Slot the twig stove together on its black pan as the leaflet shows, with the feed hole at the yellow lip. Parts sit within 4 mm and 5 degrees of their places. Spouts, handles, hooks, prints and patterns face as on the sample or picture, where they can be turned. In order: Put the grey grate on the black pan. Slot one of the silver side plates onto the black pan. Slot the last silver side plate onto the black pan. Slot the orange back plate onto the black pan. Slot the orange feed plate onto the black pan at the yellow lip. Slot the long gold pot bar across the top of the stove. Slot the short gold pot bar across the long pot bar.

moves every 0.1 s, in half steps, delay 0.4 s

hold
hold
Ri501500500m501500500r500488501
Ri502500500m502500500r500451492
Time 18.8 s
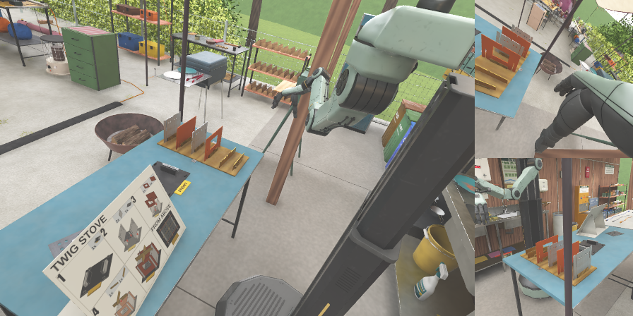C534 R595635583500600500420500560115t519487648i527625649m505626650r484626645e607603488

Ri503500500m502500500r502430465
Rm502500500r503442438
Rr503474446
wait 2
R499500498i500499500
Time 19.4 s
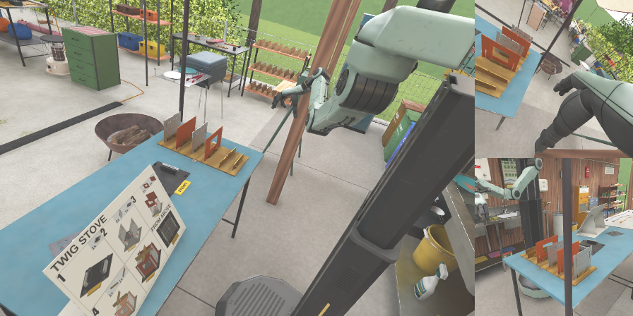C534 R595635583500600500420500560115t519487648i530625649m507626650r484561622e607603488

R489504491500498500500t500504501i500494501m500496500
R475510481500494500500t500507501i500491501m500493500
R454516466500486503500t500509501i500489500m500490500
R436522455499476506500t500510500i500490500m500490500
R424526448500468507500t500510500i500490500m500489500
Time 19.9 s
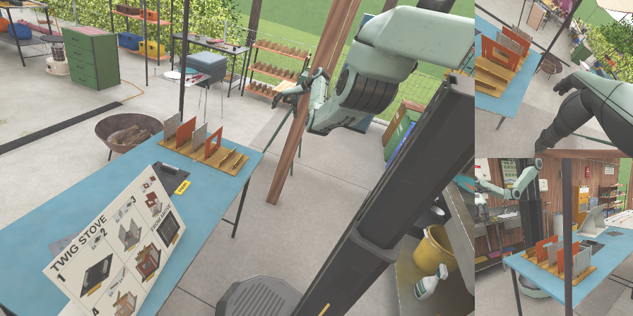C534 R595635582500600500420500559115t519487647i530624649m508626650r486548580e607603488

R420528446500466507500t500511500i500490500m500489500
R419528444497464507500t500511500i500490500m500489500
R419526447496464508500t500511500i500490500m500490500
R417524448496464508500t500511500i500489500m500490500
R416522447496464508500t500510500i500489500m500489500
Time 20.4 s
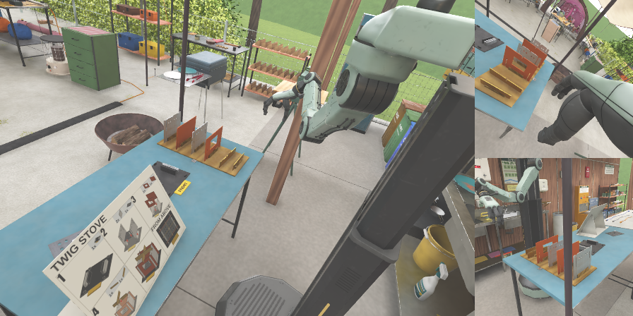C534 R579641571496600500409496542087t520502649i530606650m508610650r486548580e602610482

R416520444496464508500t500510500i500489500m500489500
R420520442496464508500t500509500i500489500m500489500
R422516442496466508500t500509500i500494500m500489500
R426514440495466506500t500509500i500496500m500495500
R436510445496470505500t500503500m500496500
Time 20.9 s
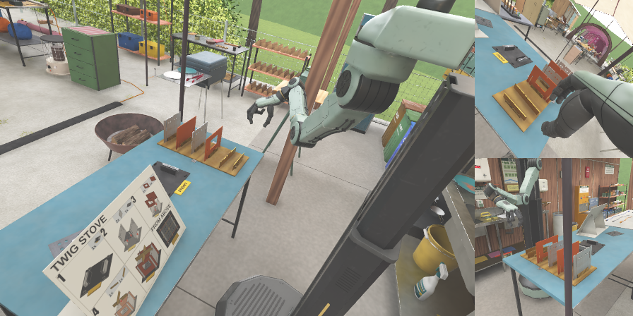C534 R556648556491599495401491509053t520519649i530589650m508592650r486548580e593614478

R449508453496476505500t500504500
R467504464497486502500t500503499i500497499m500497499r500501499
R480502475498494501500t500501500i501500500m500499500
R488500484498498501500t500501500
R493500490498498501500i500501500m500501500
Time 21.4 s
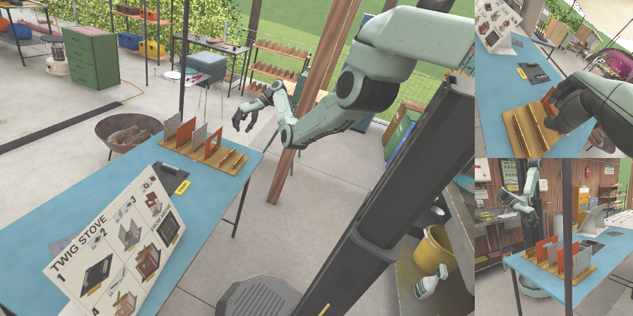C534 R537652541488599489403486480031t520531649i530580650m508581650r486548580e583617475

R497500495
hold
hold
hold
hold
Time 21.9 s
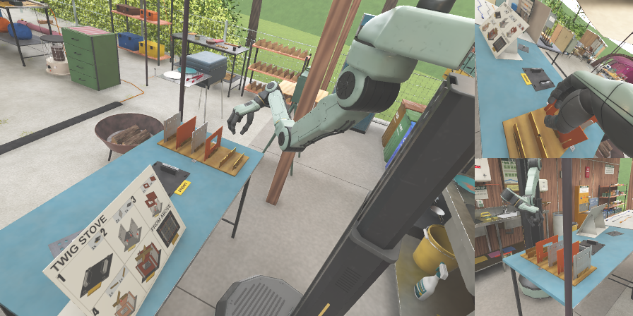C534 R531652535488598487405484473028t520533649i531580650m508579650r486549579e581619473

B500500503
B500500511
B500500523
B500500534
R496500498 B500500543
B500500551
B500500557
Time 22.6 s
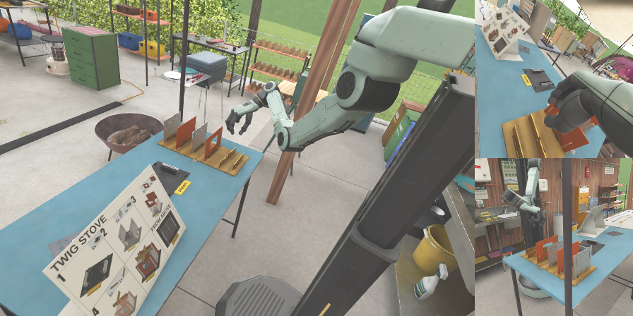C534 R528652533488598486406484471028t520533649i531580650m508580650r486549579e580619472

R499500498 B500500560
B500500560
B500500558
B500500553
B500500547
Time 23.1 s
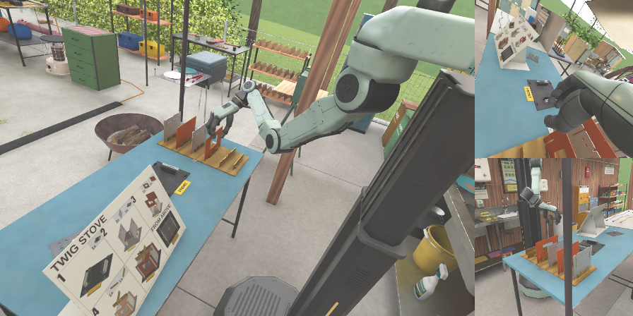C534 R504652516490598484413484454028t520533649i531580650m508580650r486549579e567619466

B500500538
B500500528
R501500502 B500500517
R502500503 B501500506
B509500500
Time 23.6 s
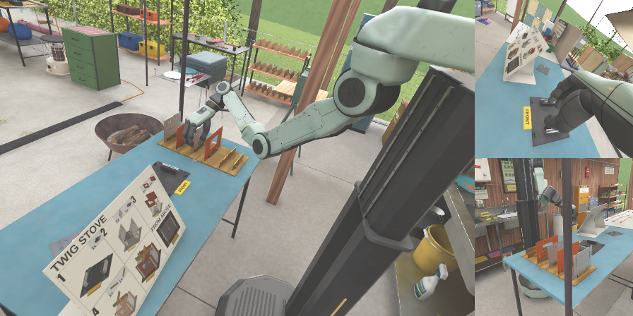C534 R482652492494598483424484437028t520533649i531580650m508580650r486549579e553619456

B521500498
R496502501 B533500498
B543500498
B550500499
B553500499
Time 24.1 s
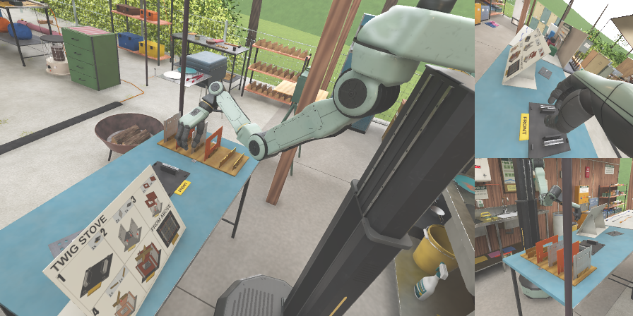C534 R477652487494598483427484434028t520533649i531580650m508580650r486549579e548619453

B553500499
B550500499
B544500499
B535500499
B523500499
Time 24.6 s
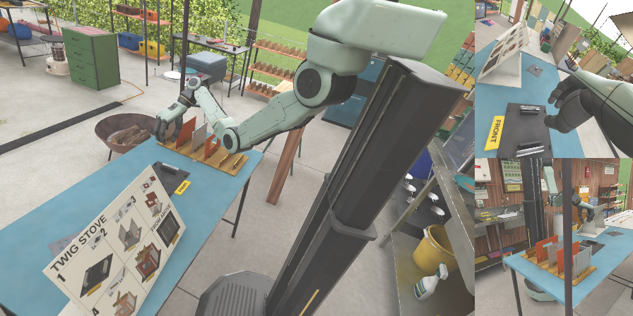C534 R451652493495598483426484434028t520533649i531580650m508580650r486549579e526619458

B511500500
hold
hold
hold
hold
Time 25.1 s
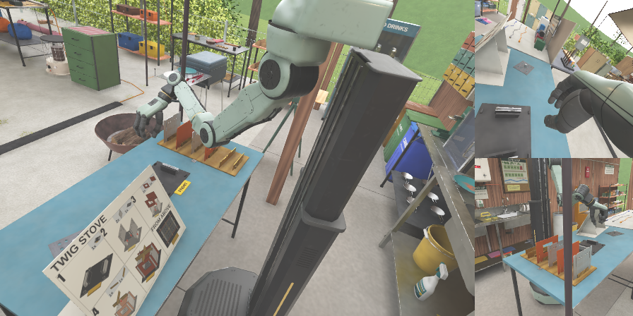C534 R432653497495598482426485435028t520533649i531580650m508580650r486549579e504619462

hold
hold
hold
hold
R500492500e500492500
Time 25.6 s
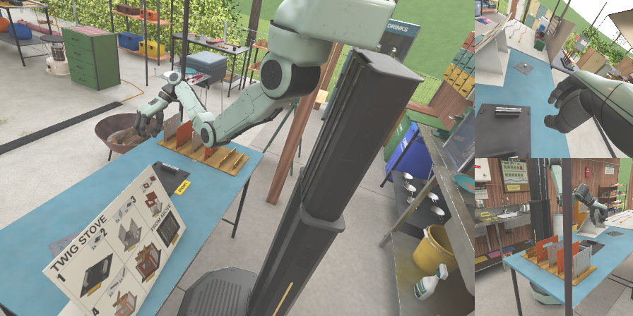C534 R432652497494598483426484435028t520533649i531580650m508580650r486549579e504619462

R498478501e500476500
R500462500e500462500
R502458499e500458500
R502466499e500466500
R500484500e500480500
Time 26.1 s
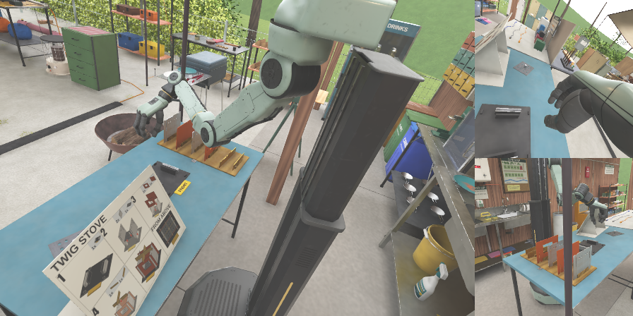C534 R433651497494598483426484435028t520533649i531580650m508580650r486549579e504618462

hold
R499500498
hold
hold
R497504485500498500500
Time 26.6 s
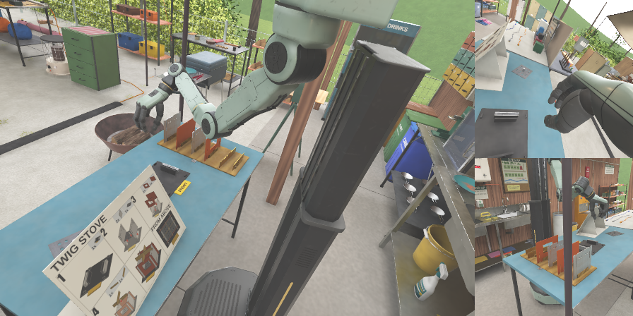C534 R433643497494598483426484435028t520533649i531580650m508580650r486549579e504609462

R492512469502496499500
R484524446503490498500
R476532424507484495500
R473538409509478496500
R467538405508476497500
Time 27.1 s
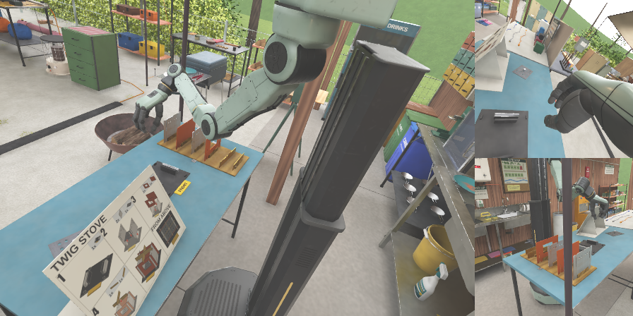C534 R432644494495598483427484434028t520533649i531580650m508580650r486549579e504610461

R465536405508476497500
R460534406508478497500
R457530405509478499500
R459528404509476499500
R462526402509478499500
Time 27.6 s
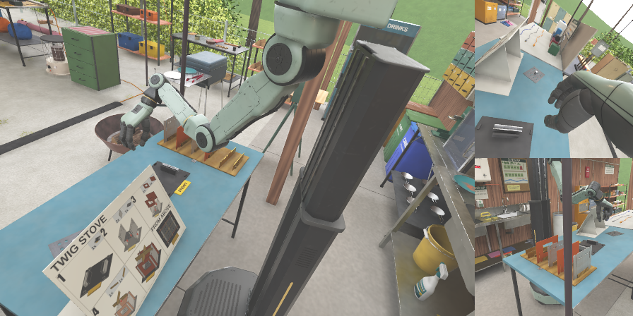C534 R425653472501599489439492421028t520533649i531580650m508580650r486549579e501615450

R462526402509478499500
R467528401507478500500
R468530403507480500500
R470532401507480500500
R472534402508480501500
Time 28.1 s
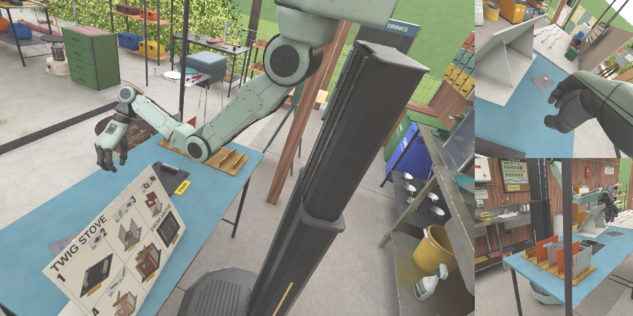C534 R414661446505600499458501409028t520533649i531580650m508580650r486549579e495617437

R475536402507480503500
R475540402507478503500
R475544405507480503500
R477546411507480503500
R483548424507484503500
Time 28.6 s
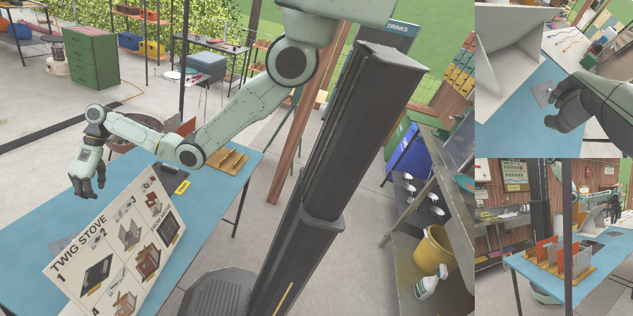C534 R406671419505600509477509403028t520533649i531580650m508580650r486549579e488616425

R486546439505488504500
R492540461502492503500
R493528480500494503500
R497518490
R498512494
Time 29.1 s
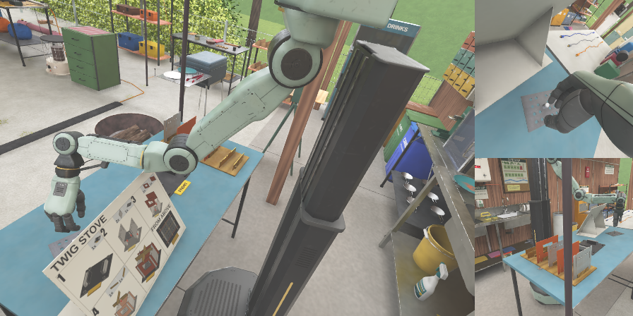C534 R400684396502599517495517402028t520533649i531580650m508580650r486549579e481612413

R499506498500500500500
hold
hold
hold
R500500500
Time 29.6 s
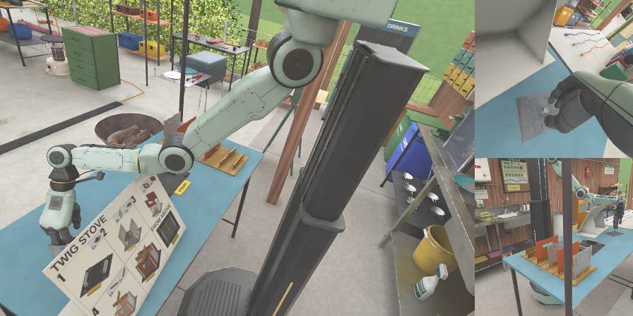C534 R398690391500599517498517401028t520533649i531580650m508580650r486549579e478610410

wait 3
R502508496
R504520495
R504530495
R500534497t500502500i500499500m500499500
R502530499500498500500t500505500i500496500m500496500
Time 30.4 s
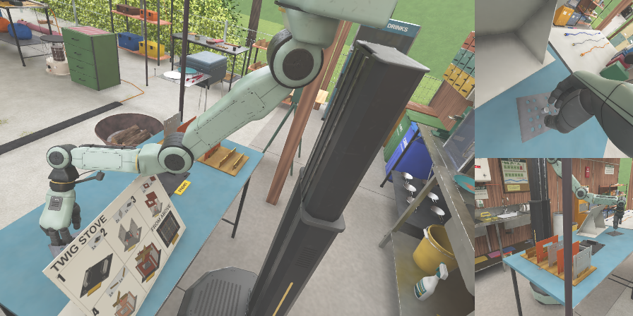C534 R398690391500599517498517402028t520533649i531580650m508580650r486549579e477610410

R502524499
R500514500t500504500i500496500m500496500
Rt500504500i500496500m500496500
Rt499504500i500496500m500496500
Rt499504500i500495500m500496500
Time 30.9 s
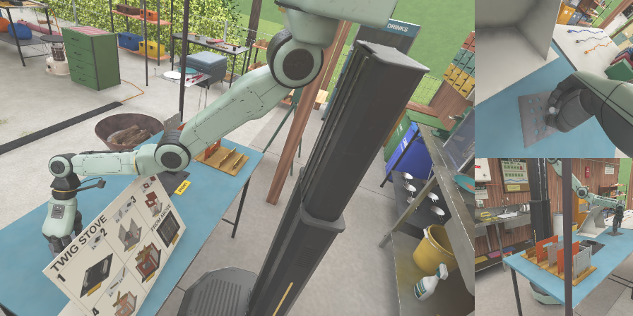C534 R399698390501598517499517402024t520535649i531578650m508578650r486549579e475608410

Rt500504500i500495500m500496500
Rt500500499i500495500m500496500
Ri500501500m500495500
Rt500504499i500498499m500500499
Rt501510498i499497499m500500499r500500498
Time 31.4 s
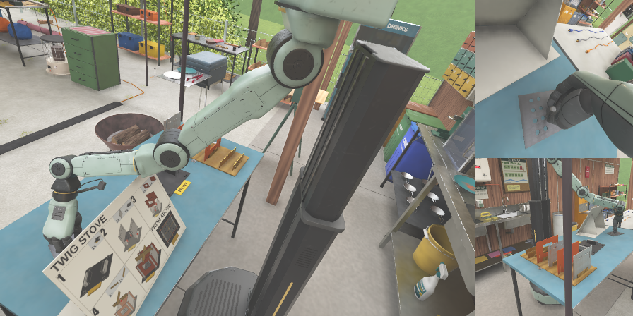C534 R399699390500598517499517402011t519541649i531571650m508571650r486549579e474607410

Rt501511498i499496499m500499499r500500496
Rt501508498
Rr500500497
R500498500i499495498m500497498r500500497
R498484501r500500497
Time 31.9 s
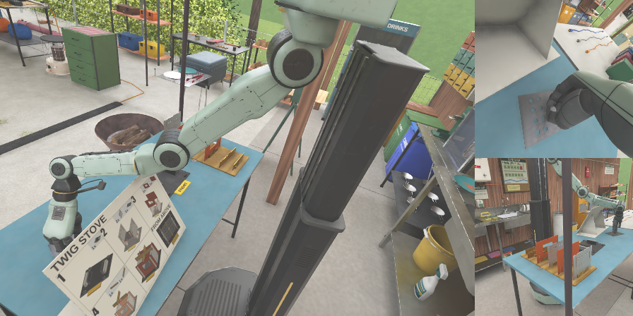C534 R399699390500599517499517402008t519543648i531570650m508570650r486549578e474607410

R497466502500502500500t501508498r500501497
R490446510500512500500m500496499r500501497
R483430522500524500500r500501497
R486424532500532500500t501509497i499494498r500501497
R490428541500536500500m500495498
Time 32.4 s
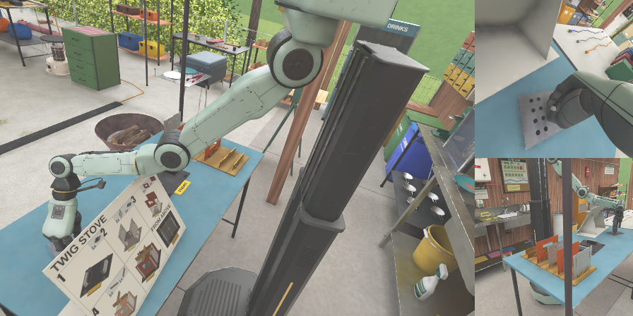C534 R399697390500599517499517402008t519543648i531570650m508570649r486549573e475608410

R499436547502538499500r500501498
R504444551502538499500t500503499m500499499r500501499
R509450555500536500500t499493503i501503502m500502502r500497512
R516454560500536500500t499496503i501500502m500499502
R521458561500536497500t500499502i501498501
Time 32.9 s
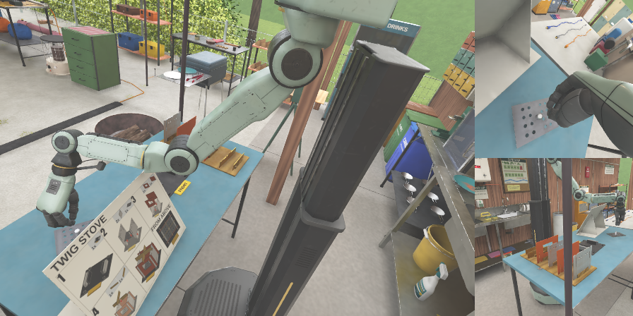C534 R396678398504599517473517405000t520551646i530565648m508566648r486551568e481613413

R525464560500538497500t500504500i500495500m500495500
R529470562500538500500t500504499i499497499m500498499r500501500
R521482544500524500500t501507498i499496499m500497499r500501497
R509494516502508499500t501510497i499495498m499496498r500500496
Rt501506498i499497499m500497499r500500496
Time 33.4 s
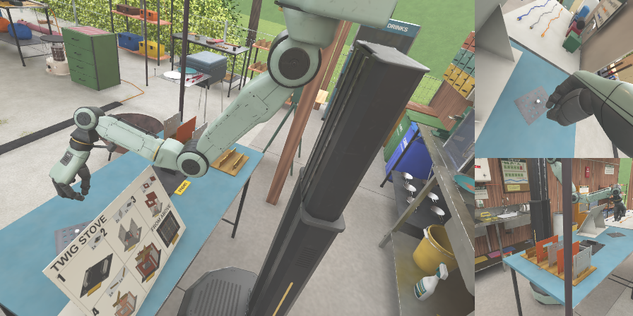C534 R399666412509599514445517418000t519547649i531566650m508565650r486548580e490618418

Rt500502499i500499499m500499499r500500497
R498504494500500500500t500500499i500501500m500501500
R493508483498498501500t500493501i501507501m500507501r500500501
R488516469498490501500t500485501i500514501m500511500r500500504
R480526458497480502500t500484501i500513501m500515501r500500505
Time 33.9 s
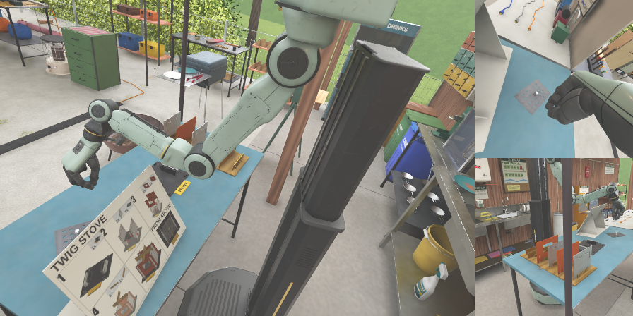C534 R404661421512599512431517430000t519551648i530562650m508562649r486549575e495621420

R475538451497470502500i500510500m500511500
R473546451495466503500
R477554453495466503500
R483562456495464503500
R492564464493466505500
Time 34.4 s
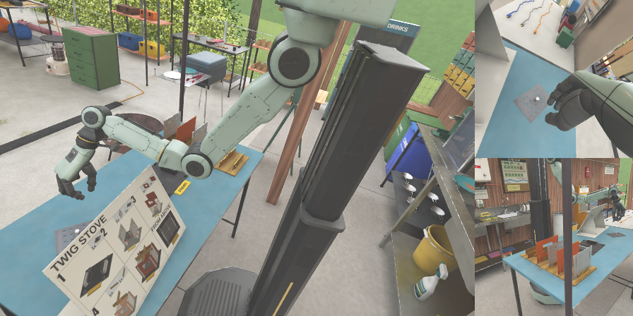C534 R400666413510599512438515423022t519536649i531576651m508576650r486549579e493620419

R502560474495472503500
R506550484497480502500
R504538492497488502500
R503526498
R503516500
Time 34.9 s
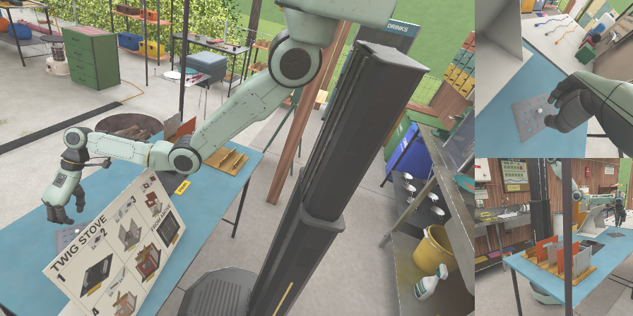C534 R395682401504599510466510406028t519533649i531579650m508580650r486549580e484614416

R502508499500500500500
hold
R500502500
hold
hold
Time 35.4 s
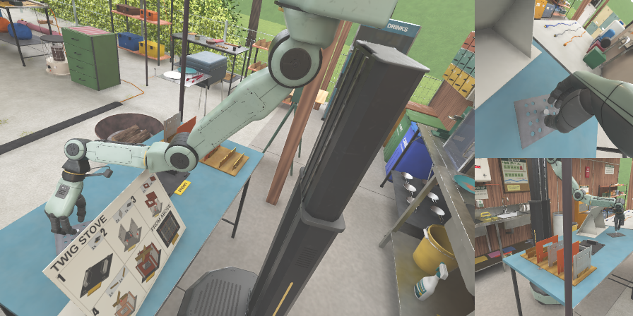C534 R396691400502600508474509404028t519533649i531579650m508580650r486549580e481612416

R500498500
hold
hold
hold
R500502500500496500500
R500506500500492500500
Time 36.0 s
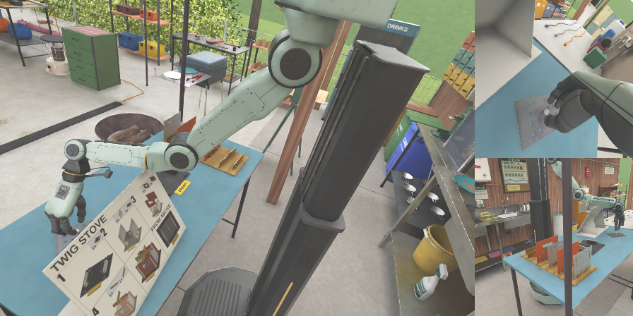C534 R396691400502600509474509404028t519533649i531579650m508580650r486549580e481612416

R500508500500488500500
R500510500500488500500
R500520500500492500500
R501530502500496500500t500503500i500497500m500498500
R500530500500498500500t500506500i500493500m500495500
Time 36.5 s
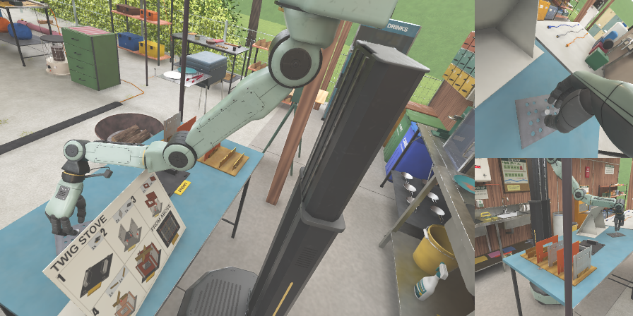C534 R396692400502600509478509403028t519533649i531579650m508580650r486549580e480612416

R500526500t500506500
R500514500t500505500i500493500m500495500
Rt500505500i500493500m500495500
Rt500505500i500493500m500495500
Rt500505500i499498499m500495500
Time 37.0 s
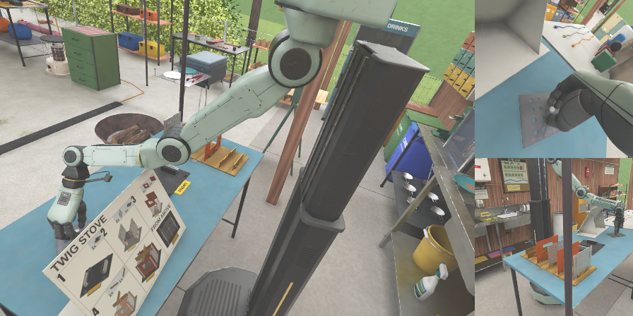C534 R396698400502600509484509402020t520537649i531575651m508577650r486549580e475608417

Rt500500499m500495500
Rt500500499m500495500
Rt501508498i499493499m500498499r500500499
Rt501513497i499492498m500498498r500500496
Rt501515496
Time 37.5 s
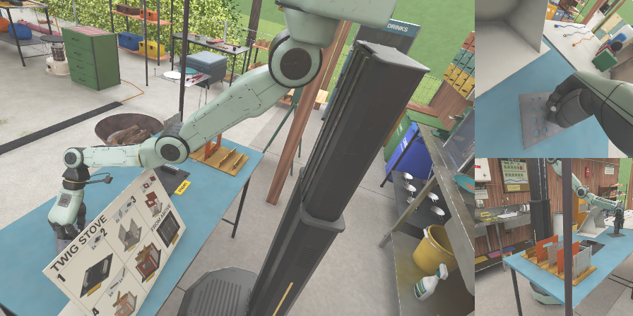C534 R396700400502600509483509402009t519542650i531569651m508570650r486549580e474607417

Rt501513496m500497498r500500496
R500494500i499493498r500500497
R500488500m499496498r500500497
R500484500r500501497
R500486500
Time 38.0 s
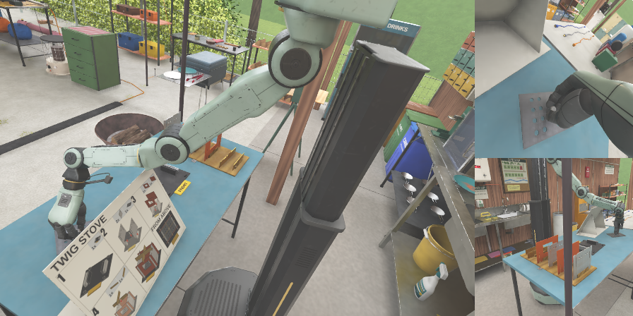C534 R396700400502600509483509402007t519543649i531568651m508569650r486549576e474607417

R500488500i498492497m500495498r500501497
Rt502512497i498491497r500501497
Rt502513496m500494497r500501497
Rt503515496i497491497r500501498
hold
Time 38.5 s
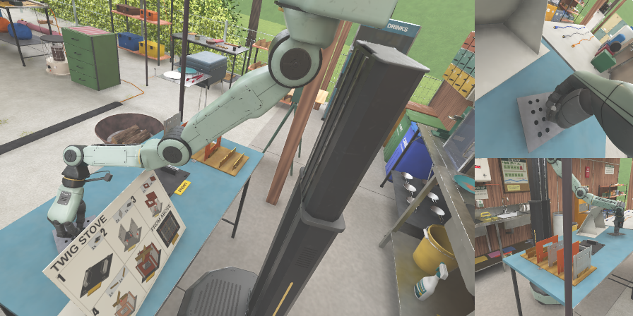C534 R396697400502600509484509402006t519544648i532568651m508569650r486550571e476608417

Rr500501499
Ri498490496
hold
R498496501
R493486505500502500500
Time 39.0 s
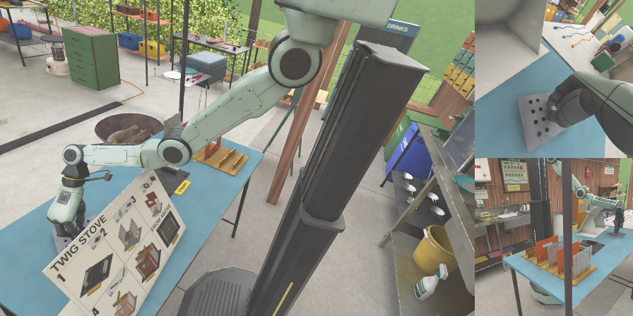C534 R396697400502600509484509402005t519544649i531568651m508569649r486551568e476608417

R487472509500506500500
R478458521498516501500
R471452532497526500500
R473450541499534498500
R476450546500536500500
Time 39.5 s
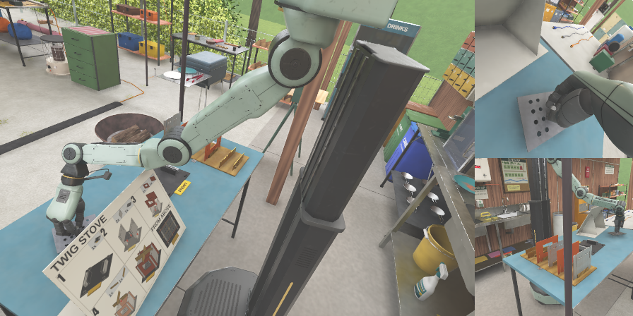C534 R395695400502600509482509402005t519544649i532568651m508569649r486552567e476608417

R483454552500536500500
R488458555500536500500
R494462558500538500500
R501466560498538501500
R507468561498536501500
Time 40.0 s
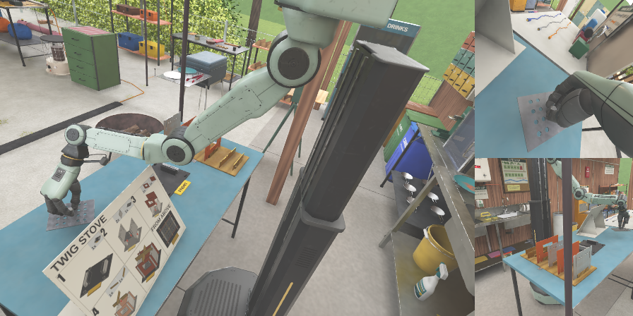C534 R389682411504600507456508411005t519544649i532568651m508569649r486552567e478610421

R512472562500536500500
R517476562500536500500
R523480560500536500500
R525484560500536500500
R529486558500536500500
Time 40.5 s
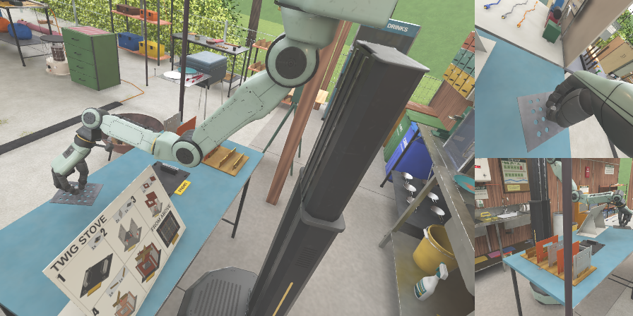C534 R388673425506600504430507429005t519544649i532568651m508569649r486552567e486614425

R532490556500536500500
R534492555500538500500
R537494552500538500500
R539496551500536500500
R540498550500536500500
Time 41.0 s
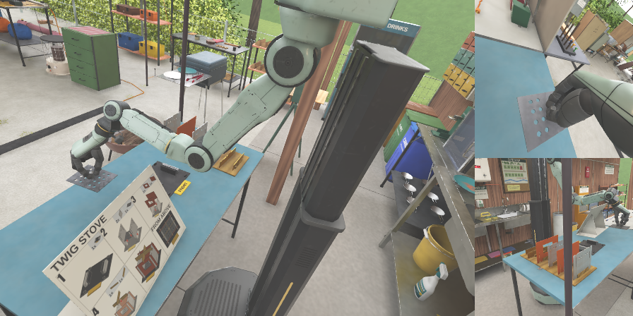C534 R394668442506600501410506458005t519544649i532568651m508569649r486552567e496620428

R542500549500536500500
R543502548500536500500
R544504545501536502500t504514495i497490496
R544506542501536502500
R547508538500536500500
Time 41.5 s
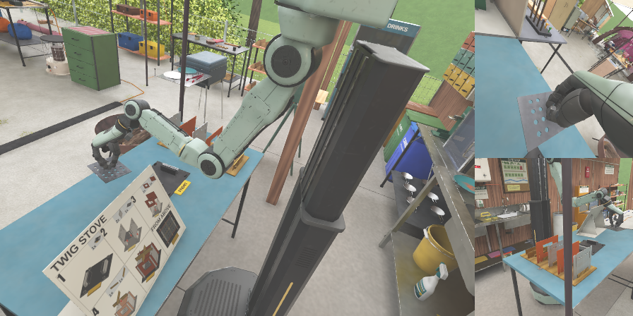C534 R406667458505600497400505496005t519544649i532568651m508569649r486552567e507625427

R547510538500536500500
R547510538500536500500
R547512535500538500500
R549514531502538499500
R548516530503536500500
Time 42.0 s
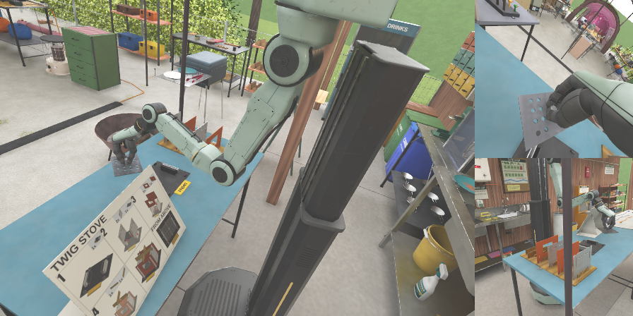C534 R418669470503600495405504531005t520544649i531568651m508568649r486552567e517628424

R550518529501536502500
R550520526500536500500
R548524523500536500500
R545528519502536499500
R543530516502536499500
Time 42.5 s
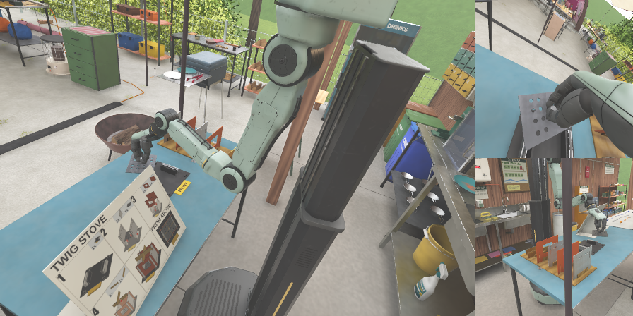C534 R431673479500600495422503562005t520544649i531568651m508568649r486552567e527631420

R537530511501532502500
R529530506503526500500
R520526503502518499500
R513524501500512500500
R508520501
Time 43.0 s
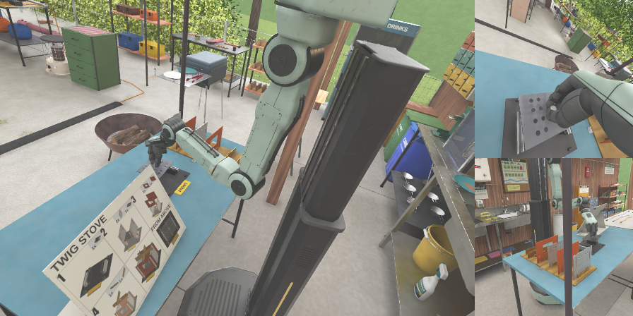C534 R443679485498600495445503583005t520544649i531568651m508568649r486552567e534632415

R504512499
R500504500
R500500500
hold
hold
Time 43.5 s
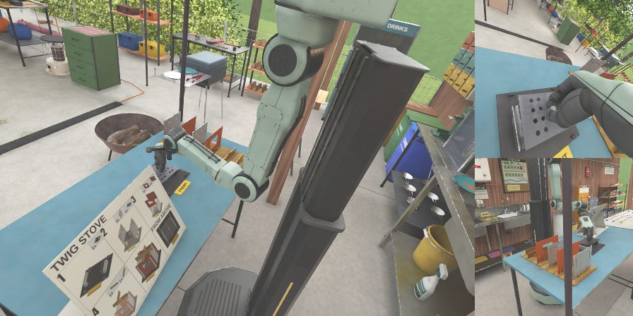C534 R448687486496600496459502591005t520544649i531568651m508568649r486552567e537632413

hold
R503502500502498499500t502514496i498489496
R503504500500496497500
R504506502500494497500
R502506503502492499500
R503510500
R502510499502498499500
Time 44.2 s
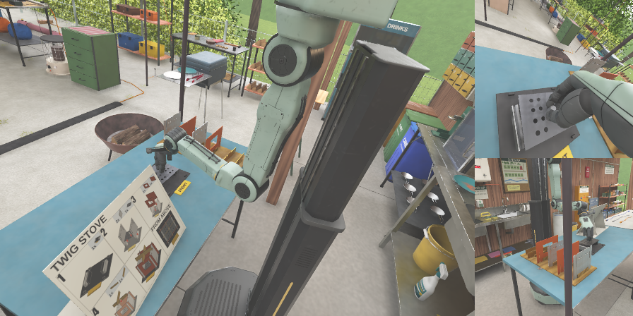C534 R448688486497600496458502591005t520544649i531568651m508568649r486552567e537632412

hold
hold
hold
hold
hold
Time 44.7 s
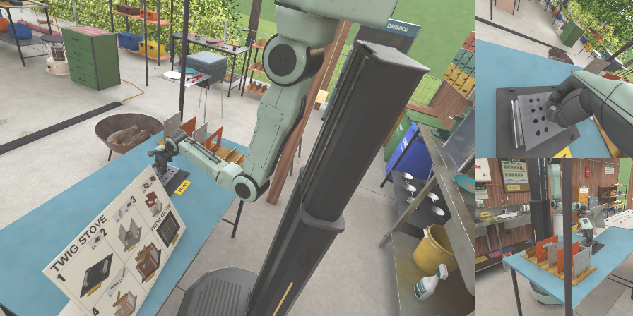C534 R449691486499600497454502589005t519544649i532568650m508568649r486552567e538632412

R500502500t501507498i499494498m500497499
R500500500t500499500i500499500m500499500
Ri500501500m500501500
hold
Rt500500499i499501500m500501500
Rt500499500i500501500m500502500
Rt500495500i500505500m500506500r500500501
R500498500t500492500i500510499m500511500r500498505
R500484500i499511499m500511500r500499506
R500470500i499505499m500505500r500499506
R500466500m500499500r500499506
R500468500i500498500r500499505
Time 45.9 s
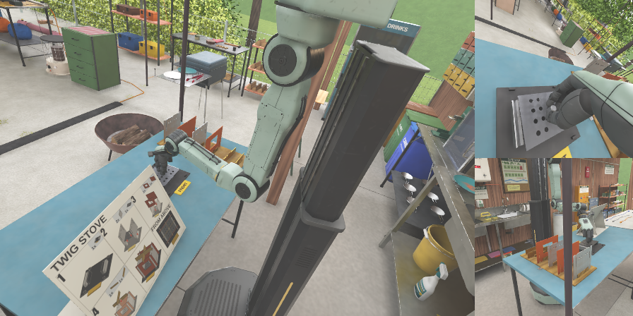C534 R449691486499600497454502589012t519540649i532571651m508572649r486552567e537632412

R500480500r500499504
hold
hold
R504490512t500501500i500499500
R510480527500496500500t500504500i500496500m500496500
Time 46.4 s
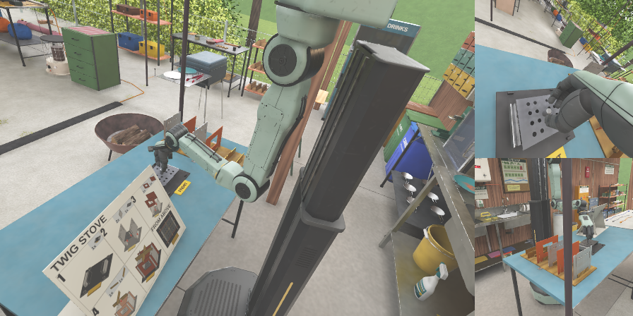C534 R449684486499600497454502589027t519534649i531579650m508579649r486549577e537632412

R518470553500490500500r500500501
R526464575501484502500t501502500i499500500m501500500
R531460589503478500500t501506498i499498499m500498499r500500499
R533458592503476500500t501500500i500501500m500501500r500499500
R536456592502476499500t500503499i500498500m500498500r500500499
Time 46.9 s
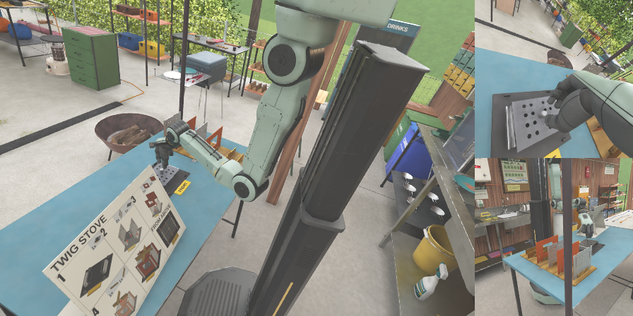C534 R450681488499600497453502588025t519534649i531578650m508579649r486549579e537632413

R537454591502476499500t500506499i500497500m500497500r500500497
R540458592503476500500t501510498i499495499m500495499
R541464593503476500500t500507498i500496499r500500496
R546472593503474500500t499493502i501503501m500502501r500500503
R547480594503474500500
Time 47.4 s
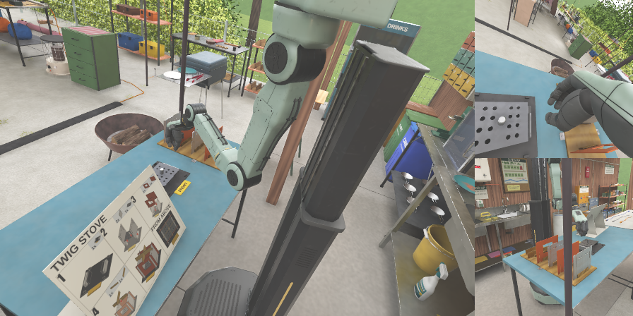C534 R458670512498600498436500577017t520539648i530575649m508576649r486548579e531631425

R550490595504474502500
R550498595504474502500i500501500
R546506585503478500500
R538510571503482500500t500499500
R527510549501488502500
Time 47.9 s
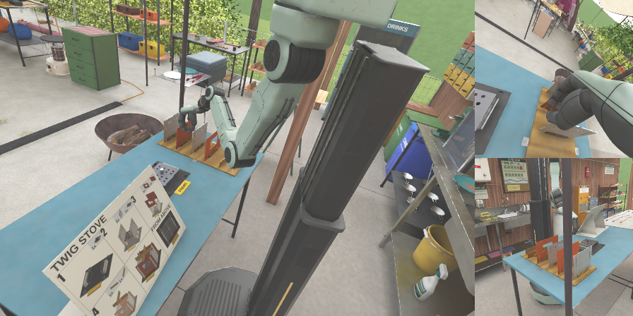C534 R470661538498600500419498559014t519541648i531574650m508574649r486548579e528624446

R518510532501492502500
R510508517
R504506509502500499500
hold
R501500502
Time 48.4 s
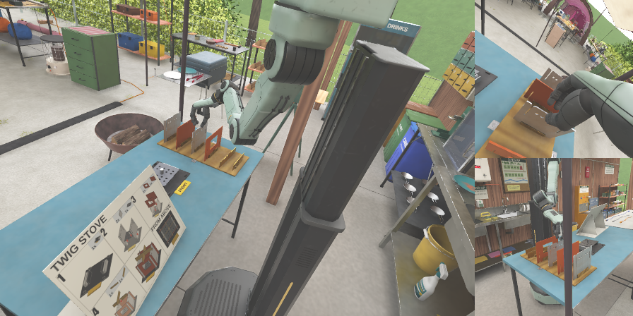C534 R481662559496600501409496542018t519538649i531575650m508575650r486549580e530614467

hold
hold
hold
R499508498
R499518498
R500528500502500499500
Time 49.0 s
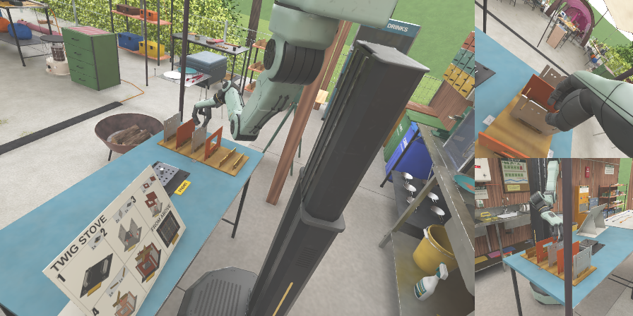C534 R483664562496600501409496541018t519538649i531575650m508575650r486549580e530612470

R500532500t500502500i500499500m500498500
R500530500t500505500i500496500m500495500
R500522500i500496500
R502510499t500505500i500495500m500495500
Rt500504500i500495500m500495500
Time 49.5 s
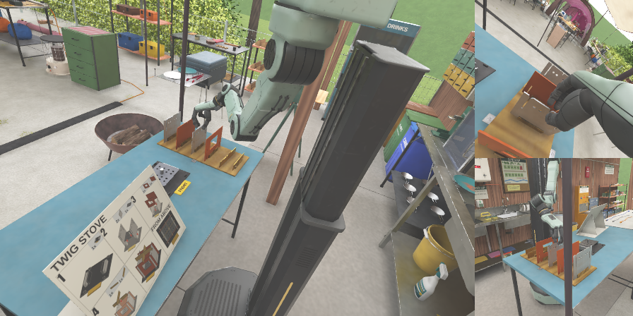C534 R483668562497600502409496541018t519538649i531575650m508575650r486549580e530612469

R500500500t500504500i500495500m500495500
Rt500505500i500495500m500495500
Rt500505500i500495500m500496500
Rt500504498i499498499m500498498
Rt501513495i498495497m499494496r500500497
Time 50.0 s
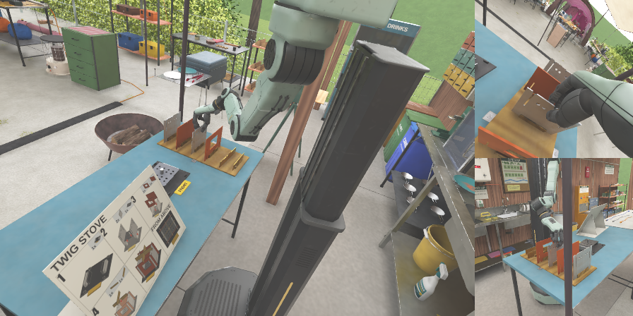C534 R483672562497600502409496541004t519545649i531568650m508567650r486549580e530612469

Rt502521491i498492496m499491495
Rt503522491i498491496m499490495r500500496
Ri498490496m499489495r500500497
R500492500r500500497
R500486500r500501497
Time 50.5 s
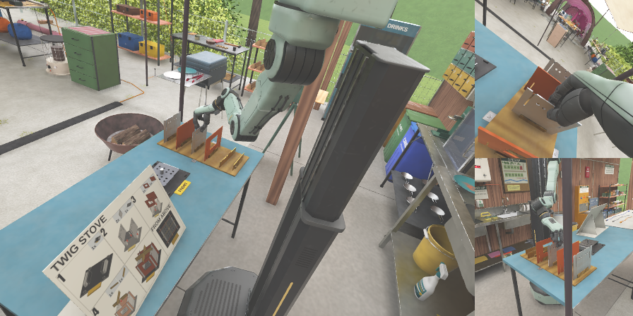C534 R483673562497600502409496541000t519547648i530565649m508564649r486549578e530612469

R500482500r500501497
R499482498
R500486497t502520492r500501497
hold
Rr500501497
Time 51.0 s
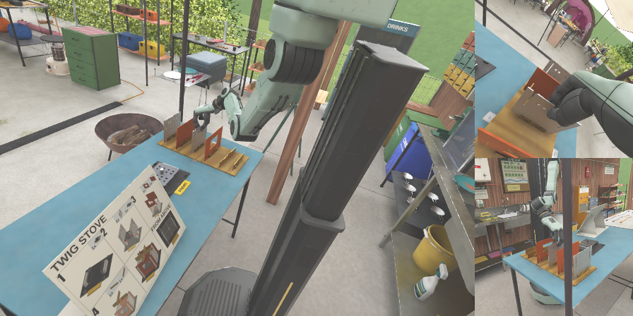C534 R483671562497600502409496541000t519548648i530564649m509564650r486549573e530612469

hold
hold
R500480500
R498464497500502500500
R491448484500508500500
R485442469500516500500
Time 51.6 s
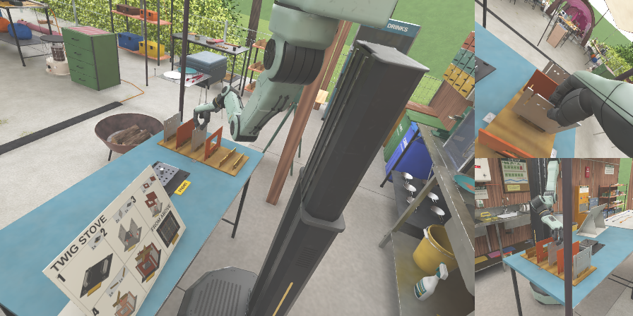C534 R483670562497600502409496541000t519548648i530564649m509564650r486551568e530613469

R482438457500526500500
R478440452498534501500
R474446450498536501500
R474452450500536500500
R475460447499536498500
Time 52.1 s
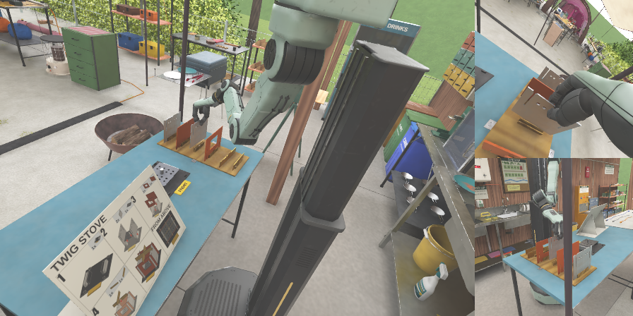C534 R481660559497600502412496547000t519548648i530564649m509564650r486551568e530615465

R471466445499536498500
R468474441500536500500
R470484440500536500500
R470492440500536500500
R470498440498536501500
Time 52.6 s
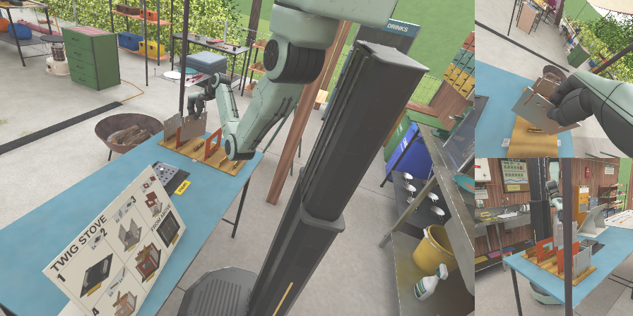C534 R475647545497600503432496573000t519548648i530564649m509564650r486551568e527623450

R471502442498536501500
R472504444499536498500i498491496m498489493r500501499
R474508445499536498500
R474514445500536500500
R476520448500536500500
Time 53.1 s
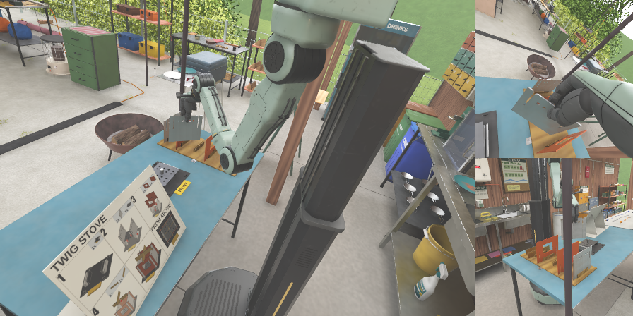C534 R466643529498600504462495592000t519548648i530564649m509564650r486551568e524627436

R478524452498536501500
R481528459498536501500
R483534466500534500500
R487536475499528498500
R493536483497522500500
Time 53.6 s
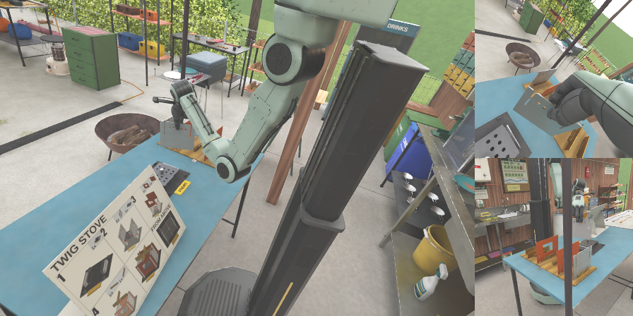C534 R459647514500600505496495600000t519548648i530565649m507564649r486552567e522629428

R497530490498518501500
R498524494500512500500
R499518496500508500500
R499514496500506500500
R500510497500506500500
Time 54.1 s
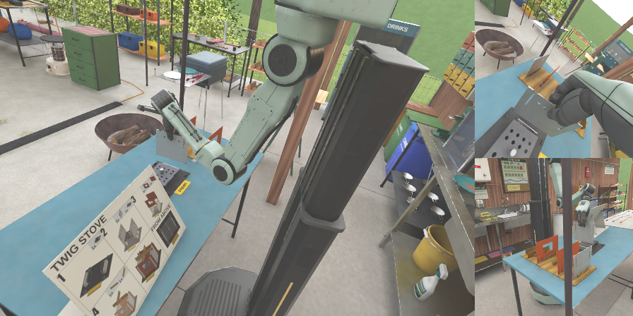C534 R455657506501600504525496597000t519548648i530565649m507564649r486552567e518628426

R499504498t501520492m500490495
hold
R500498500
hold
hold
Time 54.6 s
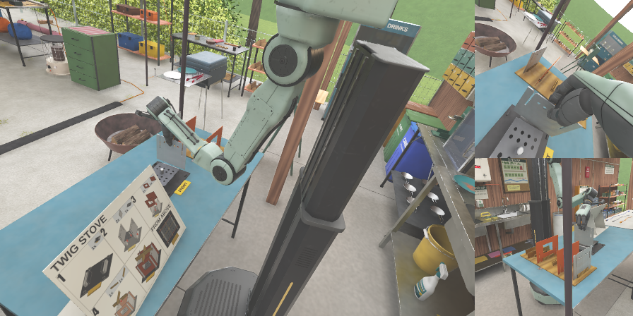C534 R455663504501600504533496594000t519548648i530565649m507564649r486552567e518628425

hold
R503500498502498503500
R508502497503496505500
R509506496505496507500
R508508497506494508500
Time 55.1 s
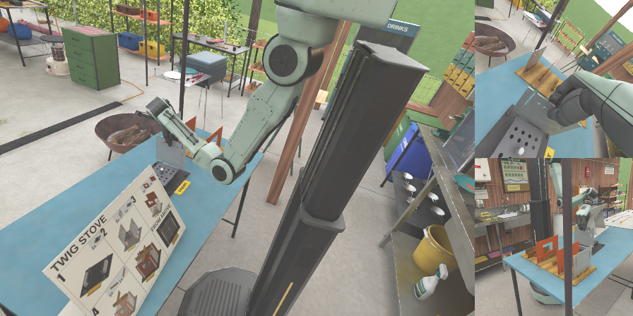C534 R455663504501600504534496594000t519548648i530565649m508564649r486552567e517628426

R505514497503496508500
R503518498
R502520499501500502500
R500518500
R503512498
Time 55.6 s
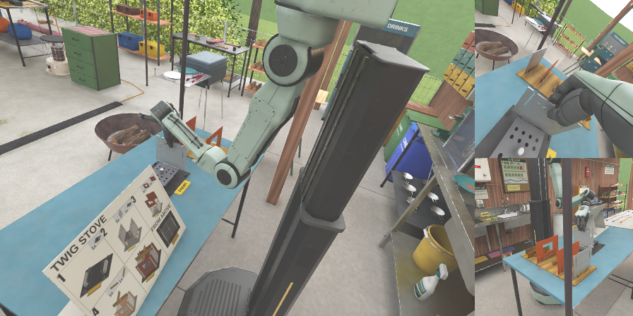C534 R456665504497600507531494595000t519548648i530565649m508564649r486552567e522630422

R506506498
R508502497
R508500497
R502500499499500496500
R494500502498500494500
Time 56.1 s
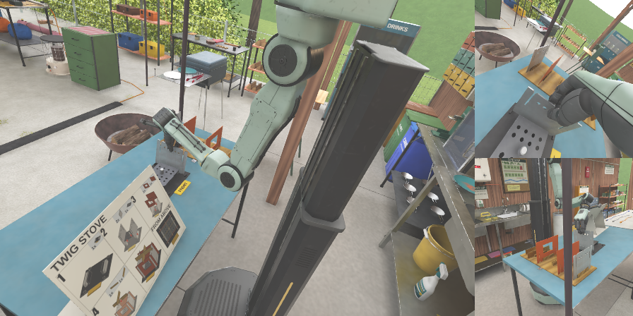C534 R456670504494600508530494595000t519548648i530565649m508564649r486552567e525630421

R490502503497500492500
R490504503497500492500
R490504503498500494500
R492502503498500494500
R497500502
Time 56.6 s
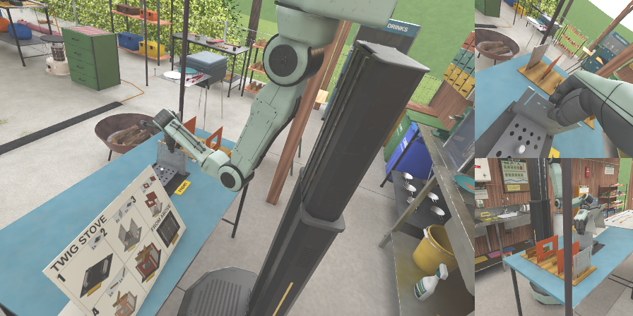C534 R457672504496600507530494595000t519548648i530565649m508564649r486552567e524630421

hold
hold
hold
hold
R500500500t500510496i499495498m500494497
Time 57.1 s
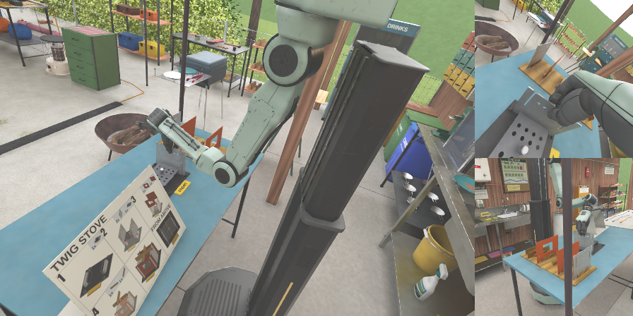C534 R455673504502600505530494595000t519548648i530565649m508564649r486552567e520629424

Rt501500500i500499500m500499500
Rt500499500i500501500m500501500
Ri500501500
Ri500501500m500501500
R500496500t500500499i500502500m500501500
R502484499t500496500i500505500m500506500r500500501
R500472500t500493500i500506500m500508500r500498505
R500466500m500506500r500499506
R500468500r500499506
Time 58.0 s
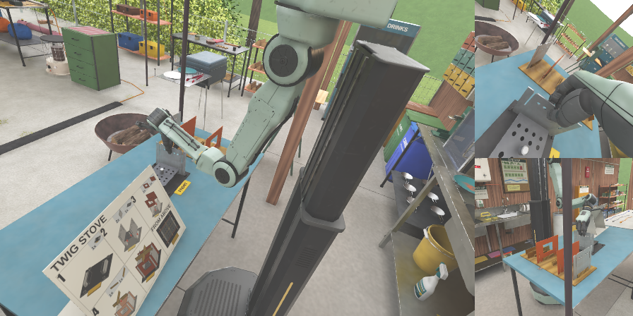C534 R455673505502600505530494595001t519546648i530566650m508566650r486552567e520629424

R500480500r500499506
Rr500499505
R500498500r500498504
Rr500499503
R498498501t500499500i500502500m500501500
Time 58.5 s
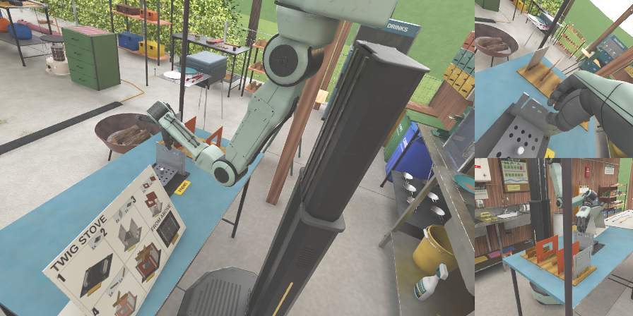C534 R455666504502600505530494595015t519539648i530573650m508573650r486550573e519629424

R499488508500498500500
R498478521499494498500
R496466540498486494500
R494460553499476491500
R492458562497470490500
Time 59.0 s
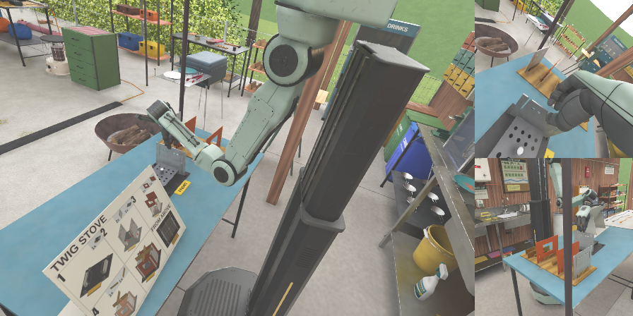C534 R455665505502600505530494595016t519539648i530574650m508574650r486548580e519629425

R492458565497466490500
R490460566499466488500
R490462566501466487500
R490466566502466489500
R491470567502466489500
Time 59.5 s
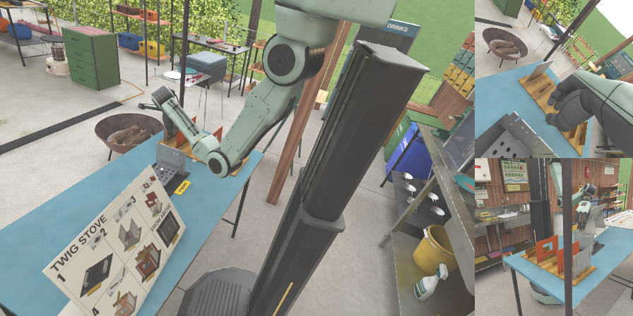C534 R454655518508600504510495599018t519538648i530575650m508574650r486548580e514626431

R491476567502466489500
R488480567505466489500
R487486568506466491500
R486492566506466491500
R485500565506466491500
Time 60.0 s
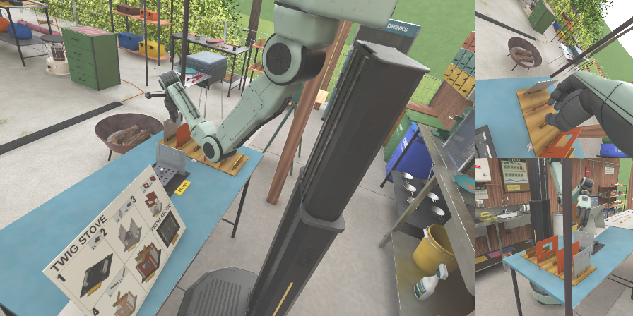C534 R451646537518598509476496597018t519538648i530575650m508574650r486548580e508621444

R485508565507466490500
R483514563509466491500
R481518560509466491500
R483522559509466491500
R484528553510466493500
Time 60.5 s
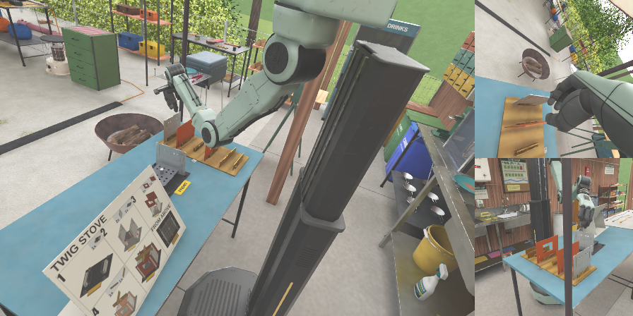C534 R448643556524595520446496584018t519538648i530575650m508574650r486548580e505614455

R486538546509466496500
R489546540509466496500
R494552529509470496500
R496552515508474497500
R497544507506482498500
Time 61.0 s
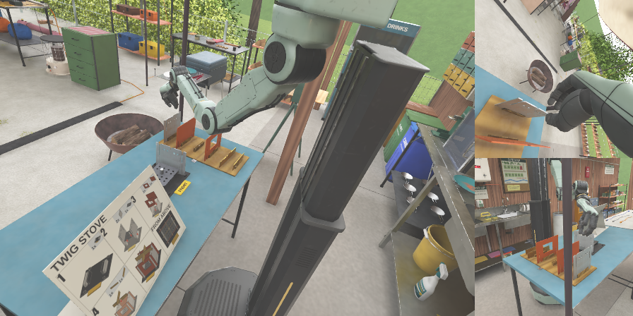C534 R443649573524591535422497562018t519538648i530575650m508574650r486548580e503607466

R500534503504488499500
R500524500503492500500
R500516500
R499508498500498500500
hold
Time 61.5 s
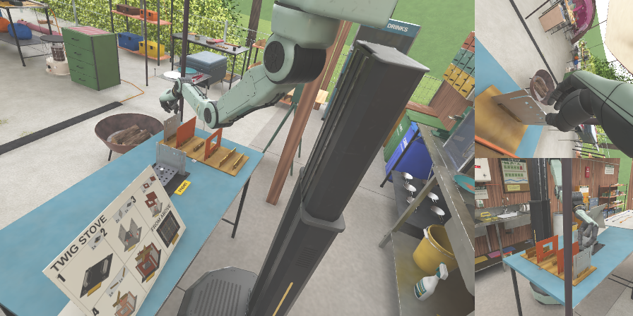C534 R442661580518587546409497542018t519538648i530575650m508574650r486548580e505603471

hold
hold
hold
R500510500
R500520500
R500528500
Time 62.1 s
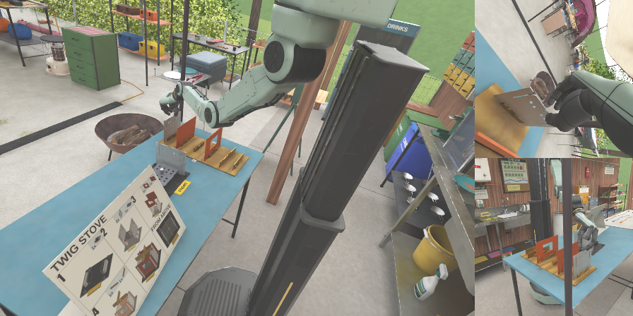C534 R442664580517587547408497539018t519538648i530575650m508574650r486548580e505603471

R500532500m500499500
R499530498t500504500i500496500m500496500
R499522498m500496500
R500510500i500496500m500495500
Rt500503500i500496500m500495500
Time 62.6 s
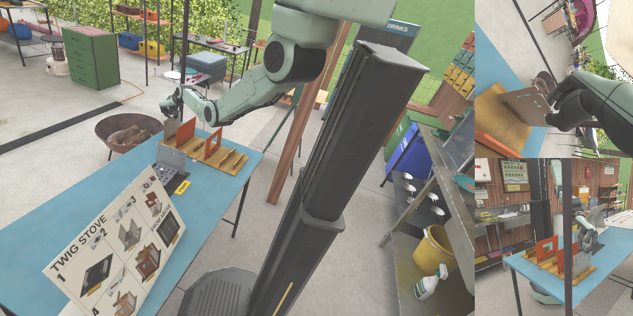C534 R442668580517587547408497539018t519538648i530575650m508574650r486548580e505602472

Ri500496500m500495500
Rt500503500i500496500m500495500
Rt500503500i500496500m500495500
Rt500503500i500495500
Rt500499500i500497500m500499499
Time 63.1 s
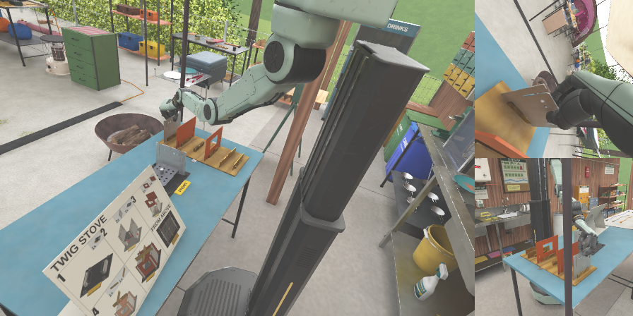C534 R442673580517587547408497539007t519543648i531569650m508567650r486548580e504601473

Rt501507498i499498499m500496498r500500499
Rt502516494i498495497m500493496r500500496
Rt503522492i498492496m499490495
R500494500r500500496
R500488500m499489495r500500497
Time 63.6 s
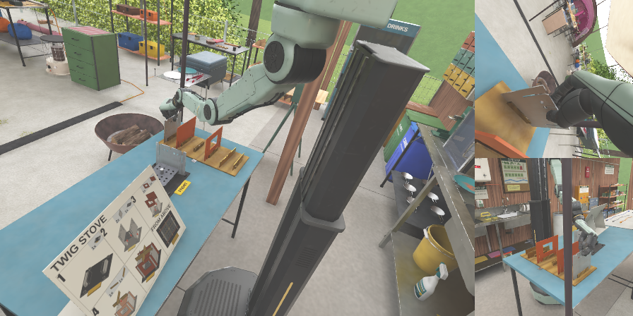C534 R442673580517587547408497539001t519544649i531563650m508563650r486548580e504601473

R500482500503500500500m499489494r500500497
R500480500t502519493r500501497
R499488498500500500500r500501497
R499492498
R499494498r500501497
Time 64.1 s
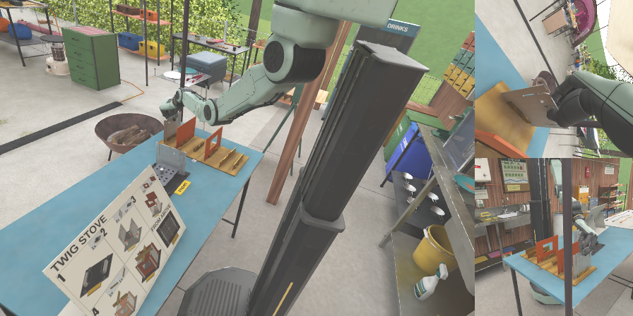C534 R442672580517587547408497539000t520547648i530563649m509563650r486549574e504601473

hold
hold
Rr500501498
hold
hold
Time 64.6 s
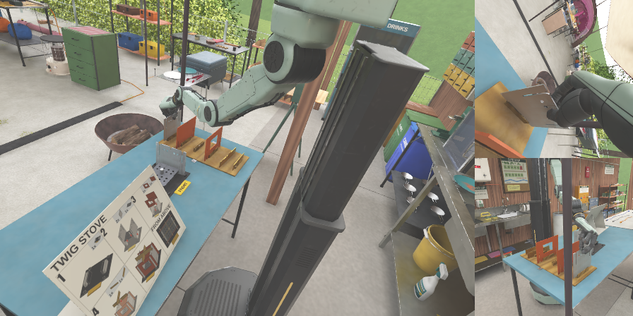C534 R441670580517587547408497539000t520547648i530563649m508563650r486550570e504602472

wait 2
R500480497
R498464494
R490450475500492500500
R483446451500484500500
R474446432500474500500
R468450420500466500500
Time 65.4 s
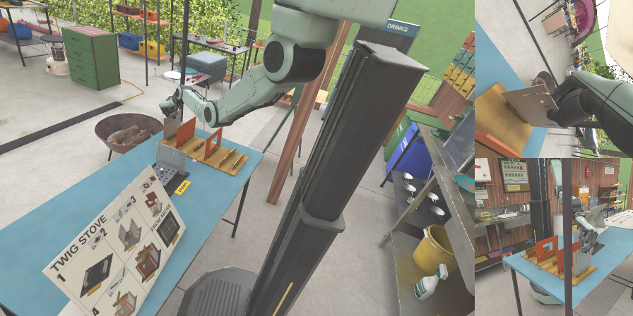C534 R441668580517587547408496539000t520547648i530563649m508563650r486551567e505602472

R463454413500464500500t501519492
R462460412500462500500
R464464411500462500500
R465468409499462498500
R467474405497462500500
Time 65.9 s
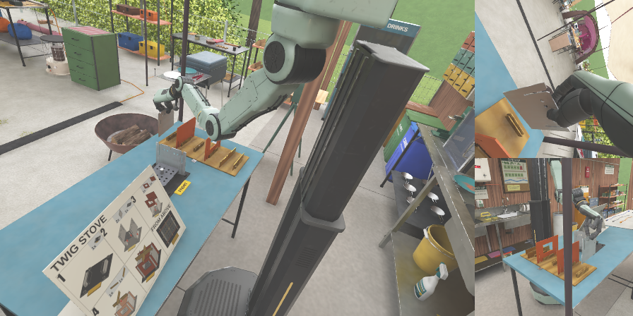C534 R434654564506586550402496518000t520547648i530564649m508562649r486551567e508611463

R471478403498462501500
R480484402498462501500
R488488400497462500500
R502492398499462498500
R513492398500462500500t500519493
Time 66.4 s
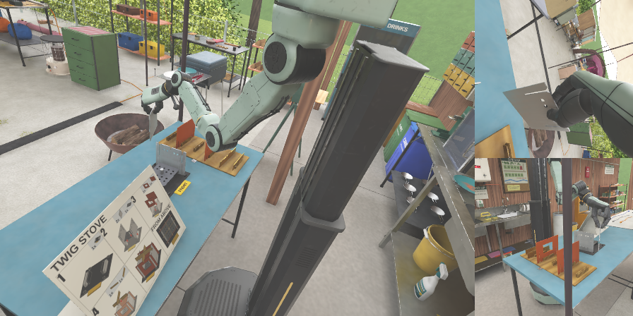C534 R424646539488586549402496482000t520547648i530564649m508562649r486551567e509616454

R524494399498462501500
R532494404497462500500
R539498406497462500500
R545502407497462500500
R547506410499462498500
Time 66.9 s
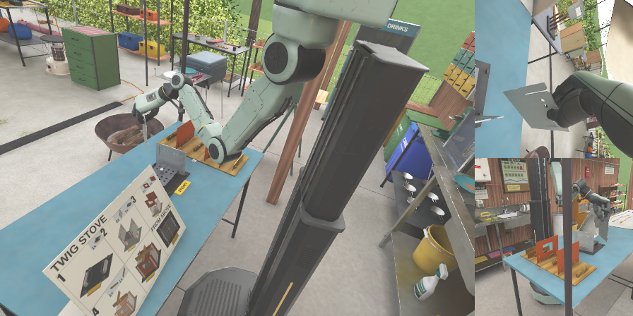C534 R423643511471586543414497449000t520547648i530564649m508562649r486551567e514622444

R548514412499460498500
R547528418497462500500
R542542428497464500500
R532552448497468500500
R521554468499474498500
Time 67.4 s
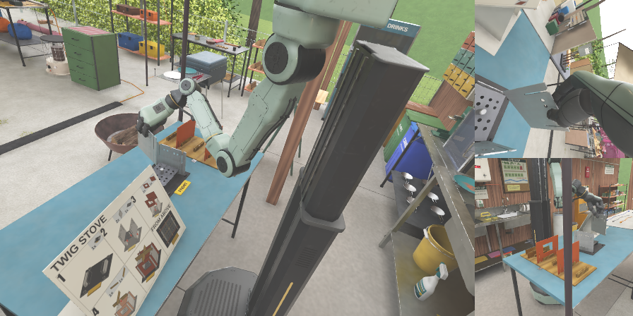C534 R434644485459586530437497422000t519547648i530564649m508562649r486551567e522627434

R512548482499482498500
R506536491499488498500
R505524494499492498500
R504518495
R502512496500498500500
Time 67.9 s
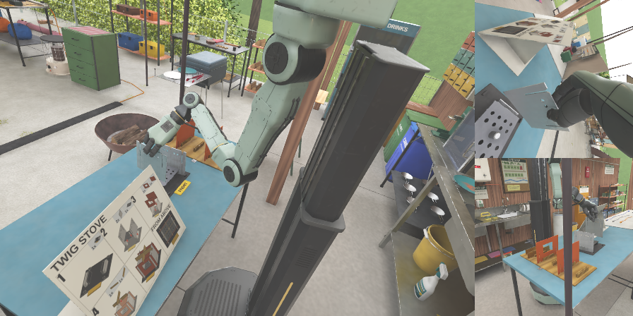C534 R442657470452586517462497407000t519547648i530564649m508562649r486551567e528630426

R502508499500498500500
R502502499500498500500
hold
hold
hold
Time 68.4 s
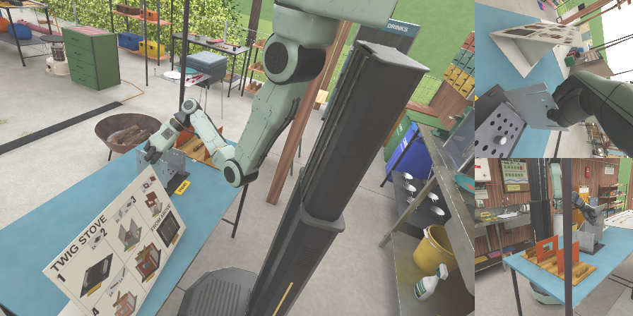C534 R443663468451586513467496406000t519547648i530564649m508562649r486551567e529630426

hold
R500498500499496498500
R497500502497492495500
R495502503495490493500
R497504502496490491500
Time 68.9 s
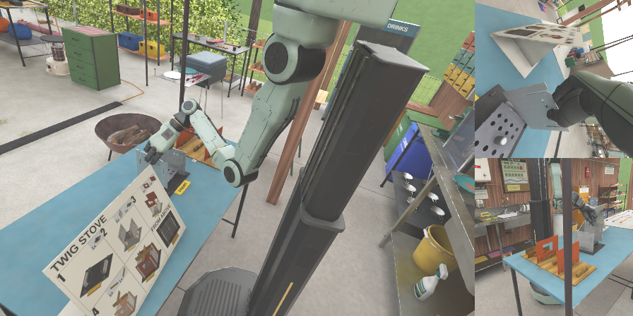C534 R443664468451586513468496405000t519547648i530564649m508562649r486551567e529630426

R497508502497492492500
R497512500497496495500t499519492i499492497
R497516500498498497500
R500518500
R500518500499500498500
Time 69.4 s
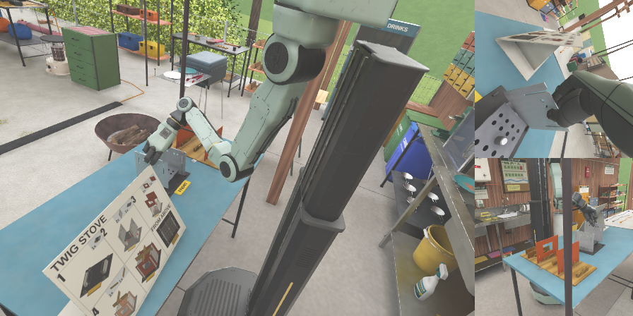C534 R442665469456589507475495403000t519547648i530564649m508562649r486551567e525629430

R498514501
R494508502
R494502502
R498500501502500503500
R504502499503500505500
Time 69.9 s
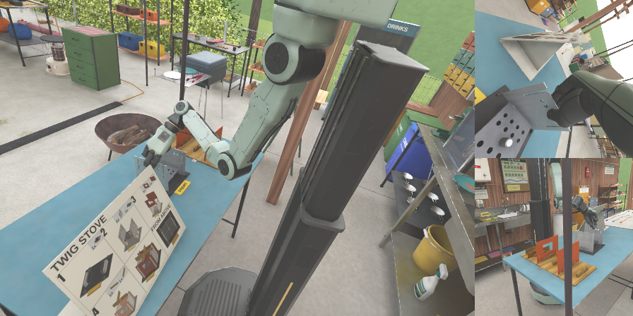C534 R442670469458591504476494403000t519547648i531564649m508563650r486551567e523628432

R509504496503500508500
R511504495503500508500
R512504496503500508500
R512504496503500508500
hold
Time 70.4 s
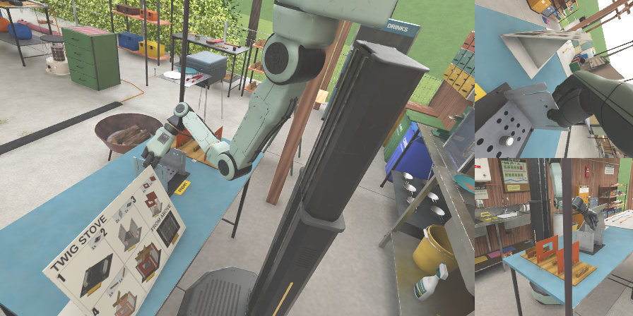C534 R441672469456590506476495403000t519547648i531564649m508563650r486551567e523628431

hold
hold
hold
hold
hold
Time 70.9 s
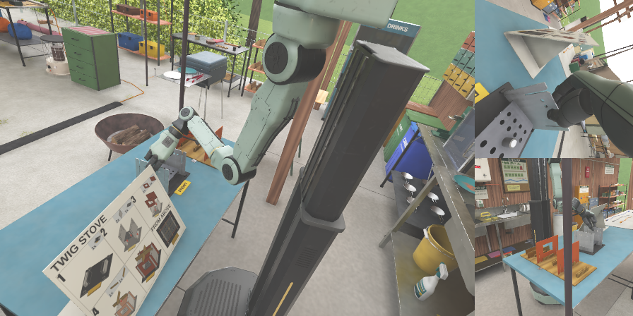C534 R443673468451587508477495403000t519547648i531564649m508563650r486551567e527630428

hold
R500500500
hold
R502500499
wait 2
R500502500t500514495i498494498m499492496
R500500500t500505498i499498499m500497498
Rt500499500i500501500m500501500
hold
Ri501501500m500501500
R500498500t500499500i500501500m500501500
R500486500t500497500i500503500m500503500
R500472500t500493500i500507500m500508500r500499504
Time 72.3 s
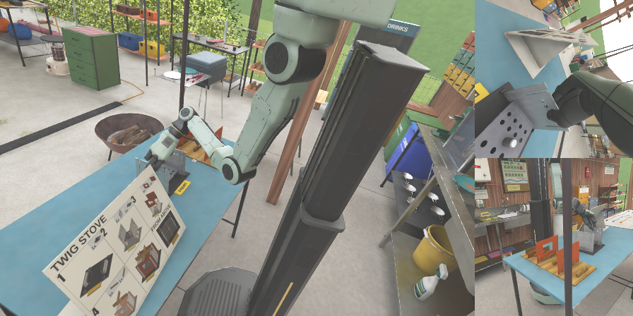C534 R443674468451587508477495403000t519545648i531565650m508564650r486551567e527630428

R500464500r500497507
R500466500t500497500m500505500r501497508
R500480500r500499507
Rt500500501r500500505
hold
Rr500500502
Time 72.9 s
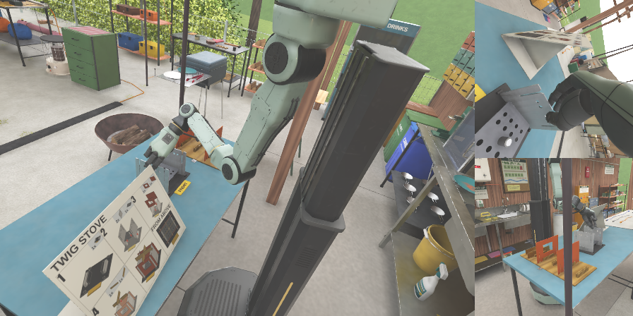C534 R443669468451587508477495403011t519541648i531570649m508570650r486550569e527629428

R500496500t500499500i500502500m500502500
R500482503500504500500
R499466506499510498500
R503448515498518497500
R504436527498528494500
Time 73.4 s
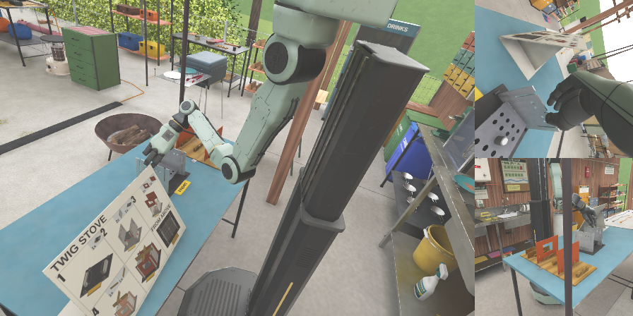C534 R443666468451587508477495403015t519539649i531573650m508573650r486548579e526629429

R506438543498534494500
R510448556498536494500
R513458567495538493500
R512466572495538493500
R513474577497536495500
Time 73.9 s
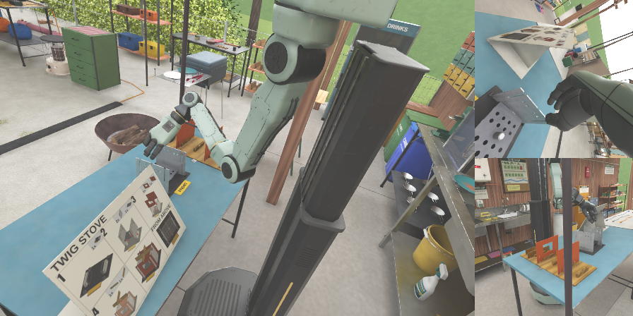C534 R444657471454588512467495406018t519538649i531575650m508575650r486548580e526629429

R514480578497536495500
R514486578497538495500
R515488580497538495500
R516492582495538496500
R514496583495536496500
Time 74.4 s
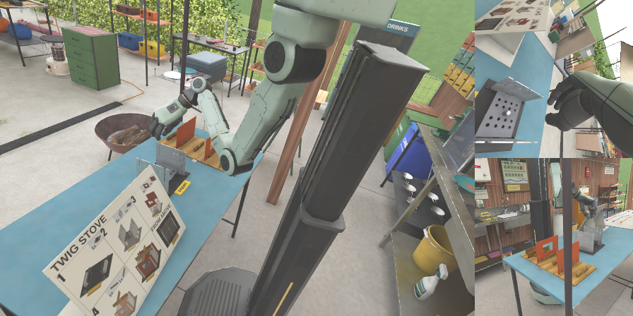C534 R447645489466591523436495423018t519538649i531575650m508575650r486548580e525627437

R514504583495536496500
R514508583495538496500
R516512584495538496500
R514516583495538496500
R514522583494538499500
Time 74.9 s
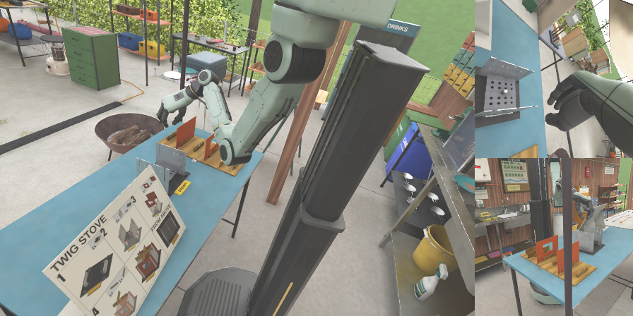C534 R452641514480594528411495454018t519538649i531575650m508575650r486548580e523624446

R514528583494536499500
R516534582494536499500
R513536581496538501500
R512542580496538501500
R513546577496536501500
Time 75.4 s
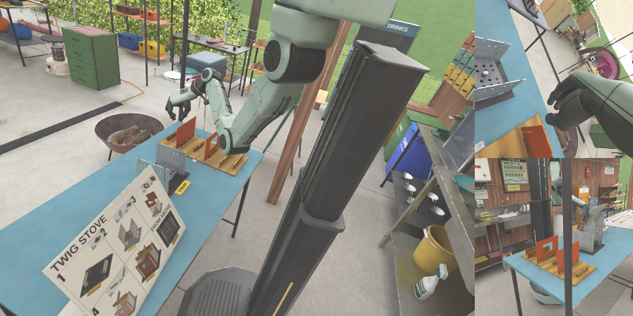C534 R457645537493596526401496489018t519538649i531575650m508575650r486548580e522619456

R512544570497534502500
R510540559498528501500
R507534541500518500500
R504526527500510500500
R503518515500506500500
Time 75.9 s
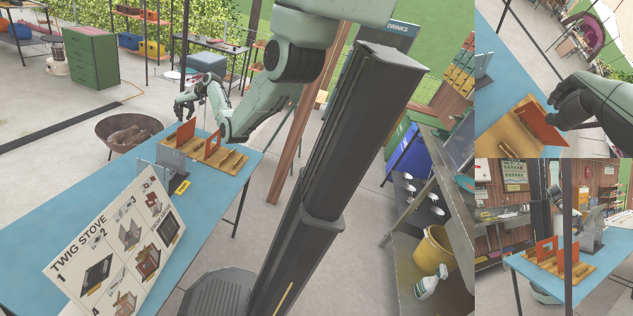C534 R461656559501598520403496524018t519538649i531575650m508575650r486548580e521613466

R500512507
R500506503
hold
hold
hold
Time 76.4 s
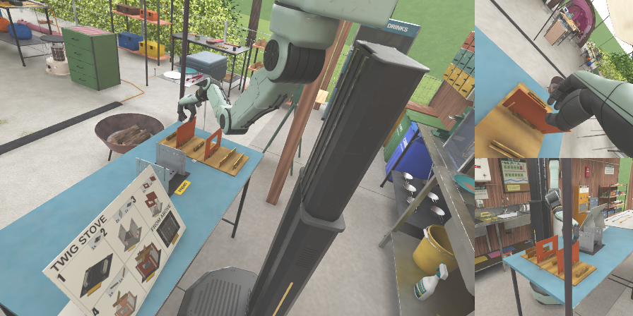C534 R464664570504599517408497540018t519538649i531575650m508575650r486548580e520608472

hold
R500508500
R497518500
R497526500
R500530500t500502500i500499500m500499500
R500528500t500505500i500496500m500495500
R500520500t500505500
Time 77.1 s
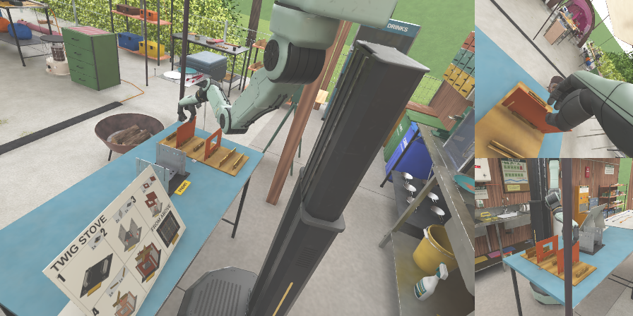C534 R464666571504598517408496540018t519538649i531575650m508575650r486548580e520608472

R500510500t500505500i500496500m500495500
R500504497t500505500i500496500m500495500
Rt500504500i500496500m500495500
Rt500505500i500495500m500495500
Rt500505500i499495500m500495500
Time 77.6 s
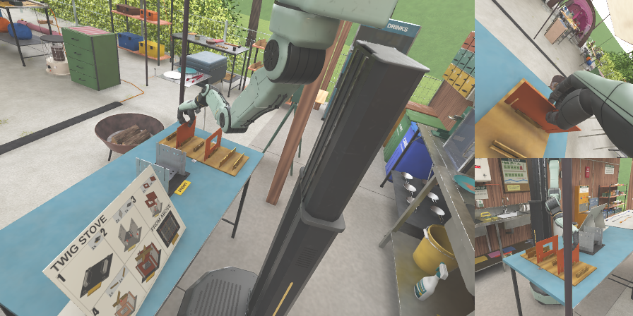C534 R463673571504598517408496540011t519542649i531572650m508571650r486548580e519607473

Rt500500499i499495500m500500499
Rt501506498i499499499m500497498
Rt502515495i499496498m499493497r500500497
Rt503523491i498492496m499490495r500500496
R500498500t503523491i498490496m499489494
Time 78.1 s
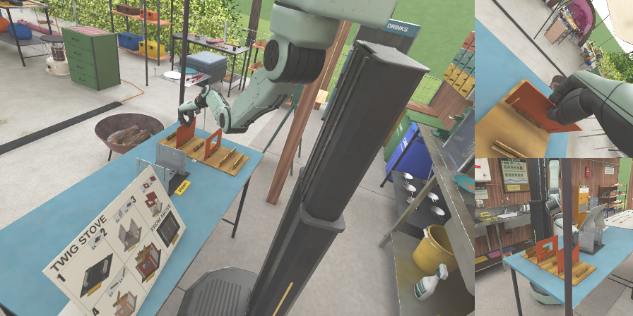C534 R463673571504598517408496540000t519546649i531566650m508565651r486548580e519607472

R500494500m499488494r500500497
R500488500r500500497
R500482500t502522491r500500497
R500480500r500501497
R500486500r500501497
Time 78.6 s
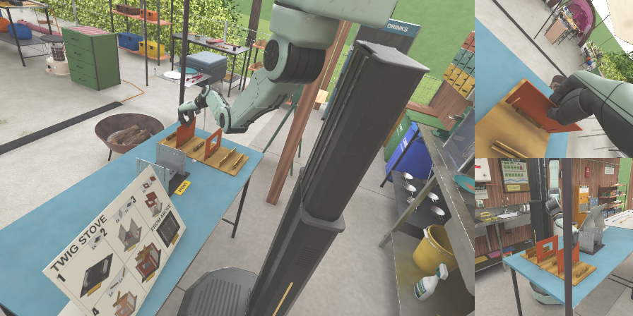C534 R463673571504598517408496540000t519549648i530565650m508565650r486548576e519608472

R500488500
Rr500501497
hold
hold
R500480500r500502499
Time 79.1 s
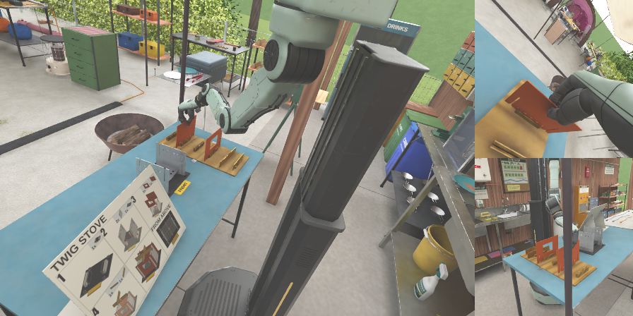C534 R463671571504598517408496540000t519549648i531565650m507565650r486549571e519608472

R499464496
R492448486
R486438470
R478428455502498499500
R473424441
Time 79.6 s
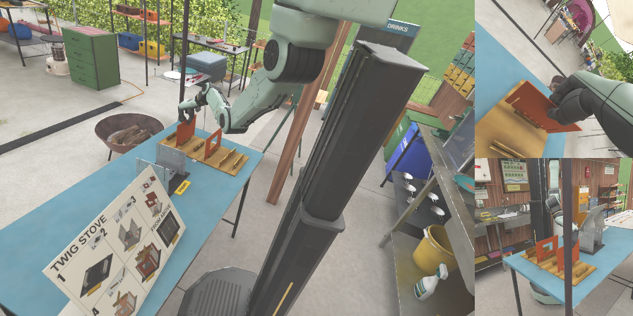C534 R463669571504598517408496540000t519549648i531565650m507565650r486551568e519608472

R474422435500498500500
R476422431
R479428425498496501500
R478438420
R476450414
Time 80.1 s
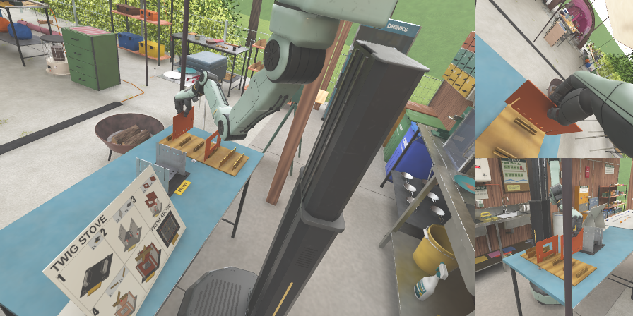C534 R460655564504598518408496539000t519549648i531565650m507564650r486552568e519612465

R473460406499498498500t501521492
R471472403499496498500
R468482403
R465492402497498500500
R465498402498496501500
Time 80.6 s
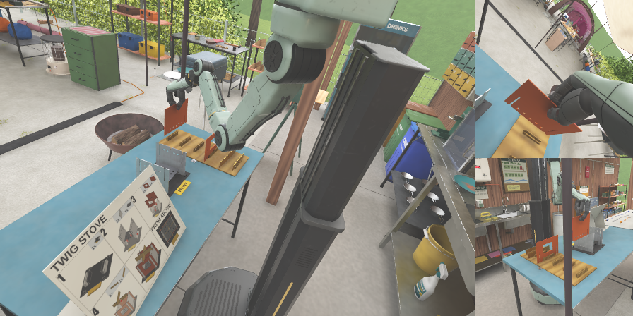C534 R452635541502598519407495537000t519549648i531565650m507564650r486552568e517618456

R467502405
R468504410
R471506425499498498500
R477506443
R484506460
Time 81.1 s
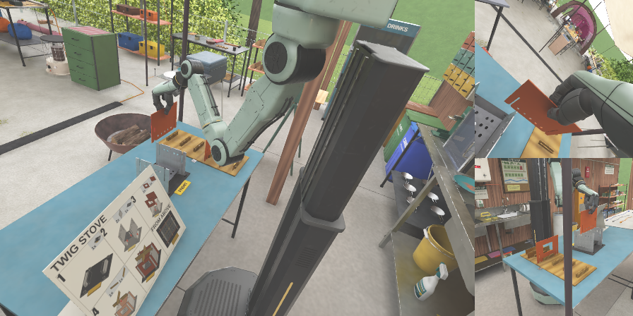C534 R443631515502598519406495535000t519549648i531565650m507564650r486552568e516624442

R489506471498498501500
R492504479
R495502482
R495502486
R499502491
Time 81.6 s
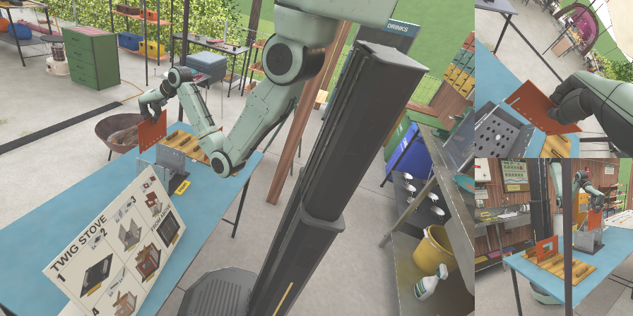C534 R436634496502598519406496534000t519549648i531565650m507564650r486552568e517627432

R499500496
hold
hold
hold
hold
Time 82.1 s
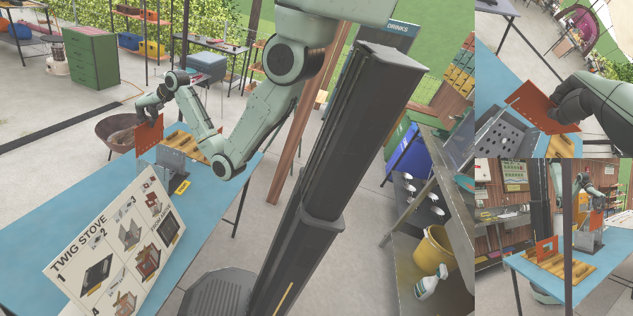C534 R435636492502598518406496533000t519549648i531565650m507564650r486552568e518628429

R502498499501498502500
R503502498502496503500
R503508498502496503500
R503512498
R502514499
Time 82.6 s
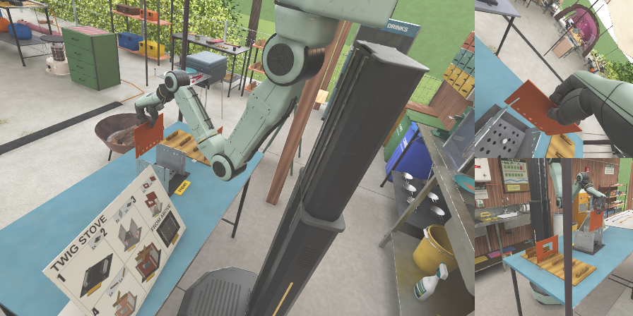C534 R434636492502598518406496533000t519549648i531565650m507564650r486552568e518628429

R502514499
R500510500
R500508500
R500504497
hold
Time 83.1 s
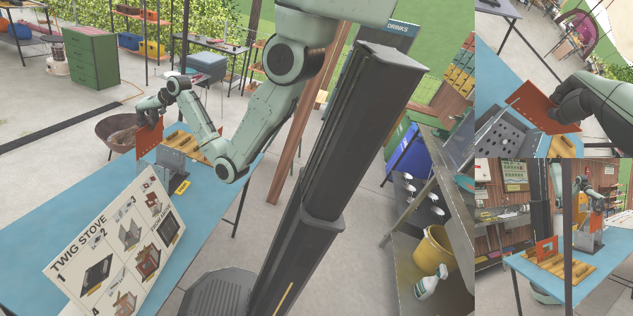C534 R435639491500598519405494531000t519549648i531565650m507564650r486552568e521629427

hold
hold
hold
hold
R500510500501498502500
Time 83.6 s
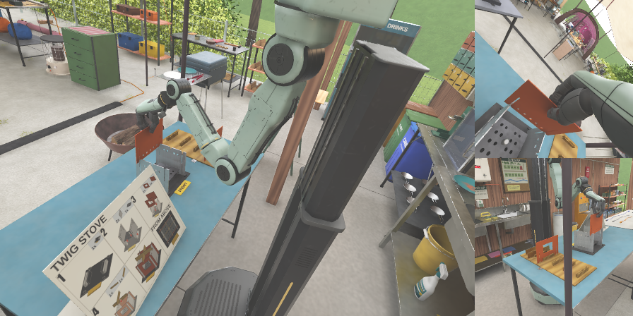C534 R435642491500598519405494531000t519549648i531565650m507564650r486552568e522629426

R500526500
R502540499
R502544499
R502540499500498500500
R502534499t500521492m500488493
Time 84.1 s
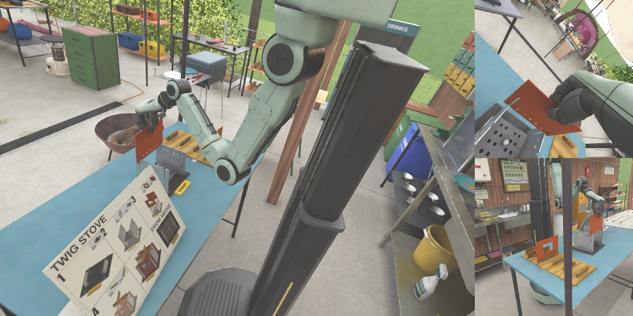C534 R434643491499598520405493530000t519549648i531565650m507564650r486552568e522629426

R500524500
R499520498
R500524497
R502532499
R502538499
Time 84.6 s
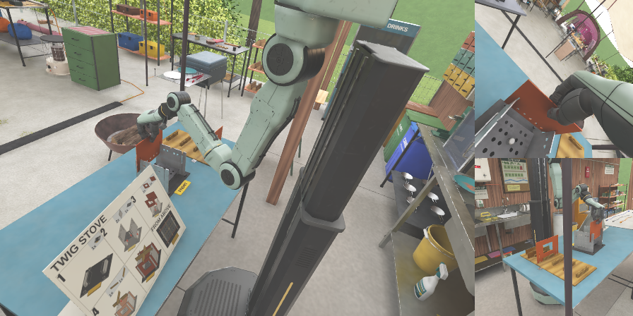C534 R435655491499598519405493529000t519549648i531565650m508564650r486552568e526630423

R502540499
R500538497
R499536498
R499528498
R502518499
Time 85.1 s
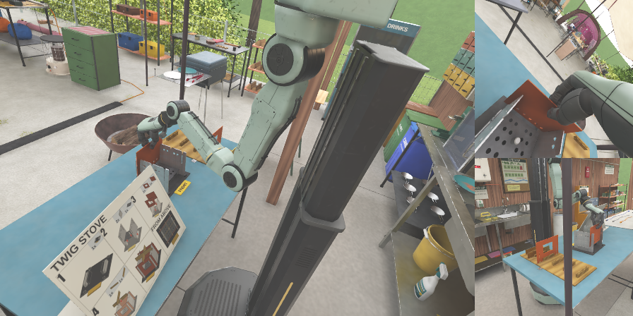C534 R435663491499598519405493529000t519548649i531565650m509564650r486552568e528631421

R502506499
R502500499
hold
hold
hold
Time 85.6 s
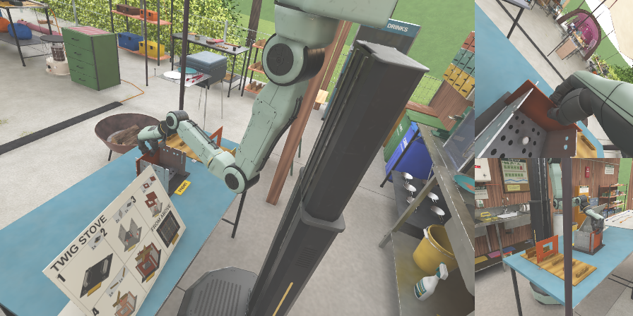C534 R434673491499598519405493529000t519548649i531565650m509564650r486552568e530631420

R500500500t500511496i499495498m499494497
R500498500t500499500i500499500m500499500
Ri500501500m500501500
hold
Rt500500499i500501500m500501500
R502496499i500501500m500501500
R502484499t500495500i500505500m500505500r500500501
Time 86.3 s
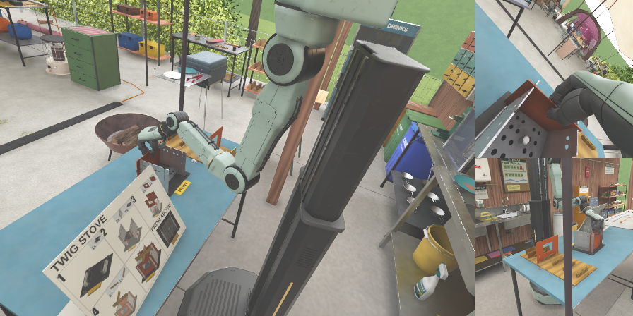C534 R434674491499598519405493529000t519547649i531565650m509564650r486552568e530631420

R502472499t500492500i500507500m499508499r500498505
R500466500t500494500m499506499r500499506
R500468500t500497500i500502500m499503500r500499506
R500480500r500499506
Rr500498505
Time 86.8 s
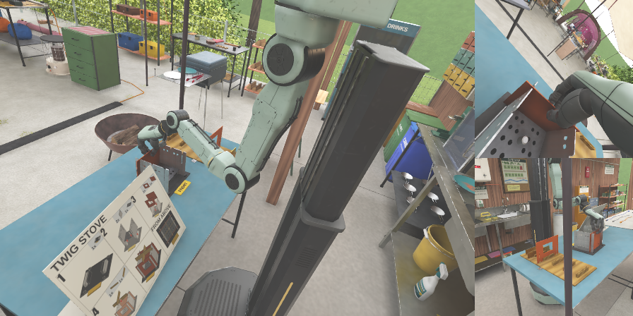C534 R435671491499598520405493529007t519543648i531569650m509569650r486552568e530631420

Rr500498504
Rr500499502
R501498502t500499500i500502500m500501500
R507490510
R518480519498500501500i500501500
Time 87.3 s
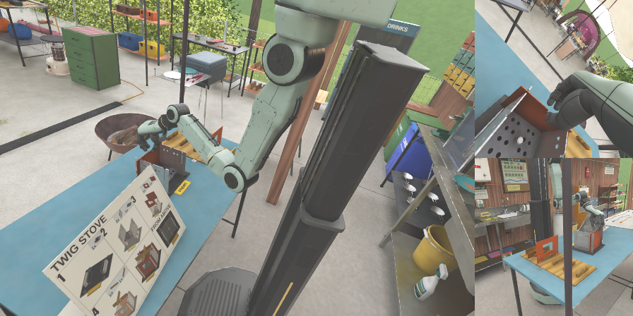C534 R435666491499598519405493529016t519539649i531573650m508574650r486549578e529631421

R535468536494502502500
R554462555490502503500
R565460567485502503500
R571464572485504503500
R575470572485504503500
R578478569482504503500
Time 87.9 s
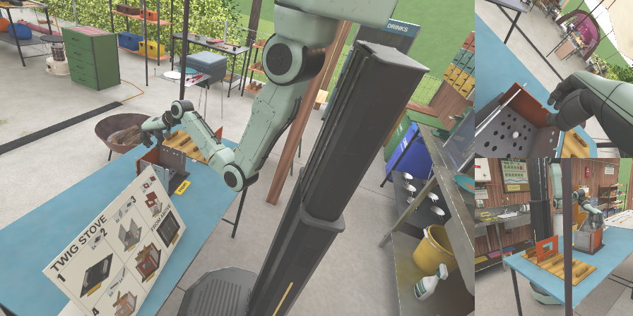C534 R438663494498598518405493529018t519538649i531575650m508575650r486548579e529631422

R580486571482504503500
R581498573483504504500
R582508572483504504500
R581514570483504504500
R580520571483504504500
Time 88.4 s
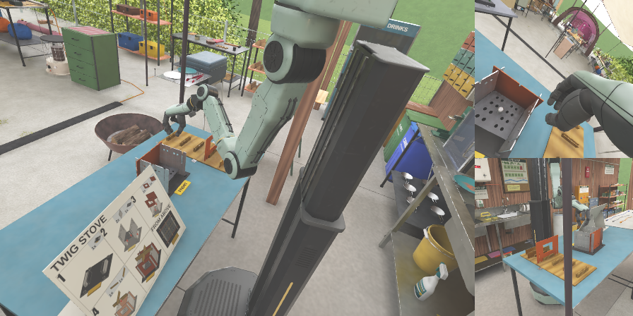C534 R458653514494600503406493533018t519538649i531574650m508575650r486548579e528628435

R578524569483504504500
R577524568483504504500
R575524567483504504500
R565524561485504503500
R557522553488504504500
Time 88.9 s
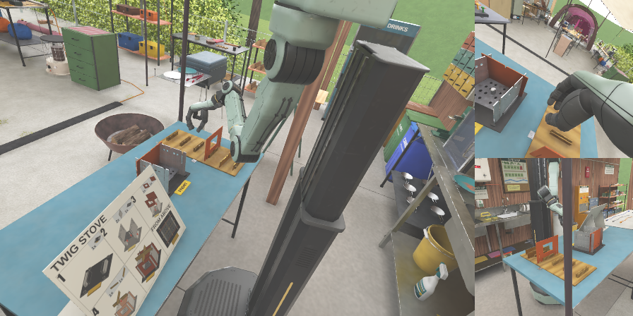C534 R481655533489599487407494537018t519538649i531574650m508575650r486548579e533623452

R541518537494502502500
R525512524497502500500
R515510514
R509506509
hold
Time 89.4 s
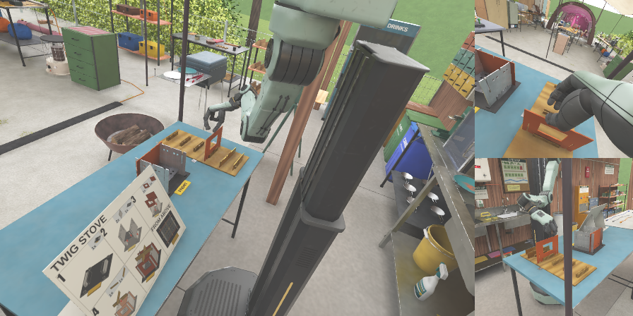C534 R500662550483595472409496541018t519538649i531574650m508575650r486548579e540611471

R501500502
R500502500500500500500
hold
hold
R499508498
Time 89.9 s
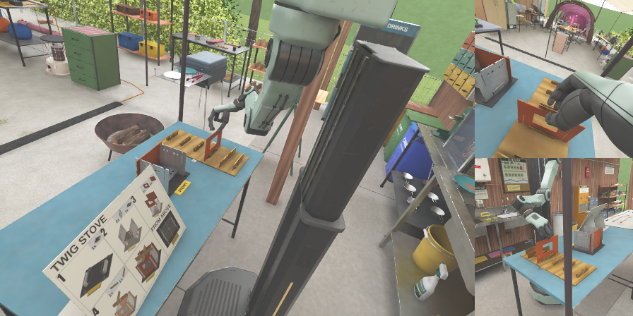C534 R504664554483594471409497542018t519538649i531574650m508575650r486548579e542607476

R500520497498500501500
R500528497
R500532500501500502500t500502500i500498500m500498500
R500530500t500505500i500495500m500495500
R500524500i500495500m500495500
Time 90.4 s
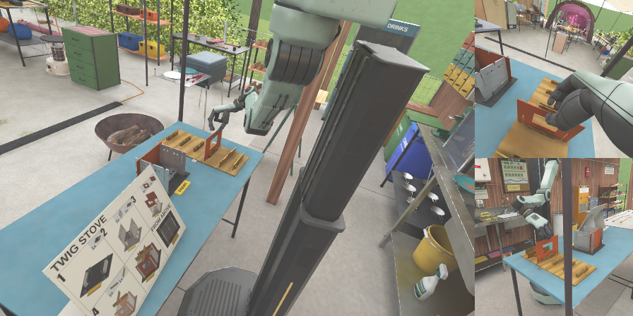C534 R504665554483594471409497542018t519538649i531574650m508575650r486548579e542607476

Rt500504500i500495500m500494500
Rt500504500i500495500m500494500
R500500500t500504500i500495500m500494500
Rt500504500i500494500m500495500
Rt500501500i500499500m500499500
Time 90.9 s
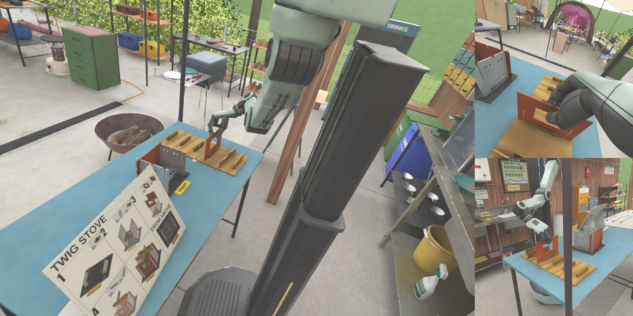C534 R504673553482594470409496542010t519542649i531570650m508570650r486548579e542606478

Rt501509497i499497498m499496497r500500499
Rt502517493i498494496m499493495r500500496
Rt503522491i497490496m499490494
Rt502520492r500500496
Rm499489495r500500497
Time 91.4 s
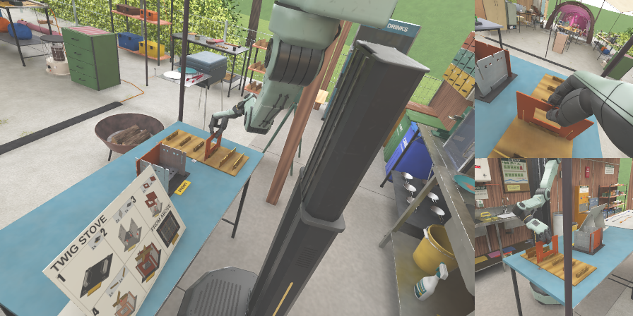C534 R504673554482594471409496542000t519545649i531564651m508564651r486548579e542606478

R500492500r500500497
R500488500r500501497
R500484500
R500482500r500501497
hold
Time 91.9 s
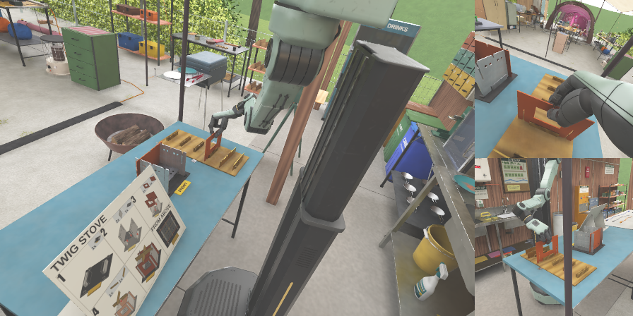C534 R504673553482594471409496542000t519548648i530564650m508564649r486548574e542606478

R500490500r500501497
R500494500
hold
Rr500501499
hold
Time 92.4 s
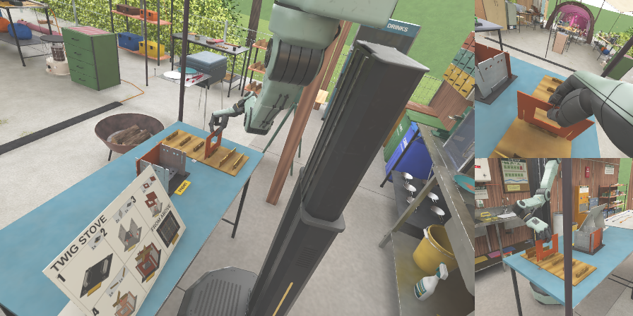C534 R504671554482594471409496542000t519548648i530564650m508563650r486550570e542607477

hold
R502482499
R500464497
R498446494
R494432485
R486424470500498500500
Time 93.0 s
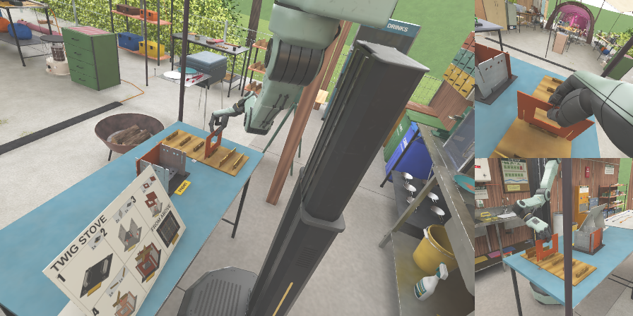C534 R504670553482594471409496542000t519548648i530564650m508563650r486551567e542607477

R478424455
R470424443497498500500
R463428438497496500500
R455434436
R448440434498496501500
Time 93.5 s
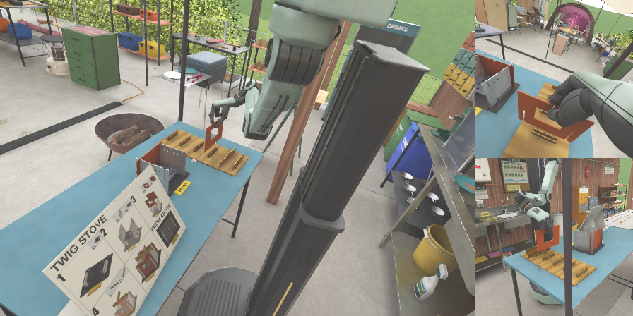C534 R502656550482594471409496542000t519548648i530564650m508563650r486551567e542611472

R445450429
R443460423
R444472417497496500500t501519493
R446482413
R449492411
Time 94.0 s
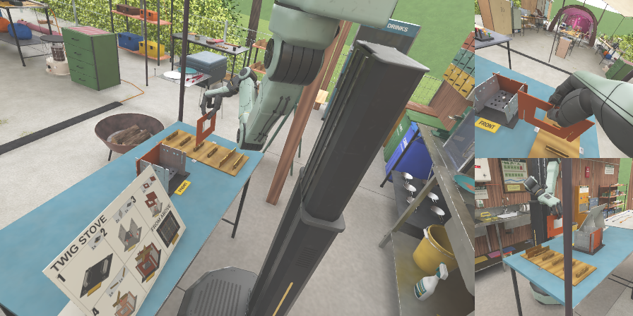C534 R490636531483594471408496539000t519548648i530564650m508563650r486551567e537617463

R451496410498498501500
R454502410498496501500
R459506414
R465508427498498501500
R473506441
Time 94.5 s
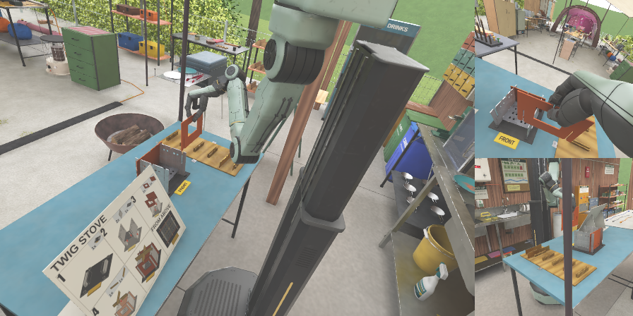C534 R475631508485594470407497538000t519547648i530564650m508563650r486551567e532624449

R482506457498498501500
R488506469
R491506477
R493504483
R496502488
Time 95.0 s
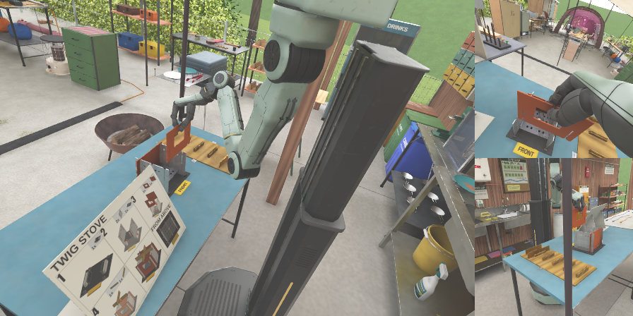C534 R465633488485594470407497536000t519547648i530564650m508563650r486551567e532629433

R497500492
R498500497
hold
hold
R502496499
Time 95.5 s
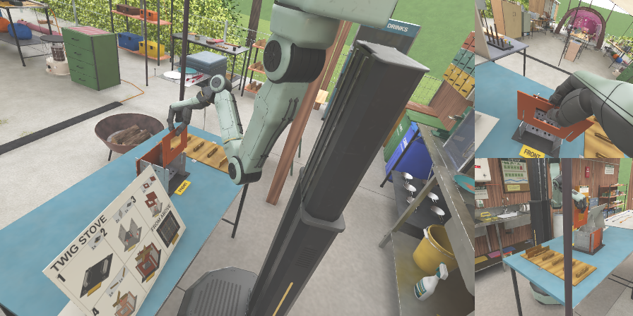C534 R463635482485594469407497535000t519547648i530564650m508563650r486551567e533630428

hold
hold
R500502500501498504500
R500508500502498506500
R500512497502498506500
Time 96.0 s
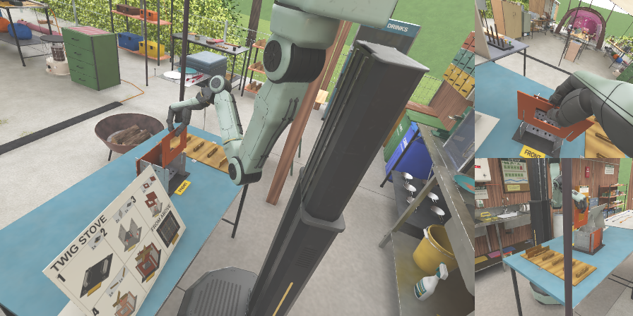C534 R463635482485594469406497535000t519547648i530564650m508563650r486551567e533630428

R502516496
R502516499
R500514500
R500514500
R500512500
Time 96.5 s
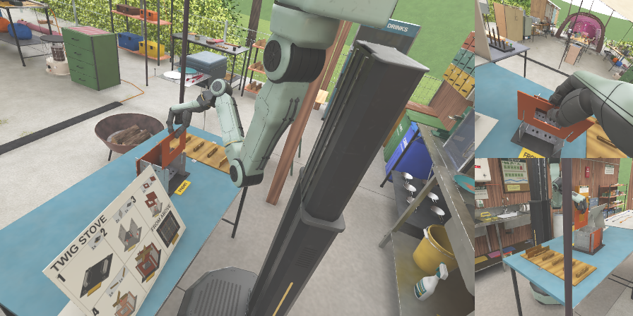C534 R463638482482594470406493534000t519547648i530564650m508563650r486551567e534631426

hold
hold
hold
hold
hold
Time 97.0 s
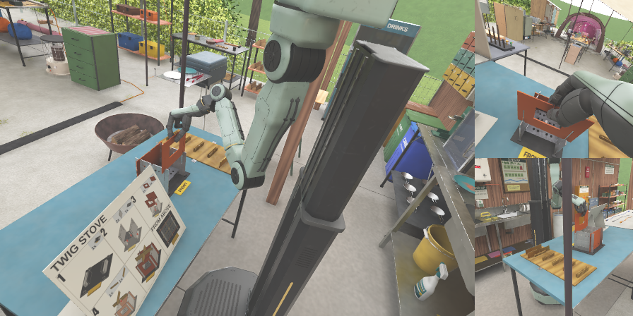C534 R463642482482594470406493534000t519547648i530564650m508563650r486551567e535631423

R503512500
R503528500501500502500
R501540502
R501544502
R502542499
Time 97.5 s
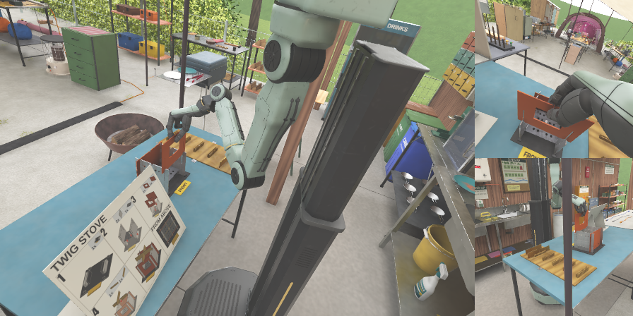C534 R463643482482594470406492534000t519547648i530564650m508563650r486551567e535631423

R500532500
R500522500501500502500t501519492i499492496
R502520499
R503526500
R500532500
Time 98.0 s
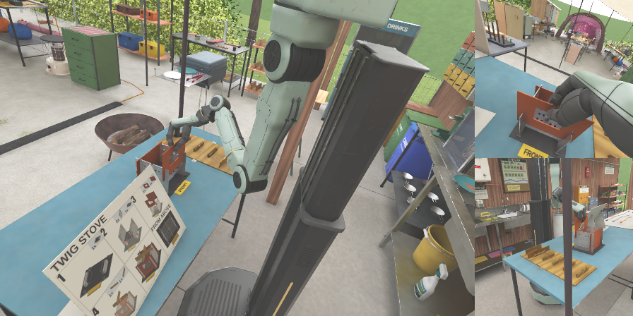C534 R463654482481593470406492534000t519547648i530564650m508563650r486551567e537632419

R500538500
R500540500
R500540500
R502536499
R502528499
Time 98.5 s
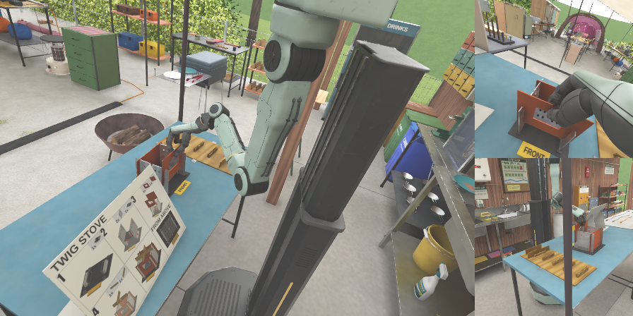C534 R463663482480593470406491534000t519547648i530564649m508563650r486551567e538632417

R502520499
hold
R500500500
hold
R501498502
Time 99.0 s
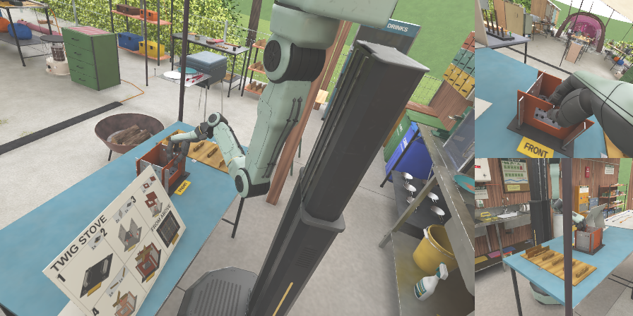C534 R463673482480593470406491534000t519547648i530564649m508563650r486551567e539632415

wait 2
R500500500t500514495i499494498m499492495
Rt500505498i500498499m500497498
R500498500t500499500i500501500m500501500
hold
Ri500501500m500501500
R500496500t500499500i500501500m500501500
R502484499t500497500i500503500m500503500
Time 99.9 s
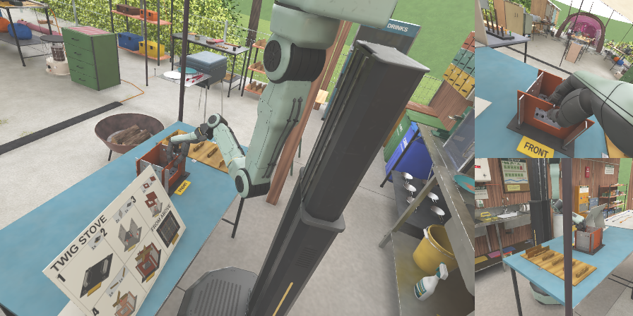C534 R463674482480593470406491534000t519547648i531564649m508564649r486551567e539632415

R502472499t500493500i500506500m500507500r500499504
R500466500t500495500m500507500r500497507
R500468500r500497508
R500480500i500502500r500499507
Rt501500501r500500505
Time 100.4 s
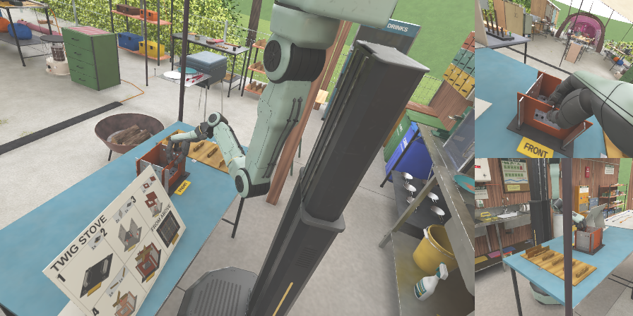C534 R463671482480593470406491534005t519543648i531568649m508567650r486551567e539632415

hold
Rr500500502
R501498502
R507488510
R517478520
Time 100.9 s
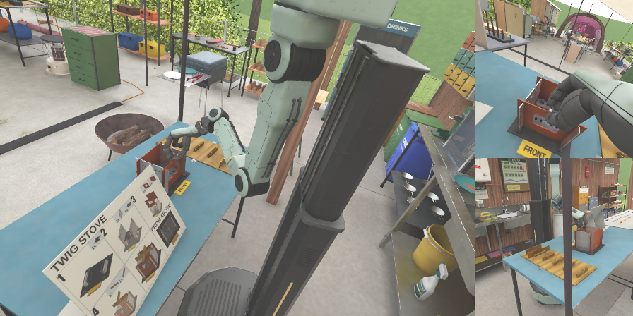C534 R463666482480594470406491534015t519539649i531573649m508573650r486548578e538632416

R533470540503502498500
R550468560508504497500
R564476573509504496500
R570488575511504495500
R574506573513506494500
R575522572511506492500
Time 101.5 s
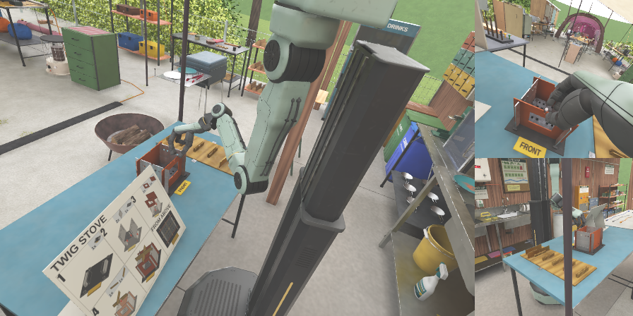C534 R467662487481594472406491534015t520539649i531573649m508573650r486548580e538632419

R575536567510504493500
R575544565511504495500
R572548564511506492500
R571548562511506492500
R569548564511504492500
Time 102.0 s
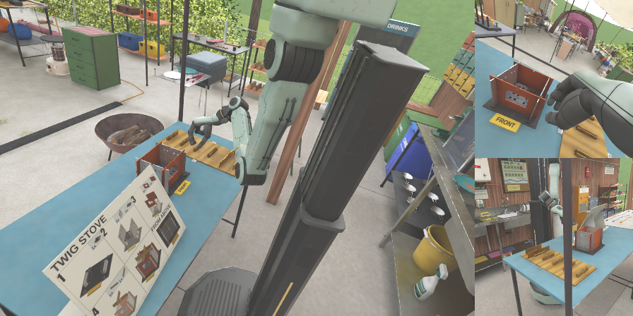C534 R486661507483597482408491538015t520539649i531573649m508573650r486548580e538630429

R571548565510504490500
R570544568510506490500
R567542568510506490500
R561536562510504493500
R553530554508504494500
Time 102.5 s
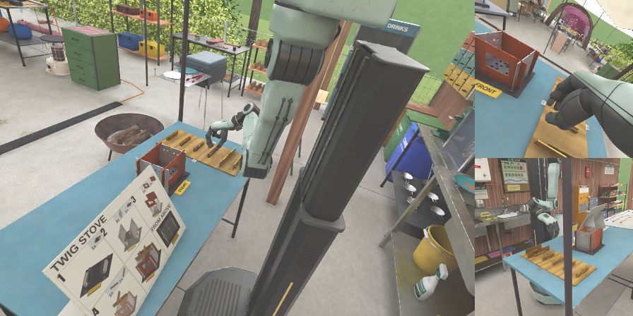C534 R505672524487599491409492541015t520539649i531573649m508573650r486548580e542628437

R538522539
R523514525505502497500
R512510516
R507508510
hold
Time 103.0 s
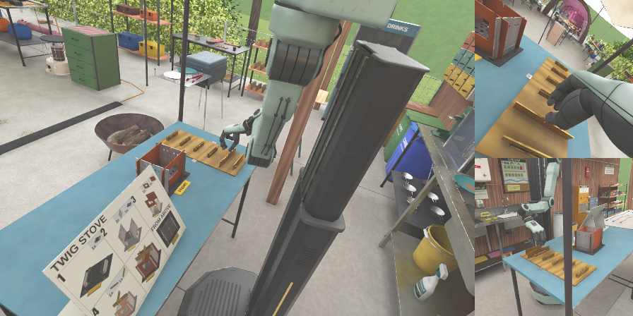C534 R524685543494600499411495545015t520539649i531573649m508573650r486548580e546624450

hold
hold
hold
hold
R500510497
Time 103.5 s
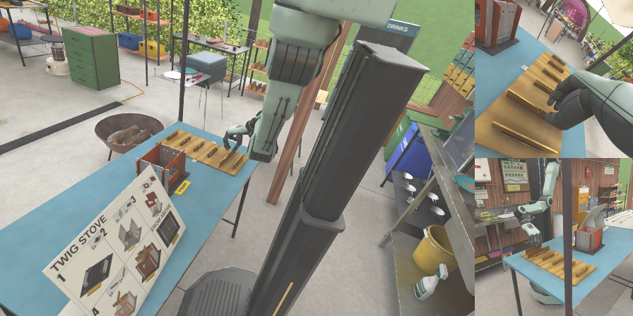C534 R528687548496600502411495545015t520539649i531573649m508573650r486548580e548622453

R500520497500498497500
R499530498
R498534501t500503500m500498500
R500530500t500506500i500497501m500495500
R500522500t500506500
R502512499t500506500i500495500m500495500
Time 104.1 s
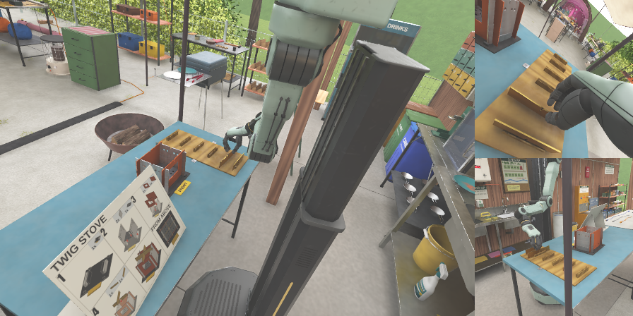C534 R528690547497600502411496545015t520539649i531573649m508573650r486548580e548622453

Rt500506500i500493500m500495500
R500500500m500495500
Rt500501500i500494500m500500499
Rt501510496i499496498m500496497r500500499
Rt502519492i498493496m499492496r500500496
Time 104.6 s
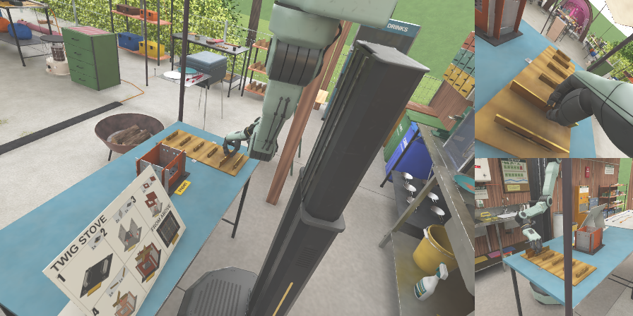C534 R528697548497600502411496545003t520547649i531569650m508567650r486548580e548622455

Rt503526489i497490495m499489495
Rt502523490r500500496
Rt502522491r500500497
Rr500500497
R500494500r500501497
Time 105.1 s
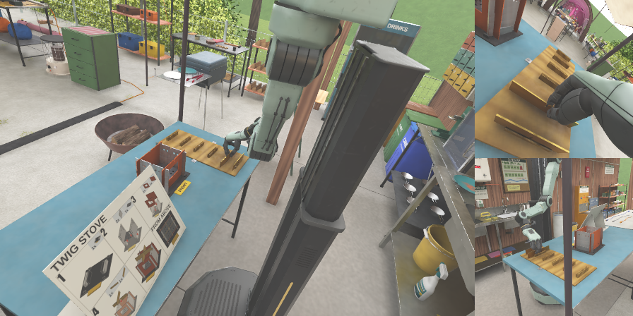C534 R528697548497600502411496545000t520549649i531565650m508566649r486548578e548622455

R500492500
R500490500r500501497
R500490500
Rr500501497
R500496500
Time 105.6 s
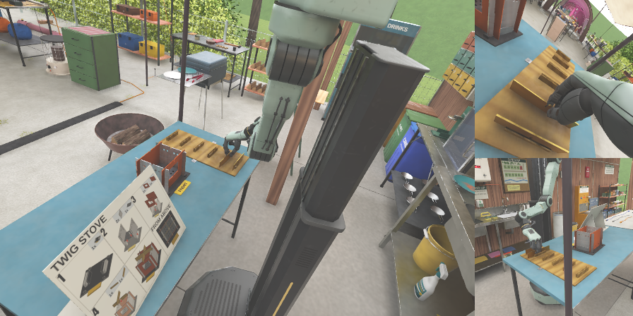C534 R528696548497600502411496545000t520549648i531565650m508565649r486549572e548622454

R500498500
Rr500501499
hold
hold
R498484497
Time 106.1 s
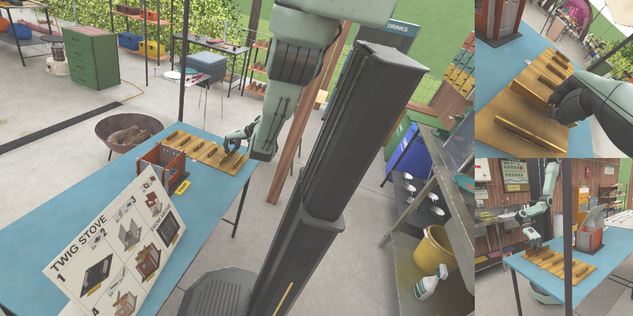C534 R528695548497600502411496545000t520549648i531565650m508565649r486550568e548622454

R493466493
R474452474
R455446454498498501500
R443442440498496501500
R438440436500496500500
R435442436500496500500
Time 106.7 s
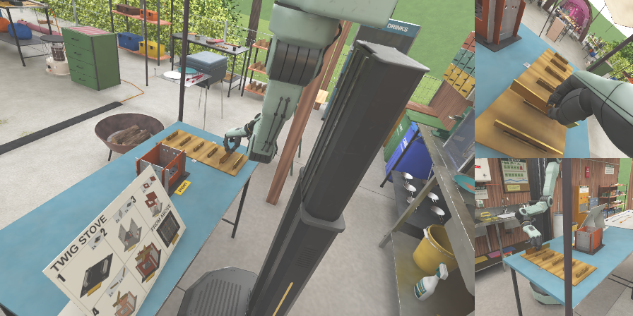C534 R527690547497600502411496545000t520549648i531566650m508565649r486551567e547623453

R435444436498496501500
R433446437498496501500
R431446436498496501500
R426450437498496501500
R423454439498496501500
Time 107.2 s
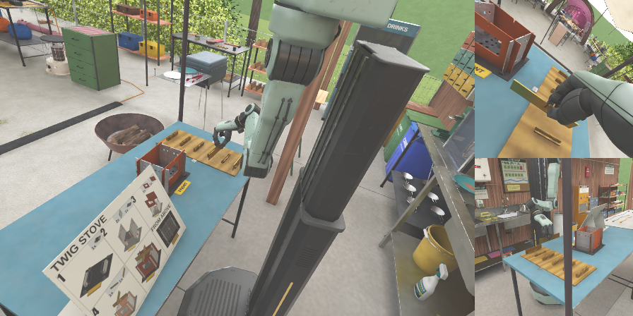C534 R511674530497600503409496542000t520549648i531566650m508565649r486551567e542629437

R420460439497496502500
R417466441498496504500
R412474445500496503500
R410482449498496501500
R405492449498496501500
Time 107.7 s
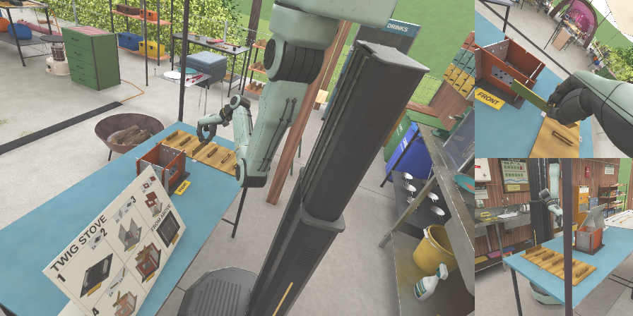C534 R491660513497600502408497539000t520549648i531566650m508565649r486551567e539631425

R406500454498496501500
R415506460500496503500
R428512468
R449514480
R468512489
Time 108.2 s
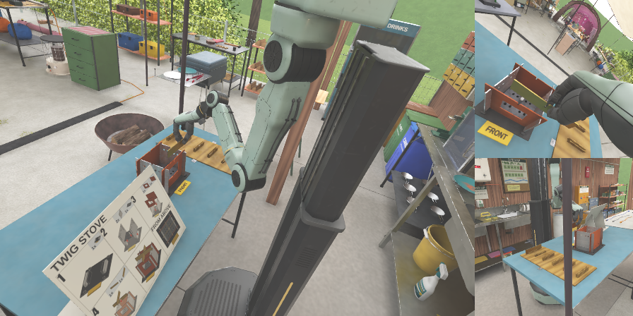C534 R466655498497600501407497536000t520549648i531566650m508565649r486551567e536631421

R481510494
R490508497
R496504498500498500500
hold
hold
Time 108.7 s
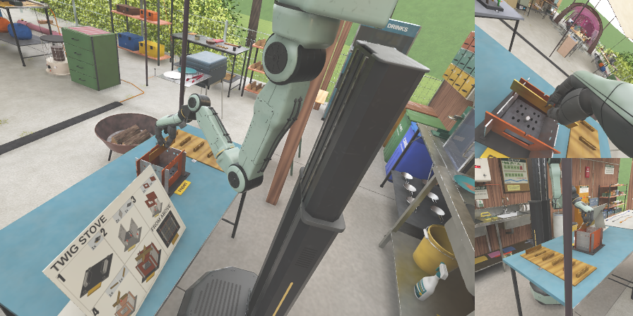C534 R451658491496600501406496535000t520549648i531566650m508565649r486551567e533631421

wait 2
R503502500501500504500
R503508500503498508500
R503512500503496508500i497488495
R503514498
R502516499501500502500
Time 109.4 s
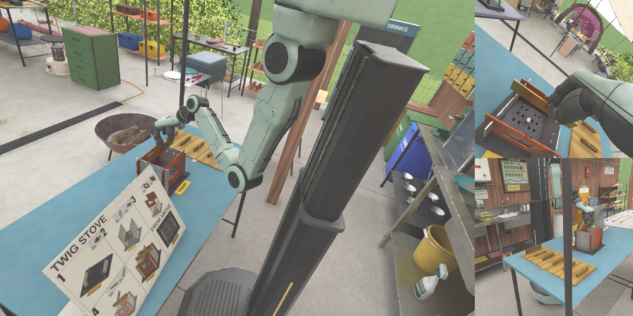C534 R450659491496600501406496534000t520549648i531566650m508565649r486551567e532631421

R500516500501500502500
R500516500
R500514500
hold
hold
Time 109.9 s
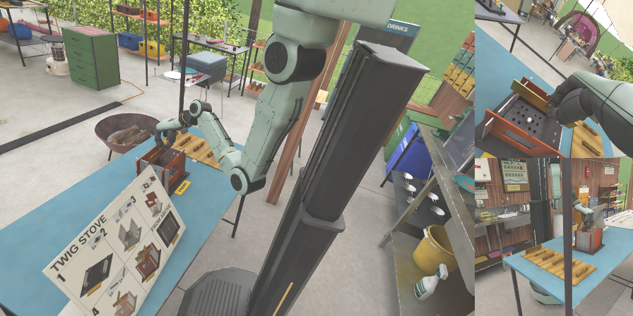C534 R450663491492600503406491532000t519549648i530565650m508565649r486551567e535632418

hold
hold
hold
Rt501511496i499494498m500495498
Rt500499500i500499500m500499500
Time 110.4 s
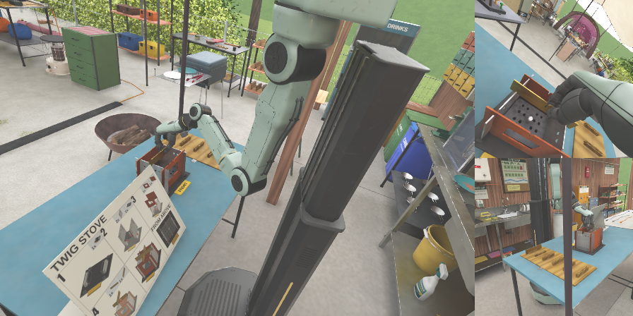C534 R450665491491600503406491532000t519549648i530565650m508565649r486551567e535632417

Ri500501500m500501500
hold
Rt500500499i500501500m500501500
R500496500i500501500m500501500
R502484499t500495500i500505500m500505500r500500501
R500472500t500491500i500506500m500507500r500498506
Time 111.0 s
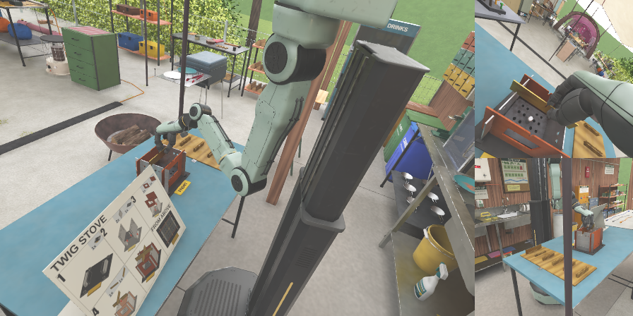C534 R450665491491600503406491532000t519547649i530567650m508566650r486551567e535632417

R500466500t500493501m500505500r500499506
R500466500t500497500r500499507
R500480500r500499506
Rr500499505
R500500500r500499503
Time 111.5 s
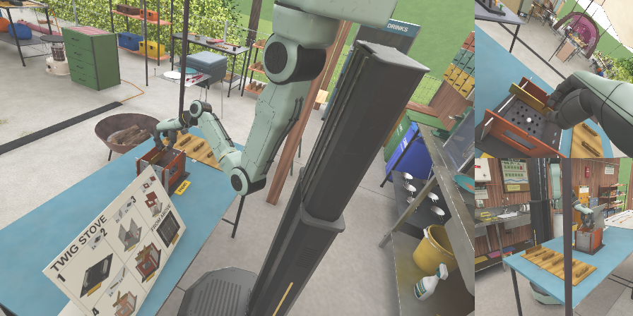C534 R450661491491600503406491532013t519541648i530572650m508572650r486550571e535632418

hold
R501498502
R509492506
R524486513
R546484524
R567484536497502500500
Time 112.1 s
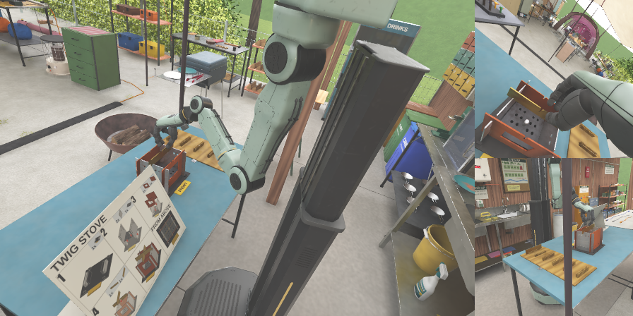C534 R450657491491600503406491532015t519540648i530573650m508573650r486548579e534632419

R580488544
R588494548496502498500r500500501
R591502549496502498500
R590510547496502498500
R590518547496502498500
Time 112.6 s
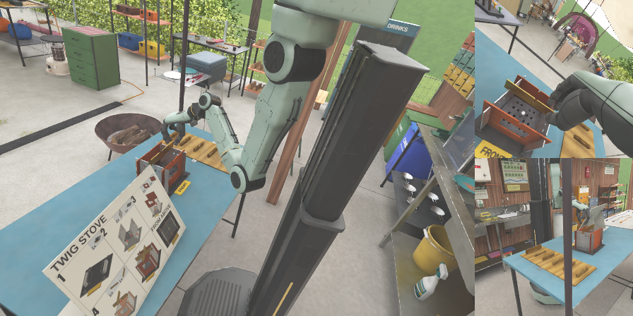C534 R460654496491600502406491532015t519540648i530573650m508573650r486548579e535631420

R587526546496502498500
R586534545496504498500
R583538544496504498500
R581542546496502498500
R580546544496502498500
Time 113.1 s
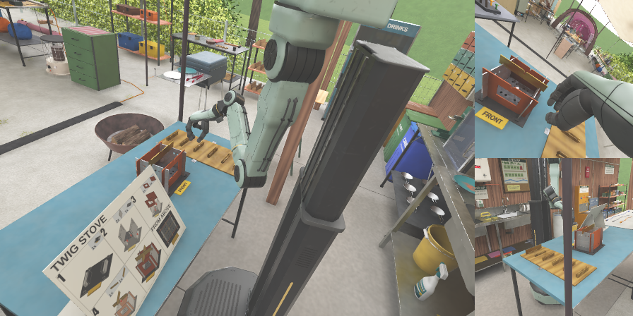C534 R485655509491600499406492534015t519540648i530573650m508573650r486548580e538631425

R578546545496502498500
R578546545497502500500
R578546545497504500500
R578546545496504498500
R578544548496502498500
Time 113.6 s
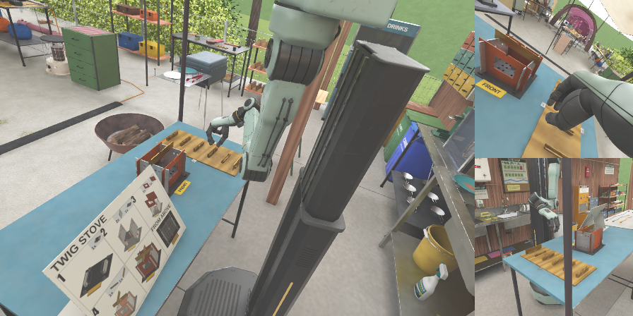C534 R508666521491599495407493537015t519540648i530573650m508573650r486548580e542629434

R575542547496502498500
R566536541
R553530534499504498500
R538522522
R524514513
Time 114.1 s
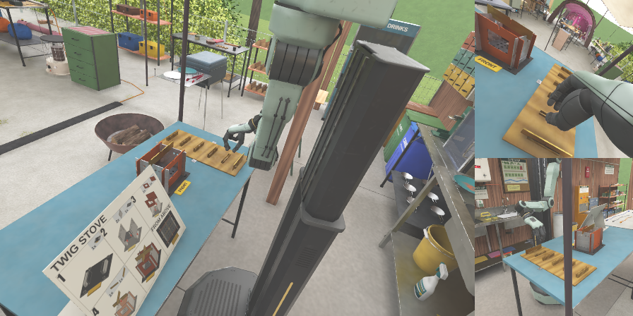C534 R527678532490599491408495539015t519540648i530573650m508573650r486548580e549625448

R513510508
R509506506
R504504502
hold
hold
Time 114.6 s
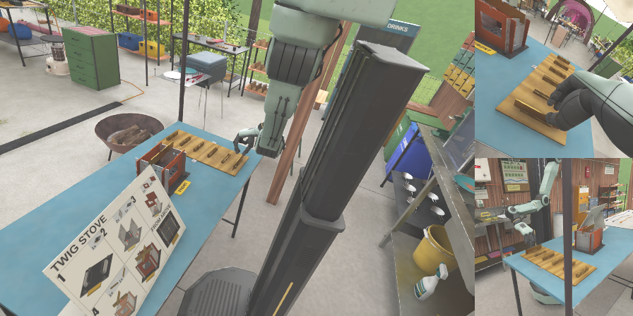C534 R542687542490599489409496541015t519540648i530573650m508573650r486548580e555619459

hold
hold
R500508500
R498520501
R498528501
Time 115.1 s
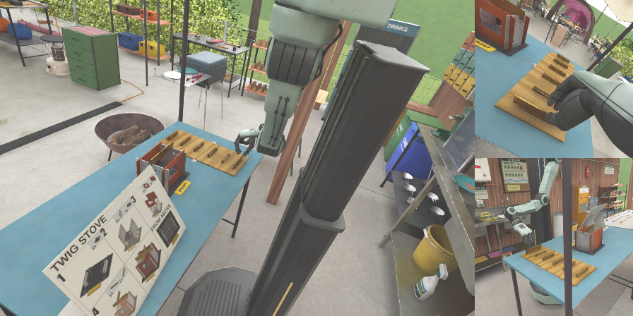C534 R544688543491599489409496541015t519540648i530573650m508573650r486548580e556618460

R500532500t500501500i500497500m500498500
R500528500t500504500i500494500m500495500
R500522500
Rt500504500i500494499m500495500
Rt500503500i500494499m500495500
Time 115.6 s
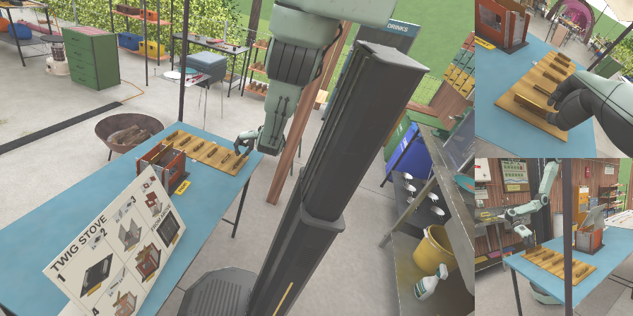C534 R543692543491599489409496541015t519540648i530573650m508573650r486548580e556617461

Rt500503500i500495500m500495500
Rt500504500m500495500
Rt500504499i500499499m500498499r500500499
Rt501512496i499495497m499495496r500500497
R502502499t502520492i498491495m499491494r500500496
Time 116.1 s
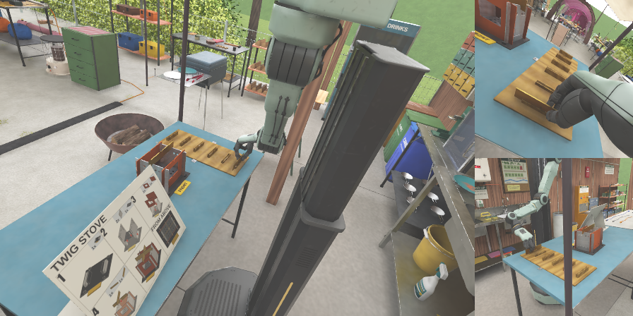C534 R543697543491599489409496541003t520544648i530565650m508566650r486548580e556616462

Rt502519492i497489496m499489494r500500496
Rt502519493i497488496r500500496
Rt502518493m499488494r500500497
R502496499i498488495r500501497
R502492499r500501497
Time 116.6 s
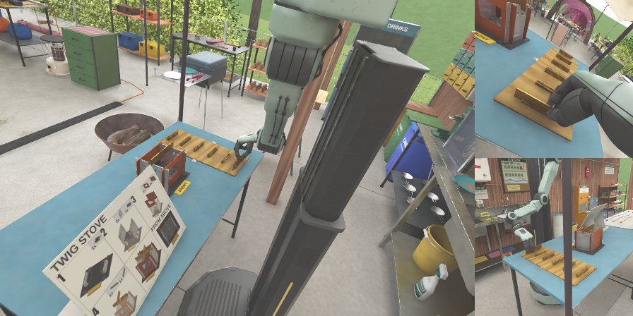C534 R543697543491599489409496541000t520548648i531564650m508565650r486548577e556616462

R502490499
R500490500m499490495r500501497
hold
hold
Rr500501498
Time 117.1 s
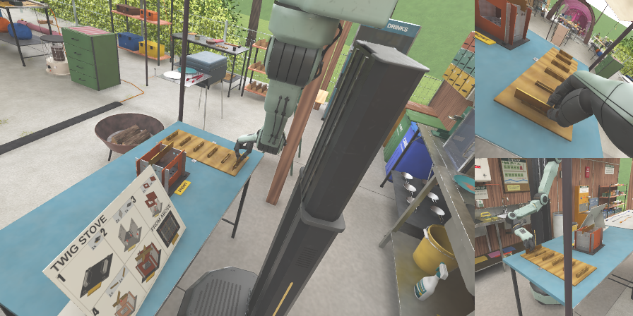C534 R543696543491599489409496541000t520548648i531563650m508564649r486549572e556617462

hold
R502498499
hold
hold
R500484500
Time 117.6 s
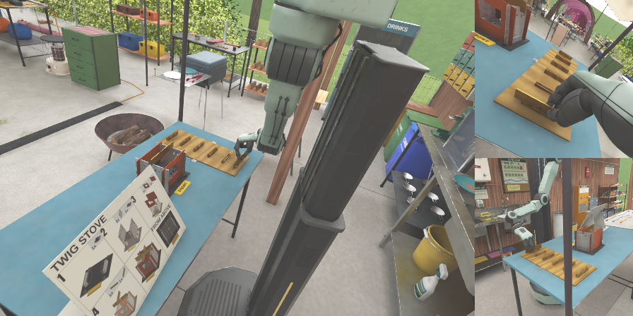C534 R543695543491599489409496541000t520548648i531563650m508564649r486551568e556617461

R497466500500502500500
R490448497500510500500
R485436493497516500500
R473432490498520501500
R458436486500526500500
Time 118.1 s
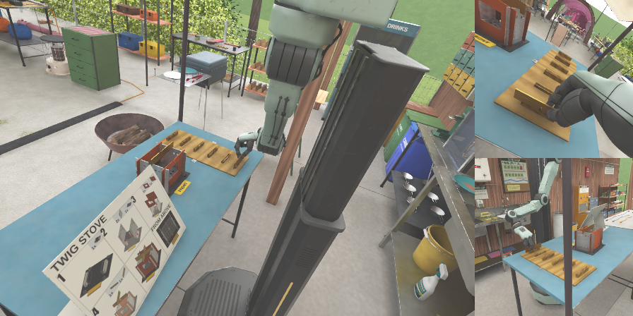C534 R543692543491599489409496541000t520547648i531563650m508564649r486551567e556617461

R446440482500530500500
R432442480498532501500
R421442478498534501500
R416446474500536500500
R415448470500538500500
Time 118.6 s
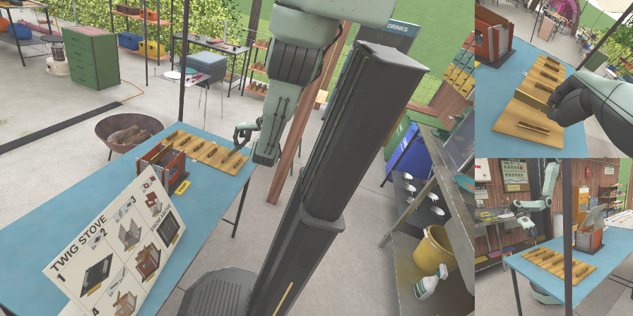C534 R536675540489599491419496558000t520547648i531563650m508564649r486551567e551623450

R415450467498536501500
R416450464498536501500
R417454458498536501500
R419460452501536502500
R423466447501536502500
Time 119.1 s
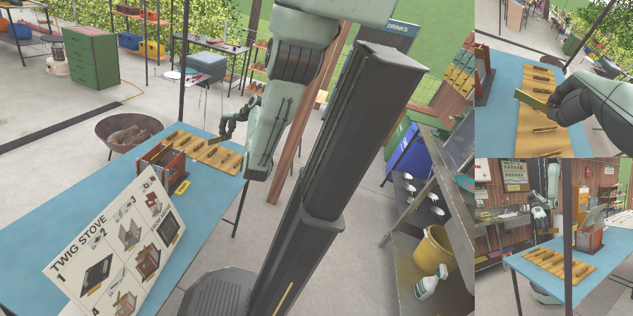C534 R514660533488599495443497582000t520547648i531563650m508564649r486551567e542629433

R426472444500534503500
R431480441498532501500
R434488441500530500500
R437494442501530502500
R440498439500530503500
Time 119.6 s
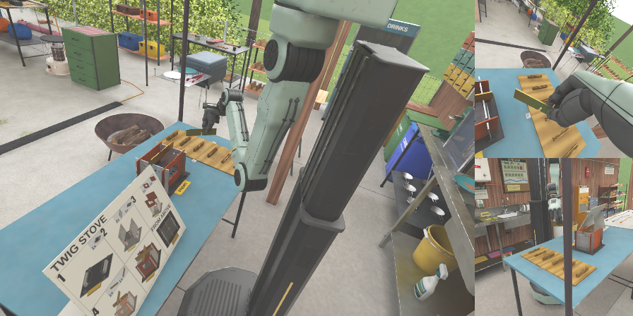C534 R492649521486599500474497597000t520547648i531563650m508564649r486551567e538632421

R442502438498530501500
R440508439498530501500
R439512438498530501500
R443514440498528501500t503519493i497488495m499491496r500501500
R448516444498524501500
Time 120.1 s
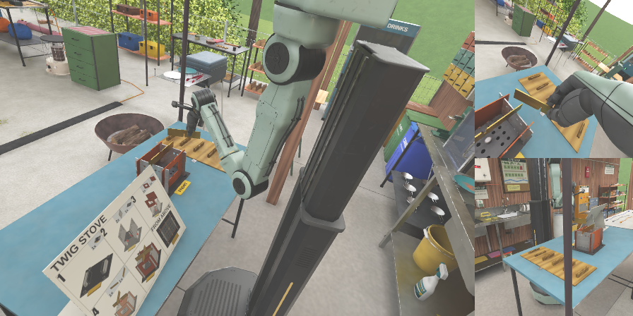C534 R474646504486599505504496600000t520547648i531563650m508564649r486551567e537632415

R459516456498518501500
R472514471497512500500
R483512483
R490508490498502501500
R495504493
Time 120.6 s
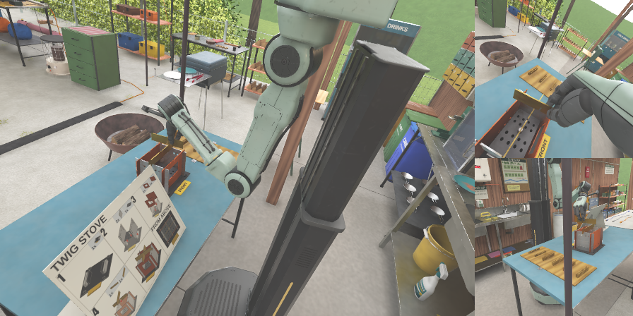C534 R459650488487599509530495595000t520547648i531563650m508564650r486552567e531631416

hold
hold
hold
hold
R500504500502502499500
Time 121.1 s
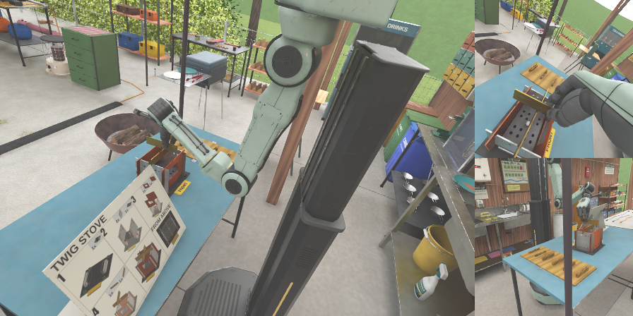C534 R455653484488599508534496594000t520547648i531563650m508564650r486552567e528631416

R500508500506504498500
R498514501506504498500
R498516501506504498500
R500518500
R502518499
R500520500
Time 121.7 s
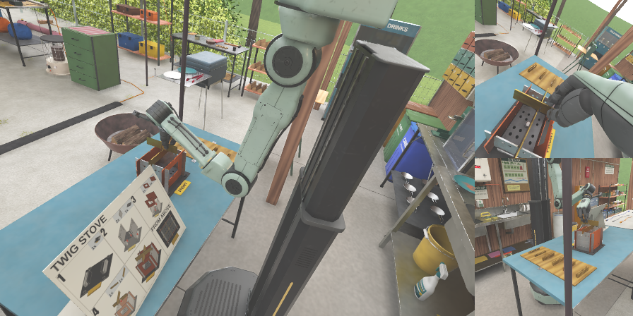C534 R455654484489599511536494593000t520547648i531563650m508564650r486552567e528631416

R500522500
R500522500
R500522500
R500522500
R502518499
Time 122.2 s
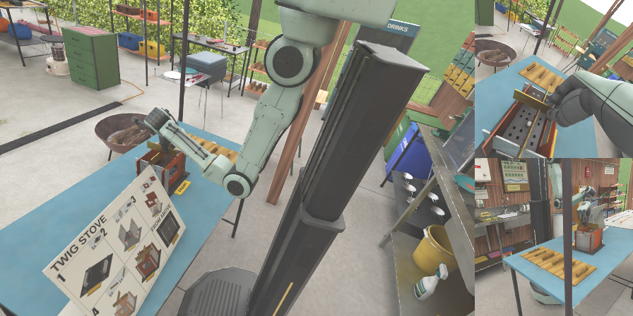C534 R455659485490599513537492593000t520547648i531563650m508564650r486552567e529631415

R502510499
R500502500
hold
hold
hold
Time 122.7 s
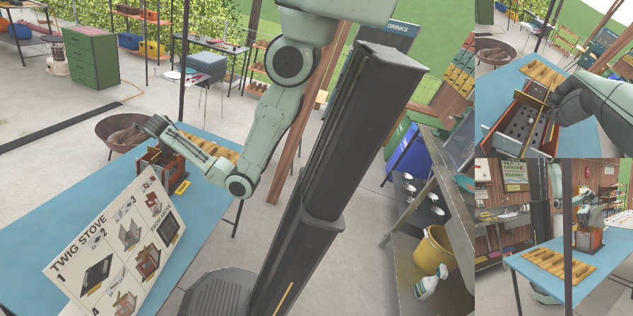C534 R455665484490599513537492593000t520547648i531563650m508564650r486552567e531632414

Rt502510497i498494498m500495498
Rt500501500i500499500m500499500
R500498500t500499500i500501500m500501500
hold
Rt500500499i500501499m500501499
Rt500499500i500501500m500501500
R500488500t500495500i500505500m500505500r500500501
R500474500t500493500i500508500m500507500r500498505
R500458500t500495500i499507500r500499506
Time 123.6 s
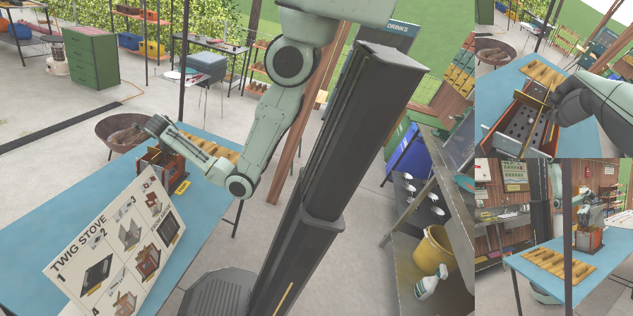C534 R455665484490599513537492593000t520545649i532564650m508565650r486552567e531632414

R500444500t500498500r500499506
R500436500r500499506
R500434500r500498505
R500436500r500498504
R500440500
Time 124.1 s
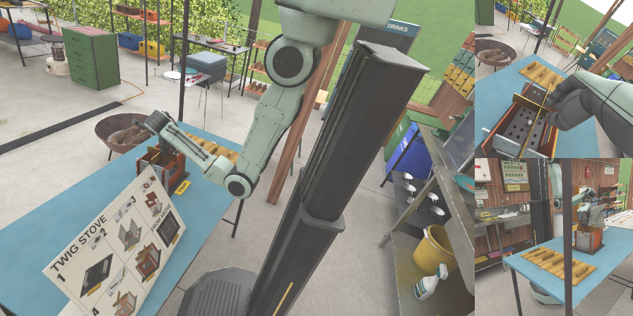C534 R455661484490599513537492593012t519540648i531571649m508571650r486551570e529631415

R498454501
R500470500r500500501
R500484500
hold
hold
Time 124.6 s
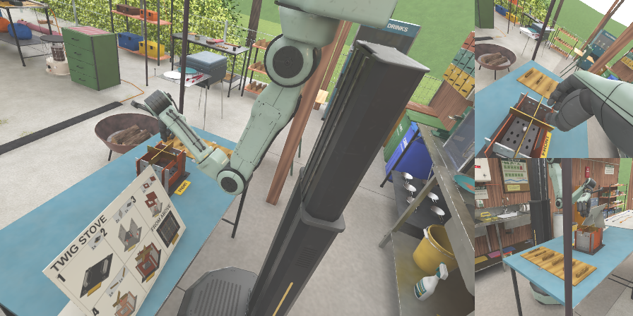C534 R455642484489599513537492593015t520539648i531573650m508573650r486548579e523630417

hold
hold
hold
hold
hold
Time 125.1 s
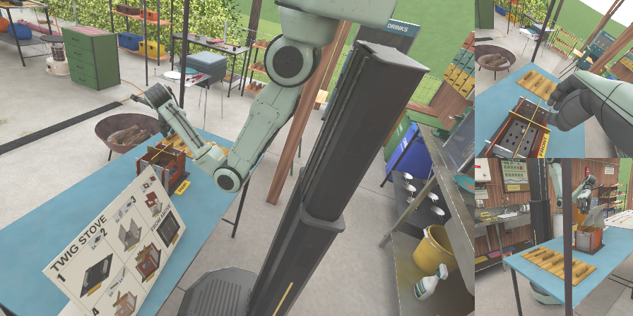C534 R455638485490599513537492593015t520539648i531573650m508573650r486548580e521630418

hold
hold
hold
hold
hold
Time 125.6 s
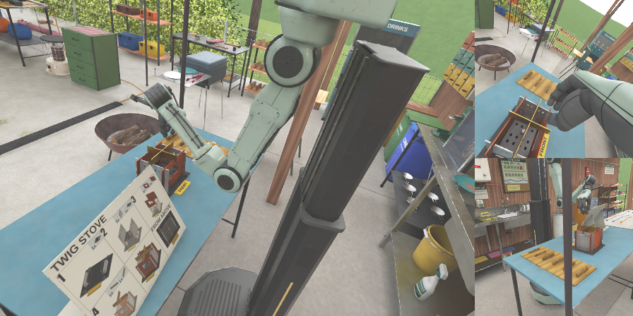C534 R455638485490599513537492593015t520539648i531573650m508573650r486548580e521630418

done
